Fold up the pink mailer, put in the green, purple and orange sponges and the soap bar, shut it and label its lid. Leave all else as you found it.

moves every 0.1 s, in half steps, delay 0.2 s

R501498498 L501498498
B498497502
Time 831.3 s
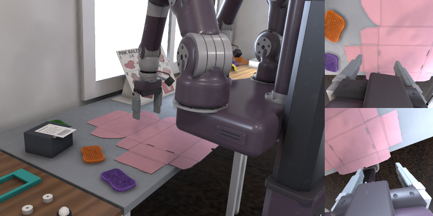C519 R555577553500600500569500573094e575461518 L490599518500600500568500573094e503484482

B494488506
B487475512
B481463518
B477454523
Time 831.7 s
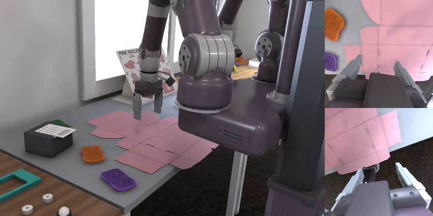C519 R556576553500600501568499573094e576461519 L492599518501600500567499574094e505484482

B474447527
B472445528
B472444528
B474447527
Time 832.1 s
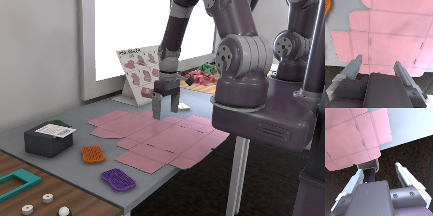C519 R570577560500600500563500577094e591461526 L507599521500600500563500578094e522483486

B477454523
B481463519
B487474513
B493486507
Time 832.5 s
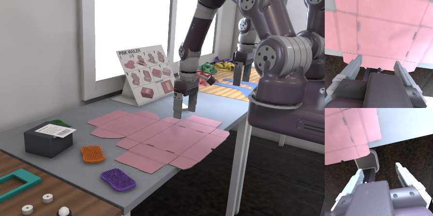C519 R584577569500600500557500582094e608461537 L525599525500600500557500582094e542484491

hold
hold
hold
hold
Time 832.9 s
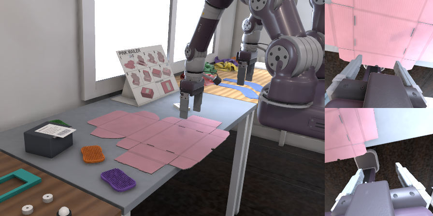C519 R588577572500600500555500584094e613461541 L530599527500600500555500584094e549484493

hold
hold
hold
hold
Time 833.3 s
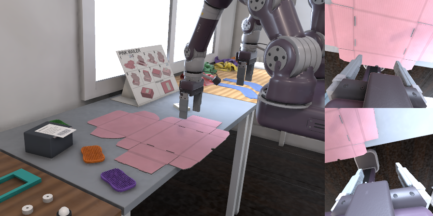C519 R588577572500600500555500583094e613461541 L530599527500600500555500584094e549484493

R499500497 L499500497
R501510498e500512500 L501510498e500512500
R502526497e500528500 L501526498e500528500
R501540498e499542502 L501542498e499542502
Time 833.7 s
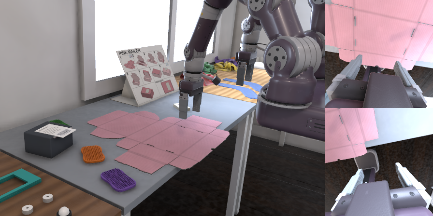C519 R588577572500600500555500583094e613461541 L530599527500600500555500584094e549484493

R501546498e497546505 L501548498e499546502
R501548498e497546505 L501548498e499548502
R501540498e501542498 L501538498e501542498
R501524498e505532492 L501524498e503528495
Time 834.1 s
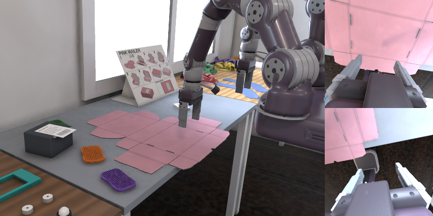C519 R588585572500600500555500584094e612469542 L530608527500600500555500584094e548492494

hold
hold
hold
hold
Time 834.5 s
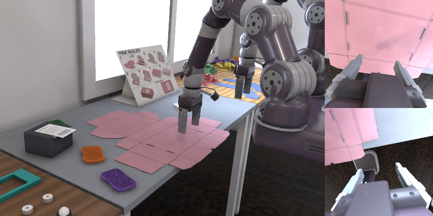C519 R588591572500600500555500583094e613476541 L530613527500600500555500584094e549498493

hold
R457516515502500504460 L464500522504500508500
R411532533504500505460 L427500545509500515500
R390540543506500506460 L413504555511500517500
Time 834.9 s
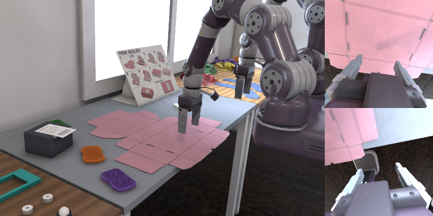C519 R587591572499600500555500583094e613476541 L529614527500600500555500584094e549498493

R387540545506500509460 L420508553511498517500
R390538543505498511460 L444520535508498513500
R393536542505498511485 L471532519
R392538544505500511500 L487544508
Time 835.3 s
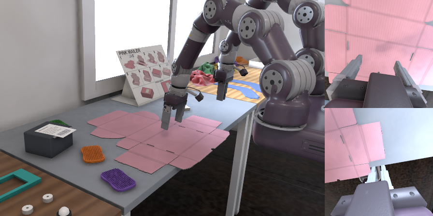C519 R565600581496600503555500583000e599484550 L512615538489599507554500584094e544504496

R390538543506500509500 L496546502
R390538543508500510500 L499530497
R394540541508500510500 L501510498
R421546529506500509500
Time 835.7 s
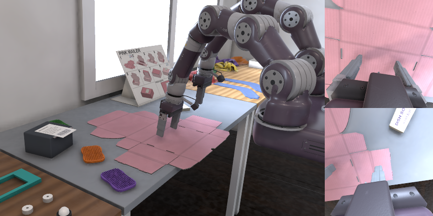C519 R542608590491599506555500584000e586497556 L510624540487599508554500584094e541512499

R449550519 L502498497
R475556510
R492556502502498504500
R498536499
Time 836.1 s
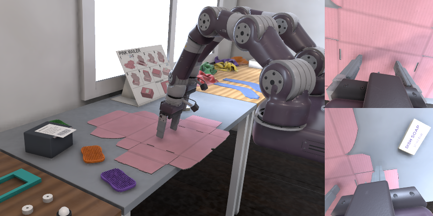C519 R527619596487599509555500584000e576512560 L510625540487599508554500584094e541513499

R501512498
hold
hold
hold
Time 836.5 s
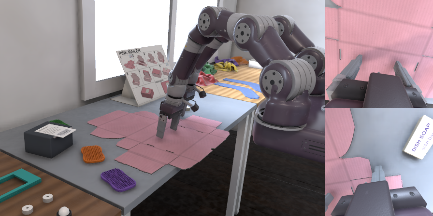C519 R526626597486598510554500584000e574518562 L510625540487599508554500584094e541513499

hold
R501496498
hold
R502496497 L502496497
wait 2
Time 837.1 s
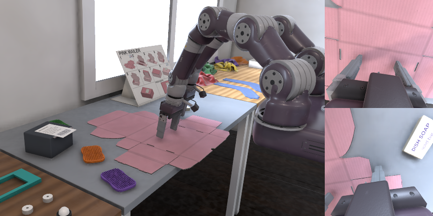C519 R527625597485598510554500584000e574518562 L510625540487599508554500584094e541513499

hold
L499502497
L501508496
L502512494
L502512494
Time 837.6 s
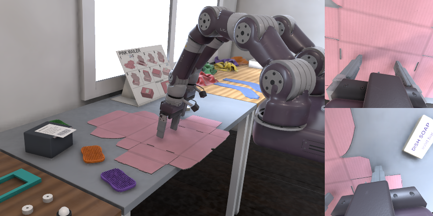C519 R527625596485598510554500584000e574518562 L510625540487599508554500584094e541513499

L502512494
L502512494
L503514492
hold
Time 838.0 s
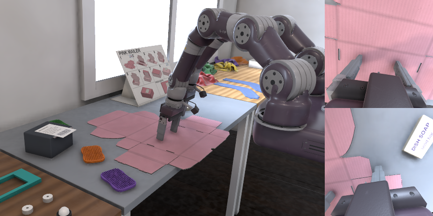C519 R527625596485598510554500584000e574518562 L510627539487599509554500584094e540514499

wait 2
L503516492
R498500496 L503518492
R497502493 L503520492
R497504493 L504522491
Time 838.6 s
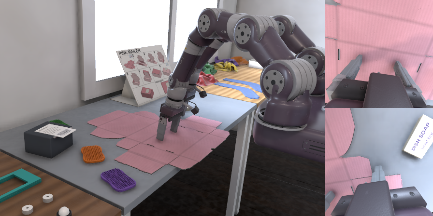C519 R527625596485598510554500584000e574518562 L510627539487599509554500584094e540514499

R497504493
R498506496
R499508497
R501508498
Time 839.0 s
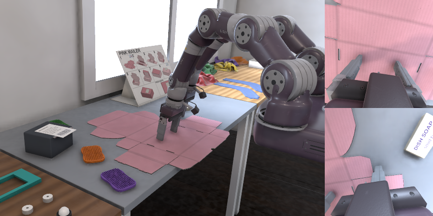C519 R526626595485598510554500584000e573519561 L510627539487599509554500584094e540514499

R498508499
R498508499
R498498499
hold
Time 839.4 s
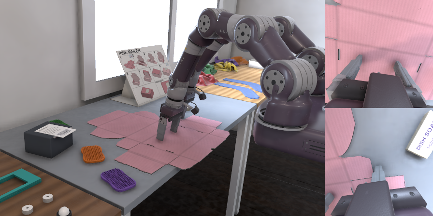C519 R526628595485598510554500584000e573520561 L510627539487599509554500584094e540514499

hold
hold
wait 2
R496500495
R495500489
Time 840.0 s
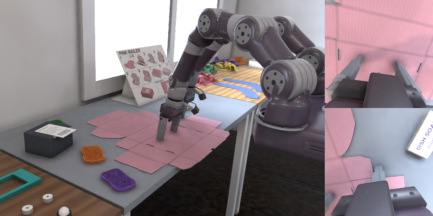C519 R526628595485598510554500584000e573520561 L510627539487599509554500584094e540514499

R492500487
R493500488
R496500492
hold
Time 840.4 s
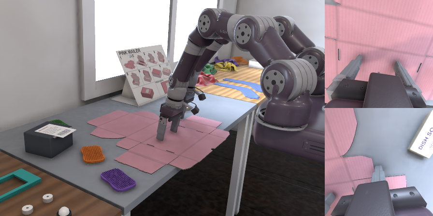C519 R526628594485598510554500584000e572520561 L510627539487599509554500584094e540514499

hold
R496500495
R496500492
hold
hold
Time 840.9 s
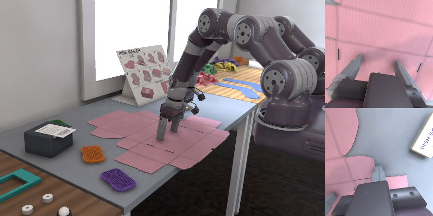C519 R525628593485598510554500584000e572520560 L510627539487599509554500584094e540514499

R497498493
R497494493
R496490492
R496486492
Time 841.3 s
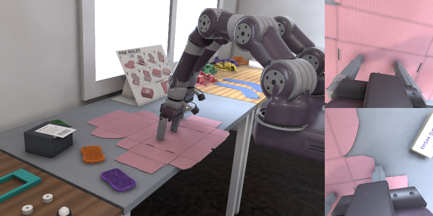C519 R525628593486598510554499584000e572520560 L510627539487599509554500584094e540514499

R496484492
R494480491
R493474488
R492470487
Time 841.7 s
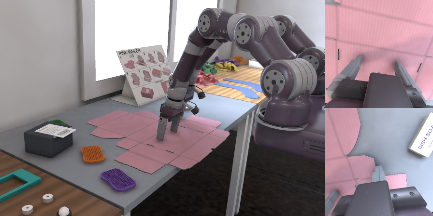C519 R525625593486598510554499584000e572518559 L510627539487599509554500584094e540514499

R489470483
R489470481
R487474480
R485476476496500502500
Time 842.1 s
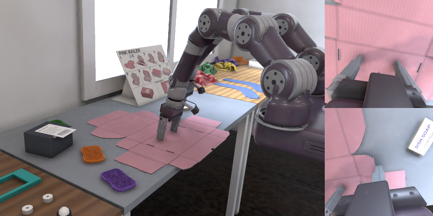C519 R524619591486598510554499584000e573513558 L510627539487599509554500584094e540514499

R479478467485500509500
R471482457475502517500
R460494448471502522500
R452498442475502524500
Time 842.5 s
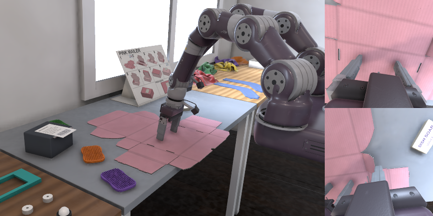C519 R520613586482598504554507584000e573509556 L510627539486599509554500584094e540514499

R451506437474502526500
R451514437472502527500
R458530444473500523500
R467540452476500518500
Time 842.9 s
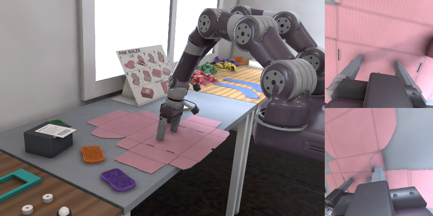C519 R511614574466593486552531580000e573511555 L510627539487599509554500584094e540514499

R480542465
R487534480494500506500
R493526488
R496520495
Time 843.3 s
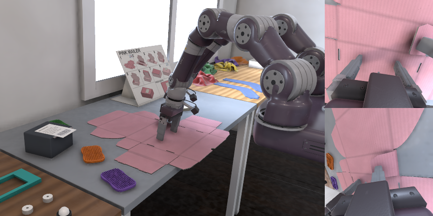C519 R505621566457587475548546575000e571520555 L510627539487599509554500584094e540514499

R499516497
R499516497
R499516497
L504524491
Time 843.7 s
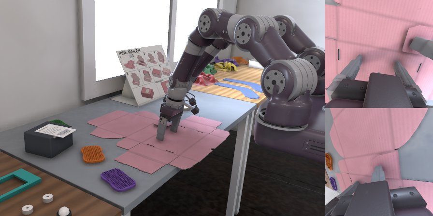C519 R504625564456586474548547574000e570524556 L510627539486599509554500584094e540514499

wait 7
R499510497
R502490504505500496500
R510466511509500494500
R515440522515500491500
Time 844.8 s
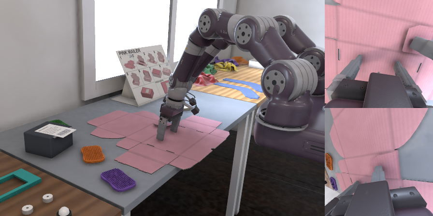C519 R504625564456586474548547574000e570524556 L510627539486599509554500584094e540515499

R519430529520500487500 L504522491
R520428532523500484500
R519434529523500484500
R511458519517500489500
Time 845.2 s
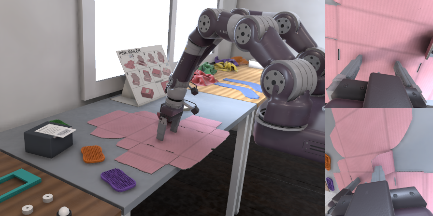C519 R508613569462591484551535579000e572513554 L510627539487599509554500584094e540514499

R504484508
hold
hold
hold
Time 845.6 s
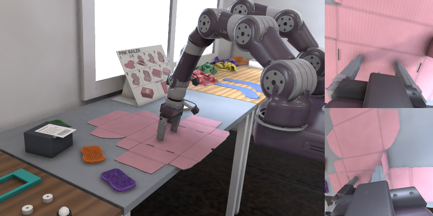C519 R510606573468594492553524581000e574505551 L510627539487599509554500584094e540514499

hold
R499500497
hold
hold
hold
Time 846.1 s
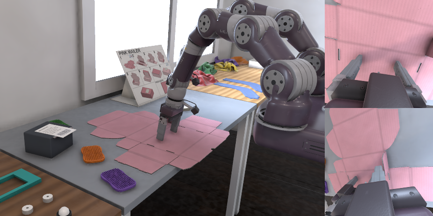C519 R510606573468594493553524581000e574505551 L510627539487599509554500584094e540514499

R498500499500500500540 L522486481498506499460
R498500499500500500540 L541454470498514499460
R502496497500500500540 L550448468501532503460
R505494496500500500540 L555472460502550501460
R502498497500500500538 L556488458502560501460
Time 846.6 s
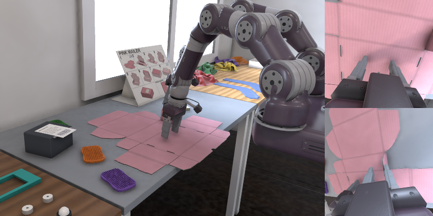C519 R509606573468595492553524581040e574505551 L514623536488599509558500582054e543509497

L554494459500562500476
L556494458500564500500
L556494458501562498500
L557494456501560498500
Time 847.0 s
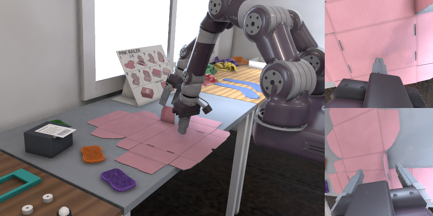C519 R510606572468595492553524581094e574505551 L525619528491599515585500553000e547500493

R504498491503500499500 L556492455503562499500
R513502451508500491500 L556492455503562499500
R522508409515498484500 L556494455501560498500
R519518391518498480500 L556494455501562498500
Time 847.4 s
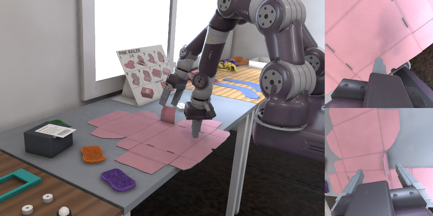C519 R510606572468595492553524581094e574505551 L535618521497598518599500516000e553498483

R509528396518498480500 L556496455501560498500
R496550416514500483500 L550504461500556500500
R487566439510500488500e474530471 L541514470500548500500e514512483
R489570466504500493500e475530484 L527532482501528498500e502524501
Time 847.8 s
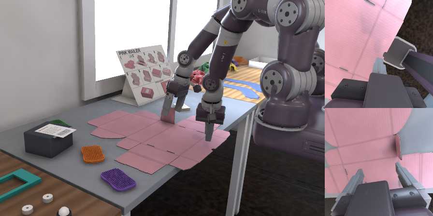C519 R513610552481598504554507584094e570502536 L548616510507598519594500466000e560498472

R494564487e477528495 L513546492e491536513
R499540497 L505534496e492528512
R502514501
hold
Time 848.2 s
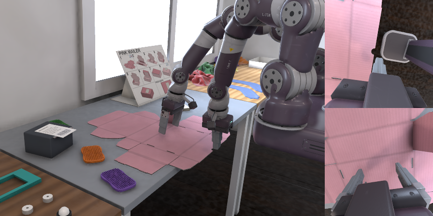C519 R511624543487599509554500584094e561512531 L554623506511598518584500446000e561503472

R503498499
hold
hold
R502498501 L499500502
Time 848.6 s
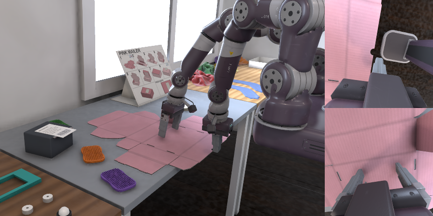C519 R511625543487599508554500584094e560513531 L554624506511598518584500446000e561504472

R502498501
R502498501 L502500501
hold
hold
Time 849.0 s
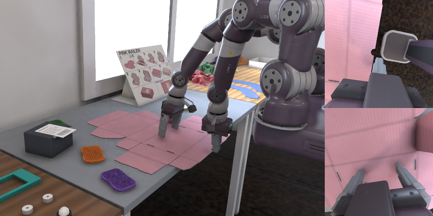C519 R510626543487599508554500584094e560513531 L554624506511598518584500446000e561504472

hold
R503502499
R504508501
R504512501
R504512501
R504512501
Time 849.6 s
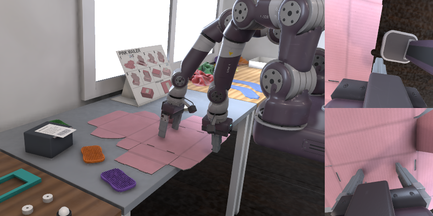C519 R511626543487599508554500584094e560514531 L554625506511598518584500446000e561504472

R507516500
R507518500
hold
hold
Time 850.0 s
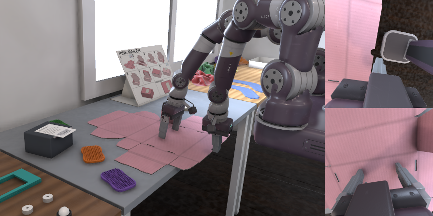C519 R511627544486599508554500584094e560515531 L554624506511598518584500446000e561504472

R507520500 L501508498
R507522500 L501518496
L497518498
L493512503e492510509
L488504507e491504511
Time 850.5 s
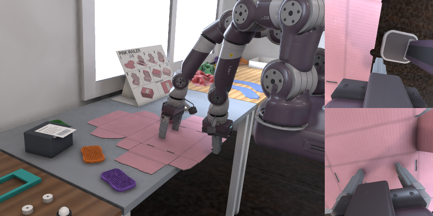C519 R511627544486599509554500584094e560515532 L554626505511598518584500446000e561506472

Re496514502 L488500507e491500511
L491498506
hold
L499500502
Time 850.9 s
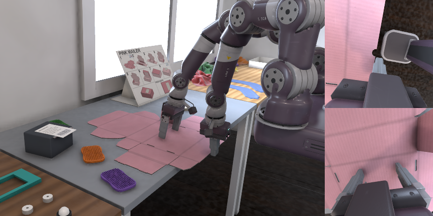C519 R511627544486599508554500584094e560515532 L552628506511598518584500446000e559507474

hold
hold
L498498503
L495498504
hold
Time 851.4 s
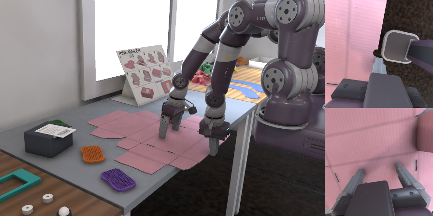C519 R511627544486599508554500584094e560515532 L552628506511598518584500446000e558507475

hold
L495500504
L494500506
hold
hold
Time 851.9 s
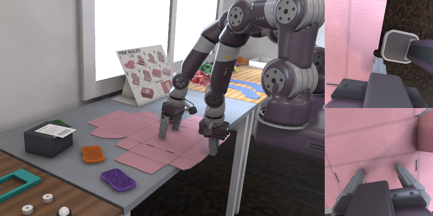C519 R511627544486599509554500584094e560515532 L552628507512598517584500446000e558507475

L491498506
L491498506501498503500
hold
hold
L491496506
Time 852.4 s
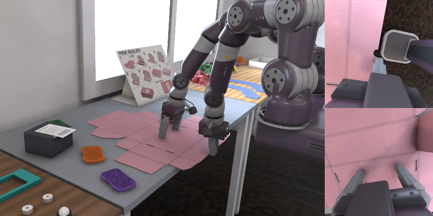C519 R511627544486599509554500584094e560515532 L552628507512598517584499446000e558507475

L491494506
L491490506
L491486506
L490482508504500501500
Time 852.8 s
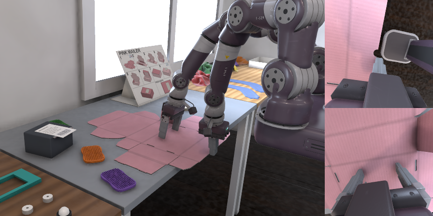C519 R511627544486599509554500584094e560515532 L552628507512598517584499446000e558507475

L489480510509500497500
L486474510513498494500
Re498514503 L485466512516498494500e498486467
L482464512520498492500e495486468
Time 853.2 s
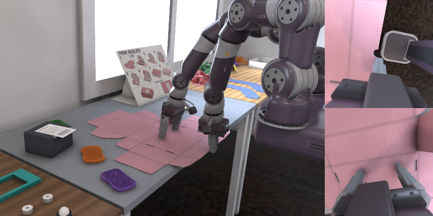C519 R511627544486599509554500584094e560515532 L551625507513597519584499446000e558505473

L480466513521500490500e489490469
L480468513522500488500e486496474
L476470515522498488500e480498480
Re498514503 L468472520521498490500e472496491
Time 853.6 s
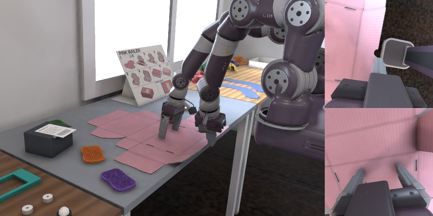C519 R511627544486599509555500584094e560515531 L549618508521593531584499446000e556503467

Re499514502 L461474522514498493500e467494502
R510524499e499514502 L455482525e470496509
L447490525e473502511
L432500523501498503500e467512510
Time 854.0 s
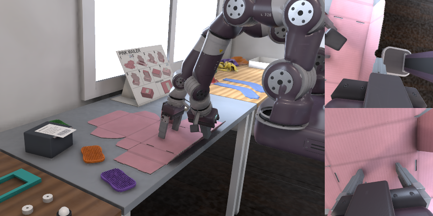C519 R511627544486599509555500584094e560515531 L544612511529585544584499446000e551502465

L424506517501498503500e460520510
L420516509e454526508
L422522506e451530509
L439528505
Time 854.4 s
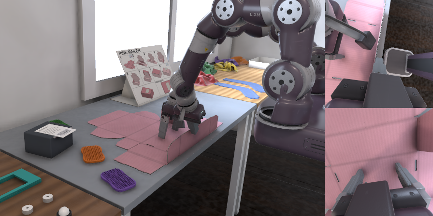C519 R511627544486599509555500584094e560515531 L532611515530584545584499446000e544504467

R510522499 L455528506
L470528506
L475528505
L475532505
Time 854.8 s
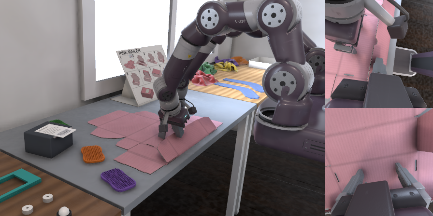C519 R511627544486599509555500584094e561515531 L521615516530584545584499446000e535510469

R510524499 L475538505
R510526499 L476534503
L479532503
R510528499
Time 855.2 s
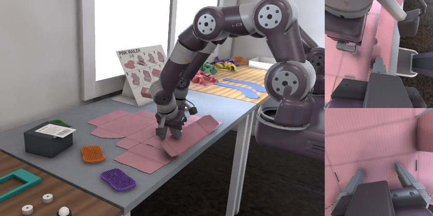C519 R511627544485598509554501584093e560516531 L519618518531584546584499445000e533514470

L482522498496496507500
L490496486493492507500
R510526499 L500464471489484510500
R509524501 L502454468486476510500
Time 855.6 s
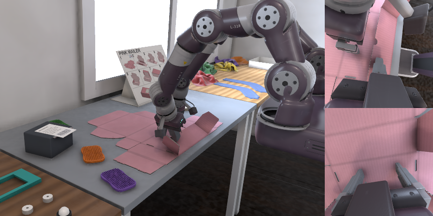C519 R511627544485598509554500584093e561516531 L518620518530584546584499446000e532515470

R507522500 L496460473486472507500
L488466478485470505500
L484470477485468505500
L484472477485468505500
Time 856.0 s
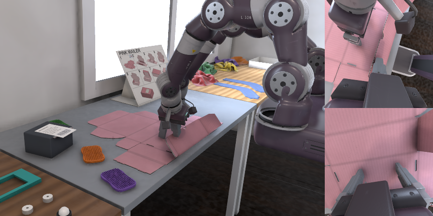C519 R511627544486599509554500584093e561515531 L518613513520588543590500457000e539504466

L485474476485468505500
L484474477486468503500
L487474480488470504500
L492484487492482502500
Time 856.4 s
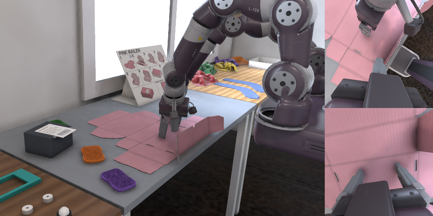C519 R511627544486599508554500584093e561515531 L515606507507593536598500482000e543496464

L498494496
hold
hold
hold
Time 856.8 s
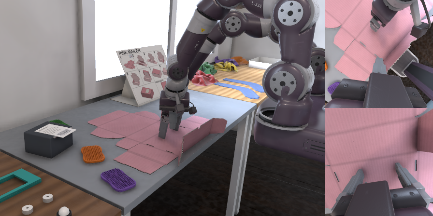C519 R511627544486599508554500584093e561515531 L513603504501595532600500496000e545491463

L467508500496476499500
L431516500492452497500
L416518500492444497500
L416518500494444498500
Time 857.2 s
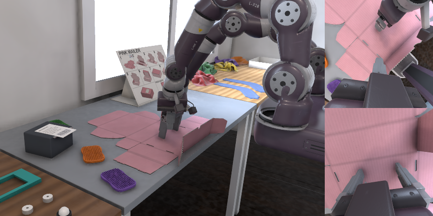C519 R511627544486599509554500584093e561515531 L510603504499595530600500502000e543491464

L416516500494442498500
L416516500492442497500
L417518498492442497500
L418518497494444498500
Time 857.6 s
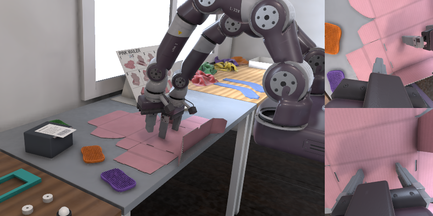C519 R511627544486599508554500584093e561515531 L491608504491597522589498546000e532495469

L425520498493444500500
L433524497493446500500
L453534498496464499500
L474546500
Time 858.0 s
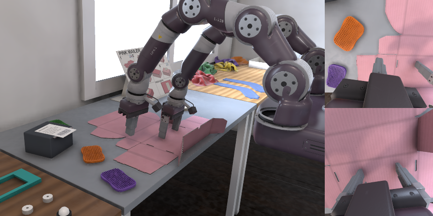C519 R511627544487599508554500584093e561515531 L474612503486598512563499578000e523503472

L488554500
L497554501
L500534500
L502512501
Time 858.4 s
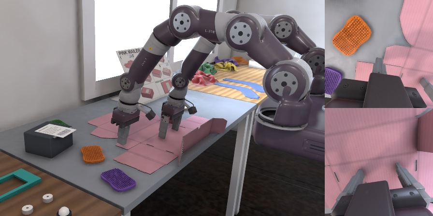C519 R511627544487599508554500584093e561515531 L469621503486599509554500584000e518513474

hold
hold
hold
L498500503
L496504507500502500500
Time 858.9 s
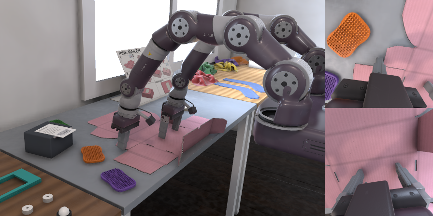C519 R511627544486599508554500584093e561515531 L469625503486599509554500584000e517516475

L497506505
L501508503
L502508501
L502510501
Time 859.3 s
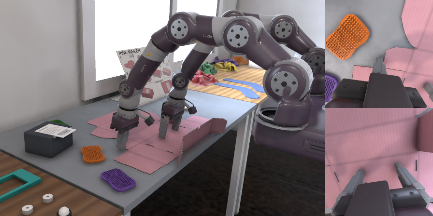C519 R511627544487599508554500584093e561515531 L468626504486599509555500584000e516518476

L500510500
L502500501
L500500500
hold
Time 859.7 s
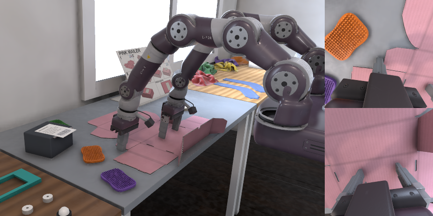C519 R511627544486599508554500584093e561515531 L468628504486599509555500584000e516519476

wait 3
L502500501
L504500505
L507500512
L508500513
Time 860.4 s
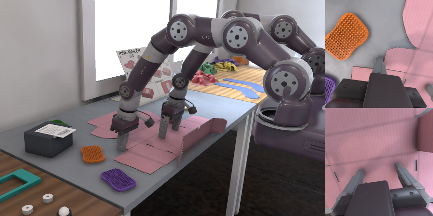C519 R511627544487599508554500584093e561515531 L468628504486599509555500584000e516519476

L508500510
L504500508
hold
hold
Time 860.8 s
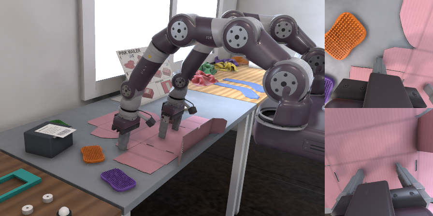C519 R511627544487599508554500584093e561515531 L469628505486599509555500584000e517519477

L506498506
L506494506
L504490508
L504486508
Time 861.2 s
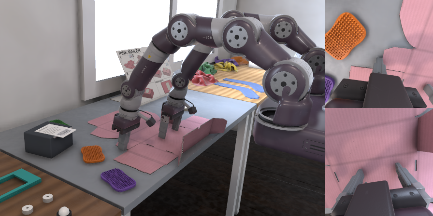C519 R511627544487599508554500584093e561515532 L469628505485599509554501584000e517518477

L506484509
L506480509
L507476512
L510470514
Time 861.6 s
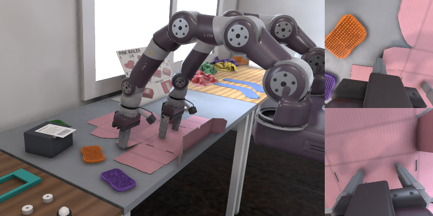C519 R511627544487599508554500584093e561515532 L469625505485599509555501584000e518517477

L511468517
L512472518
L513474520
L515476524503500499500
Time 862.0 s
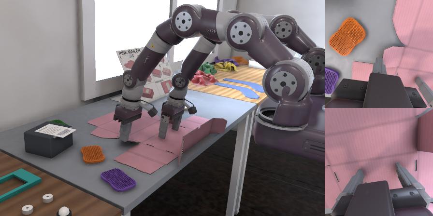C519 R511627544486599508554500584093e561515532 L471618507485599509555501584000e520512477

L521478533514500493500
L528482545526498486500
L534494558531498482500
L533498567533500483500
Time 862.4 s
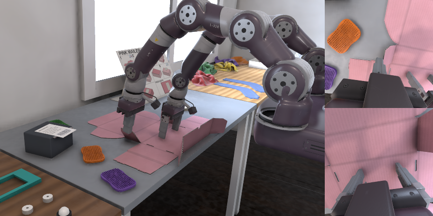C519 R511627544486599509554500584093e561515532 L474613512488598515555494584000e522508477

L538508570534500484500
L538516570536498485500
L536530562532498485500
L532540550525500488500
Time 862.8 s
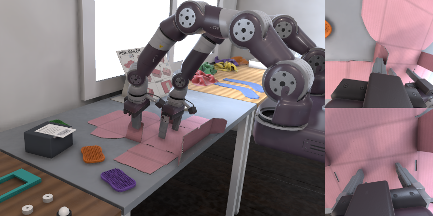C519 R511627544487599508554500584093e561515531 L481614526499593537552469580000e522510478

L521542533515500491500
L511534519
L508526510
L505520503
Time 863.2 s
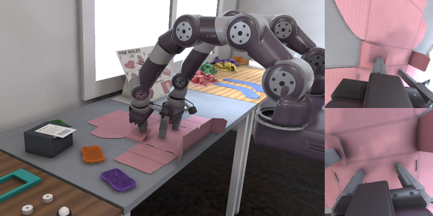C519 R511627544487599508554500584093e561515531 L486622535506587550548454575000e521519480

L503516502
L503518502
L503518502
hold
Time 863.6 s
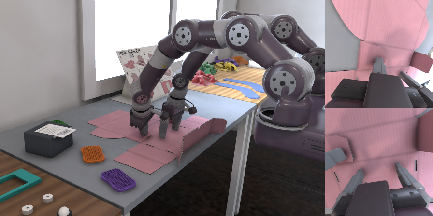C519 R511627544486599509554500584093e561515531 L487624536506586551548453574000e521522480

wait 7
L502512501
L498492496496500502500
L493466488492500504500
L485442478486500510500
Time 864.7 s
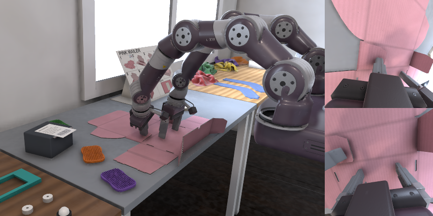C519 R511627544486599509554500584093e561515531 L487624536506586550548453574000e520523480

L481430471481500514500
L479428470476500515500
L478434471475500517500
L485458483483500511500
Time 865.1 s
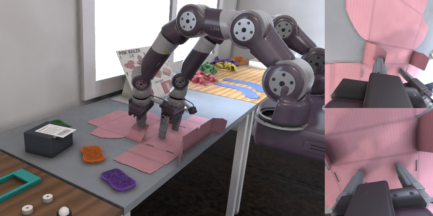C519 R511627544487599508554500584093e561515531 L484613530499591541551465579000e523512479

L494484494
L498498499497500501500
hold
hold
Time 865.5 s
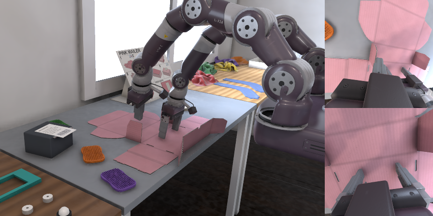C519 R511627544487599508554500584093e561515531 L482606527494594532553476581000e526504479

L502498501
hold
L500500500499500502540
L479502503490500515540
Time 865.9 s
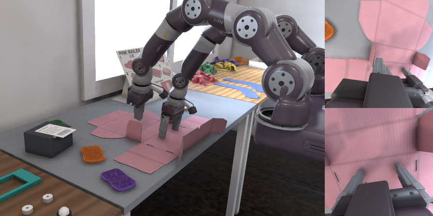C519 R511627544487599508554500584093e561515531 L481606527494595532553476582000e526504479

L450502508477498535534
L447514511477498535500
L467534510486498522500
L486552503490500508500
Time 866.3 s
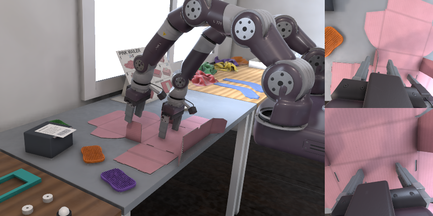C519 R511627544487599508554500584093e561515531 L477606528482596524554489583050e527505482

L498560499494500498500
L503546499
L503520499
hold
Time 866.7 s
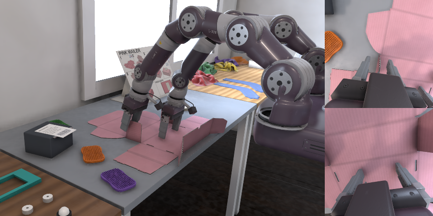C519 R511627544487599508554500584093e561515531 L472616529475596516555500584050e525513487

hold
L501500503500500500460
L502500504500500500460
L501500503500500500471
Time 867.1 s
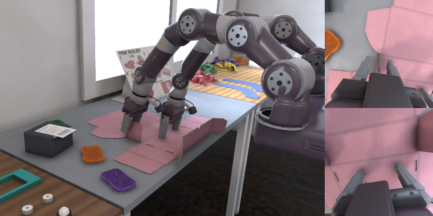C519 R511627544486599508554500584093e561515531 L473619528475596516555500584044e525515487

hold
hold
hold
hold
L513490494498500499507
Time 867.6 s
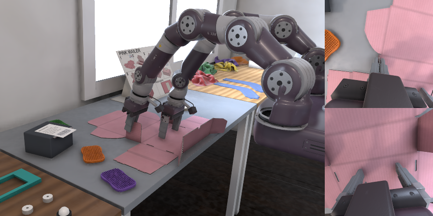C519 R511627544486599508554500584093e561515531 L473619529475596516555500584006e525515487

L525480488496500495500
L536474478494500491500
L540476476495500489507
L544480474495500489500
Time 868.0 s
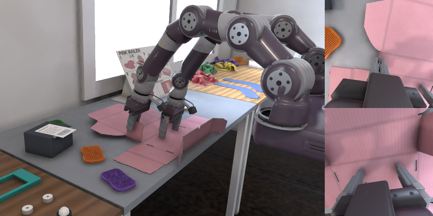C519 R511627544487599508554500584093e561515531 L476617527477596514555501584007e526513487

L546484473494500491500
R509522501 L550490471492500490500
L551498469492500490500
L551508469493500488500
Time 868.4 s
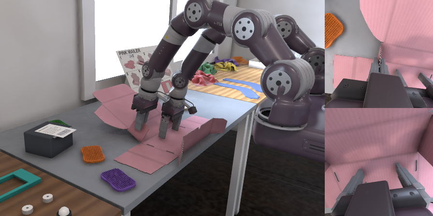C519 R511627543487599508554500584093e561515531 L483614522482598512555500584008e529506485

L550518471493502488500
L546528473492500490500
L540534476494500491500
L532538480496500492500
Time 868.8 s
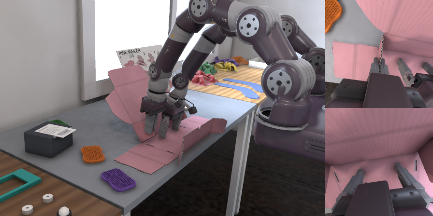C519 R511627543486599508554500584093e561515531 L494615516488599507555500584007e531503483

L523538487
L519538489
L515534491
L508524496
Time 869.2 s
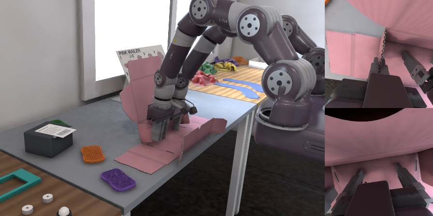C519 R511627543486599509554500584093e561515531 L499620512491600505555501584007e532504484

hold
hold
L499506502499500497507
hold
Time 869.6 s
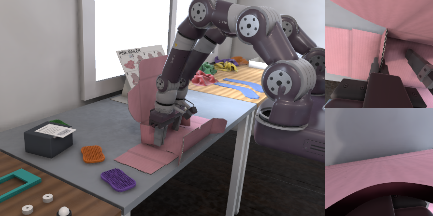C519 R511627543486599509554500584093e561515531 L502624511492600505555501584007e531506485

hold
L499506502500500500490
L500508500
L501510498
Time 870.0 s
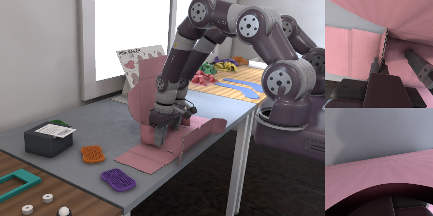C519 R511627543486599508554500584093e561515531 L502624511492600505555500584006e531506485

hold
hold
L500508500498500496500
hold
hold
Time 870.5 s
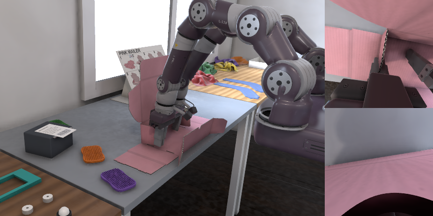C519 R511627543486599508554500584093e561515531 L502624510491599505555500584006e531506484

R516468501499502497460
R534436503499502497460 L501510498
R549420513493502500460 L503510499
R571430523485500497460
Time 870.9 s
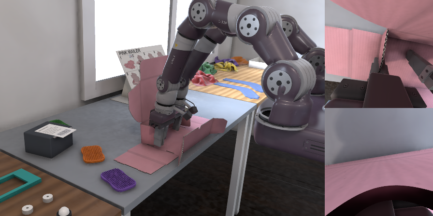C519 R513626543488599508554500584094e562513531 L502624510491599505555500584006e531506484

R580432531482500498460 L504510498
R585436532481500497460
R585444527481496497483 L505512496
R587454521482492495500
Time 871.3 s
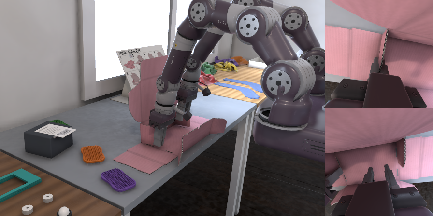C519 R525610548488599500554506584018e573497536 L501624511491599505555500584006e531506484

R590472512483482493500
R593488501485472490500 L502510497
R593498497487466491500
R594502495487464491500 L502512497
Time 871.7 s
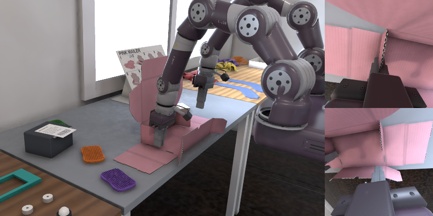C519 R544601552490599487549516586000e586487542 L502625510491599505555500584006e531506484

R594508492487464491500
R586520489488464490500
R568546487492468490500
R548572486496474492500
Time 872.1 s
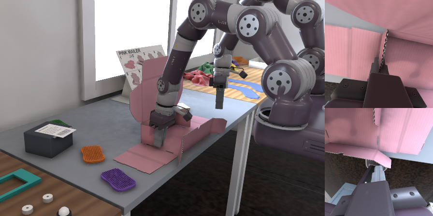C519 R563601552500597476527523593000e592485546 L502625510491599506555500584006e531506484

R525576495501484496500 L502512497
R503566509
R475538531501512506500
R452516547502528511500
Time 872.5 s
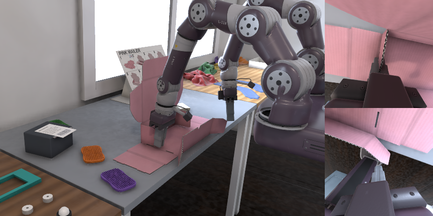C519 R574614550510596473511526596000e588494551 L502625510491599506555500584006e531506484

R438504550506536513500
R436508539504536512500
R434504524503536509500 L501512496
R433496511504538508500
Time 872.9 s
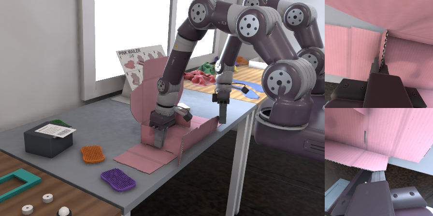C519 R566619558500597474524525594000e586499556 L502625510491599506555500584006e531507485

R433492497502536504500
R434490483501530503500
R440490470501518503500
R447492460 L502510497
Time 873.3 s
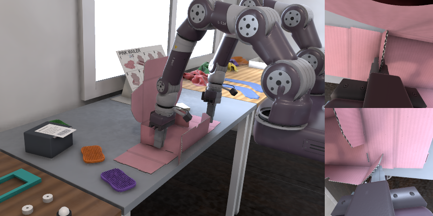C519 R552619561489597477546525585000e583501555 L502626510491599506555500584006e531507484

R464496450
R479500445 L505510496
R497504446 L505510496
R509506453 L503510495
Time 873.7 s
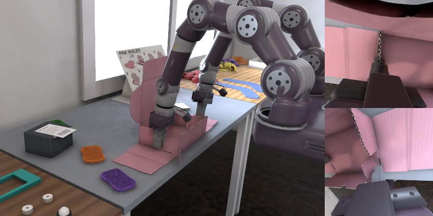C519 R541618553487597479553525581000e578501549 L501626510491599505554501584006e531507485

R510504471 L503510495
R505502489498500499500
L504510498
L504510498
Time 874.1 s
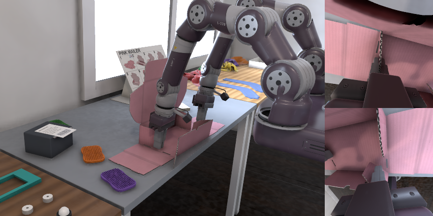C519 R541619544486597479553525581000e577501544 L502626510491599505554501584006e531508485

hold
R502498504 L503512495
R503494535503500499500
R506490571504500498500
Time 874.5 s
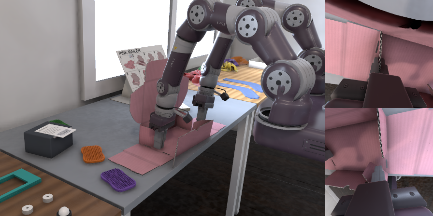C519 R541619544487597478553526581000e577501544 L502627510491599505554501584006e531508485

R521490593509500494500 L504512498
R538492599514500490500
R547496603517500489500
R546500605517500489500
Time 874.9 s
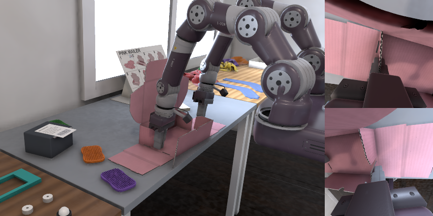C519 R543618557488598481553522582000e579500550 L502627510491599505554500584006e531508485

R543502610518500490500
R541502608519500489500
R540502610519500489500
R537504603518500488500 L502510497
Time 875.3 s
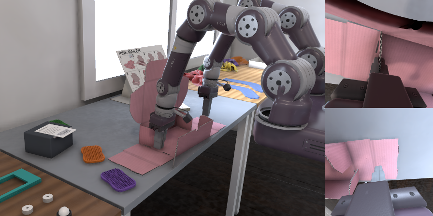C519 R553617579495600492554510583000e583501560 L502627510491599505554501584006e531508485

R526516565
R510528525
R501534503
R499530497
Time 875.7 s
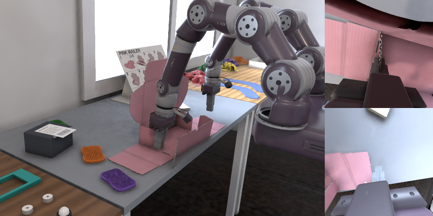C519 R560619598502600501555498584000e586505568 L502627510491599505554501584006e531508485

R501520498
hold
hold
L502512497
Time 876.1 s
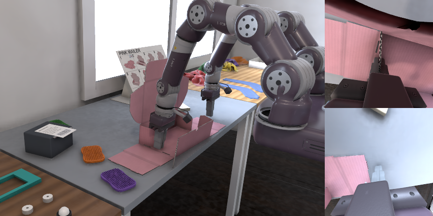C519 R561625599503600502555497584000e585510569 L502627510491599505554501584006e531508485

hold
hold
R499498497
R498498496
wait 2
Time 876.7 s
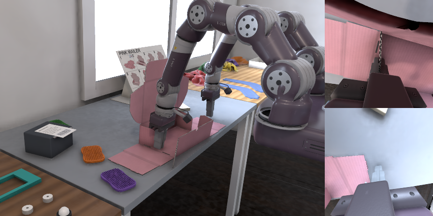C519 R561626599502600502555497584000e585510569 L502627510491599505554501584006e531508485

hold
R499498497
R500498493
R499500490500502500500 L502510497
R500500488500504500500
R500500488
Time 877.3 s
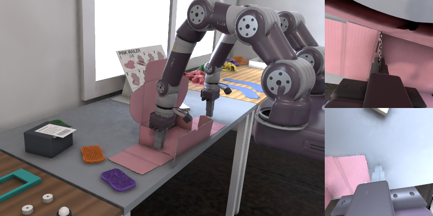C519 R560626599503600502555497584000e585509569 L502627510491599505554501584006e531508485

R500500488500502500500
R499500490500504500500
R499500490
R499500490 L503512495
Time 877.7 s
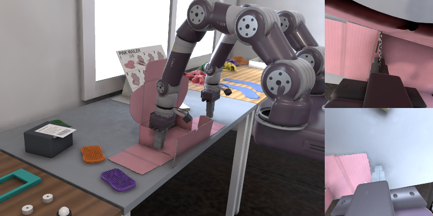C519 R560626596503600502556497582000e584509568 L502627510491599505554501584006e531508485

R499504494
R499508497
R500508500
R500508500
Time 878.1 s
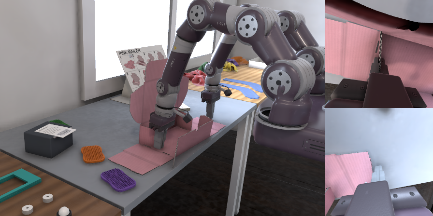C519 R560626595503600502558497582000e584509568 L502627510491599505554501584006e531508485

R501508498
R499508497
R499498497
hold
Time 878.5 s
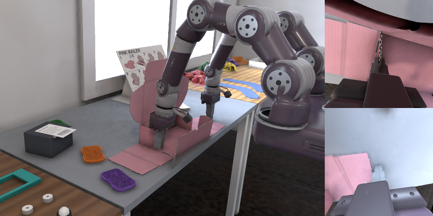C519 R560628595503600502558497582000e583511568 L502627510491599505554501584006e531508485

hold
hold
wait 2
R496498492
R493498486
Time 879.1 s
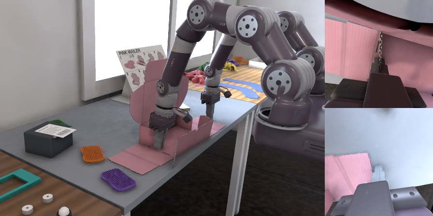C519 R560628595503600502558497582000e583511568 L502627510491599505554501584006e531508485

R491500485
R492500487
hold
R497500493500500500500
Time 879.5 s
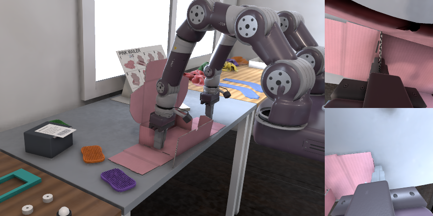C519 R559628593503600503558496582000e582510567 L502627510491599505554501584006e531508485

hold
R497498493500500500500
hold
hold
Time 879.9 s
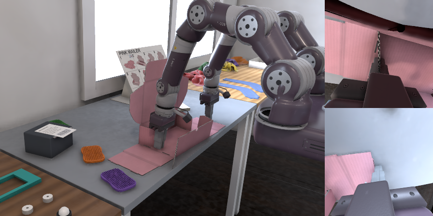C519 R559628593503600503558496581000e582510566 L502627510491600505554501584006e531508485

R499502494 L502510497
R499504494
hold
L502512497
R499500494
R497494493
R497490493
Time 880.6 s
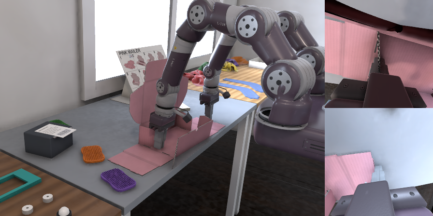C519 R558628593503600503558496581000e582510566 L502627510492600505554501584006e531508485

R497486493
R498482492
R497476491
R493470488
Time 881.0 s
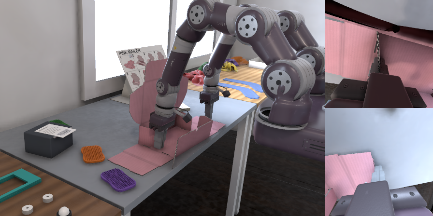C519 R558626593503600503558496581000e582509566 L502627510492600505554501584006e531508485

R492464487
R491460485
R490458482
R489456481 L503510495
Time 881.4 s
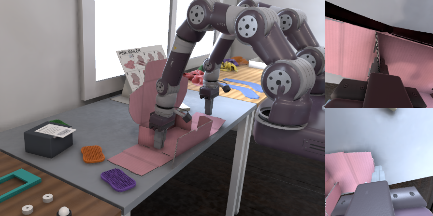C519 R557621591503600503558495581000e583504563 L502627510492600504554501584006e531508485

R487454477
R482452473
R479450467
R471446457
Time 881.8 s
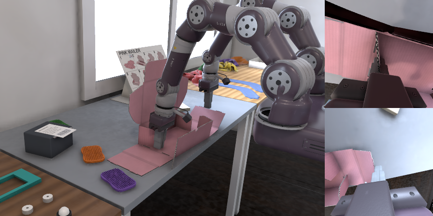C519 R555611588503600504558495581000e585498559 L502627510492600505554501584006e531508485

R465444448
R460450440 L503512495
R455456434
R451466429
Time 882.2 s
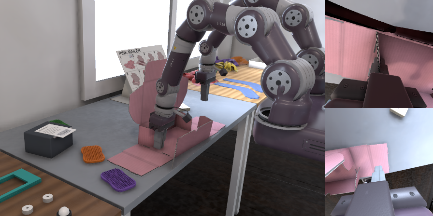C519 R548600579503600503558496581000e585491551 L502627510492600505554501584006e531508485

R450474431
R469486456
R490494482 L504510498
hold
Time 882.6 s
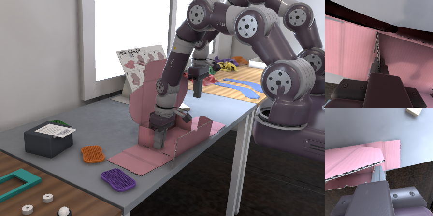C519 R538593565503600504558495581000e583487542 L502627510492600505554501584006e531508485

R500500500
hold
hold
R516506520
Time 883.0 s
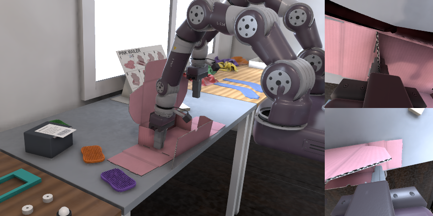C519 R538593564503600503558496581000e582487541 L502627510492600505554501584006e531508485

R537516549499500502500
R550522569
R553524573496500502500
R550528569
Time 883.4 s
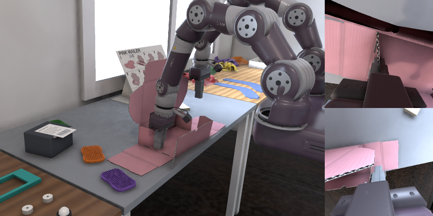C519 R543595571502600502558497581000e584488544 L502627510492600505554501584006e531508485

R546534564499500502500
R544546557
R539558550504500498500
R535568545
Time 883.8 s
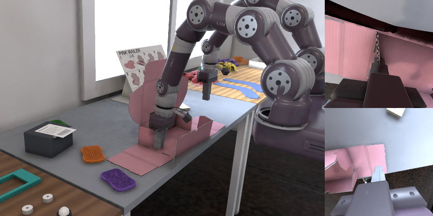C519 R553602585501600500558500582000e587491554 L502627510492600505554501584006e531508485

R529574540507500497500
R518566527
R508548510
R502536501
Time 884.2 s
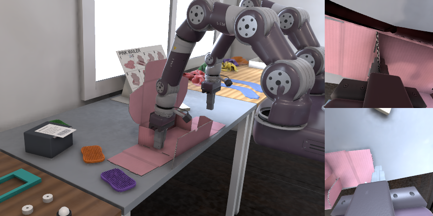C519 R560617595503600502558497582000e586501564 L502627510492600505554501584006e531508485

R501534498
R501524498
hold
hold
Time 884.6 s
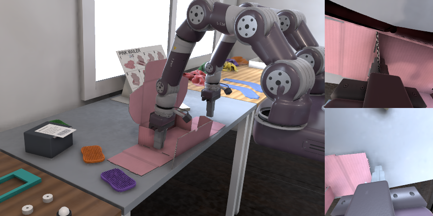C519 R560626595503600503558496581000e584508567 L502627510492600505554501584006e531508485

hold
R499500497
R501500496500502500500
R501500491
R502500489
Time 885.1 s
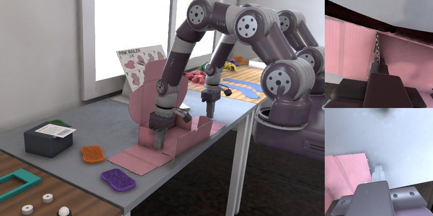C519 R560626595503600503558496581000e584509567 L502627510492600505554501584006e531508485

R502500489500502500500
R502500489
R503500492
R501504496
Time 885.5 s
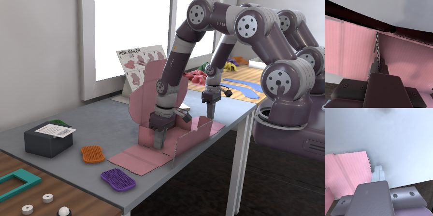C519 R561627593503600503559496580000e584509567 L502627510492600505554501584006e531508485

R501506498
R501508498
R501508498
R500508500
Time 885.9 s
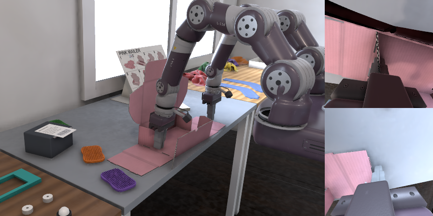C519 R561628593503600503559496580000e584509567 L502627510492600505554501584006e531508485

R501498498
hold
hold
hold
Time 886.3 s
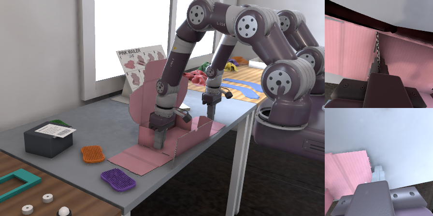C519 R561628593503600503559496580000e583510567 L502627510492600505554501584006e530508485

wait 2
R494498494 L502512497
R490498486
R490500486
R492500487 L502510497
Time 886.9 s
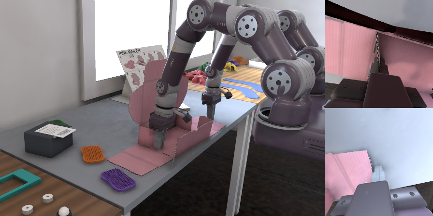C519 R560628592503600503559496580000e583510566 L502627510492600505554501584006e531508485

hold
hold
R498498496500500500500
hold
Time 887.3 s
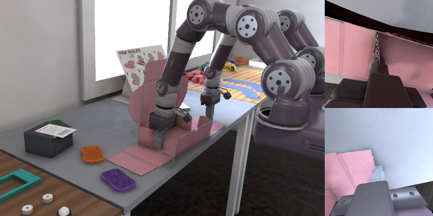C519 R559628590503600503560496580000e582510565 L502627510492600504554501584006e530508485

hold
R499502497
R499504497
hold
hold
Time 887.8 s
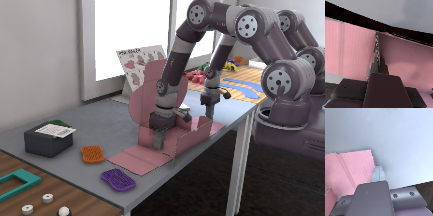C519 R559628590503600503560496580000e582510565 L502627510492600504554501584006e530508485

R499500494 L502512497
R499494494
R499490494
R499484494 L502510497
R497482493
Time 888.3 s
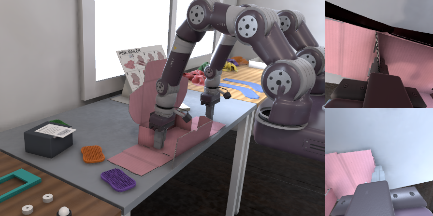C519 R559628590503600503560496580000e582509565 L502627510492600504554501584006e530508485

R496478492
R494470491
R493462488
R492460487
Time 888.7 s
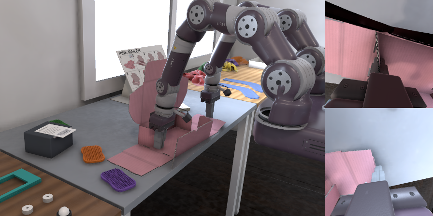C519 R559624590503600503560496580000e583507564 L502627510492600504554501584006e530508485

R491458485
R488456482 L502512497
R485454478
R483452475
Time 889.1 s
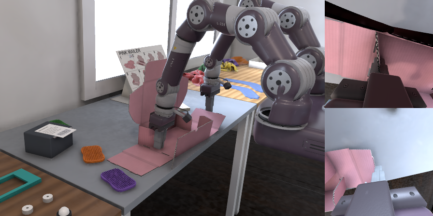C519 R557615587503600503560496580000e584501560 L502627510492600504554501584006e530508485

R479450470
R471446460
R464444450
R456450443 L502510497
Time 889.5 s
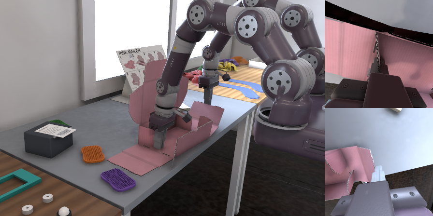C519 R553605582503600503560496580000e585494555 L502627510492600504554501584006e530508485

R452456435
R449466428
R450476431
R466488454
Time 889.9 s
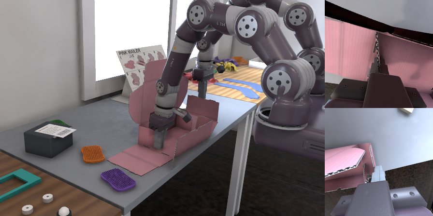C519 R544595570503600503560496580000e585488545 L502627510492600504554501584006e530508485

hold
hold
hold
R516500537491500513500
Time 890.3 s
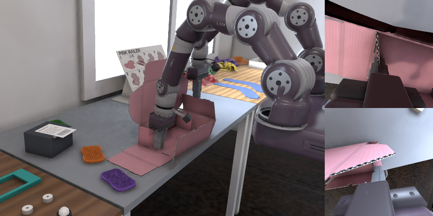C519 R538593562503600503560496580000e583487540 L502627510492600505554501584006e531508485

R534500572482500524500
R547508588480502527500
R548520584482502527500
R550536576485502526500
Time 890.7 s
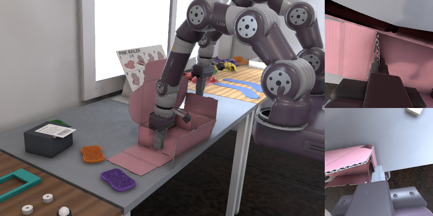C519 R543593572492599494559509580000e587486546 L502627510492600505554501584006e531508485

R550550569485502526500
R545566556486502522500
R535578542486502517500
R516584515488502514500
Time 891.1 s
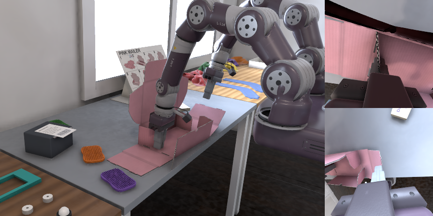C519 R553602588473595482557530576000e595492561 L502627510492600505554501584006e531508485

R497578486492500509500
R476544460497500505500
R461506443
R461472443
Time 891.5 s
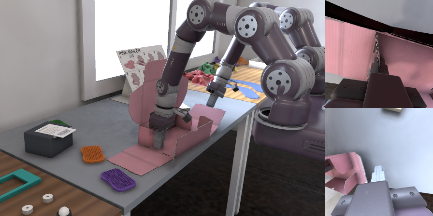C519 R556617591465590475555541573000e597507573 L502627510492600504554501584006e531508485

R466454449
R467444452 L502512497
R464444450
R460450445
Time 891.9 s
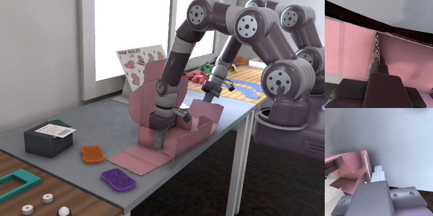C519 R548613579464590475554542573000e593503566 L502627510492600504554501584006e531508485

R461458443
R475476462
R489492483
R498498496 L504510498
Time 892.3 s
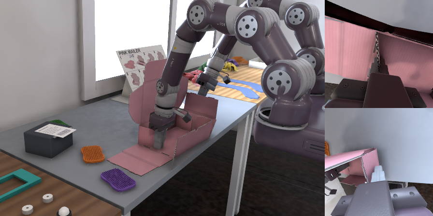C519 R540603568464590476554541573000e591494557 L502627510492600505554501584006e530508485

hold
R501500498500500500540
R503500495498500499540
R505500492498500499540
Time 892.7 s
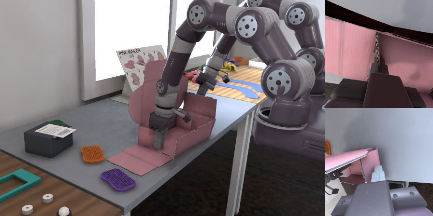C519 R539603568464590475554542573000e590494555 L502627510492600505554501584006e531508485

R505502489498502499523
R503502485499502497500
R494504480499500494500
R485506471499496494500
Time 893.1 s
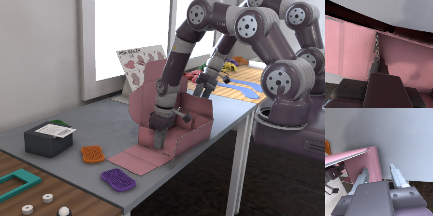C519 R540603566465590474555542572062e590494555 L502627510492600505554501584006e531508485

R476510463497496493500
R469510456496496492500
R466516454
R468524455499500502500
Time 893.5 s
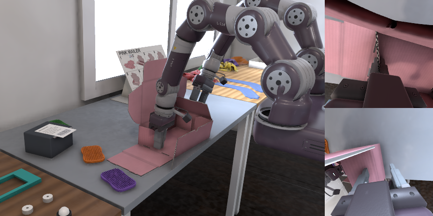C519 R536605560470591472556541572062e587494553 L502627510492600504554501584006e530508485

R474532464505502503500
R483538475514504500500
R493538488523504494500
R501534498532504492500
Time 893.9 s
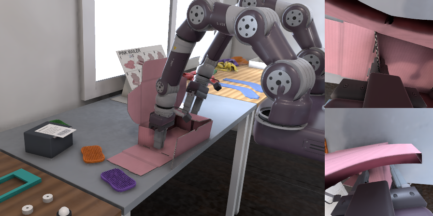C519 R530610552470592474556539573062e581498549 L502626510492600504554501584006e531508485

R506528506536504493500
R508524510539504495500
R509522511539504499500
R511522512537502505500
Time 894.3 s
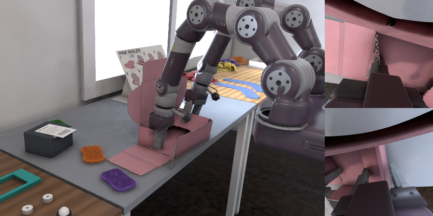C519 R530616552474596492560523577062e576499543 L502626510492600504554501584006e531508485

R513522513534502510500
R515524514533502515500
R511516509523500513500
hold
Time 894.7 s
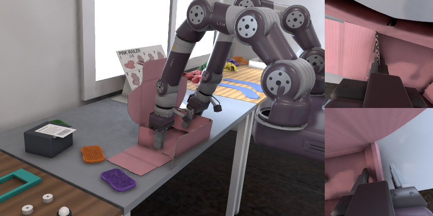C519 R532621554470593520561503579062e573501537 L502626510492600504554501584006e531508485

hold
R502500501501500498460 L504512498499500497530
R503498499501500498460 L504510498
R503494499500500500460 L502504501
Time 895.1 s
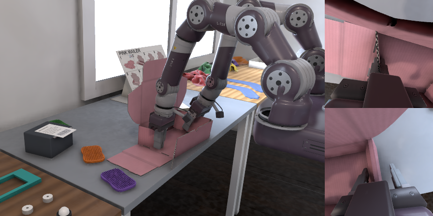C519 R533623555466590526561500579062e573504534 L502626510492600504554501584006e531508485

R500494500500500500490 L503500499
R498498499503500499491
R501500498503500499491 L501498498
R501500498500500500492 L497492498502502501500
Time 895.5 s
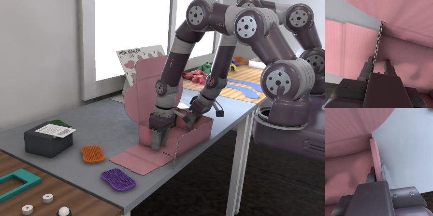C519 R533622556466590526561500579018e574504534 L502627510493600504554500584036e530508485

R503498499500500500493 L481462492502508501500
R503498499503500499493 L468430484501512498500
L474412478507512493500
L492414473513508484500
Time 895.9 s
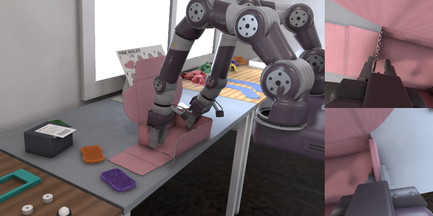C519 R533622555466590526561500579013e574504534 L499622509493600505557500582036e530506483

L514432461510510481500
L532454447506518480500
L550476435502524479500
L557490428498528482500
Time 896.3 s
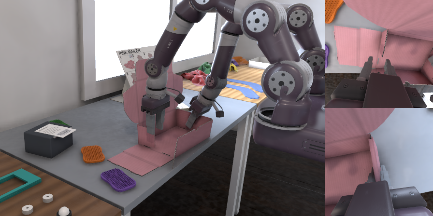C519 R533622555466590527561500579013e573504534 L499606502504599512563488576036e531494473

L559496424495532482500
L561496423494532484500
L562496421494532484500
L559496429495530485500
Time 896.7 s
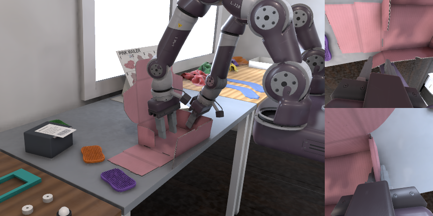C519 R533622555466590527561500579013e573504534 L510604487519598509576480562036e532490465

L537496455498518489500
L515498481
L505500496497502498500
hold
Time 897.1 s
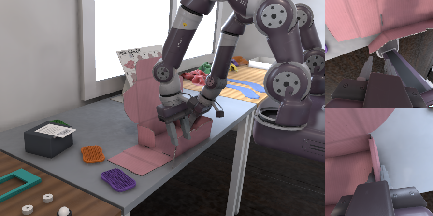C519 R533622555466590527561499579013e573504534 L519603475528596504583474549036e534487460

hold
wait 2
R504498501 L503498499
L504498498
R504500501
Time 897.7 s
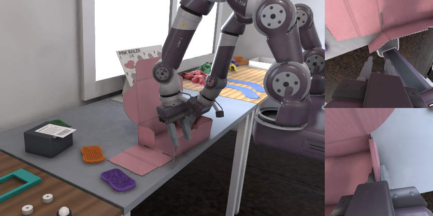C519 R533622555466590527561500579013e573504534 L519604475528596502583474549036e533488460

hold
R502498501500500500500
hold
R503502499500500500508 L501498498500500500497
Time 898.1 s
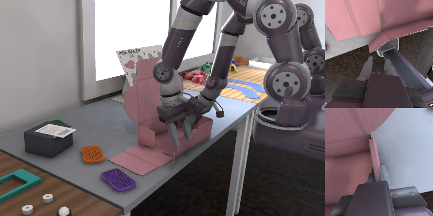C519 R533622555466590527561500579013e574504534 L520604475528596502583474549036e534487460

R503510499 L503498499500500500496
R503516499 L502498501500500500497
R503520499
R503526499500500500508 L500500500500500500497
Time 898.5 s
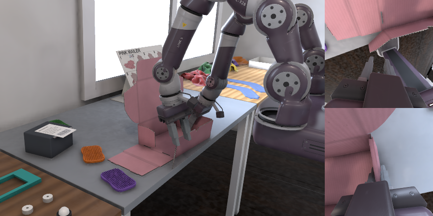C519 R533623555466590526561500579013e573504534 L519604474528596502583474549032e534487460

R504526501
R504526501 L500498500500500500497
R503524502
L501498503500500500497
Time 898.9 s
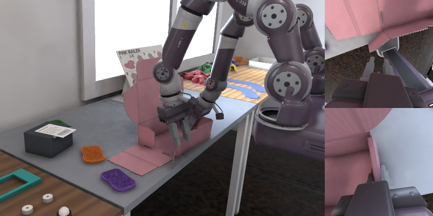C519 R533625555466590526561500579014e573506535 L520604474528596502583474549027e533487460

R502522501503500502500
L501498503500500500497
hold
L499500502500500500497
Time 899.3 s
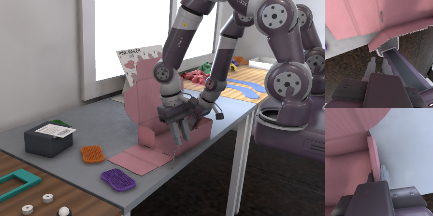C519 R533625555467591525561500579014e572506535 L520603474528596503583474549021e533487460

hold
R501524503 L499498502500500500497
R501526503
R501528503 L499500502500500500497
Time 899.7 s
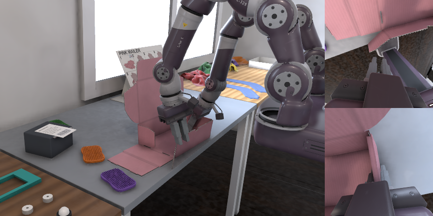C519 R533625555467591525562500579014e572506535 L520604474528596503583474549015e533488460

R501528503
R501528503 L499500502500500500497
hold
L501498503500500500497
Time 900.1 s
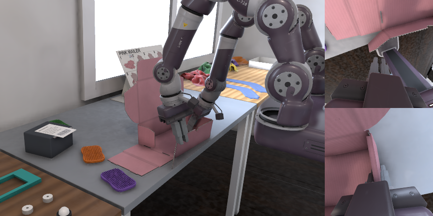C519 R533626555468591525562500579014e572507535 L520604474528596503583474549009e533488460

hold
hold
R501530503
hold
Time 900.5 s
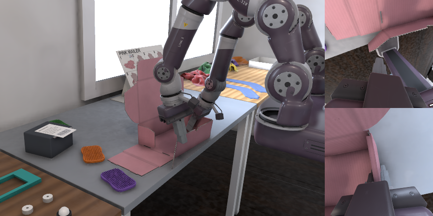C519 R533626555468591525562500579014e572507535 L520603474528596503583474549000e534487460

hold
R502512501503500502490 L508496513500496500500
R502498501500500500500 L520492525500492500500
R500494512500496500500 L530486531502490501500
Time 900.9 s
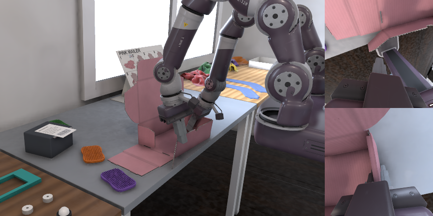C519 R533626555468591525562500579014e572507535 L520603474528596503583474549000e534487460

R499494523500492500500 L535492528503492502500
R501496527500490500500 L535532509500504500500
R498496525501492503500 L532574492497516498500
R496498517 L515584488498514499500
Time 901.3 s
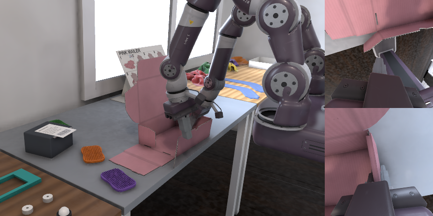C519 R533626557468592524560500580013e573506537 L524602479527596505581474553000e538485461

L492570495502504501500
R501498498500500500500 L461540508507486504500
L440516523510472507500
L433502533511466509500
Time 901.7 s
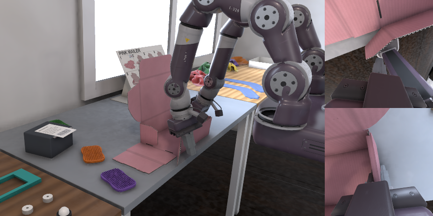C519 R533625561467592522556500583013e574507540 L528617479528596502584474548000e531496467

L440500540511466509500
L452498547509464508500
L467496555506464506500
L478492562502466504500
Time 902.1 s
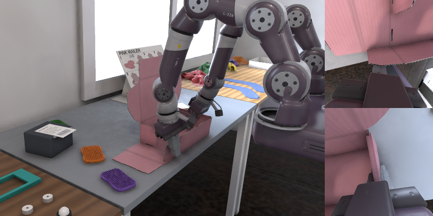C519 R533625561467592523556500583013e574506540 L516619484523596513575474561000e526500465

R501498498499496502500 L488490566501470503500
L503492564502482501500
L517492561
L531496554502498501500
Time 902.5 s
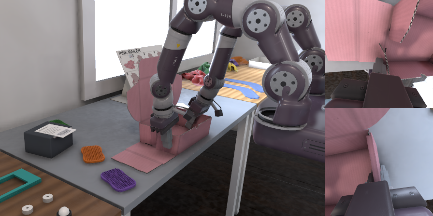C519 R533625561467592522557500582013e574506540 L509619498515597520556475579000e527500470

L542500542
L548504522
L548506507
L531504501
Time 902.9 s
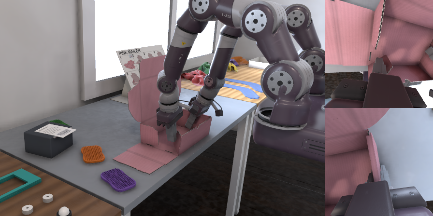C519 R533625561467592522555500583013e575507540 L515618509513597521553475581000e532500477

hold
L503500499
hold
R502498501502502501500
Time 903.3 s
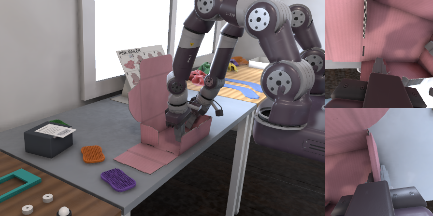C519 R533625561466592522555500583013e575507540 L521619511513597522553475581000e535500479

L498498496
L469494482499500502500
R501500498500502500500 L437488465496500502500
L423488442491500506500
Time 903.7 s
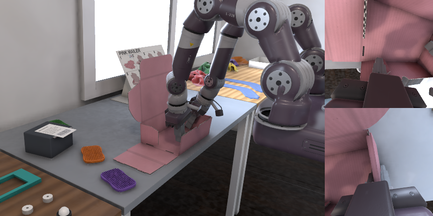C519 R533625561466592522555500583013e575506540 L521619511514597522553474581000e535500478

R501498498 L426492423487500508500
L425496415483500511500
L423498413482500512500
L417500415482500512500
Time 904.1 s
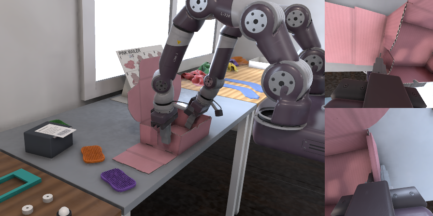C519 R533625561467592522556501583013e575507540 L508617502511598518554479582000e528499472

L416502416482500512500
L415502418482500512500
L421504424482500512500
L451516451
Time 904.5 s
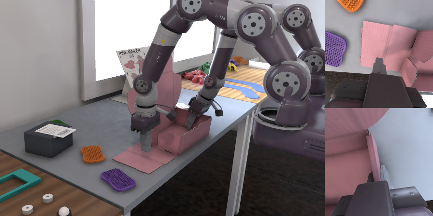C519 R533625561467592522556500583013e574506540 L489618482503600505555494583000e521501464

L480526480
L498532496
L502532501
L502520501
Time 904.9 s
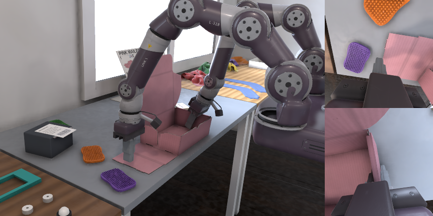C519 R533625561467592522556500583013e575506540 L478621471499600498555502583000e516506460

L503504499499500502500
hold
hold
hold
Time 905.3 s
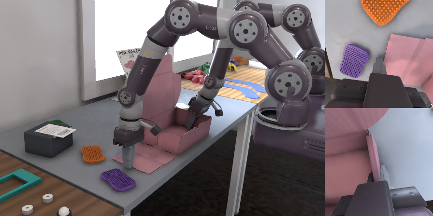C519 R533625561467592522556500583013e575506540 L478626471498600498555503583000e514509461

L498500499
L497502498500498500500
L496500495
L496500495500496500500
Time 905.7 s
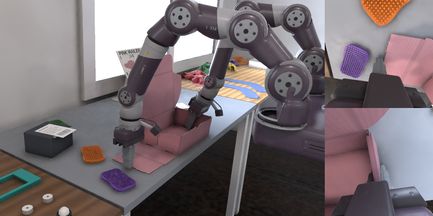C519 R533625561467592522556500583013e574506540 L478626471498600497555504583000e514509461

L497502498
L500506500
L503508499
L503508499
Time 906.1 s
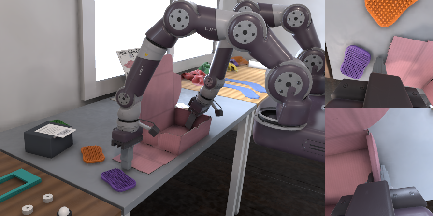C519 R533625561467592522556500583013e574506540 L476627470498600497553503585000e513510460

L503508499
L503498499
hold
hold
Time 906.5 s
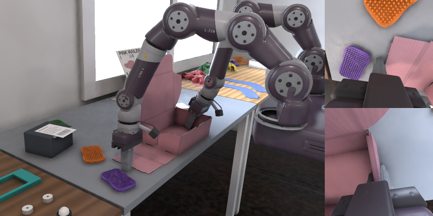C519 R533625561467592522556500583013e574506540 L477628470498600497553503585000e513511461

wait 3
L502498501
L506498506
L508498513
L510498514
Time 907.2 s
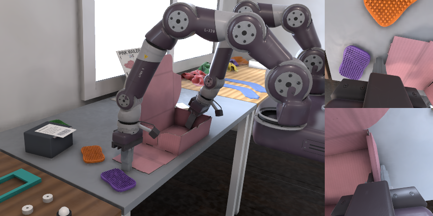C519 R533625561467592522556500583013e574506540 L477628470498600497553503585000e513511461

L510498511
L507498507
hold
hold
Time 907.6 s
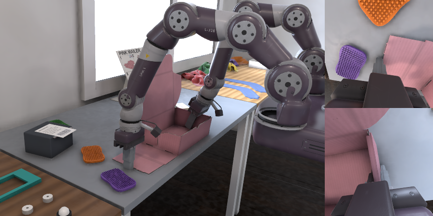C519 R533625561467592522556500583013e575506540 L478628472498600497553504585000e514511462

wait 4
L505500503
hold
hold
L505502503
L505504503
hold
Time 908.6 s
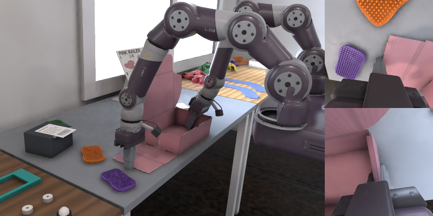C519 R533625561467592522556500583013e574506540 L478628473498600497553504584000e514511463

hold
L505500503
L505494503
L505490503
L507486504
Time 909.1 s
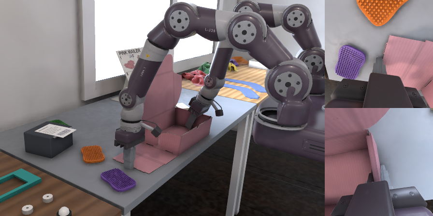C519 R533625561467592522556500583013e574506540 L478628473498600497553504584000e514511463

L507482504
L508476505
L509470508
L510464511
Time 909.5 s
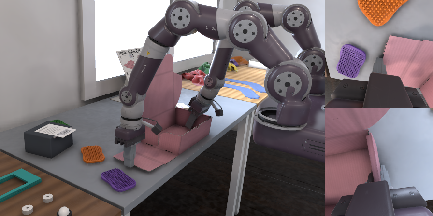C519 R533625561467592522556500583013e575506540 L478626473498600497553504584000e515509463

L511460512
L512458515
L514456519
L515454522
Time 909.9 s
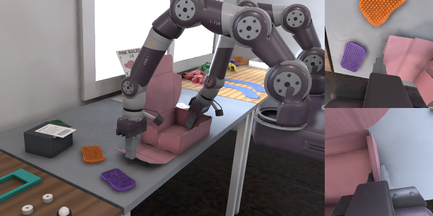C519 R533625561467592522556500583013e574506540 L479619475498600497553504584000e518504463

L517452525
L521450530
L529446540
L534444551
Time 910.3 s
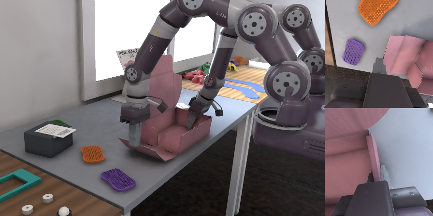C519 R533625561467592522557500582013e574506540 L482609479498600497554504584000e523497464

L539448561
L544456567500500500500
L549466575
L545474573
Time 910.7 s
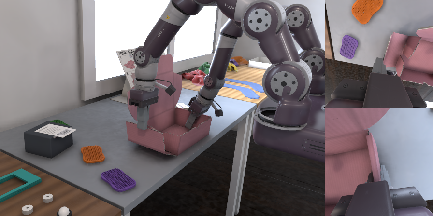C519 R533625561467592522557500582013e574506540 L487599487498600497553504584000e531490467

L530484549
L512494518503500499500
hold
hold
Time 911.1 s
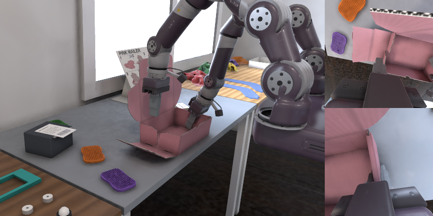C519 R533625561467592522556500583013e574506540 L497593503498600496553505584000e537487473

hold
L482508469
L462518437503500499500
L453524422504500498500
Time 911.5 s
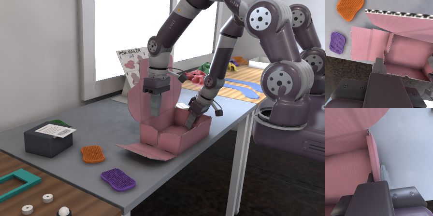C519 R533625561467592522556500583013e574506540 L497593503498600497554504584000e538487473

L453524422
L457530427501500498500
L461536431
L464550438
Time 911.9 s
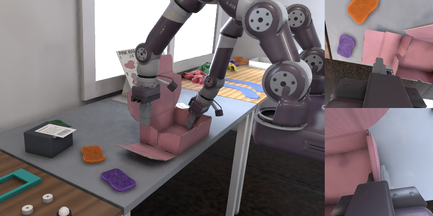C519 R533625561467592522556500583013e575506540 L489597490499600499554501584000e530489466

L469560446498500503500
L474572452495500504500
L478574461495500504500
L488562475
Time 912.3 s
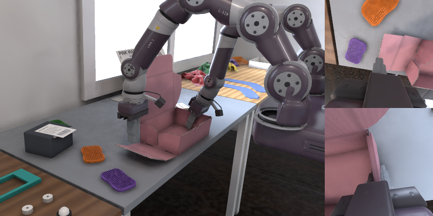C519 R533625561467592522556500583013e575506540 L481606477500600500554500584000e522497461

L497544491
L501536498
L502532501
L503520499
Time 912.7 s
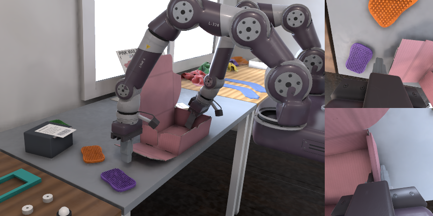C519 R533625561467592522556500583013e575506540 L476621470499600497553503584000e515506460

L503506499
hold
hold
hold
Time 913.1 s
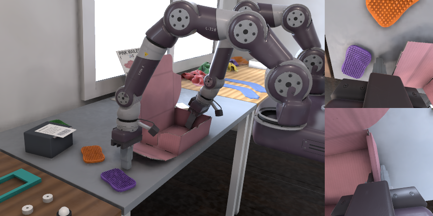C519 R533625561467592522556500583013e575506540 L476626470498600497553503584000e514510460

hold
L503498502
L506498506
L507498507499498502500
L507500507
L507500507500498500500
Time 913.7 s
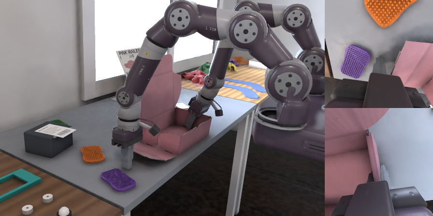C519 R533625561467592522556500583013e575506540 L477626471498600497553504585000e514510461

L507500507
L507498507502498501500
L507498507502496501500
L505502503500498500500
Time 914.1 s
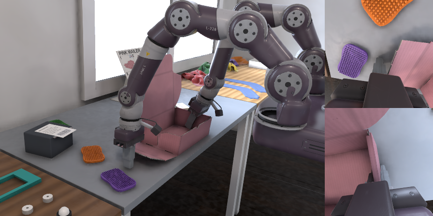C519 R533625561467592522556500583013e575506540 L478627472498600497552504585000e514510462

L504506501
L503510499
L502510501
R503498499 L503496499
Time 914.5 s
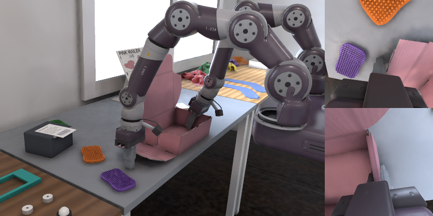C519 R533625561467592522556500583013e575506540 L479627473498600497551504586000e515510462

hold
L502496501
hold
hold
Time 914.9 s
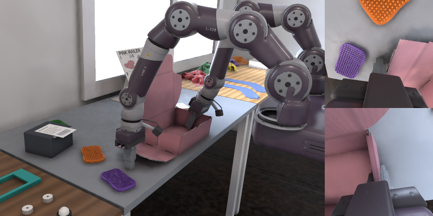C519 R533625561467592522556500583013e575506540 L479628473498600497551504586000e514510462

hold
L506498506
L510498514
R500498500 L511498517
L510498514
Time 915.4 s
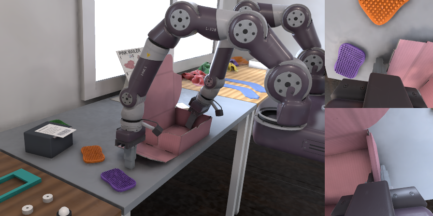C519 R533625561467592522556500583013e575506540 L479627473498600497551504586000e515510463

L509500508
hold
hold
L507504504
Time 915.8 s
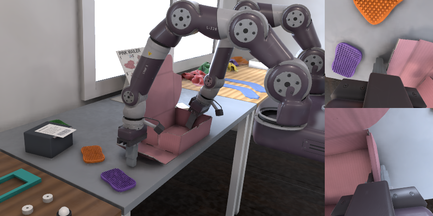C519 R533625561468592522556500583013e574506540 L480627475498600497551503586000e515510464

hold
hold
hold
hold
L505500503
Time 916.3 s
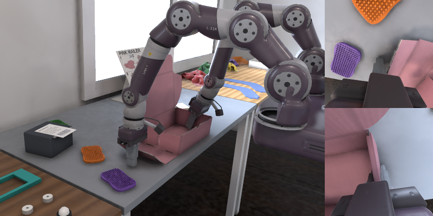C519 R533625561468592522556500583013e574506540 L480627476498600497551503586000e515510464

hold
L505502503
hold
hold
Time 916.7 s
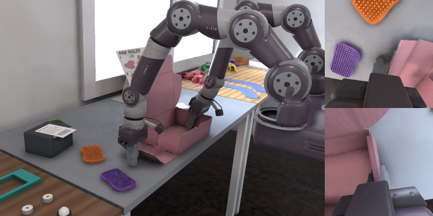C519 R533625561468592522556500583013e574506540 L480627476498600497551503586000e516510464

hold
L505500503
L506500506
hold
hold
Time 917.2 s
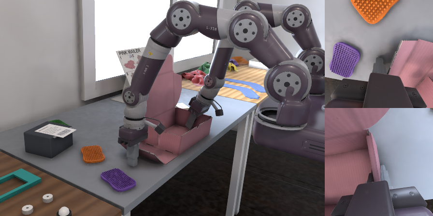C519 R533625561468592522556500583013e574506540 L481627477498600497551503586000e516510465

hold
L505502503
L507502504
hold
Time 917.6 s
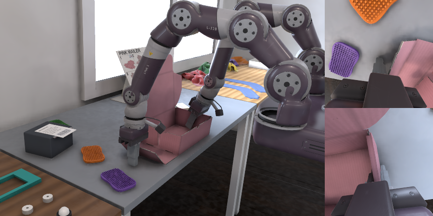C519 R533625561467592522556500583013e574506540 L481627477498600497551503586000e516510465

hold
hold
L505500503
L506500506
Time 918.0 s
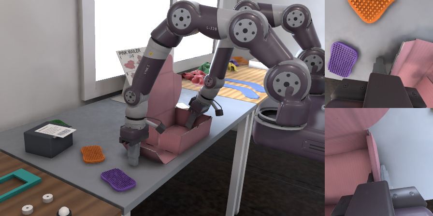C519 R533625561467592522556500583013e574506540 L481627478498600497551503586000e516510465

hold
hold
hold
L506500506514500497500
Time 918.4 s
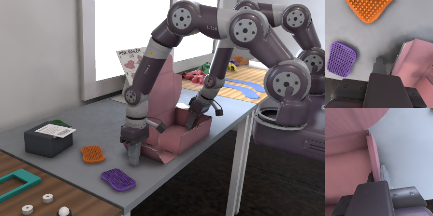C519 R533625561467592522556500583013e574506540 L482627478498600497551503586000e516510466

L507500514529502493500
L506498516535504490500
L503498517537504491500
L505496518537502491500
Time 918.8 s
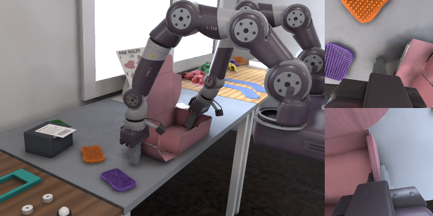C519 R533625561467592522556500583013e575506540 L482627480502599510552490585000e515510463

L507494519537502491500
L508494517537500488500
L509494515536496485500
L512494515536496485500
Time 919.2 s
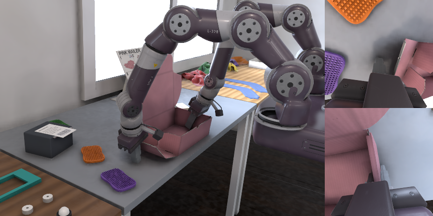C519 R533625561467592522556500583013e575506540 L483627484509593536552465578000e513513456

L512494515535496487500
L512492515532496488500
L512488515527496489500
L513478516
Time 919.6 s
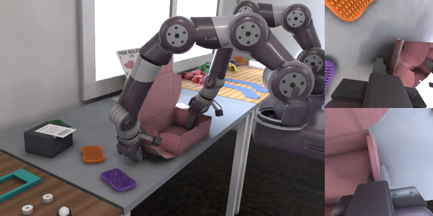C519 R533625561467592522556500583013e575506540 L484626487516582556546444569000e510519449

L515470517499500502500
L517462518489502505500
L517458521484502506500
L517458525480504506500
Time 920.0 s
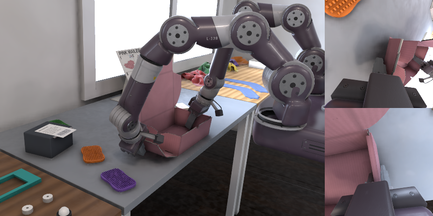C519 R533625561467592522556500583013e575506540 L487621491518576563543437564000e511519448

L521458530480506506500
L524460533481504507500
L526462534483502508500
L520458528486502507500
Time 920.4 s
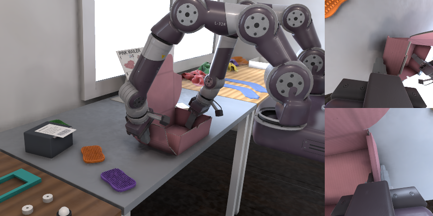C519 R533625561467592522556500583013e575506540 L491613496516584551548448571000e517507455

L514456519489502505500
L506470509495500504500
hold
hold
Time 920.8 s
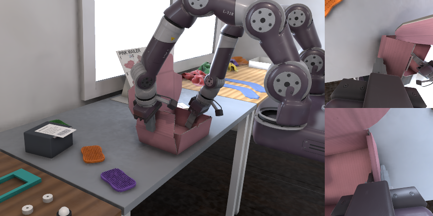C519 R533625561466592522556501583013e575506540 L494604501511590543551458575000e525497461

hold
hold
L509500508495502497540
L515502517492504495540
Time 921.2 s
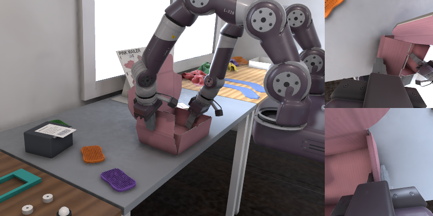C519 R533625561467592522556501583013e575506540 L494604501511590543551458575000e526496461

L522506531493504493540
L529508543496504492528
L534516546499502494500
L534524544
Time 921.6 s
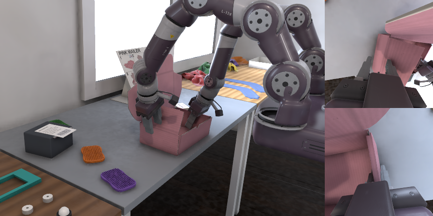C519 R533625561467592522556500583013e575506540 L497605505515591538551459576043e526497465

L526532534500498507500
L516538520496496514500
L507536507488496521500
L502534497481496528500
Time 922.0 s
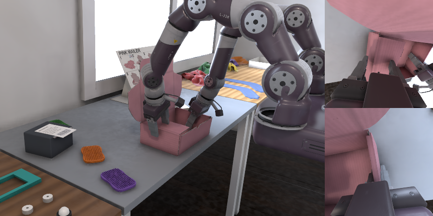C519 R533625561467592522556500583013e575506540 L503611515515592537552461576062e527500471

L498530492481496533500
L496526488484496535500
L494520487487498537500
L493518486492498538500
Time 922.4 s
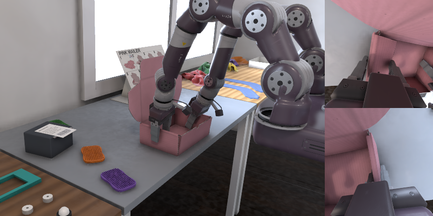C519 R533625561467592522556500583013e574506540 L503617515498596528554478581062e531501477

L494520484499498535500
L495522482505498532500
L499516487506498523500
L500506493502500511500
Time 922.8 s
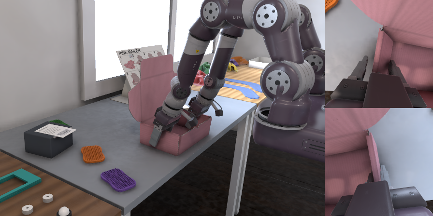C519 R533625561467592522556500583013e574506540 L501621512473594522556496583062e540505477

hold
hold
hold
hold
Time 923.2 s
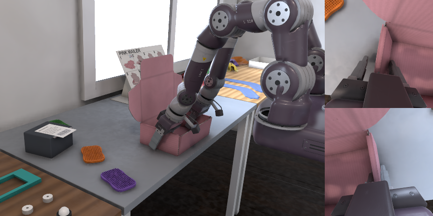C519 R533625561467592522556500583013e574506540 L501623511464590525556500583062e546510473

hold
hold
R503496499500500500523 L501496498500500500460
L501494498500500500460
R503496499 L501494498499500502460
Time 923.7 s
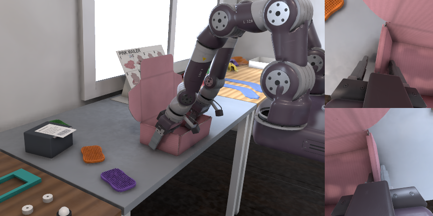C519 R533625561467592522556500583013e574506540 L501623511464590525556500583062e546510473

R500494500 L501496498499500502490
R500494500 L501500498499500502490
R500488500 L501502498499500502490
R503456502497500505500 L502502497497500501491
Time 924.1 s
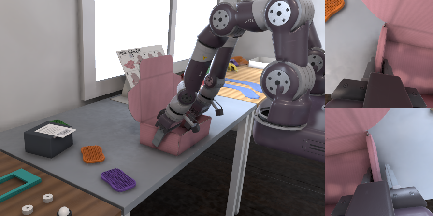C519 R533625561467592522556500583036e575506540 L501622511464590525556499583023e546510473

R506424502492500509500 L502500497496500502491
R509420501481500511500 L504498498498500503493
R510432499471500507500 L504498498499500502493
R514442497470498495500e559488501 L502498497499500502493
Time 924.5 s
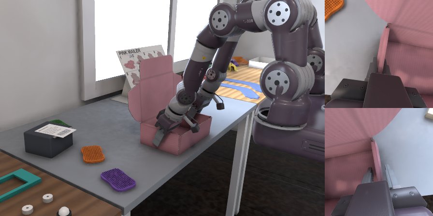C519 R533616561464591520556505583036e581500539 L501623511464590525556499583014e546510473

R508446491476494482500
R509464497486494467500
R513470499491496463500
R513476499497498476500
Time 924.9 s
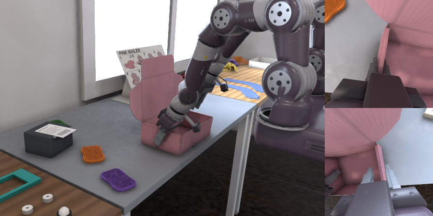C519 R535603561466594503555517582036e595496538 L501622511463590524556501583013e545509473

R508490498499498490500
hold
hold
hold
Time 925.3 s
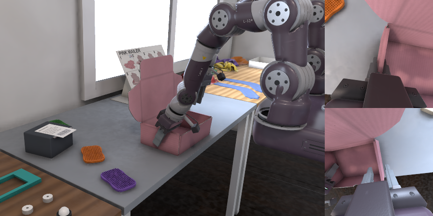C519 R537599561483599499556511582036e591493539 L501623511463590525556500583013e546510473

hold
L501506498500500500508
L501514498
L502520497
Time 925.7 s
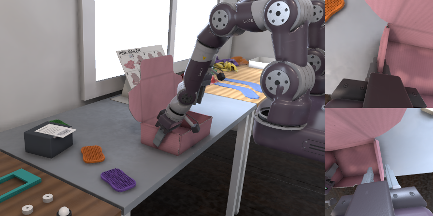C519 R537599561483599499556510582036e591493539 L501623511464590525556500583013e546510473

L502526497500500500508
L501526498
L501528498
L501528498
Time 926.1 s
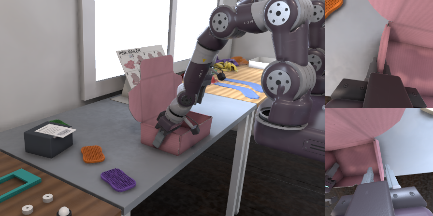C519 R537599561483599499556510582036e591493539 L501624511464590525556500583014e545512473

hold
hold
hold
L500502500503500507522
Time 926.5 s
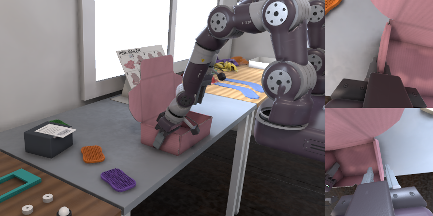C519 R538599561483599499556511582036e591493539 L501625511465591524556500583014e544512474

L500484500
L496480502
L498484503
hold
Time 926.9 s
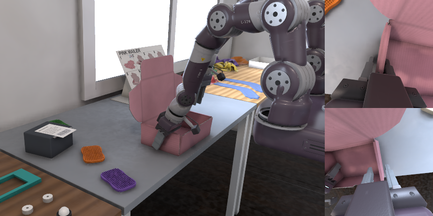C519 R537599561484599499556510582036e591493539 L501624510466591523556500583036e544510474

R503498499
L500498500500500500500
hold
hold
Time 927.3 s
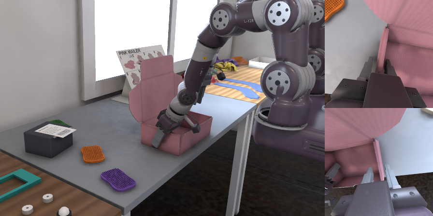C519 R537599561483599499556510582036e591493539 L501623511463590525556500583036e546510473

hold
R545502489501504498500 L504454498508500491500
R586506485501508498500 L505412496514500478500
R589510503502510497500 L508400491508502469500
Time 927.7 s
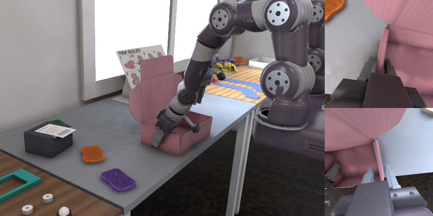C519 R537599561483599499556510582036e591493539 L501622511463590524556500583036e546510473

R563516535502512494500 L507416486495504463500
R532524569500514493500 L494442477481504466500e460440507
R513528590501516491500e492514526 L475464462472504477500e466470504
R504530603503516492500e479540558 L445480438479500491500
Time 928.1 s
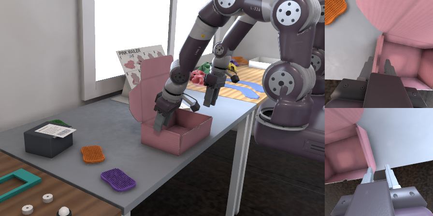C519 R553601562485599501561508578036e598490539 L502604509482594529556485582036e544493468

R502528606503516492500 L424492419492498502500
R492526607503516492500 L414498412499498509500
R480524604504518493500 L410500412501498510500
R463520596503514495500 L410500415501496510500
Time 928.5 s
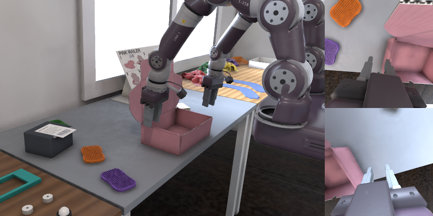C519 R554607583491600502570505571036e594497551 L492599498491598518555490583036e537490464

R447516587504508498500 L410500415501496510500
R428512580504506498500 L408500414500498512500
R419506569503506499500 L415500418500498512500
R445502540 L449500447
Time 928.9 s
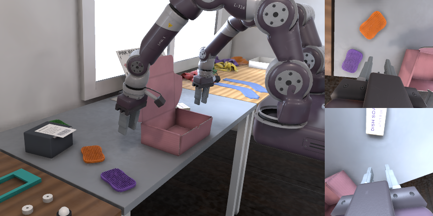C519 R547612603496600503577501564036e587509563 L473600480484597519554492584036e528494455

R478500515 L481498478
hold
hold
B501501499
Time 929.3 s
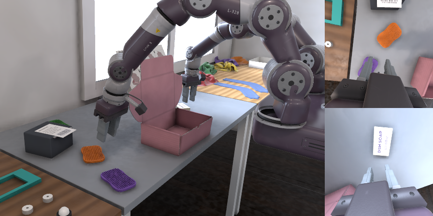C519 R536613613497600504578500562036e581520568 L461600469480596519554495584036e523497449

B507505493
B517513482
B529521470
B540528459
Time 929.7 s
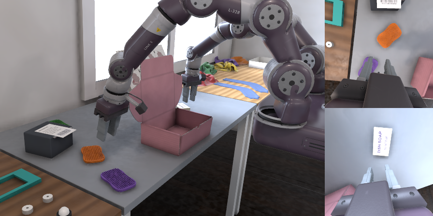C519 R536613613496600505579500562036e580520568 L460599470479596519554496584036e522497450

B546532453
B548534451
B546532453
B540528459
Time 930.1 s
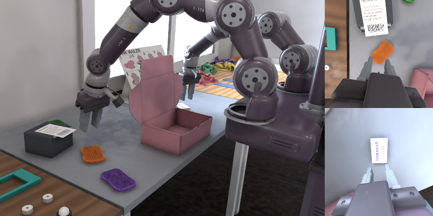C519 R534613620496600505584500554036e572520572 L445600484481596521562495578036e501497460

B530522469
B518514481
hold
hold
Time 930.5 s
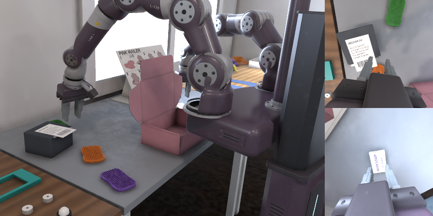C519 R530613630498600505591500542036e564519576 L423600508484596523572495569036e480497474

hold
hold
hold
hold
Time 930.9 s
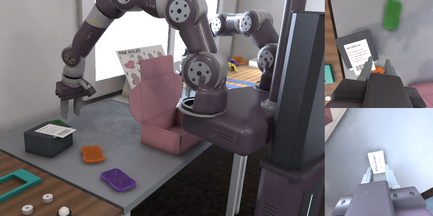C519 R531612630497600506591500541036e563519576 L423599510484596523573496568036e478497475

hold
hold
hold
hold
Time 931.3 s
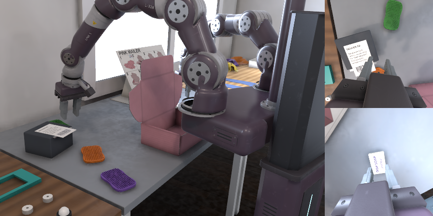C519 R530613631498600505591500541036e563519576 L422600510485596523573495568036e478497475

L474494544502498505540
L447492587504498508540
L436498605505498510540
L439508604505498510521
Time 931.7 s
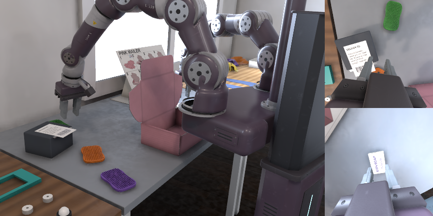C519 R531613630497600505591500541036e563520576 L420599513483596524573496569038e477498477

L440522600507498511500
L442536596507498511500
L444548595507498511500
L449552588505498510500
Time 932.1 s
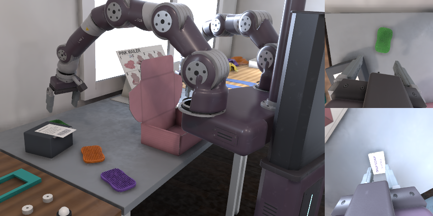C519 R531613631497600505591500541036e563519576 L409601533478594525572498569090e471511488

L466534556504498508500
hold
L499496502
hold
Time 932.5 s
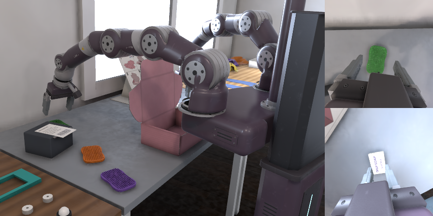C519 R530613631497600505591500541036e563519576 L397612552473592527571500571090e466534498

L503504497502500501500
L501528496502502501500
L500552494500504500500
L502560494
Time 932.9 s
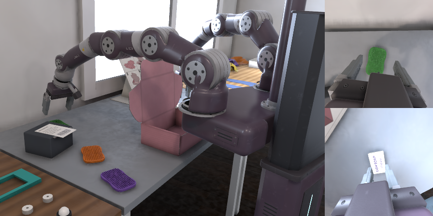C519 R531613630497600505591500541036e563519576 L397611553471591528571500571090e466534498

L501554496
L503536499
L503520497
hold
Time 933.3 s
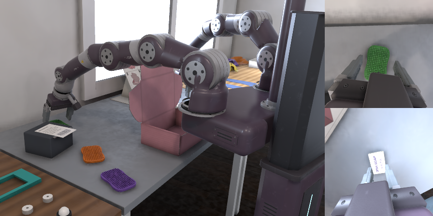C519 R531613631497600505591500541036e563519576 L397623552472592529572500569090e465544498

hold
hold
hold
L503498499500500500474
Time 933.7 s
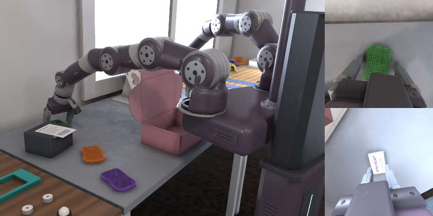C519 R531613631497600505591500541036e563519576 L397626552472592529572500569090e465546498

hold
hold
L503498499502500501492
hold
hold
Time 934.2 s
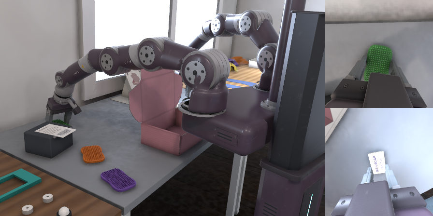C519 R531613631497600505591500541036e563519576 L397626552472592529572500569069e466546498

R499498502502500501540 L503458499
R499498504502500501540 L503424499500500500500
R499498502502498501527 L503432497
hold
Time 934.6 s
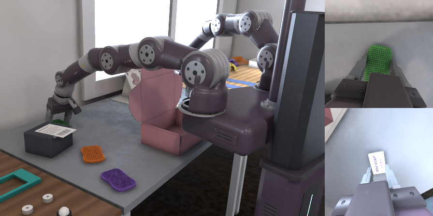C519 R530613631497600506591500541051e563519576 L397624552472591530572500569069e466543498

R500498500500500500500 L501494498
hold
hold
hold
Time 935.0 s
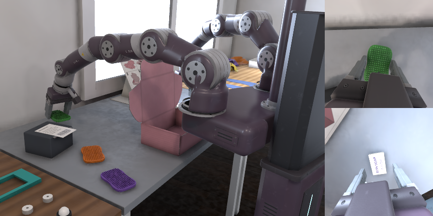C519 R530613631497600506591500541078e563520576 L397616552472591529572500569069e466537497

L503496497
hold
hold
R499528496500502500500
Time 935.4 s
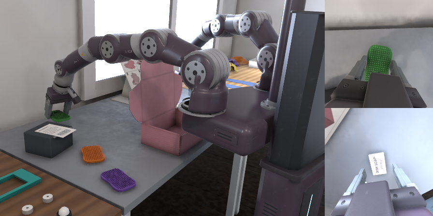C519 R530613631497600506591500541078e563520576 L397616552472591529572500569069e466537497

R498554495500504500500
R498562495
R499554497
R501536496
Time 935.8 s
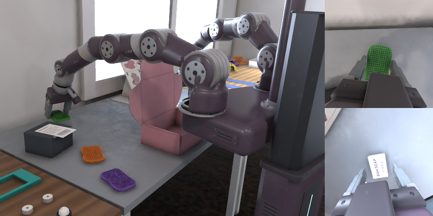C519 R530620631498600506592500540078e562524577 L397616552472591529572500569069e466537497

R503520497
R503506499
hold
R501498498
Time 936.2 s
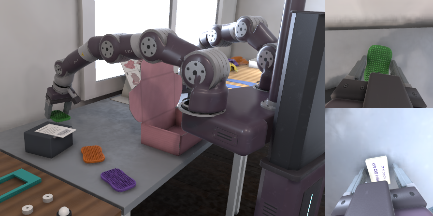C519 R530628631498600506592500540078e561530578 L397616552472591529572500569069e466537497

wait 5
R501496498
hold
hold
hold
R501498498500500500471
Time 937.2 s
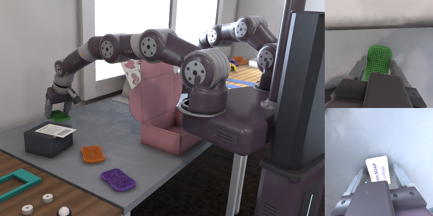C519 R529627631497600506592500540078e561530578 L397616552472591529572500569069e466537497

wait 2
R503498499
hold
R503498499502500501492
hold
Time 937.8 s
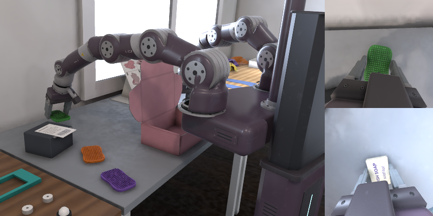C519 R529627631498600506592500540054e561530578 L397616552472591529572500569069e466537497

R501498498500500500500
hold
hold
R503458499 L531474477498498499500
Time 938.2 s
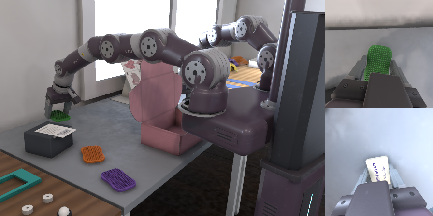C519 R529627631497600506592500540054e561530578 L397616552472591529572500569069e466537497

R503424499 L562450454499496497500
R503434497 L581434443497494497500
L581438441496494494500
R500496500 L578442446496494494500
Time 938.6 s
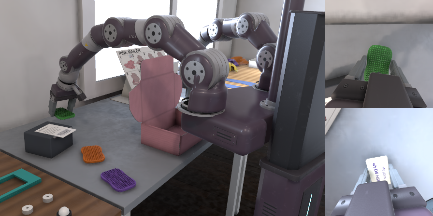C519 R529618631497600507592500540054e562524577 L405610546471591529571500571069e469524495

L575444448496494494500
L576442446496494494500
L576442444496494494500
L578440444496494494500
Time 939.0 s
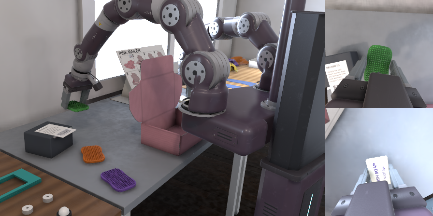C519 R529617631498600506592500539054e562523577 L419599536472593525568500574069e479502489

L573446449496496494500e559448459
L547466468498498495500e539474473
Le512494489
hold
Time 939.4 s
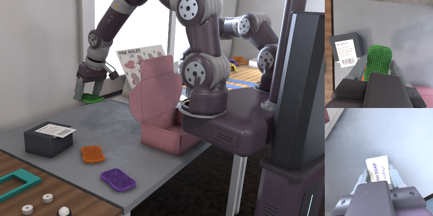C519 R530617631497600506592500539054e562523577 L435586524474594522564500576069e492488480

hold
L501496498
hold
L503494497
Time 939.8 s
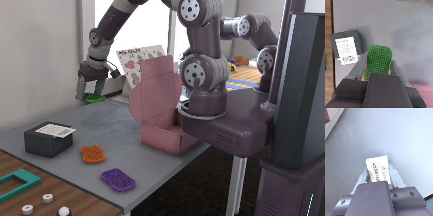C519 R529617631498600506592500539054e562523576 L436586524475594522564499577069e494487479

hold
L501496498
hold
hold
hold
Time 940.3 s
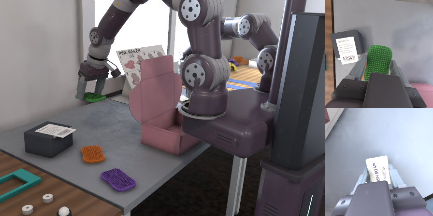C519 R529617631497600506592500539054e562523576 L436585523475594522564499577069e494487478

B496500500
B484502500
B468504500
B456505499
B451505499
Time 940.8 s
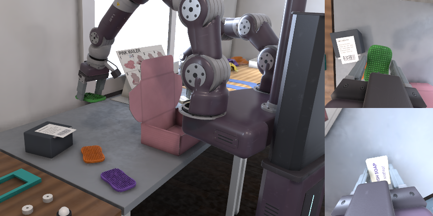C519 R530618629498600506592500540054e564523574 L437586522475595521564500577069e496486476

B455504500
B466503500
B483502500
hold
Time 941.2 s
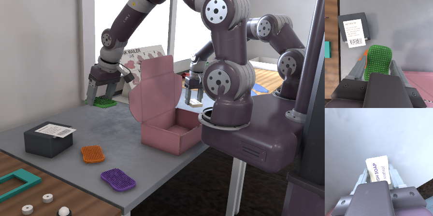C519 R542616614497600507592500539054e576523559 L449584507475594522564499576069e507486461

hold
hold
hold
hold
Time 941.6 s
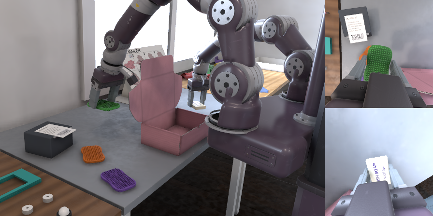C519 R545617610498600506592500539054e578523556 L451586503475594522564499576069e509487458

hold
hold
hold
hold
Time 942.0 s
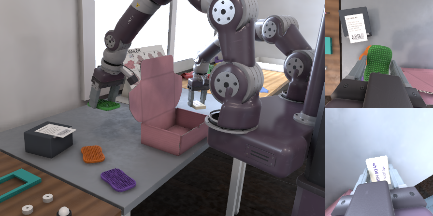C519 R545617610497600506592500539054e578523555 L452585502475594522564499576069e510487458

hold
L531500460
L561504428500498500500
L581506430502496501500
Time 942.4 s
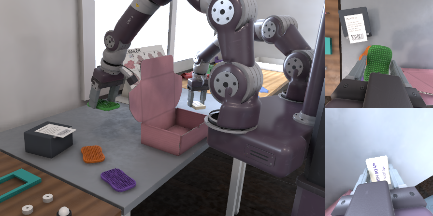C519 R545617610497600506592500539054e578523555 L452585503475594522564499576069e510487458

L588510454500496500500
L592514485500496500500
L598518510500496500500e541488503
L605520527500496500500e545496511
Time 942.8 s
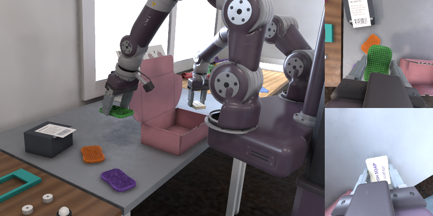C519 R545617610497600506592500539054e578523555 L466586490473594522563500578069e520481450

L610520536500496500500
L612522538503496499500e552520503
Re500498500 L611520540503496499500e537512515
L602522543503496499500
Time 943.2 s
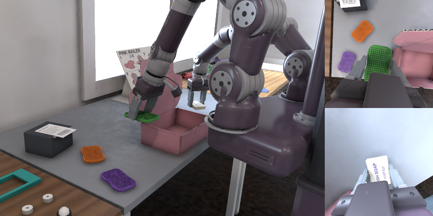C519 R545617610498600506592500539054e578523556 L487591495471593521560501580069e531482449

L589520549e525512538
Re499500502 L570516560503498499500e514504564
L551514574503498499500
L521510592502498501500
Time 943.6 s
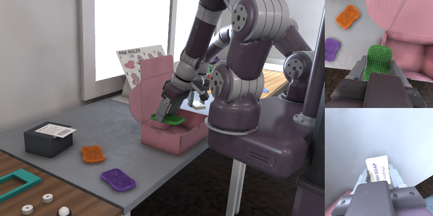C519 R545617610498600506592500539054e578523556 L508595504469593521557501582069e538485453

L500506599
L494502566
L498500525
L499496502
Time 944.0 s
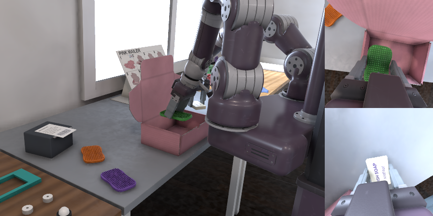C519 R545617610497600506592500539054e578523556 L514597522469593520556501583069e539488469

hold
L499504497
L497534497
L493566496
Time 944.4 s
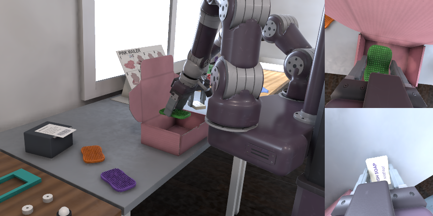C519 R545617610497600506592500539054e578523556 L514597526469593521556500583069e539489471

Re500504500 L495576496e490554535
L499574497
L501572498
L501570496
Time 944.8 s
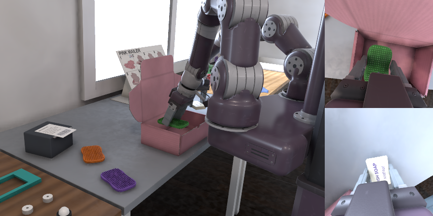C519 R545617610497600506592500539054e578523556 L512609526469593520556501583069e537497476

L501554496
L501534496
L501514496
hold
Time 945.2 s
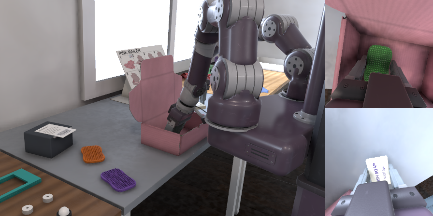C519 R545617610497600506592500539054e578523555 L512623526468593520556501583069e537509479

hold
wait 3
L498502499
hold
hold
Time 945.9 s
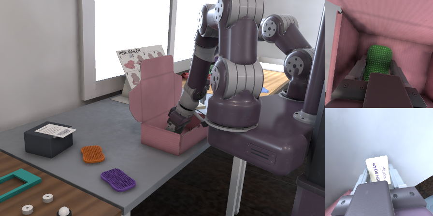C519 R545617610497600506592500539054e578523555 L512625525468593521556500583069e537511479

L499502497501500498514
L499502497501500498513
hold
hold
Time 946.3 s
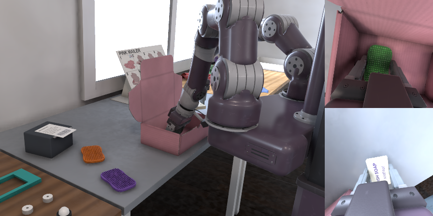C519 R545617610497600506592500539054e578523556 L512625526468592521556500583071e537512479

hold
hold
L504450495492500497508
L505400491485500495500
L502382488483500494500
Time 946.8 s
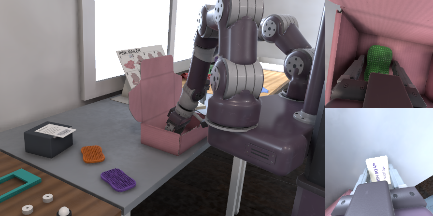C519 R545617610497600506592500539054e578523555 L512626526469593521556500583082e537512479

L492396480485500495500
L463430460487504494500
L434464439491508490500
L415484427494510487500
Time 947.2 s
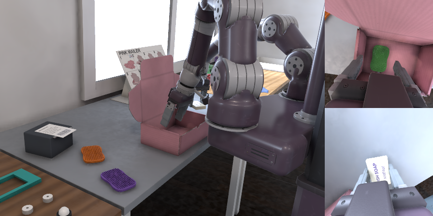C519 R545617610497600506592500539054e578523555 L512604523472595512556506582090e536491479

L412492423494512487500
L418498419495512490500
L426504413499510491500
L437510407502510494500
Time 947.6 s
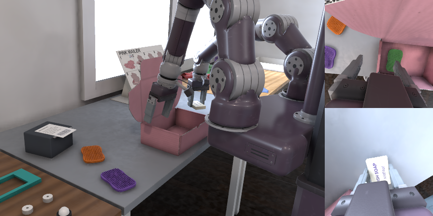C519 R545617610497600506592500539054e578523555 L496599510481598509563505578090e524484472

L445514401504510495500
L453520395503510497500
L461526392504508499500
L469532386505508504500
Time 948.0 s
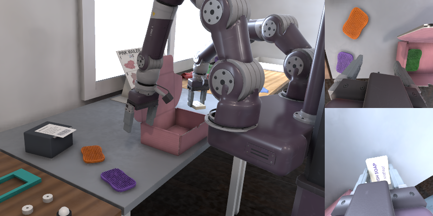C519 R545617610497600506592500539054e578523555 L483602492488599512569499572090e511482464

L473534381504510506500
L474534383503510510500
L475532394502508511500
L485520432501506509500e514530460
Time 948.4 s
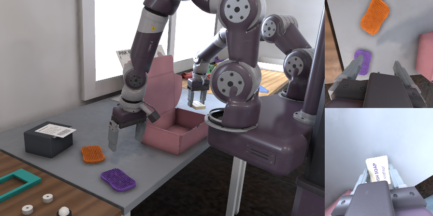C519 R545617610497600506592500539054e578523555 L475608469488598518574497567090e510489446

L495506471e502510488
Le497500501
L503500499
hold
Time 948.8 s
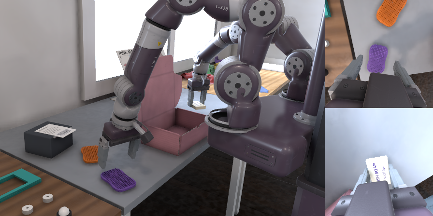C519 R545617610497600506592500539054e578523555 L471612454484596521577499563090e513496437

L503504499
L503526499
Re500500500 L503552497e484544503
L503560497
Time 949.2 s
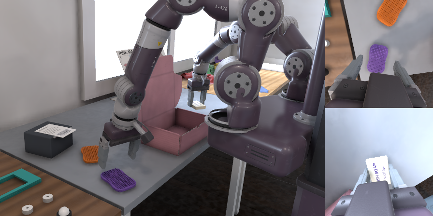C519 R545617610497600506592500539054e578523555 L471613454484597520577500564090e513496437

L503554497
L503534499e487528502
L503520499e487514502
L501508498
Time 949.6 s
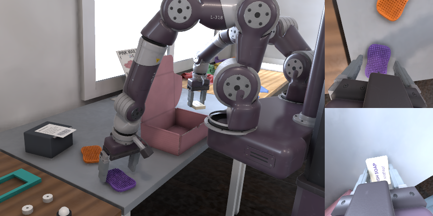C519 R545617610497600506592500539054e578523555 L471624454484597520577500563090e510506437

hold
hold
hold
hold
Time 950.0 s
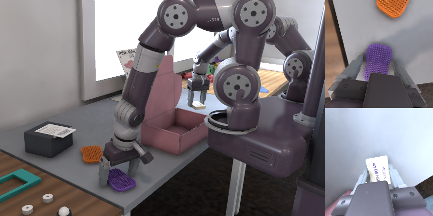C519 R545617610497600506592500539054e578523556 L471627454484597520577500564090e509508437

hold
L501498498500500500474
hold
hold
hold
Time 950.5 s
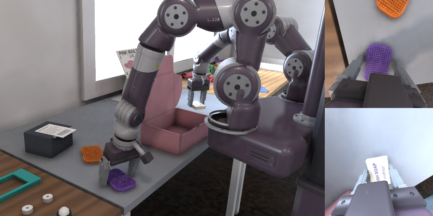C519 R545617610497600506592500539054e578523556 L471627454484597520577500564075e509508437

hold
L502500501500500500492
hold
hold
hold
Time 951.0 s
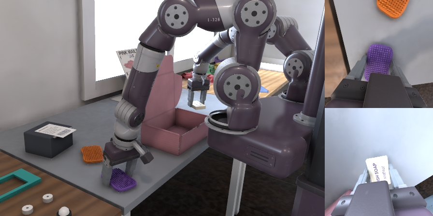C519 R545617610497600506592500539054e578523556 L471627454483597520577500564069e509508437

L506452502498500493500
L510406508496498486500
L518390521494496485500
L528400537494494487500
L538422555494494492500
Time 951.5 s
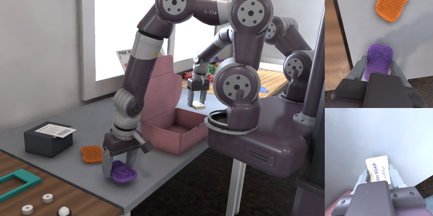C519 R545617610498600506592500539054e578523556 L472617455487597519577498564069e507497439

L548446571494492494500
L554468584493492496500
L557484593492494497500
L561492599494494500500
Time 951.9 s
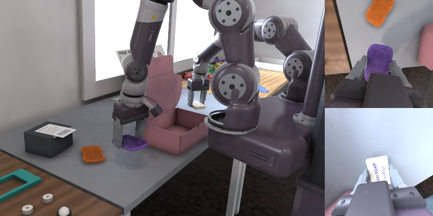C519 R545617610497600506592500539054e578523555 L480600466492599513573497568069e509479447

L562494604495492502500
L564496604498492506500
L566498603498492506500
L566500603500492506500
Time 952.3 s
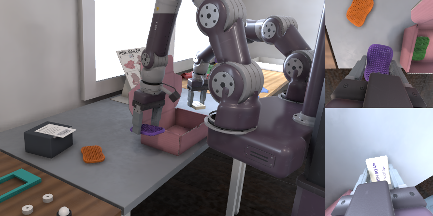C519 R545617610498600506592500539054e578523555 L490599483492599506570501572069e516477463

L564500602502494505500
L562500604506494506500
L561498605506492506500
L563498606509492505500
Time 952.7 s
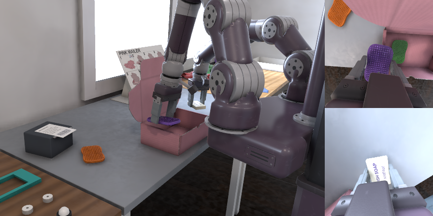C519 R545617610497600506592500539054e578523555 L505598508486599503565507576069e527480475

L564498604511492504500
L563498606515492505500
L560496603518490504500
L541496567514494503500
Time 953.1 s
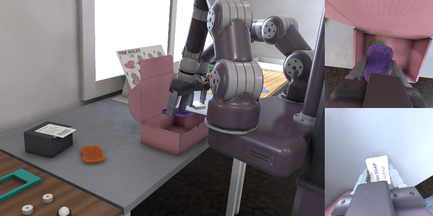C519 R545617610497600506592500539054e578523555 L518598530481598507560506580069e536486485

L516496527
hold
hold
L496534501
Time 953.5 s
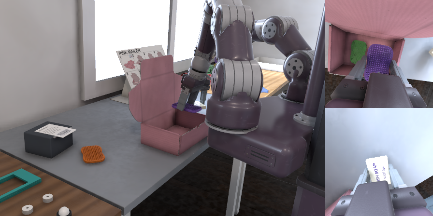C519 R545617610497600506592500539054e578523555 L527598545478597514556501583069e542491490

L494568506500502500500
L494580506
L497576501
L499572496
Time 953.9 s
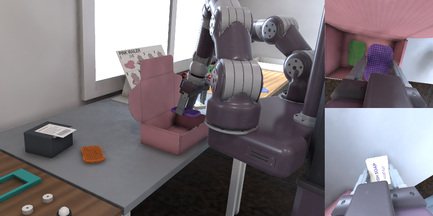C519 R545617610497600506592500539054e578523555 L526603545478597514556501583069e541495494

L502570494
L501554496
L501536498
L501516498
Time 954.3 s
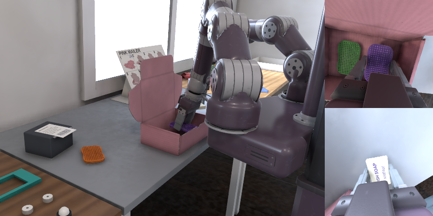C519 R545617610497600506592500539054e578523555 L525621546478597514557501582069e541507500

hold
hold
hold
L499498497501500498514
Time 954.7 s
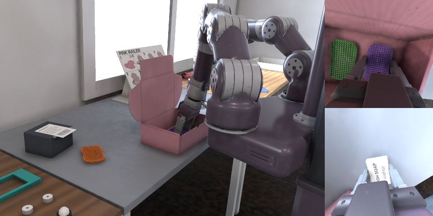C519 R545617610497600506592500539054e578523555 L525626546478597514557501582069e541511502

L499498497501500498513
hold
hold
hold
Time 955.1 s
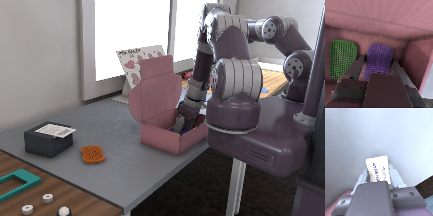C519 R545617610497600506592500539054e578523555 L525626546479597514557500582082e540511502

hold
L501446496501500503508
L504392493
L501374484500502500500
L491388471498504499500
L464418445498510499500
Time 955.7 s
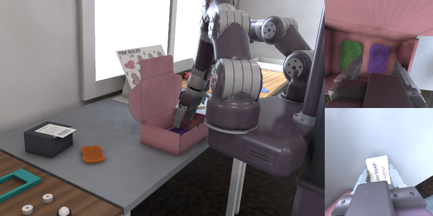C519 R545617610497600506592500539054e578523555 L526612546478596516557500582090e541502497

L439444418498516499500e462434438
Re499502502 L428462401498518499500e456442438
L424466396498520499500
L423468398500520500500
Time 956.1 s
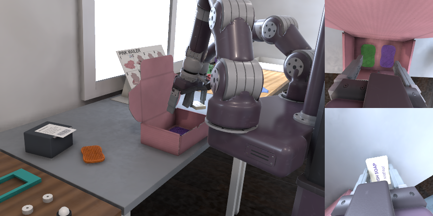C519 R545617610497600506592500539054e578523556 L517596533480596517564500577090e537486484

L422470401499520502500
L418482411497520501500
L413494422497520501500
L406508436497520501500
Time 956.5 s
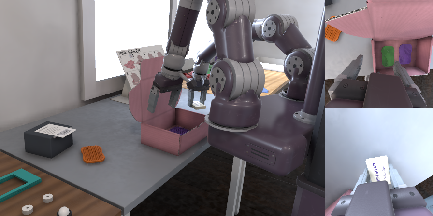C519 R545617610497600506592500539054e578523556 L503591515483596520574499568090e528476470

L400520447497520501500
L394538457499520502500
L390552464499520502500
L389560473499520502500
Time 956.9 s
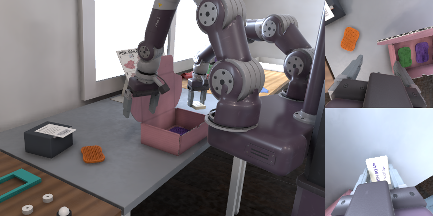C519 R545617610497600506592500539054e578523556 L481593501487597522584499554090e515476464

L389562479499520502500
L388562481499522502500
L395558481499520502500
L433536486501512503500
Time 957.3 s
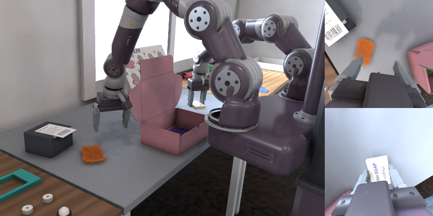C519 R545617610497600506592500539054e578523555 L457606496491597524591499540090e497489463

L475512493
hold
hold
hold
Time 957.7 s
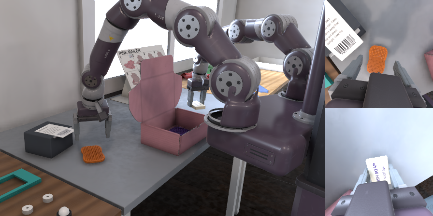C519 R545617610498600506592500539054e578523555 L445612494492597525594499533090e486500461

hold
hold
L503498499
hold
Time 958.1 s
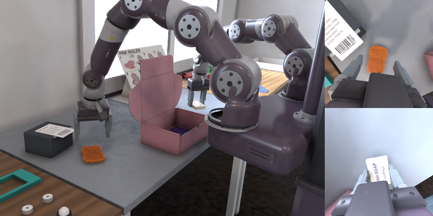C519 R545617610498600506592500539054e578523555 L445612495492596525594500533090e487500461

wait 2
L502528494
L504556489
L504564489
L502554494
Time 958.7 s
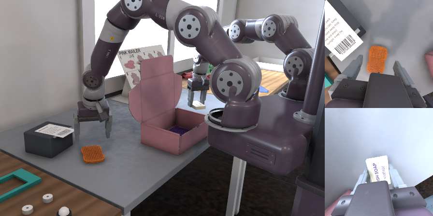C519 R545617610497600506592500539054e578523555 L445613495491596525594500533090e486501461

L501536496
L501518498
L503506499
hold
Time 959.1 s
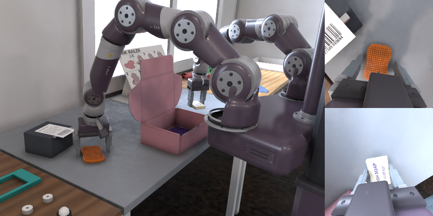C519 R545617610497600506592500539054e578523555 L445626493492597525594500533090e482510462

hold
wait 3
L503496499
hold
hold
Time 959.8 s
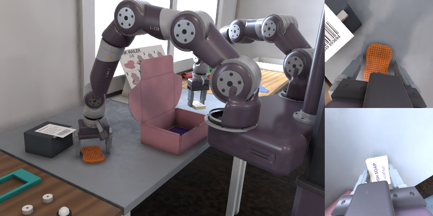C519 R545617610497600506592500539054e578523555 L446627493491596525594500533090e482511463

hold
L501498498500500500474
hold
hold
hold
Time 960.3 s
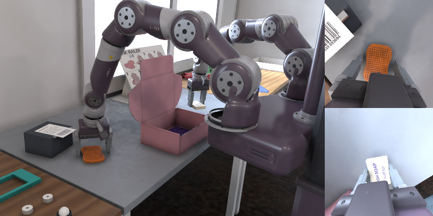C519 R545617610497600506592500539054e578523555 L446627493491596525594500533078e482511463

hold
L503498499500500500492
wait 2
L510450491500498500500
L520406479500496500500
L540392459500494500500
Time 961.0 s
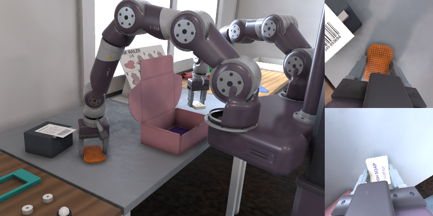C519 R545617610497600506592500539054e578523555 L446627493491597525594500533069e482511463

L561410445498490499500
L576428452498488499500
L584444470499486497500
L594462496499480497500
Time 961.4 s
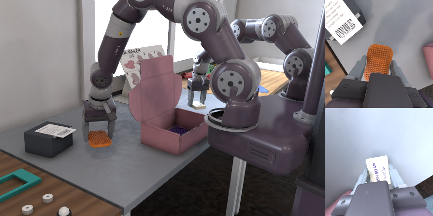C519 R545617610498600506592500539054e578523555 L453607486489596525592501538069e492492456

L605478519501476498500
L612490538501474498500
L616496550501474498500
L617498555501474498500
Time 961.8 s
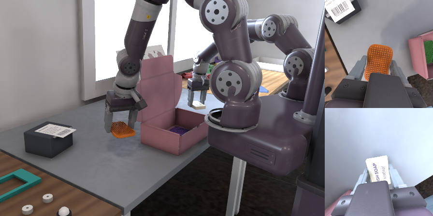C519 R545617610498600506592500539054e578523556 L472599484486596522586501551069e507481454

L615498554501474498500
L610498556501474498500
L602498560503474499500
L581496572503476499500
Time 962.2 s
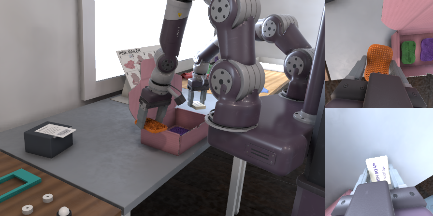C519 R545617610497600506592500539054e578523556 L496598495482597519574501567069e522478464

L556496583501480498500
L524498597500486500500
L499498603502490501500
L494498574503494499500
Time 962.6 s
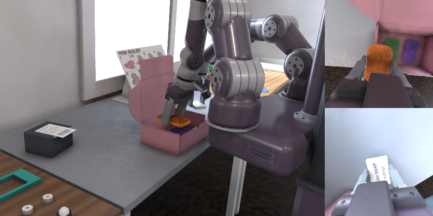C519 R545617610497600506592500539054e578523555 L513598510479597515561501579069e532478477

L496496530
hold
hold
hold
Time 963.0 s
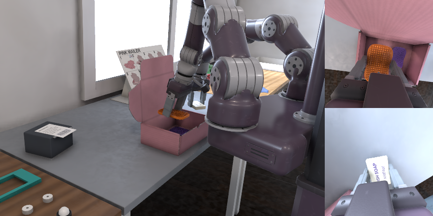C519 R545617610497600506592500539054e578523555 L513598526478597514557500582069e533482483

hold
hold
L499500496
hold
hold
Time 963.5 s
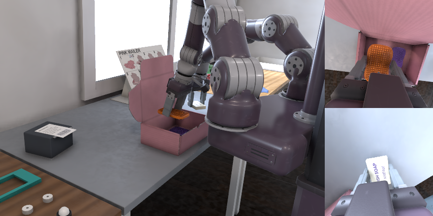C519 R545617610497600506592500539054e578523555 L513598526478596515557500582069e533482483

hold
L498530499
L497560501500498500500
L497570501
L500564500
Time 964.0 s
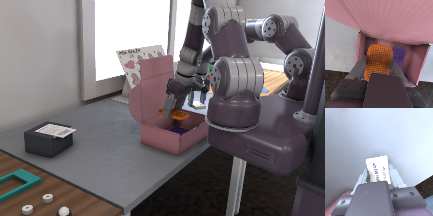C519 R545617610497600506592500539054e578523556 L512600526478596515557500582069e533483485

L501562496
L501558496
L501548498
L501532498
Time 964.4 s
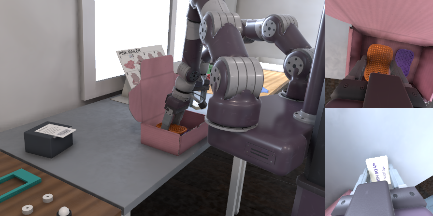C519 R545617610497600506592500539054e578523555 L512615526478597514556501583069e530494494

L501516496
hold
hold
L501500498500500500514
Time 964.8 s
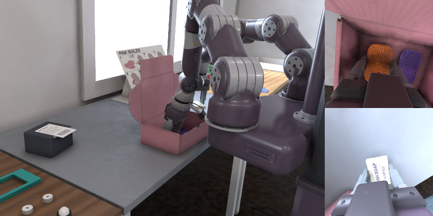C519 R545617610497600506592500539054e578523555 L512623526478597514556501583069e530500498

L501500498500500500513
hold
hold
hold
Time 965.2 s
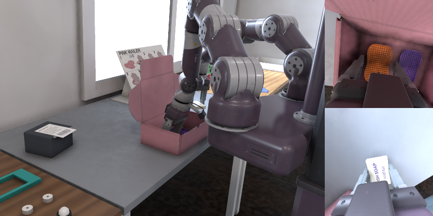C519 R545617610497600506592500539054e578523555 L512623526478597514556501583082e530501498

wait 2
R526464469500496500500 L501450496
R550432439502492501500 L503402491
R559418419502490501500 L505386479
R549430413500488500500 L501398466
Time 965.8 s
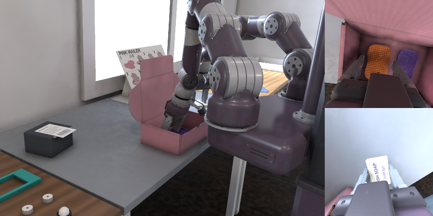C519 R548613607497600507591500541054e579519554 L512616527478597514556500583082e530498496

R529446409498484499500 L485414444
R508464401498480499500 L472430421
R489480390500476500500 L468436409
R477488382501474503500 L470442409
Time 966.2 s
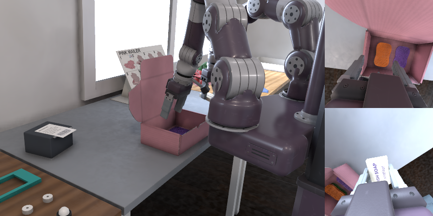C519 R557600588495600508586500550054e587499540 L511596518478596515556500583082e532480481

R469494380501472503500 L481464439498500499500
R467498381499472502500
R464500384499474502500 L499498496
R460500393499474502500
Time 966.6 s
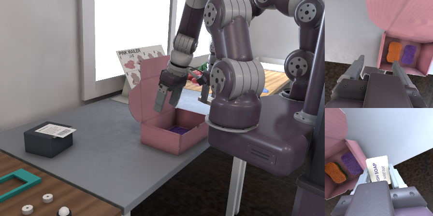C519 R551598564493599509575500566054e588490526 L505586503479596516556499583082e531470464

R449498413499476502500
R435498438499478504500
R412500478499482504500
R401500511501488503500
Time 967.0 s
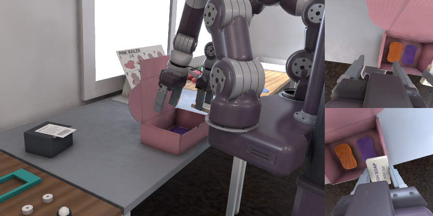C519 R543598546491599509564499577054e586488515 L505586504479597515556500583082e531470464

R431500517501494503500
hold
R498498499
hold
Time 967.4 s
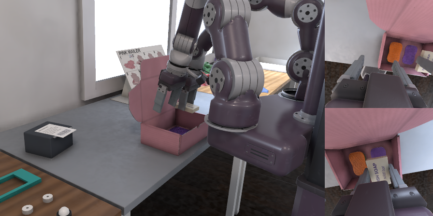C519 R526599545489599508556500583054e576492516 L505586504479597515556500583082e531470464

hold
hold
L500500500
R500498500
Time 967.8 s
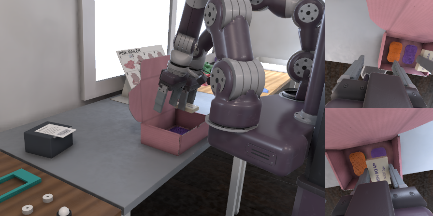C519 R526599545488599508556500583054e576492516 L505586503479597515556500583082e531470463

R500498500 L503498499
hold
hold
R498528499
R496558501
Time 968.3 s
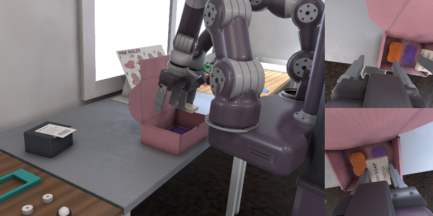C519 R525599545488599508556500583054e576493516 L505586504479597515556500583082e531470464

R497570501
R500564500
R503562499
R503560499
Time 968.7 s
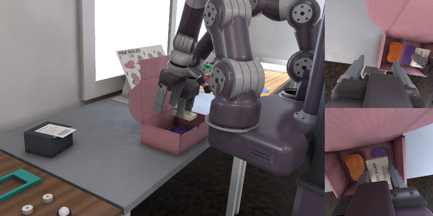C519 R525609545489599508556500583054e571499519 L505586504479597515556500583082e531470464

R503548499
R501530498
R501514498
hold
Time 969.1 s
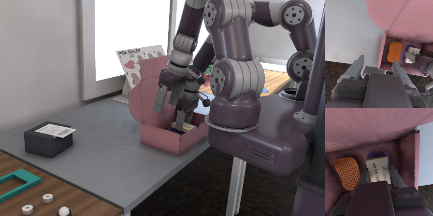C519 R525620545489599508556500583054e567507521 L505586504479597515556500583082e531470464

hold
hold
R500498500500500500500
hold
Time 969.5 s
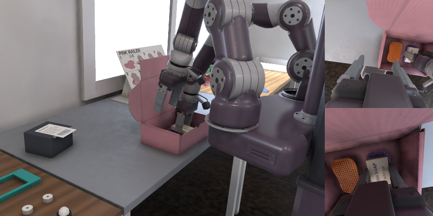C519 R525623545488599508556500583054e566508522 L505586504479597515556500583082e531470464

hold
hold
R503498499500500500516
hold
hold
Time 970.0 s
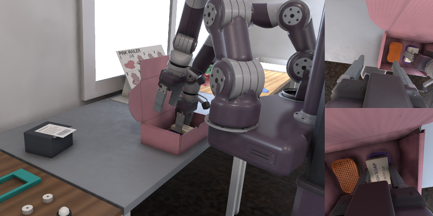C519 R524623546488599508556500583054e566508522 L505586504479597515556500583082e531470464

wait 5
R503498497
hold
hold
hold
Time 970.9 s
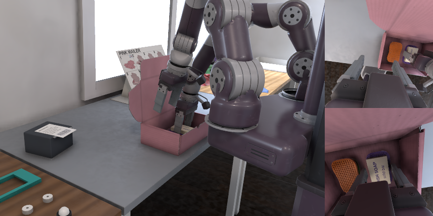C519 R525623545489599508556500583070e566508522 L505586504479597515556500583082e531470464

R503464497 L490496503505500510484
R506428496 L482494509513500519500
R508406494501500503500 L482492511515500524500
R508394496 L480492514518498527500
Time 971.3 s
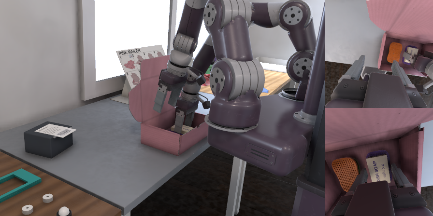C519 R525620545489599508556500583070e567506521 L504586504476596516556501583066e532470464

R502382501498500506500 L477492518522498529500
R498378506497502509500 L475490519524500529500
R495376509497502514500 L472488514521500531500
R494376511499502516500 L468486506521500531500
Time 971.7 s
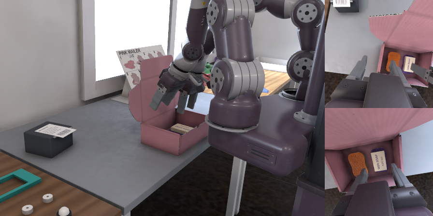C519 R526598545486599508556501583070e577492516 L500585506459587526555501583066e533471466

R494376511499500516500 L461486495522504529500
R494376511497500516500 L455488483519512524500
R494376511497502516500 L448488467515518518500
R492376510499502516500 L436488451512520515500
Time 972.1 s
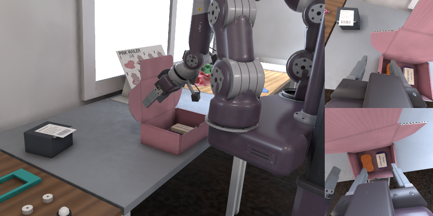C519 R525572547474596507556509582070e590480511 L492583508443572539556500583066e532474470

R496394507499500515500 L430486438513522513500
R497440503499500508500 L430486434513522513500
Re494468504 L443488445509520510500e464516407
R500498500 L470494471504510506500
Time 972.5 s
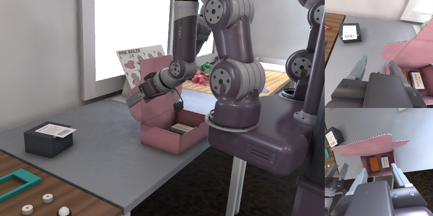C519 R524548550463593506555516582070e599473507 L479581499442561554567500574066e517477463

L493498489
hold
hold
hold
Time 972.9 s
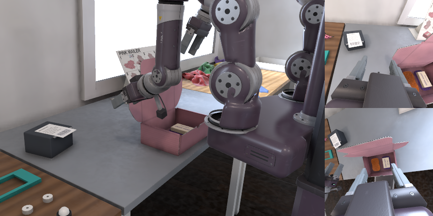C519 R523545550462592506556517581070e598469507 L471579491444556561574500568066e512479450

hold
L503498497
hold
hold
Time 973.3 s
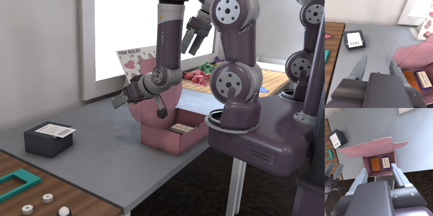C519 R523545550462592506556517581070e598469507 L471579491444556561573500568066e512479451

hold
R458498517500500500460
R418498535500500500460
R404502541500500500460
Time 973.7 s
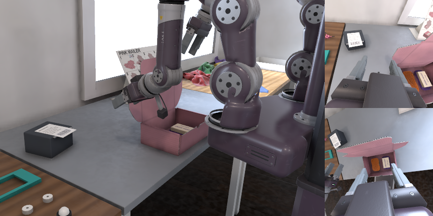C519 R523545550462592506556517581070e598469507 L471579491444556561573500568066e512479451

R412504535500500500469
R444512523
R473520510501502503500
R493524502
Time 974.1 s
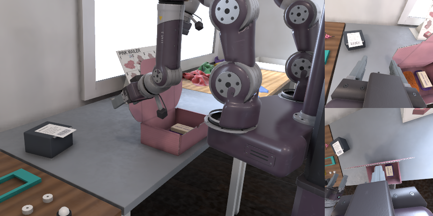C519 R504546558464593505556517581000e583476517 L471579491444556561573500568066e512479451

R505526498
R524518485498498499500
R544516471496498494500
R552522465 L502498501
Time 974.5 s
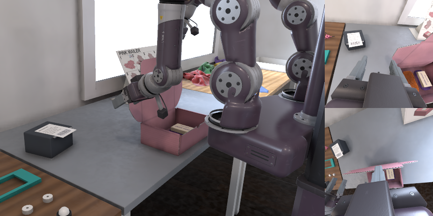C519 R502550558462592507556517581000e580478518 L471579491444556561573500568066e512479450

R552530465496500494500
R550542466
R544554471
R533560477
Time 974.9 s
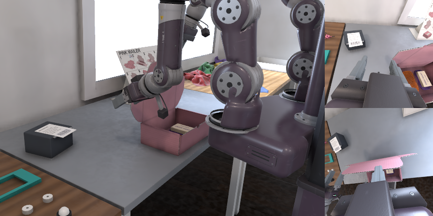C519 R512551552463593505556518581000e587474514 L472579491444556561574500568066e512479451

R528558480
R522558484
R517560487
R514562490
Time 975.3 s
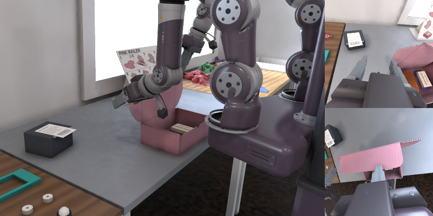C519 R519563547465593504556518581000e590474512 L471579491444556561573500568066e512479450

R514560490
R521554488
R533546484
R560528472
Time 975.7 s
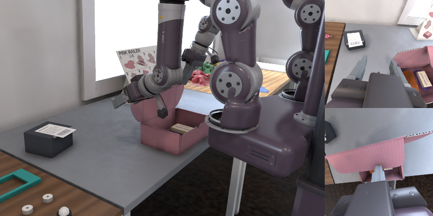C519 R521574546465594504556518581000e587477513 L471579491444556561573500568066e512479450

R583512463
R562502473
R527498488
hold
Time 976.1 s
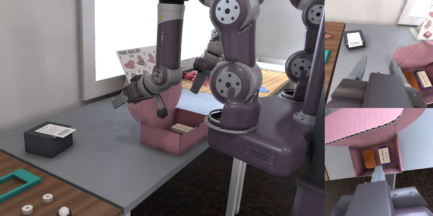C519 R534581539465593504556518581000e593477510 L471579491444556561574500568066e512479450

hold
hold
hold
B498497502
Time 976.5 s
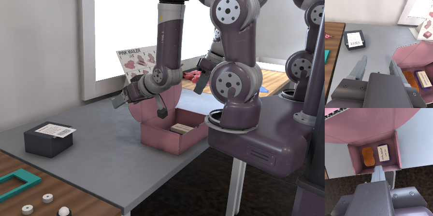C519 R535581539465594504556518581000e595476509 L471579491444556561573500568066e512479450

B492490509
B483479518
B475467526
B469459533
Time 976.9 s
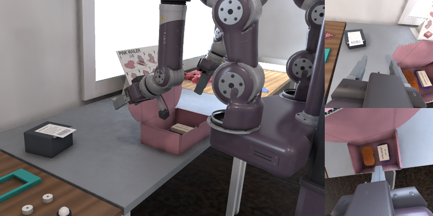C519 R536581538465594503555518581000e596476510 L472580490443556560573500569066e515479450

B464453538
B463451540
B464451540
B467455536
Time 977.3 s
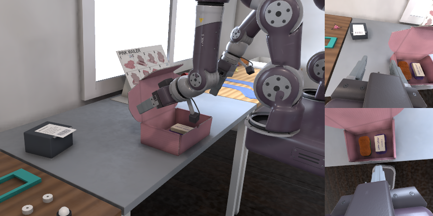C519 R550581535465594500548518586000e612476512 L491579481438556555566500575066e536478445

B471461531
B478472523
B486483515
hold
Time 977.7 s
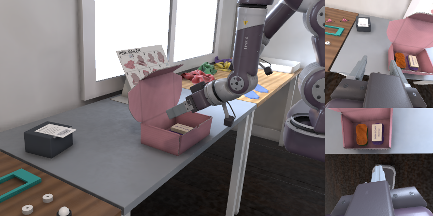C519 R566581533465593496537518591000e628476517 L514579473432556547557500582066e560479442

hold
hold
R500500500
hold
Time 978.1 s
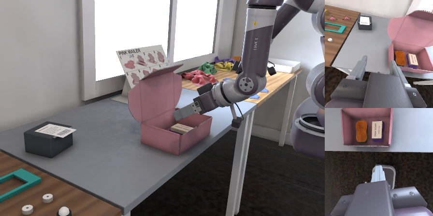C519 R568581533465594495536518592000e632476518 L517579471431556546556500583066e566479442

hold
hold
hold
R501498539505506496540e485494512 L475498524503514499500e494508494
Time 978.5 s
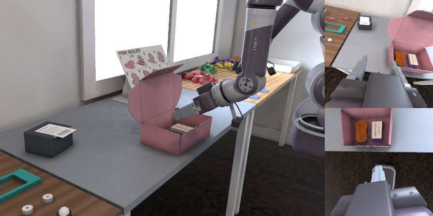C519 R568581533465594495536518592000e632476518 L517579472431556546556500583066e566479442

R505498579511514490540e474492526 L452496550504530500500e493506496
R505498598512518489540e474498531 L441496560506536502500e463518495
R505498600512518489526e487504518 L439496559506536502500e445520501
R506498599515518488500e477506533 L441496555507536500500e465512499
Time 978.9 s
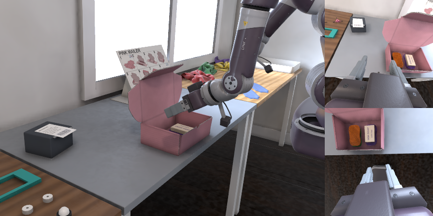C519 R568581543469595502542512590052e630475521 L510579478438555556566499575066e565480441

R505498593515516491500e482502522 L443494556507536500500e448530503
R492494566517510506500e490504515 L444494555508536503500e464514501
R476490542521506523500 L441496555506536502500
R468488525523502531500 L442496554506536502500
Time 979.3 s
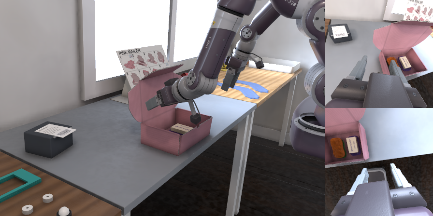C519 R568581561476596512552502586066e625477527 L498578489452552571581496558066e554485441

R468484520522500533500 L442494554509536501500
R467484522521500534500 L442494554509536501500
R467486522521500534500 L447496550506532502500
R467484522522500536500 L468496532503520502500
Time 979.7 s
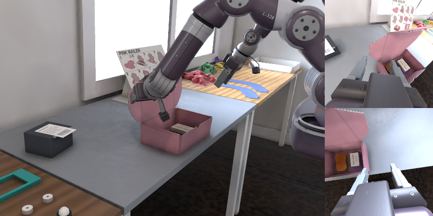C519 R561578568456586528553500585066e626477527 L484578503475548584595494531066e543495444

R470484521521500534500
R473482521522500533500
R470484521522498533500 L503496499500500500500
R465492518513486525500
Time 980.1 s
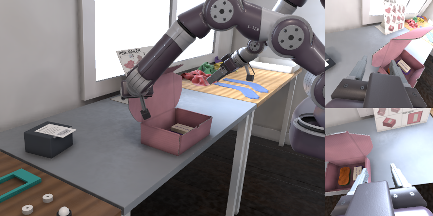C519 R554575573438567539553500584066e625480528 L478578508486546588598494519066e536504446

R462500516503474514500
R464504515499468509500
R465504514497466508500
R465504514497464508500
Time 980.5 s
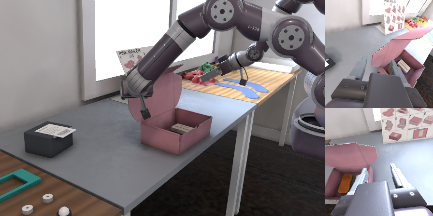C519 R546574577424555535543501590066e622484533 L478578508486546588598494519066e536504446

R466504512498466506500
R468504513498466506500
R467504515497466508500
R467504515497466508500
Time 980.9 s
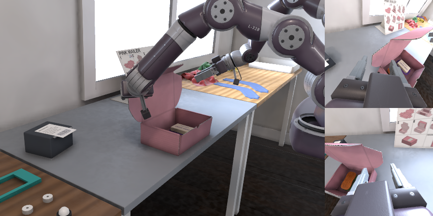C519 R538576580416552514519504598066e618489542 L478578508486546588598494519066e536504446

R468504513498464506500
R468504513498466506500
R471504512498468506500
R485502509500480504500
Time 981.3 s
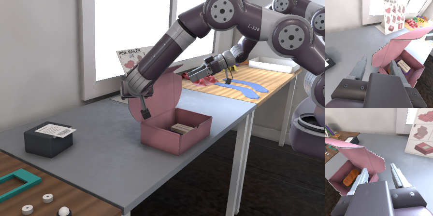C519 R532577583413548494496505600066e614496553 L478578508486546588598494519066e536504446

hold
hold
R502496497
hold
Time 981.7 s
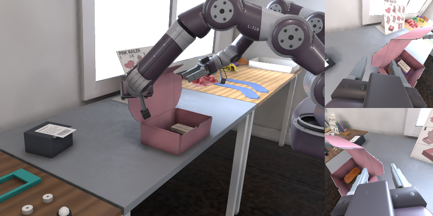C519 R528578585413546481481506598066e612503558 L478578509486546588598494519066e536504446

hold
R474514493 L498514525
R450526485500498500500 L497526550502498501500
R441532484 L494532558
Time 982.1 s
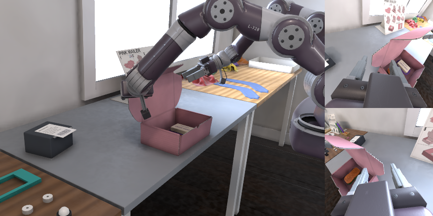C519 R527578584413546481481505598066e612503558 L478578509486546588598494519066e536504446

R451526488 L494526551
R472514492 L498514529
hold
hold
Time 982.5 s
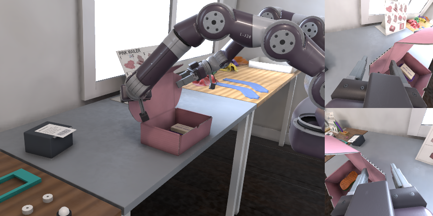C519 R515584581414546480480506598066e605510558 L476584520485545588598494520066e534510452

hold
R505500492500500500460 L510498499499500502460
R509500486500500500460 L517498496499500502460
R513498482500500500460 L522498495500500500460
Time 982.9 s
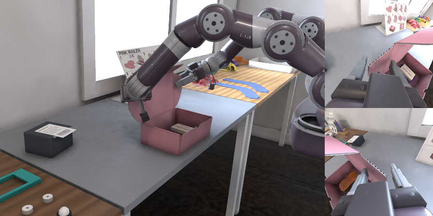C519 R515584581413546480480506598066e604511558 L477584520485545588598494520065e534511453

R515500481500500500471 L523498498500500500490
R511500483 L520500498500500500494
R510502485 L518498497500500500493
R508500479 L523498501500500500485
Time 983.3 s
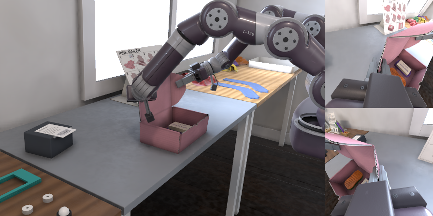C519 R517584578413545480480506598007e604509556 L481584520485545588598494520015e535509453

R508500477 L521498501
L515498502
hold
R498500489501496498500
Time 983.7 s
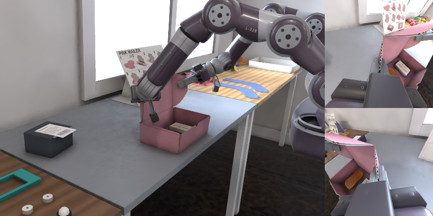C519 R519584575413545481482506598007e605507555 L484584519484545588598495521007e537506453

hold
hold
hold
R496500488501512498506 L510498511499488502506
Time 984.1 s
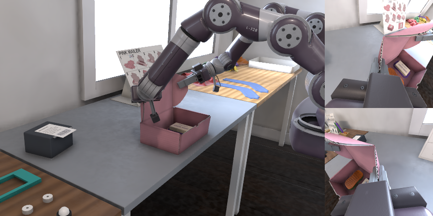C519 R519584575413545482483506598007e605507554 L484584519483546587598494521006e537506452

R495500485504528498500 L513498513499472502500
R497500482504534498500 L514498511499466502500
R498500485504536498500 L512498510496464502500
R499500487503536495500 L511498509496464502500
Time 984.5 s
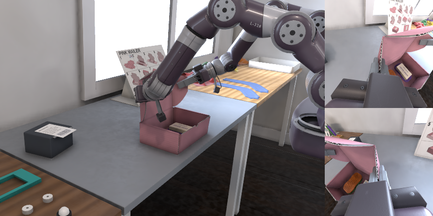C519 R519584574411545492493505600007e605504551 L485584519474546585595495532007e540503454

R499500487503536495500 L511498509496464502500
R501502487504536498500 L512498507496462502500
R501502487504536498500 L512500507496462502500
R501502487502538497500 L512500507497462501500
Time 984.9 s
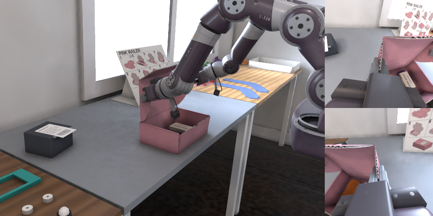C519 R519584573413547517521503598007e604501541 L486584520451547574582497557007e548499459

R501502487502538497500 L511500505497462501500
R507504485502536497500 L513502501497464501500
R513508482499532497500 L518506497497468501500
R525518476498520499500 L531514489501480498500
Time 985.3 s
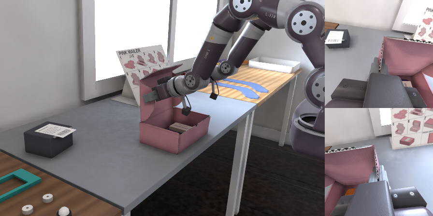C519 R519584570424547545551501586007e602500531 L488584521430547553560499580007e556498467

R534526472 L539524480
R540534471497500501500 L542532475504498498500
R541540472 L542538475505500496500
R538546474498498499500 L538544477503502495500
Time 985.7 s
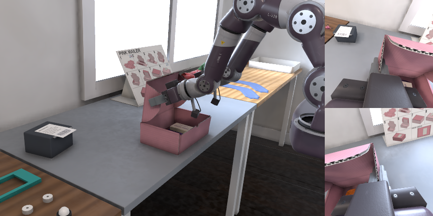C519 R524588566429546553561502579008e600501525 L494588518423546545550500586007e561498471

R530548479498496499500 L534546479503504495506
R517534487 L522530488502504497506
R508516495499498497500 L508514495
L503504499
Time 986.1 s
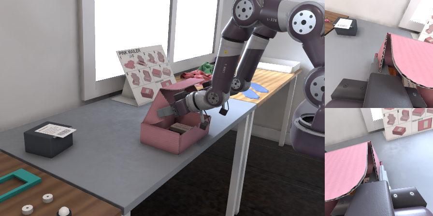C519 R531595561427546551559504580008e599505524 L501595514424546546551498586008e560503472

R501504498
hold
hold
L528482482500500496517
L553464465499502494500
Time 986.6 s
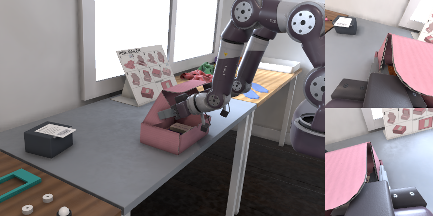C519 R531597561427546551559504581007e599506524 L502597513425546547552498586007e560504472

L550450451496508495500
L529448443496514495500
L516446437494516494500
L510448440493516496500
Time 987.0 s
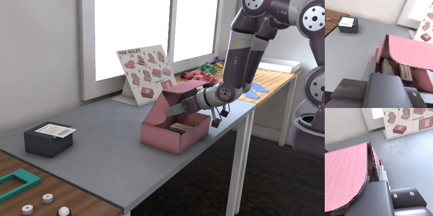C519 R531597561427546551558504581007e599506524 L510589506428549549555498584024e564496467

L506464461495512497500
hold
hold
hold
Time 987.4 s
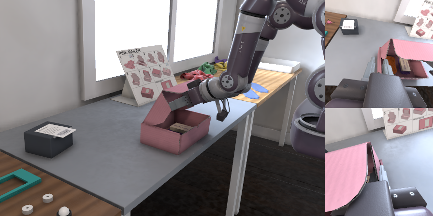C519 R531597561427546551559504581007e599506524 L512581495434553553563499578024e568485453

hold
hold
L484468518497514498476
L469438537492528495500
L462424542486534491500
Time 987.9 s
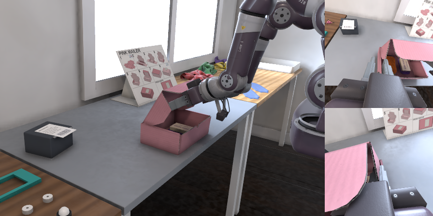C519 R531597561427546551559504581007e599506524 L512581496434553553563499578024e568484453

L463426543486534491500
L472440548488532493500
L483456560488528493500
L496480581490524494500
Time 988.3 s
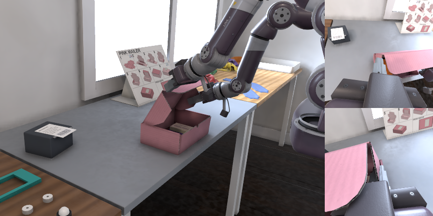C519 R531597561427546551559504581007e599506524 L505567505450561562578501562000e570476448

L511500595493520496500
L519508602495518497500
L520512603495518497500
L519522586495516497500
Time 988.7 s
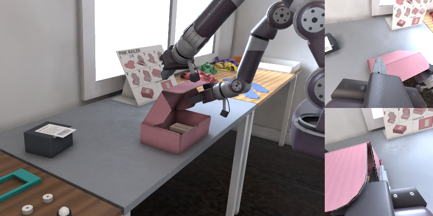C519 R531597561427546551559504581007e599506524 L503562521465567565588501547000e566476455

L519534564498512496500
L518544531
L519550503
L527538484
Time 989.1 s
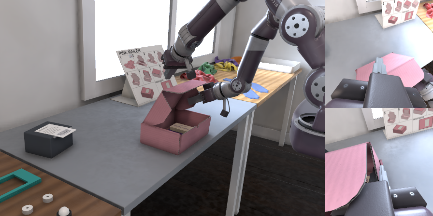C519 R531597561427546551559504581007e599506524 L506567539473571565593500537000e562482465

L533522478
L524510484
L511506493
hold
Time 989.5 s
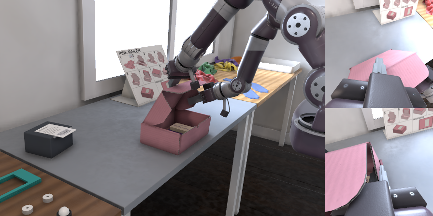C519 R531597561427546551559504581007e599506524 L510575539474571566593500537000e562485467

hold
R530478479500502496517
R559458459499500494500
R562458454499486497500
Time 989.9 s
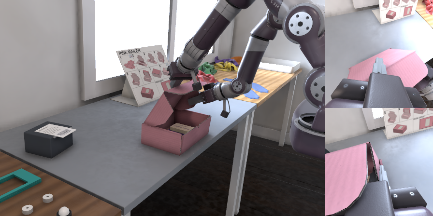C519 R532597560427546550558504581007e599506524 L512575537474570566593500537000e563484466

R548476462500472500500
R537486467501464503500
R536488466501462503500
R535488463501462503500
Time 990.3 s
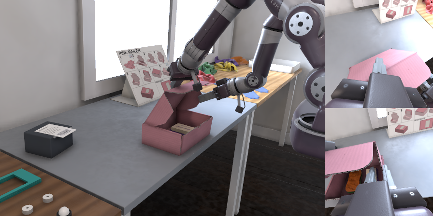C519 R542591553425548545553503585024e607497522 L512576537474570566593500537000e563485467

R533488459502462504500
R527490458502462504500
R520492453501460503500
R513492446501460503500
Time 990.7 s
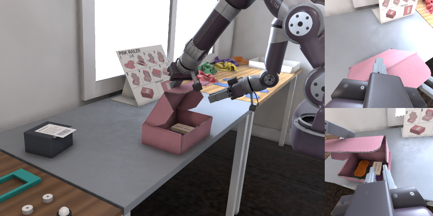C519 R550588545414545521525502597024e614494526 L512576537474571566593500537000e563485467

R506492442501460506500
R500494441501462506500
R497494441501464503500
R499496461501476503500
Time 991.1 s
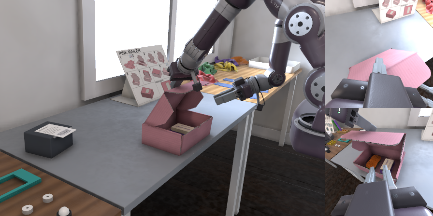C519 R553587534410544498498501600024e617494530 L512576537474571566593500537000e563485467

hold
R502498497
hold
hold
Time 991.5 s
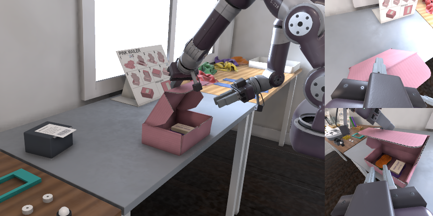C519 R552587526411542483481500598024e616495530 L512576537474571566593500537000e563485467

hold
R491490485500500500476 L513508491
R482484472 L523518486
R489488476 L530524483
R498494492 L530526483500502500500
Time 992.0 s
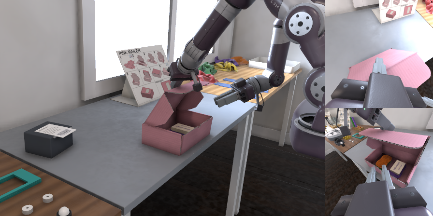C519 R552587526411542483481500598019e616494529 L512576537474571566593500537000e563485466

L528528485
L526530486
L523532486
L519530488
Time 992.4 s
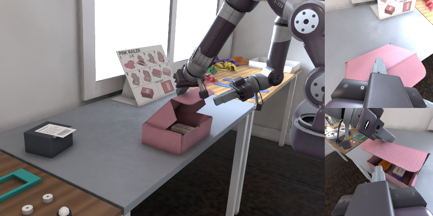C519 R550585522411542483481500598000e616493527 L519582533475570566593500536000e564486466

L513520491
L505508496
hold
hold
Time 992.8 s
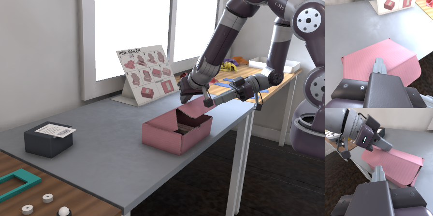C519 R550585523411542483481500598000e616493527 L522587531475570566593500536000e564488467

R481498493
R463498488
R458500488
R461504490
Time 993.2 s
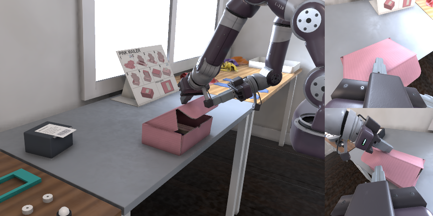C519 R548584522411542483481500598000e615493526 L522587531475570566593500536000e564488467

R473518497
R483532501
R485538509
R481536514
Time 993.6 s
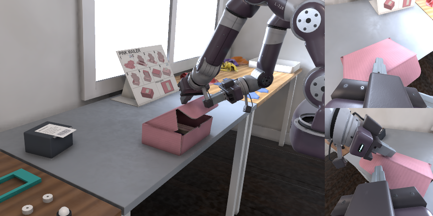C519 R540586520411542482481500598000e610496525 L522587531475571566593499536000e564488467

R477532518
R474526519
R483516513
hold
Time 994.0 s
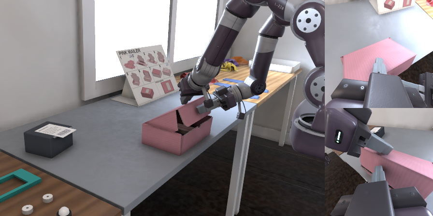C519 R535595524411541482480500598000e605503527 L522588531475571566593500536000e564488467

hold
hold
R503508499 L506504499
R503520499 L508510495
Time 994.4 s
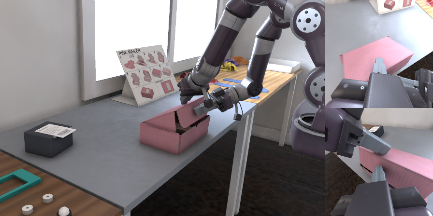C519 R533596525411542482481500598000e603505529 L522588531475571566593500536000e564488467

R504526498 L508512495
R504526498 L508512495
R504526498 L508512495
R504522498 L509512494
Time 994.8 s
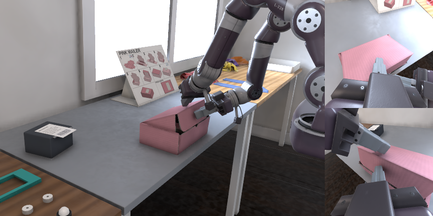C519 R534600525411542482481500598000e602508529 L523589530475571566593500536000e564489467

R504514498 L508512495
L508512495
L508510495
R500498500
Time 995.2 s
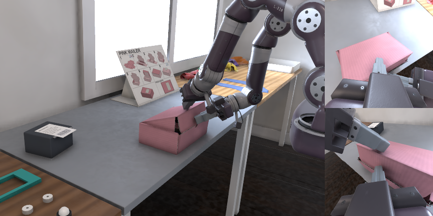C519 R534604524411542482481500598000e600512530 L524592530474570566593500536000e563491468

hold
hold
R536488504500500500500 L505506496
R570478509 L508512495
R583472515 L508516495
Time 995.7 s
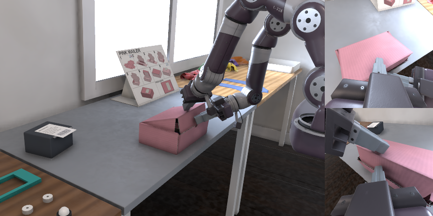C519 R534605524411542482481500598000e600512529 L525593529474570566593500536000e563491468

R579470521 L508520495
R574468528 L509526494
R570466535 L509530494
R570464539 L508530495
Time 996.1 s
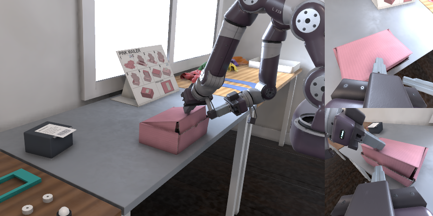C519 R550599528411542483481500598000e608506534 L526596529474570566593500536000e562494469

R565466536 L505526496
R541478521 L505524496
R515490507 L504520498
L501518498
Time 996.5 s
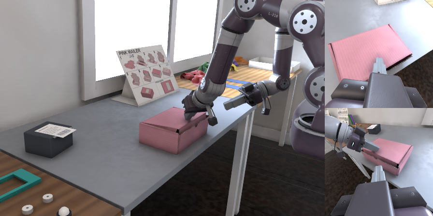C519 R563593535411542483481500598000e621499542 L527602528475571566593500536000e561498471

L501514498
R502500497 L501506498
hold
hold
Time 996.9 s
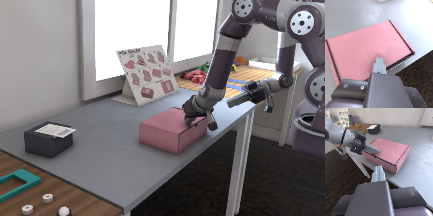C519 R566591537411542483481500598000e623498543 L527606528475571566593500536000e559501472

hold
E508496
E531485
E564468
E596453
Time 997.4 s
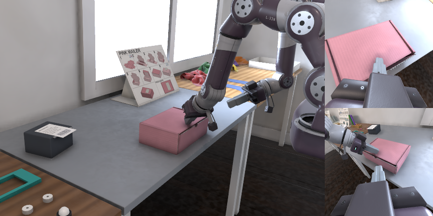C519 R566591537411542482481500598000e623498543 L527606528475570566593500536000e559501472

E616443
E618442
E602450
E570466
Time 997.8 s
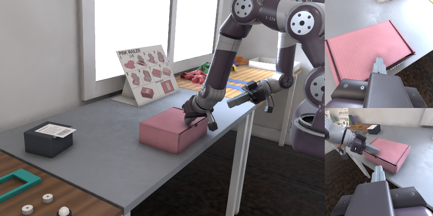C519 R566591537411542482481500598000e623498543 L527606528475570566593500536000e559501472

hold
hold
hold
hold
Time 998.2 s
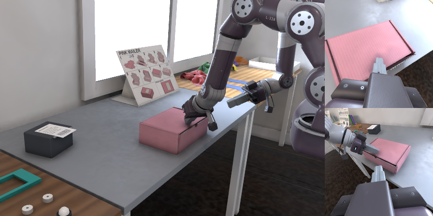C519 R566591537411542482481500598000e623498543 L527606528475570566593500536000e559501472

hold
hold
L501450498500500500530
L492406494497500503500
L454408480491500519500
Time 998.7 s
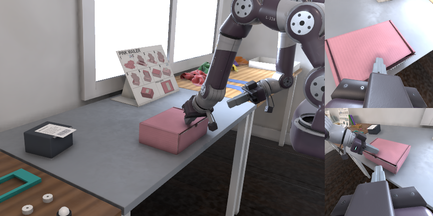C519 R566591537411542482481500598000e623498543 L527606528475571566593500536000e559501472

L414442463482502537500
L386462453476502547500
L375472446473502550500
L375476446474502552500
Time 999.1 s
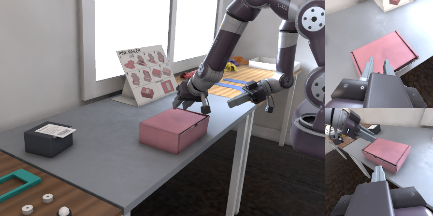C519 R567591537411542482481500598000e623498543 L515590523463571560592519534030e564490465

L377480445474500552500
L379486445474500552500
L379494445472500552500
L377504445472500554500
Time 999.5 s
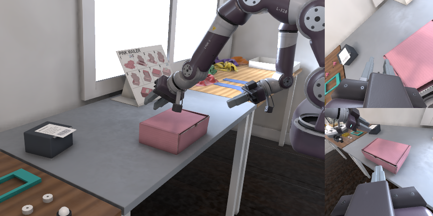C519 R566591537411542482481500598000e623498543 L489586512440563549579556525030e560494460

L379512446474500554500
L382518448476500551500
L384522447476502551500
L386524449474502552500
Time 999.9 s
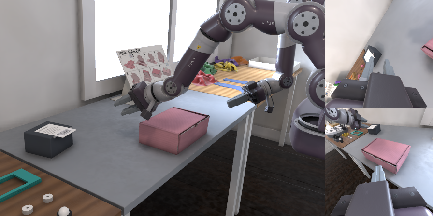C519 R566591537411542483481500598000e623498543 L463589501420546539553584510030e549505459

L395522450475500549500
L436514467485500532500
L479502485496500514500
hold
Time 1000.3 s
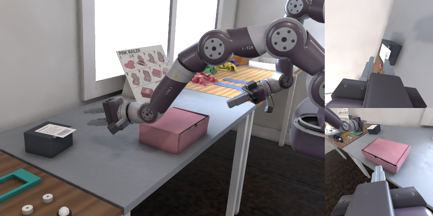C519 R566591537411542483481500598000e623498543 L442594492410526535525597495030e537526456

hold
hold
hold
L500498500
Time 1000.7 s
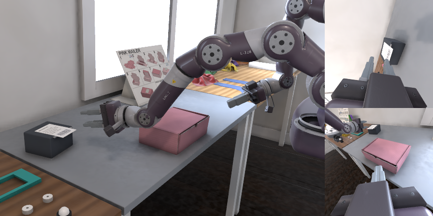C519 R566591537411542483481500598000e623498543 L439594491408521534520598493030e535530455

L501496502
R502498499
hold
hold
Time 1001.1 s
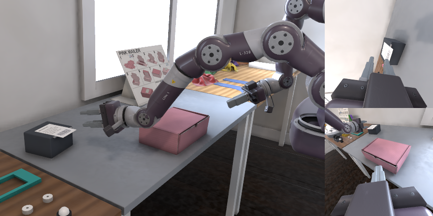C519 R566591537411542483481500598000e623498543 L439594491408521534520598493030e535530455

L489522499502500508500
L479544498505500515500
L477558499507500517500
L475554499507500517500
L476542503504500513500
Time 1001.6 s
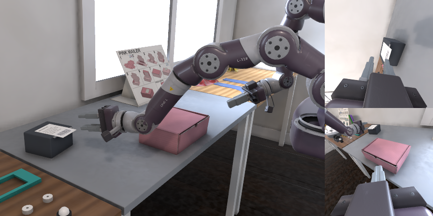C519 R566591537411542483481500598000e623498543 L436599491407516535515599495030e534538455

L473528506503500510500
L469514509502500506500
L468508512501498504500
L466502512
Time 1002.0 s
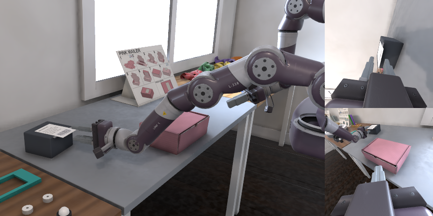C519 R566591537411542483481500598000e623498543 L430608492406506535505600498030e532557455

L468502512501500502500
L481500508
hold
hold
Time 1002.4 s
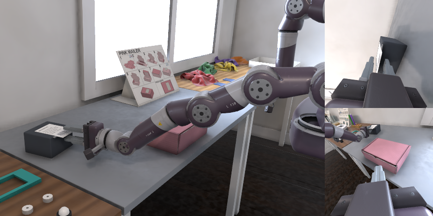C519 R566591537411542483481500598000e623498543 L422609494406504535504600499030e533571455

hold
L504498499
L504498499500500500470
hold
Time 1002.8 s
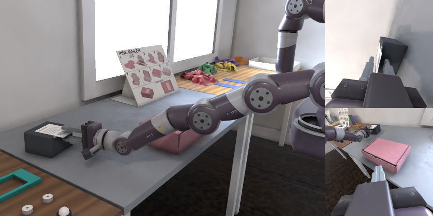C519 R566591537411542483481500598000e623498543 L421610495406503535503600499030e533574455

hold
hold
hold
hold
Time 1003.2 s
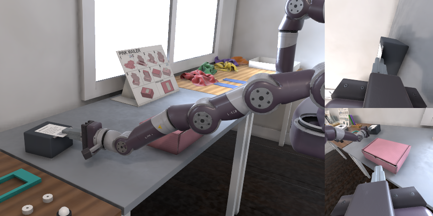C519 R566591537411542483481500598000e623498543 L421609495406503535503600499000e533574455

L506490498
L511476497
L517460495499500498500
L521448494498500494500
L524442491498500492500
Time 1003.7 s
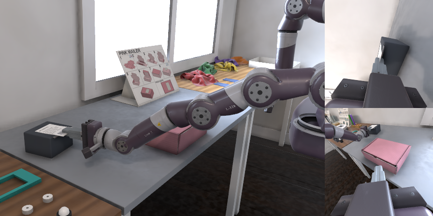C519 R566591537411542482481500598000e623498543 L422608495406503535503600499000e532569455

L530436489497500490500
L540428486496500487500
L545422484493500483500
L534444488494500487500
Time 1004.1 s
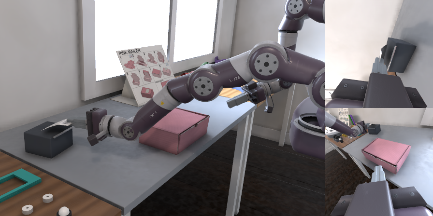C519 R566591537411542482481500598000e623498543 L427597493406509534508600497000e532547455

hold
hold
hold
R460498518502496493500 L548498521500504500500
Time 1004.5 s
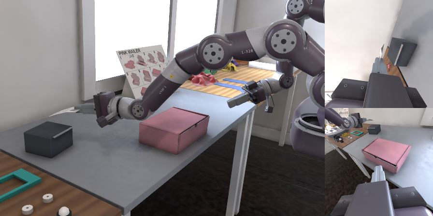C519 R566591537411542482481500598000e623498543 L434586490407517534516599494000e535529454

R422494538504492486500 L597496544499506498500
R406494547505488482500 L617496555499508498500
R406494547505490482500 L612498554499508498500
R404492548507490481500 L610500554499508496500
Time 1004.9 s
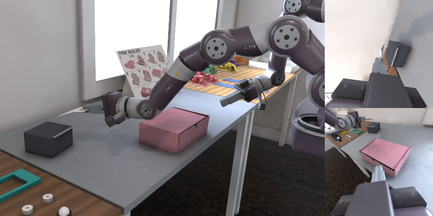C519 R557591541414547480477499597000e619496542 L443586495408518536517598493000e539524456

R402492548507490481500 L610500554499508496500
R404492548507490481500 L612500554499508498500
R404492548507490481500 L612500552499508498500
R404492548507490483500 L612500554499508498500
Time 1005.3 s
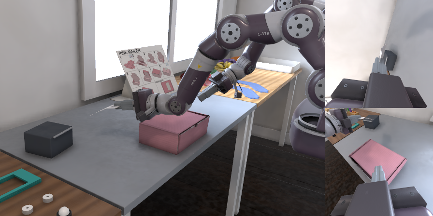C519 R537590551423559475469500595000e610496544 L466586506411521541519598491000e550516463

R409492546506492484500 L614500553499508498500
R446494529503496491500 L612500552499508498500
R480496510503500497500 L612498552499508498500
L616498553498508499500
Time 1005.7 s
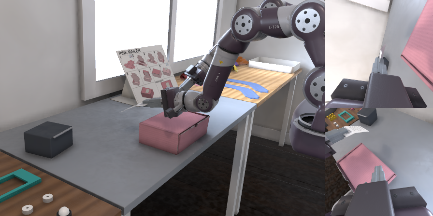C519 R516589561434569472462501592000e599504547 L490587517414523545520597490000e562511470

L614498553499508498500
L615500555499508498500
L605500550499508498500
L566498530
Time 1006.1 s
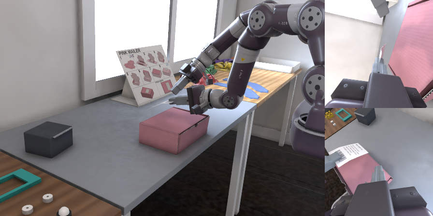C519 R514589562435571473461500592000e598505547 L511587527416525549521597488000e575509477

L526498511
R501498498
hold
hold
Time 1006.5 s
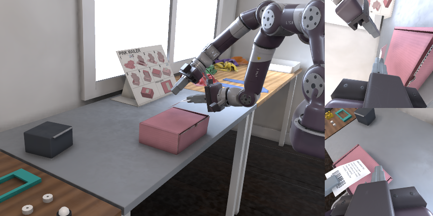C519 R514589562435571473462500592000e598505547 L528587536418526552522597486000e584508481

hold
hold
L503498497
hold
hold
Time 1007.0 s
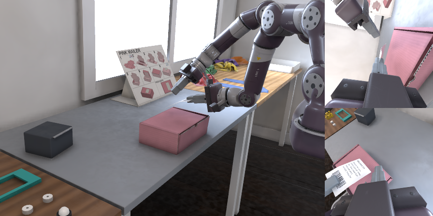C519 R514589562435571473462500592000e598505547 L528587536418526552522597486000e584508481

hold
L497522497
L494544493
L494550493
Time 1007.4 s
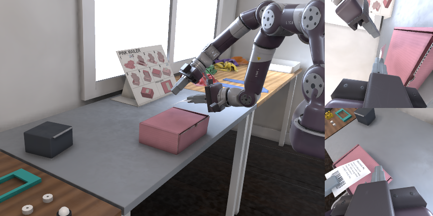C519 R514589562435571473462500592000e598505547 L528587535418526552522597487000e584508481

L496544493
L500540494
L501534496
L501530498
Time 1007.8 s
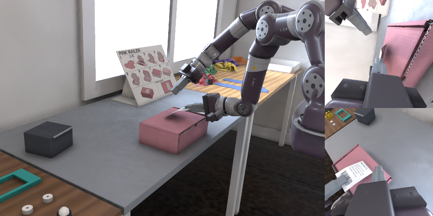C519 R514589562435571473462500592000e598505547 L527597535418526552522597487000e582516485

L501528498
L502516499
L502504499
hold
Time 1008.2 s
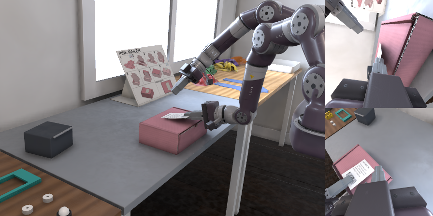C519 R514589562435571473462500592000e598505547 L527604534418526552522597486000e581523487

hold
R481514464
R461530432
R456540421
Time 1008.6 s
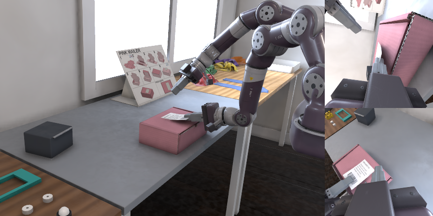C519 R514589562435571473462500592000e598505547 L527605534418526552522597486000e581524487

R463540432
R476548455
R489552478
R498542494
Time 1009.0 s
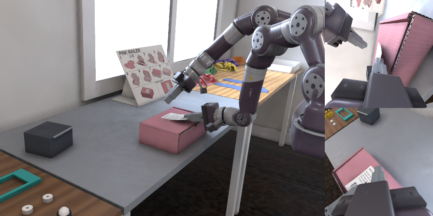C519 R505597548435571473461500592000e591510541 L527605534418526552522597486000e581524487

R501524498
R501514498
R501512498
R501510498
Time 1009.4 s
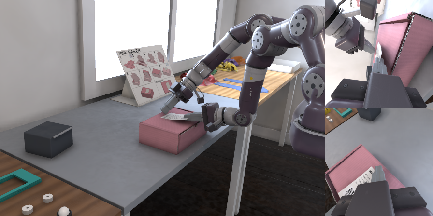C519 R504605546435571473462500592000e588517540 L527605535418526552522597486000e581524487

hold
hold
R503500497
R507492496
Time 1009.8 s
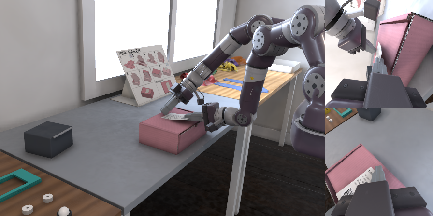C519 R504606546434570473462499592000e588518540 L527605534418525552522597487000e581524487

R512490492
R516490489
R512500490
R503508495
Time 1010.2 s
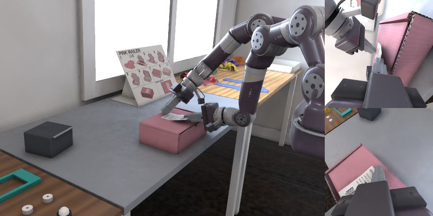C519 R505605545434570473462500592000e589516540 L527605535418526552522597486000e581524487

R501512498
R502510499
R502512499
hold
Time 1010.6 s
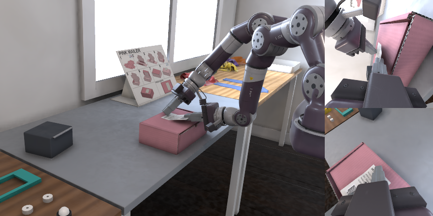C519 R506606544434570473462500592000e589516540 L527605534418526552522597486000e581524487

hold
L519496486499500498514
L538492474500500500509
L556492462
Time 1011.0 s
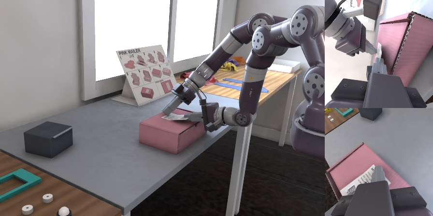C519 R506606544434570473461500592000e589516540 L527605534418525552521597486000e581524487

R499498498500500500514 L488500508500500500500
R499498498500500500505
hold
hold
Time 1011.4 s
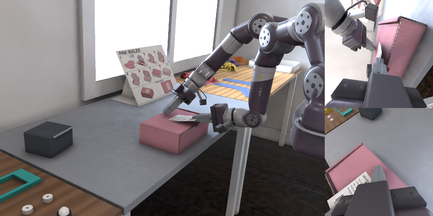C519 R506606544434570472461500592000e589516540 L532604532418526552521597486005e584522487

hold
L503496497
hold
hold
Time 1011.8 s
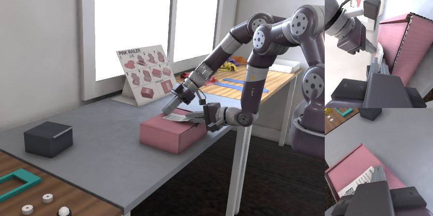C519 R506606545434570473461500592000e589516540 L528605533418526552522597486008e582523487

R503494497 L505498496
R505488494501500498500 L512494492
R508486493 L528492481
R514492490 L547492469
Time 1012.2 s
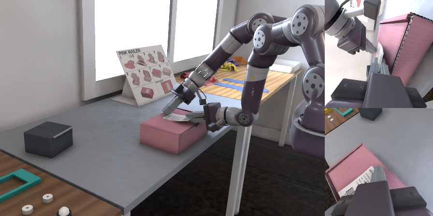C519 R506605545434570473461500592000e589516540 L529604533418526552522597486008e582523487

R512498492 L560502463
L563518460
L543534470
L514548490
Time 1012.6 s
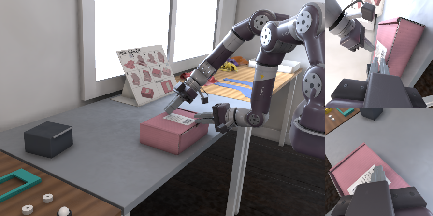C519 R508604543435571473461500592000e590513539 L537604528419526552522597486008e588521486

L493542504
L484524509
L486506508
hold
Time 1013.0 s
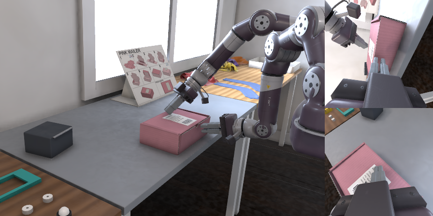C519 R508604543435571473461500592000e590513539 L542612525418526551522597486008e591529489

hold
hold
hold
R499502498 L498500501502500499500
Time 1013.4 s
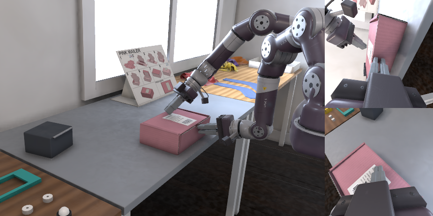C519 R508604543435571473461500592000e590513539 L540613526418526552522597486008e589530489

R499506498 L496502501
R499508498
R500508500
hold
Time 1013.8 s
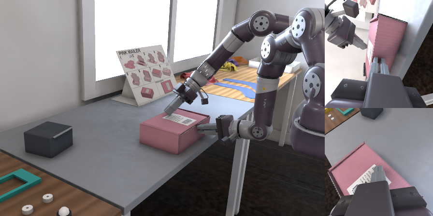C519 R508605543435571473461500592000e590514539 L539614526418526552522597487009e589530489

R502504499
hold
hold
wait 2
L500500500
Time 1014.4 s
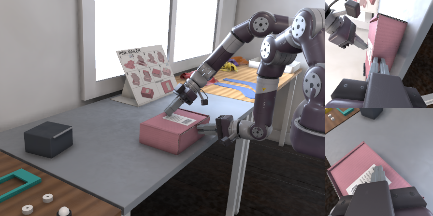C519 R507606543435571473461500592000e590515539 L539614526418526552522597487008e589530489

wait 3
R503504497
R512504492
R523504485
R530504481
R534504479499500498500
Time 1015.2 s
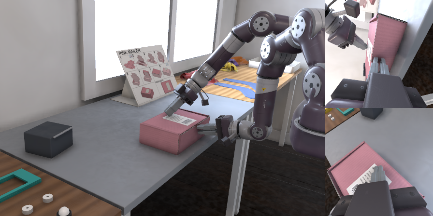C519 R508606543434570473462499592000e590514539 L539614526418526552522597487009e589531489

R534506479
R532504480
R531506478
R531504478
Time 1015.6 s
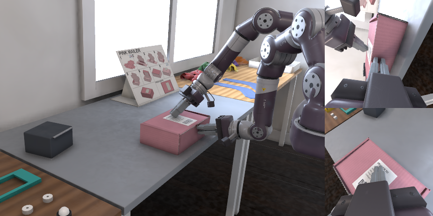C519 R514606539434570473462499592000e592511537 L539614526418526552522597487008e589531489

R532506480
R530506481
R531506478
R533506478
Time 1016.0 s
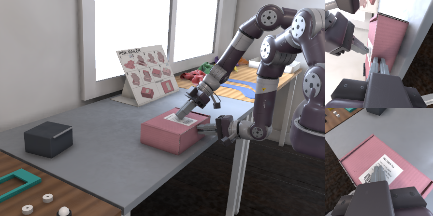C519 R519606536434570473462499592000e594509536 L539614526418526552522597487008e589531489

R531504478
R531504478
R531504478
R530504481
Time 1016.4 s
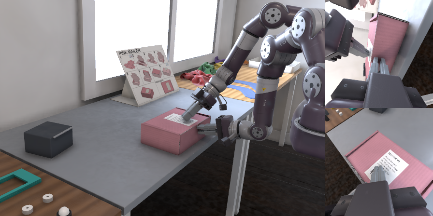C519 R525606532434570473462499592000e597506534 L539614526418526552522597487008e589531489

R521504487
hold
hold
R503504497
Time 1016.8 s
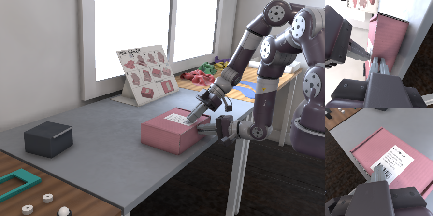C519 R529606530434570473462499592000e599505532 L539614526418526552522597487008e589531489

R503496497 L501498498
R503460497 L517494487
R501424498499502498500 L533490478
R501436498 L528490481
R501474498 L512494492
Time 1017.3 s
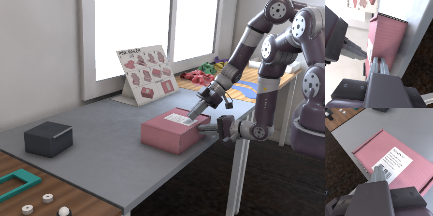C519 R529604529435571473462500592000e600502532 L540614526418526552522597487008e590530489

hold
R498500501
hold
hold
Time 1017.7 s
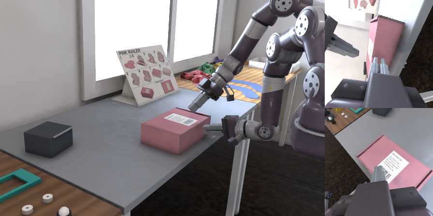C519 R530596529435571473462500593000e602496531 L544612523418526552522597487008e593529489

R503496497 L503498497
R501496498 L503498497
hold
hold
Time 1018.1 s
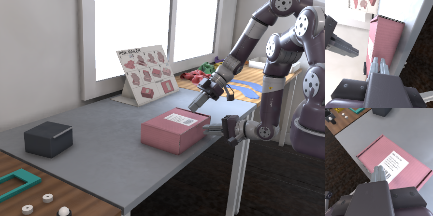C519 R530596529435571473462500593000e603496531 L544612523418526552522597487008e593529489

hold
R524476524500500500540 L505460496500500500540
R547454553500500500540 L506424492500500500540
R557444564500498500539 L498416480500500500540
R557446564 L484428467501500502513
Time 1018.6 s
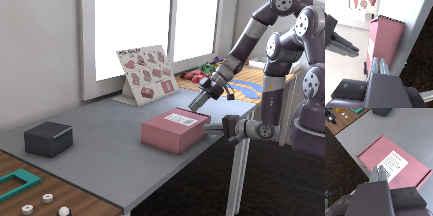C519 R530595530435571473462501593006e604494532 L544612523418526552522597486008e593526488

R554446563 L464442450
R549450560 L451454435
R532468536 L449462428
R514486512 L448462426
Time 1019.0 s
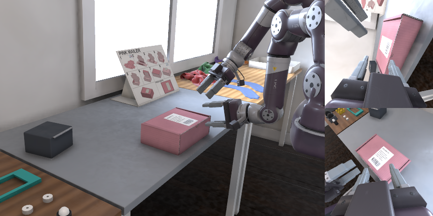C519 R543582546435571473462500592060e615485537 L541594517419526552522597486060e590511480

R502498499500500500500 L449462428e453464433
L450464431
R501498498 L470476457
hold
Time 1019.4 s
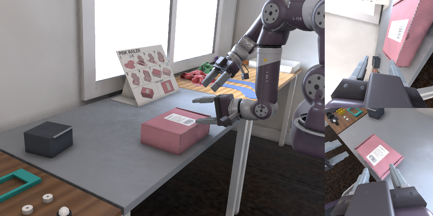C519 R547578551435571473462500592060e619483539 L530586502419526552522597486060e579503468

L501498498500500500500
hold
hold
hold
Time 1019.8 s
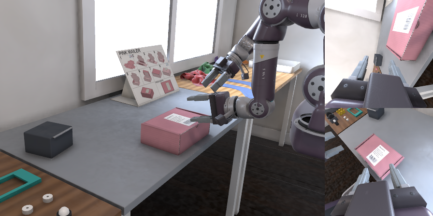C519 R547578551435571473462500592060e619483539 L526583496419526552522597486060e576500463

hold
L500498500
R500500500 L498498501
hold
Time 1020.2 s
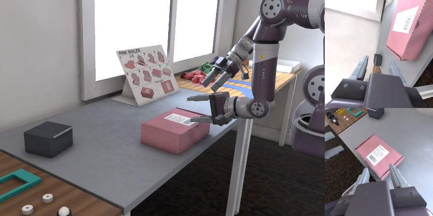C519 R547578551435571473462500592060e619483539 L526584496419526552522597486060e576500463

hold
hold
hold
hold
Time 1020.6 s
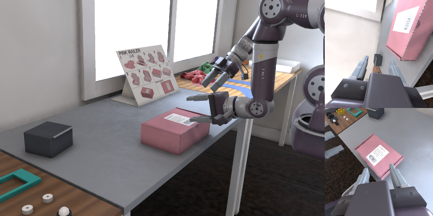C519 R547579551435571473462501592060e619483539 L525583496419526552522597486060e576500462

hold
hold
hold
hold
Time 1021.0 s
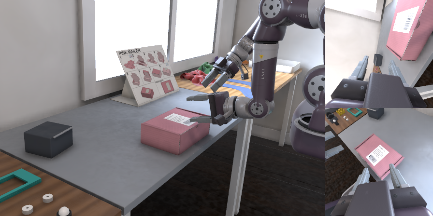C519 R547579551435571473462500592060e619483539 L526583496419526552522597486060e576500462

hold
hold
hold
hold
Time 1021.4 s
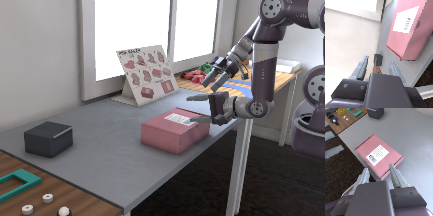C519 R547579551435571473462500592060e619483539 L526583496419526552522597486060e576500462

done
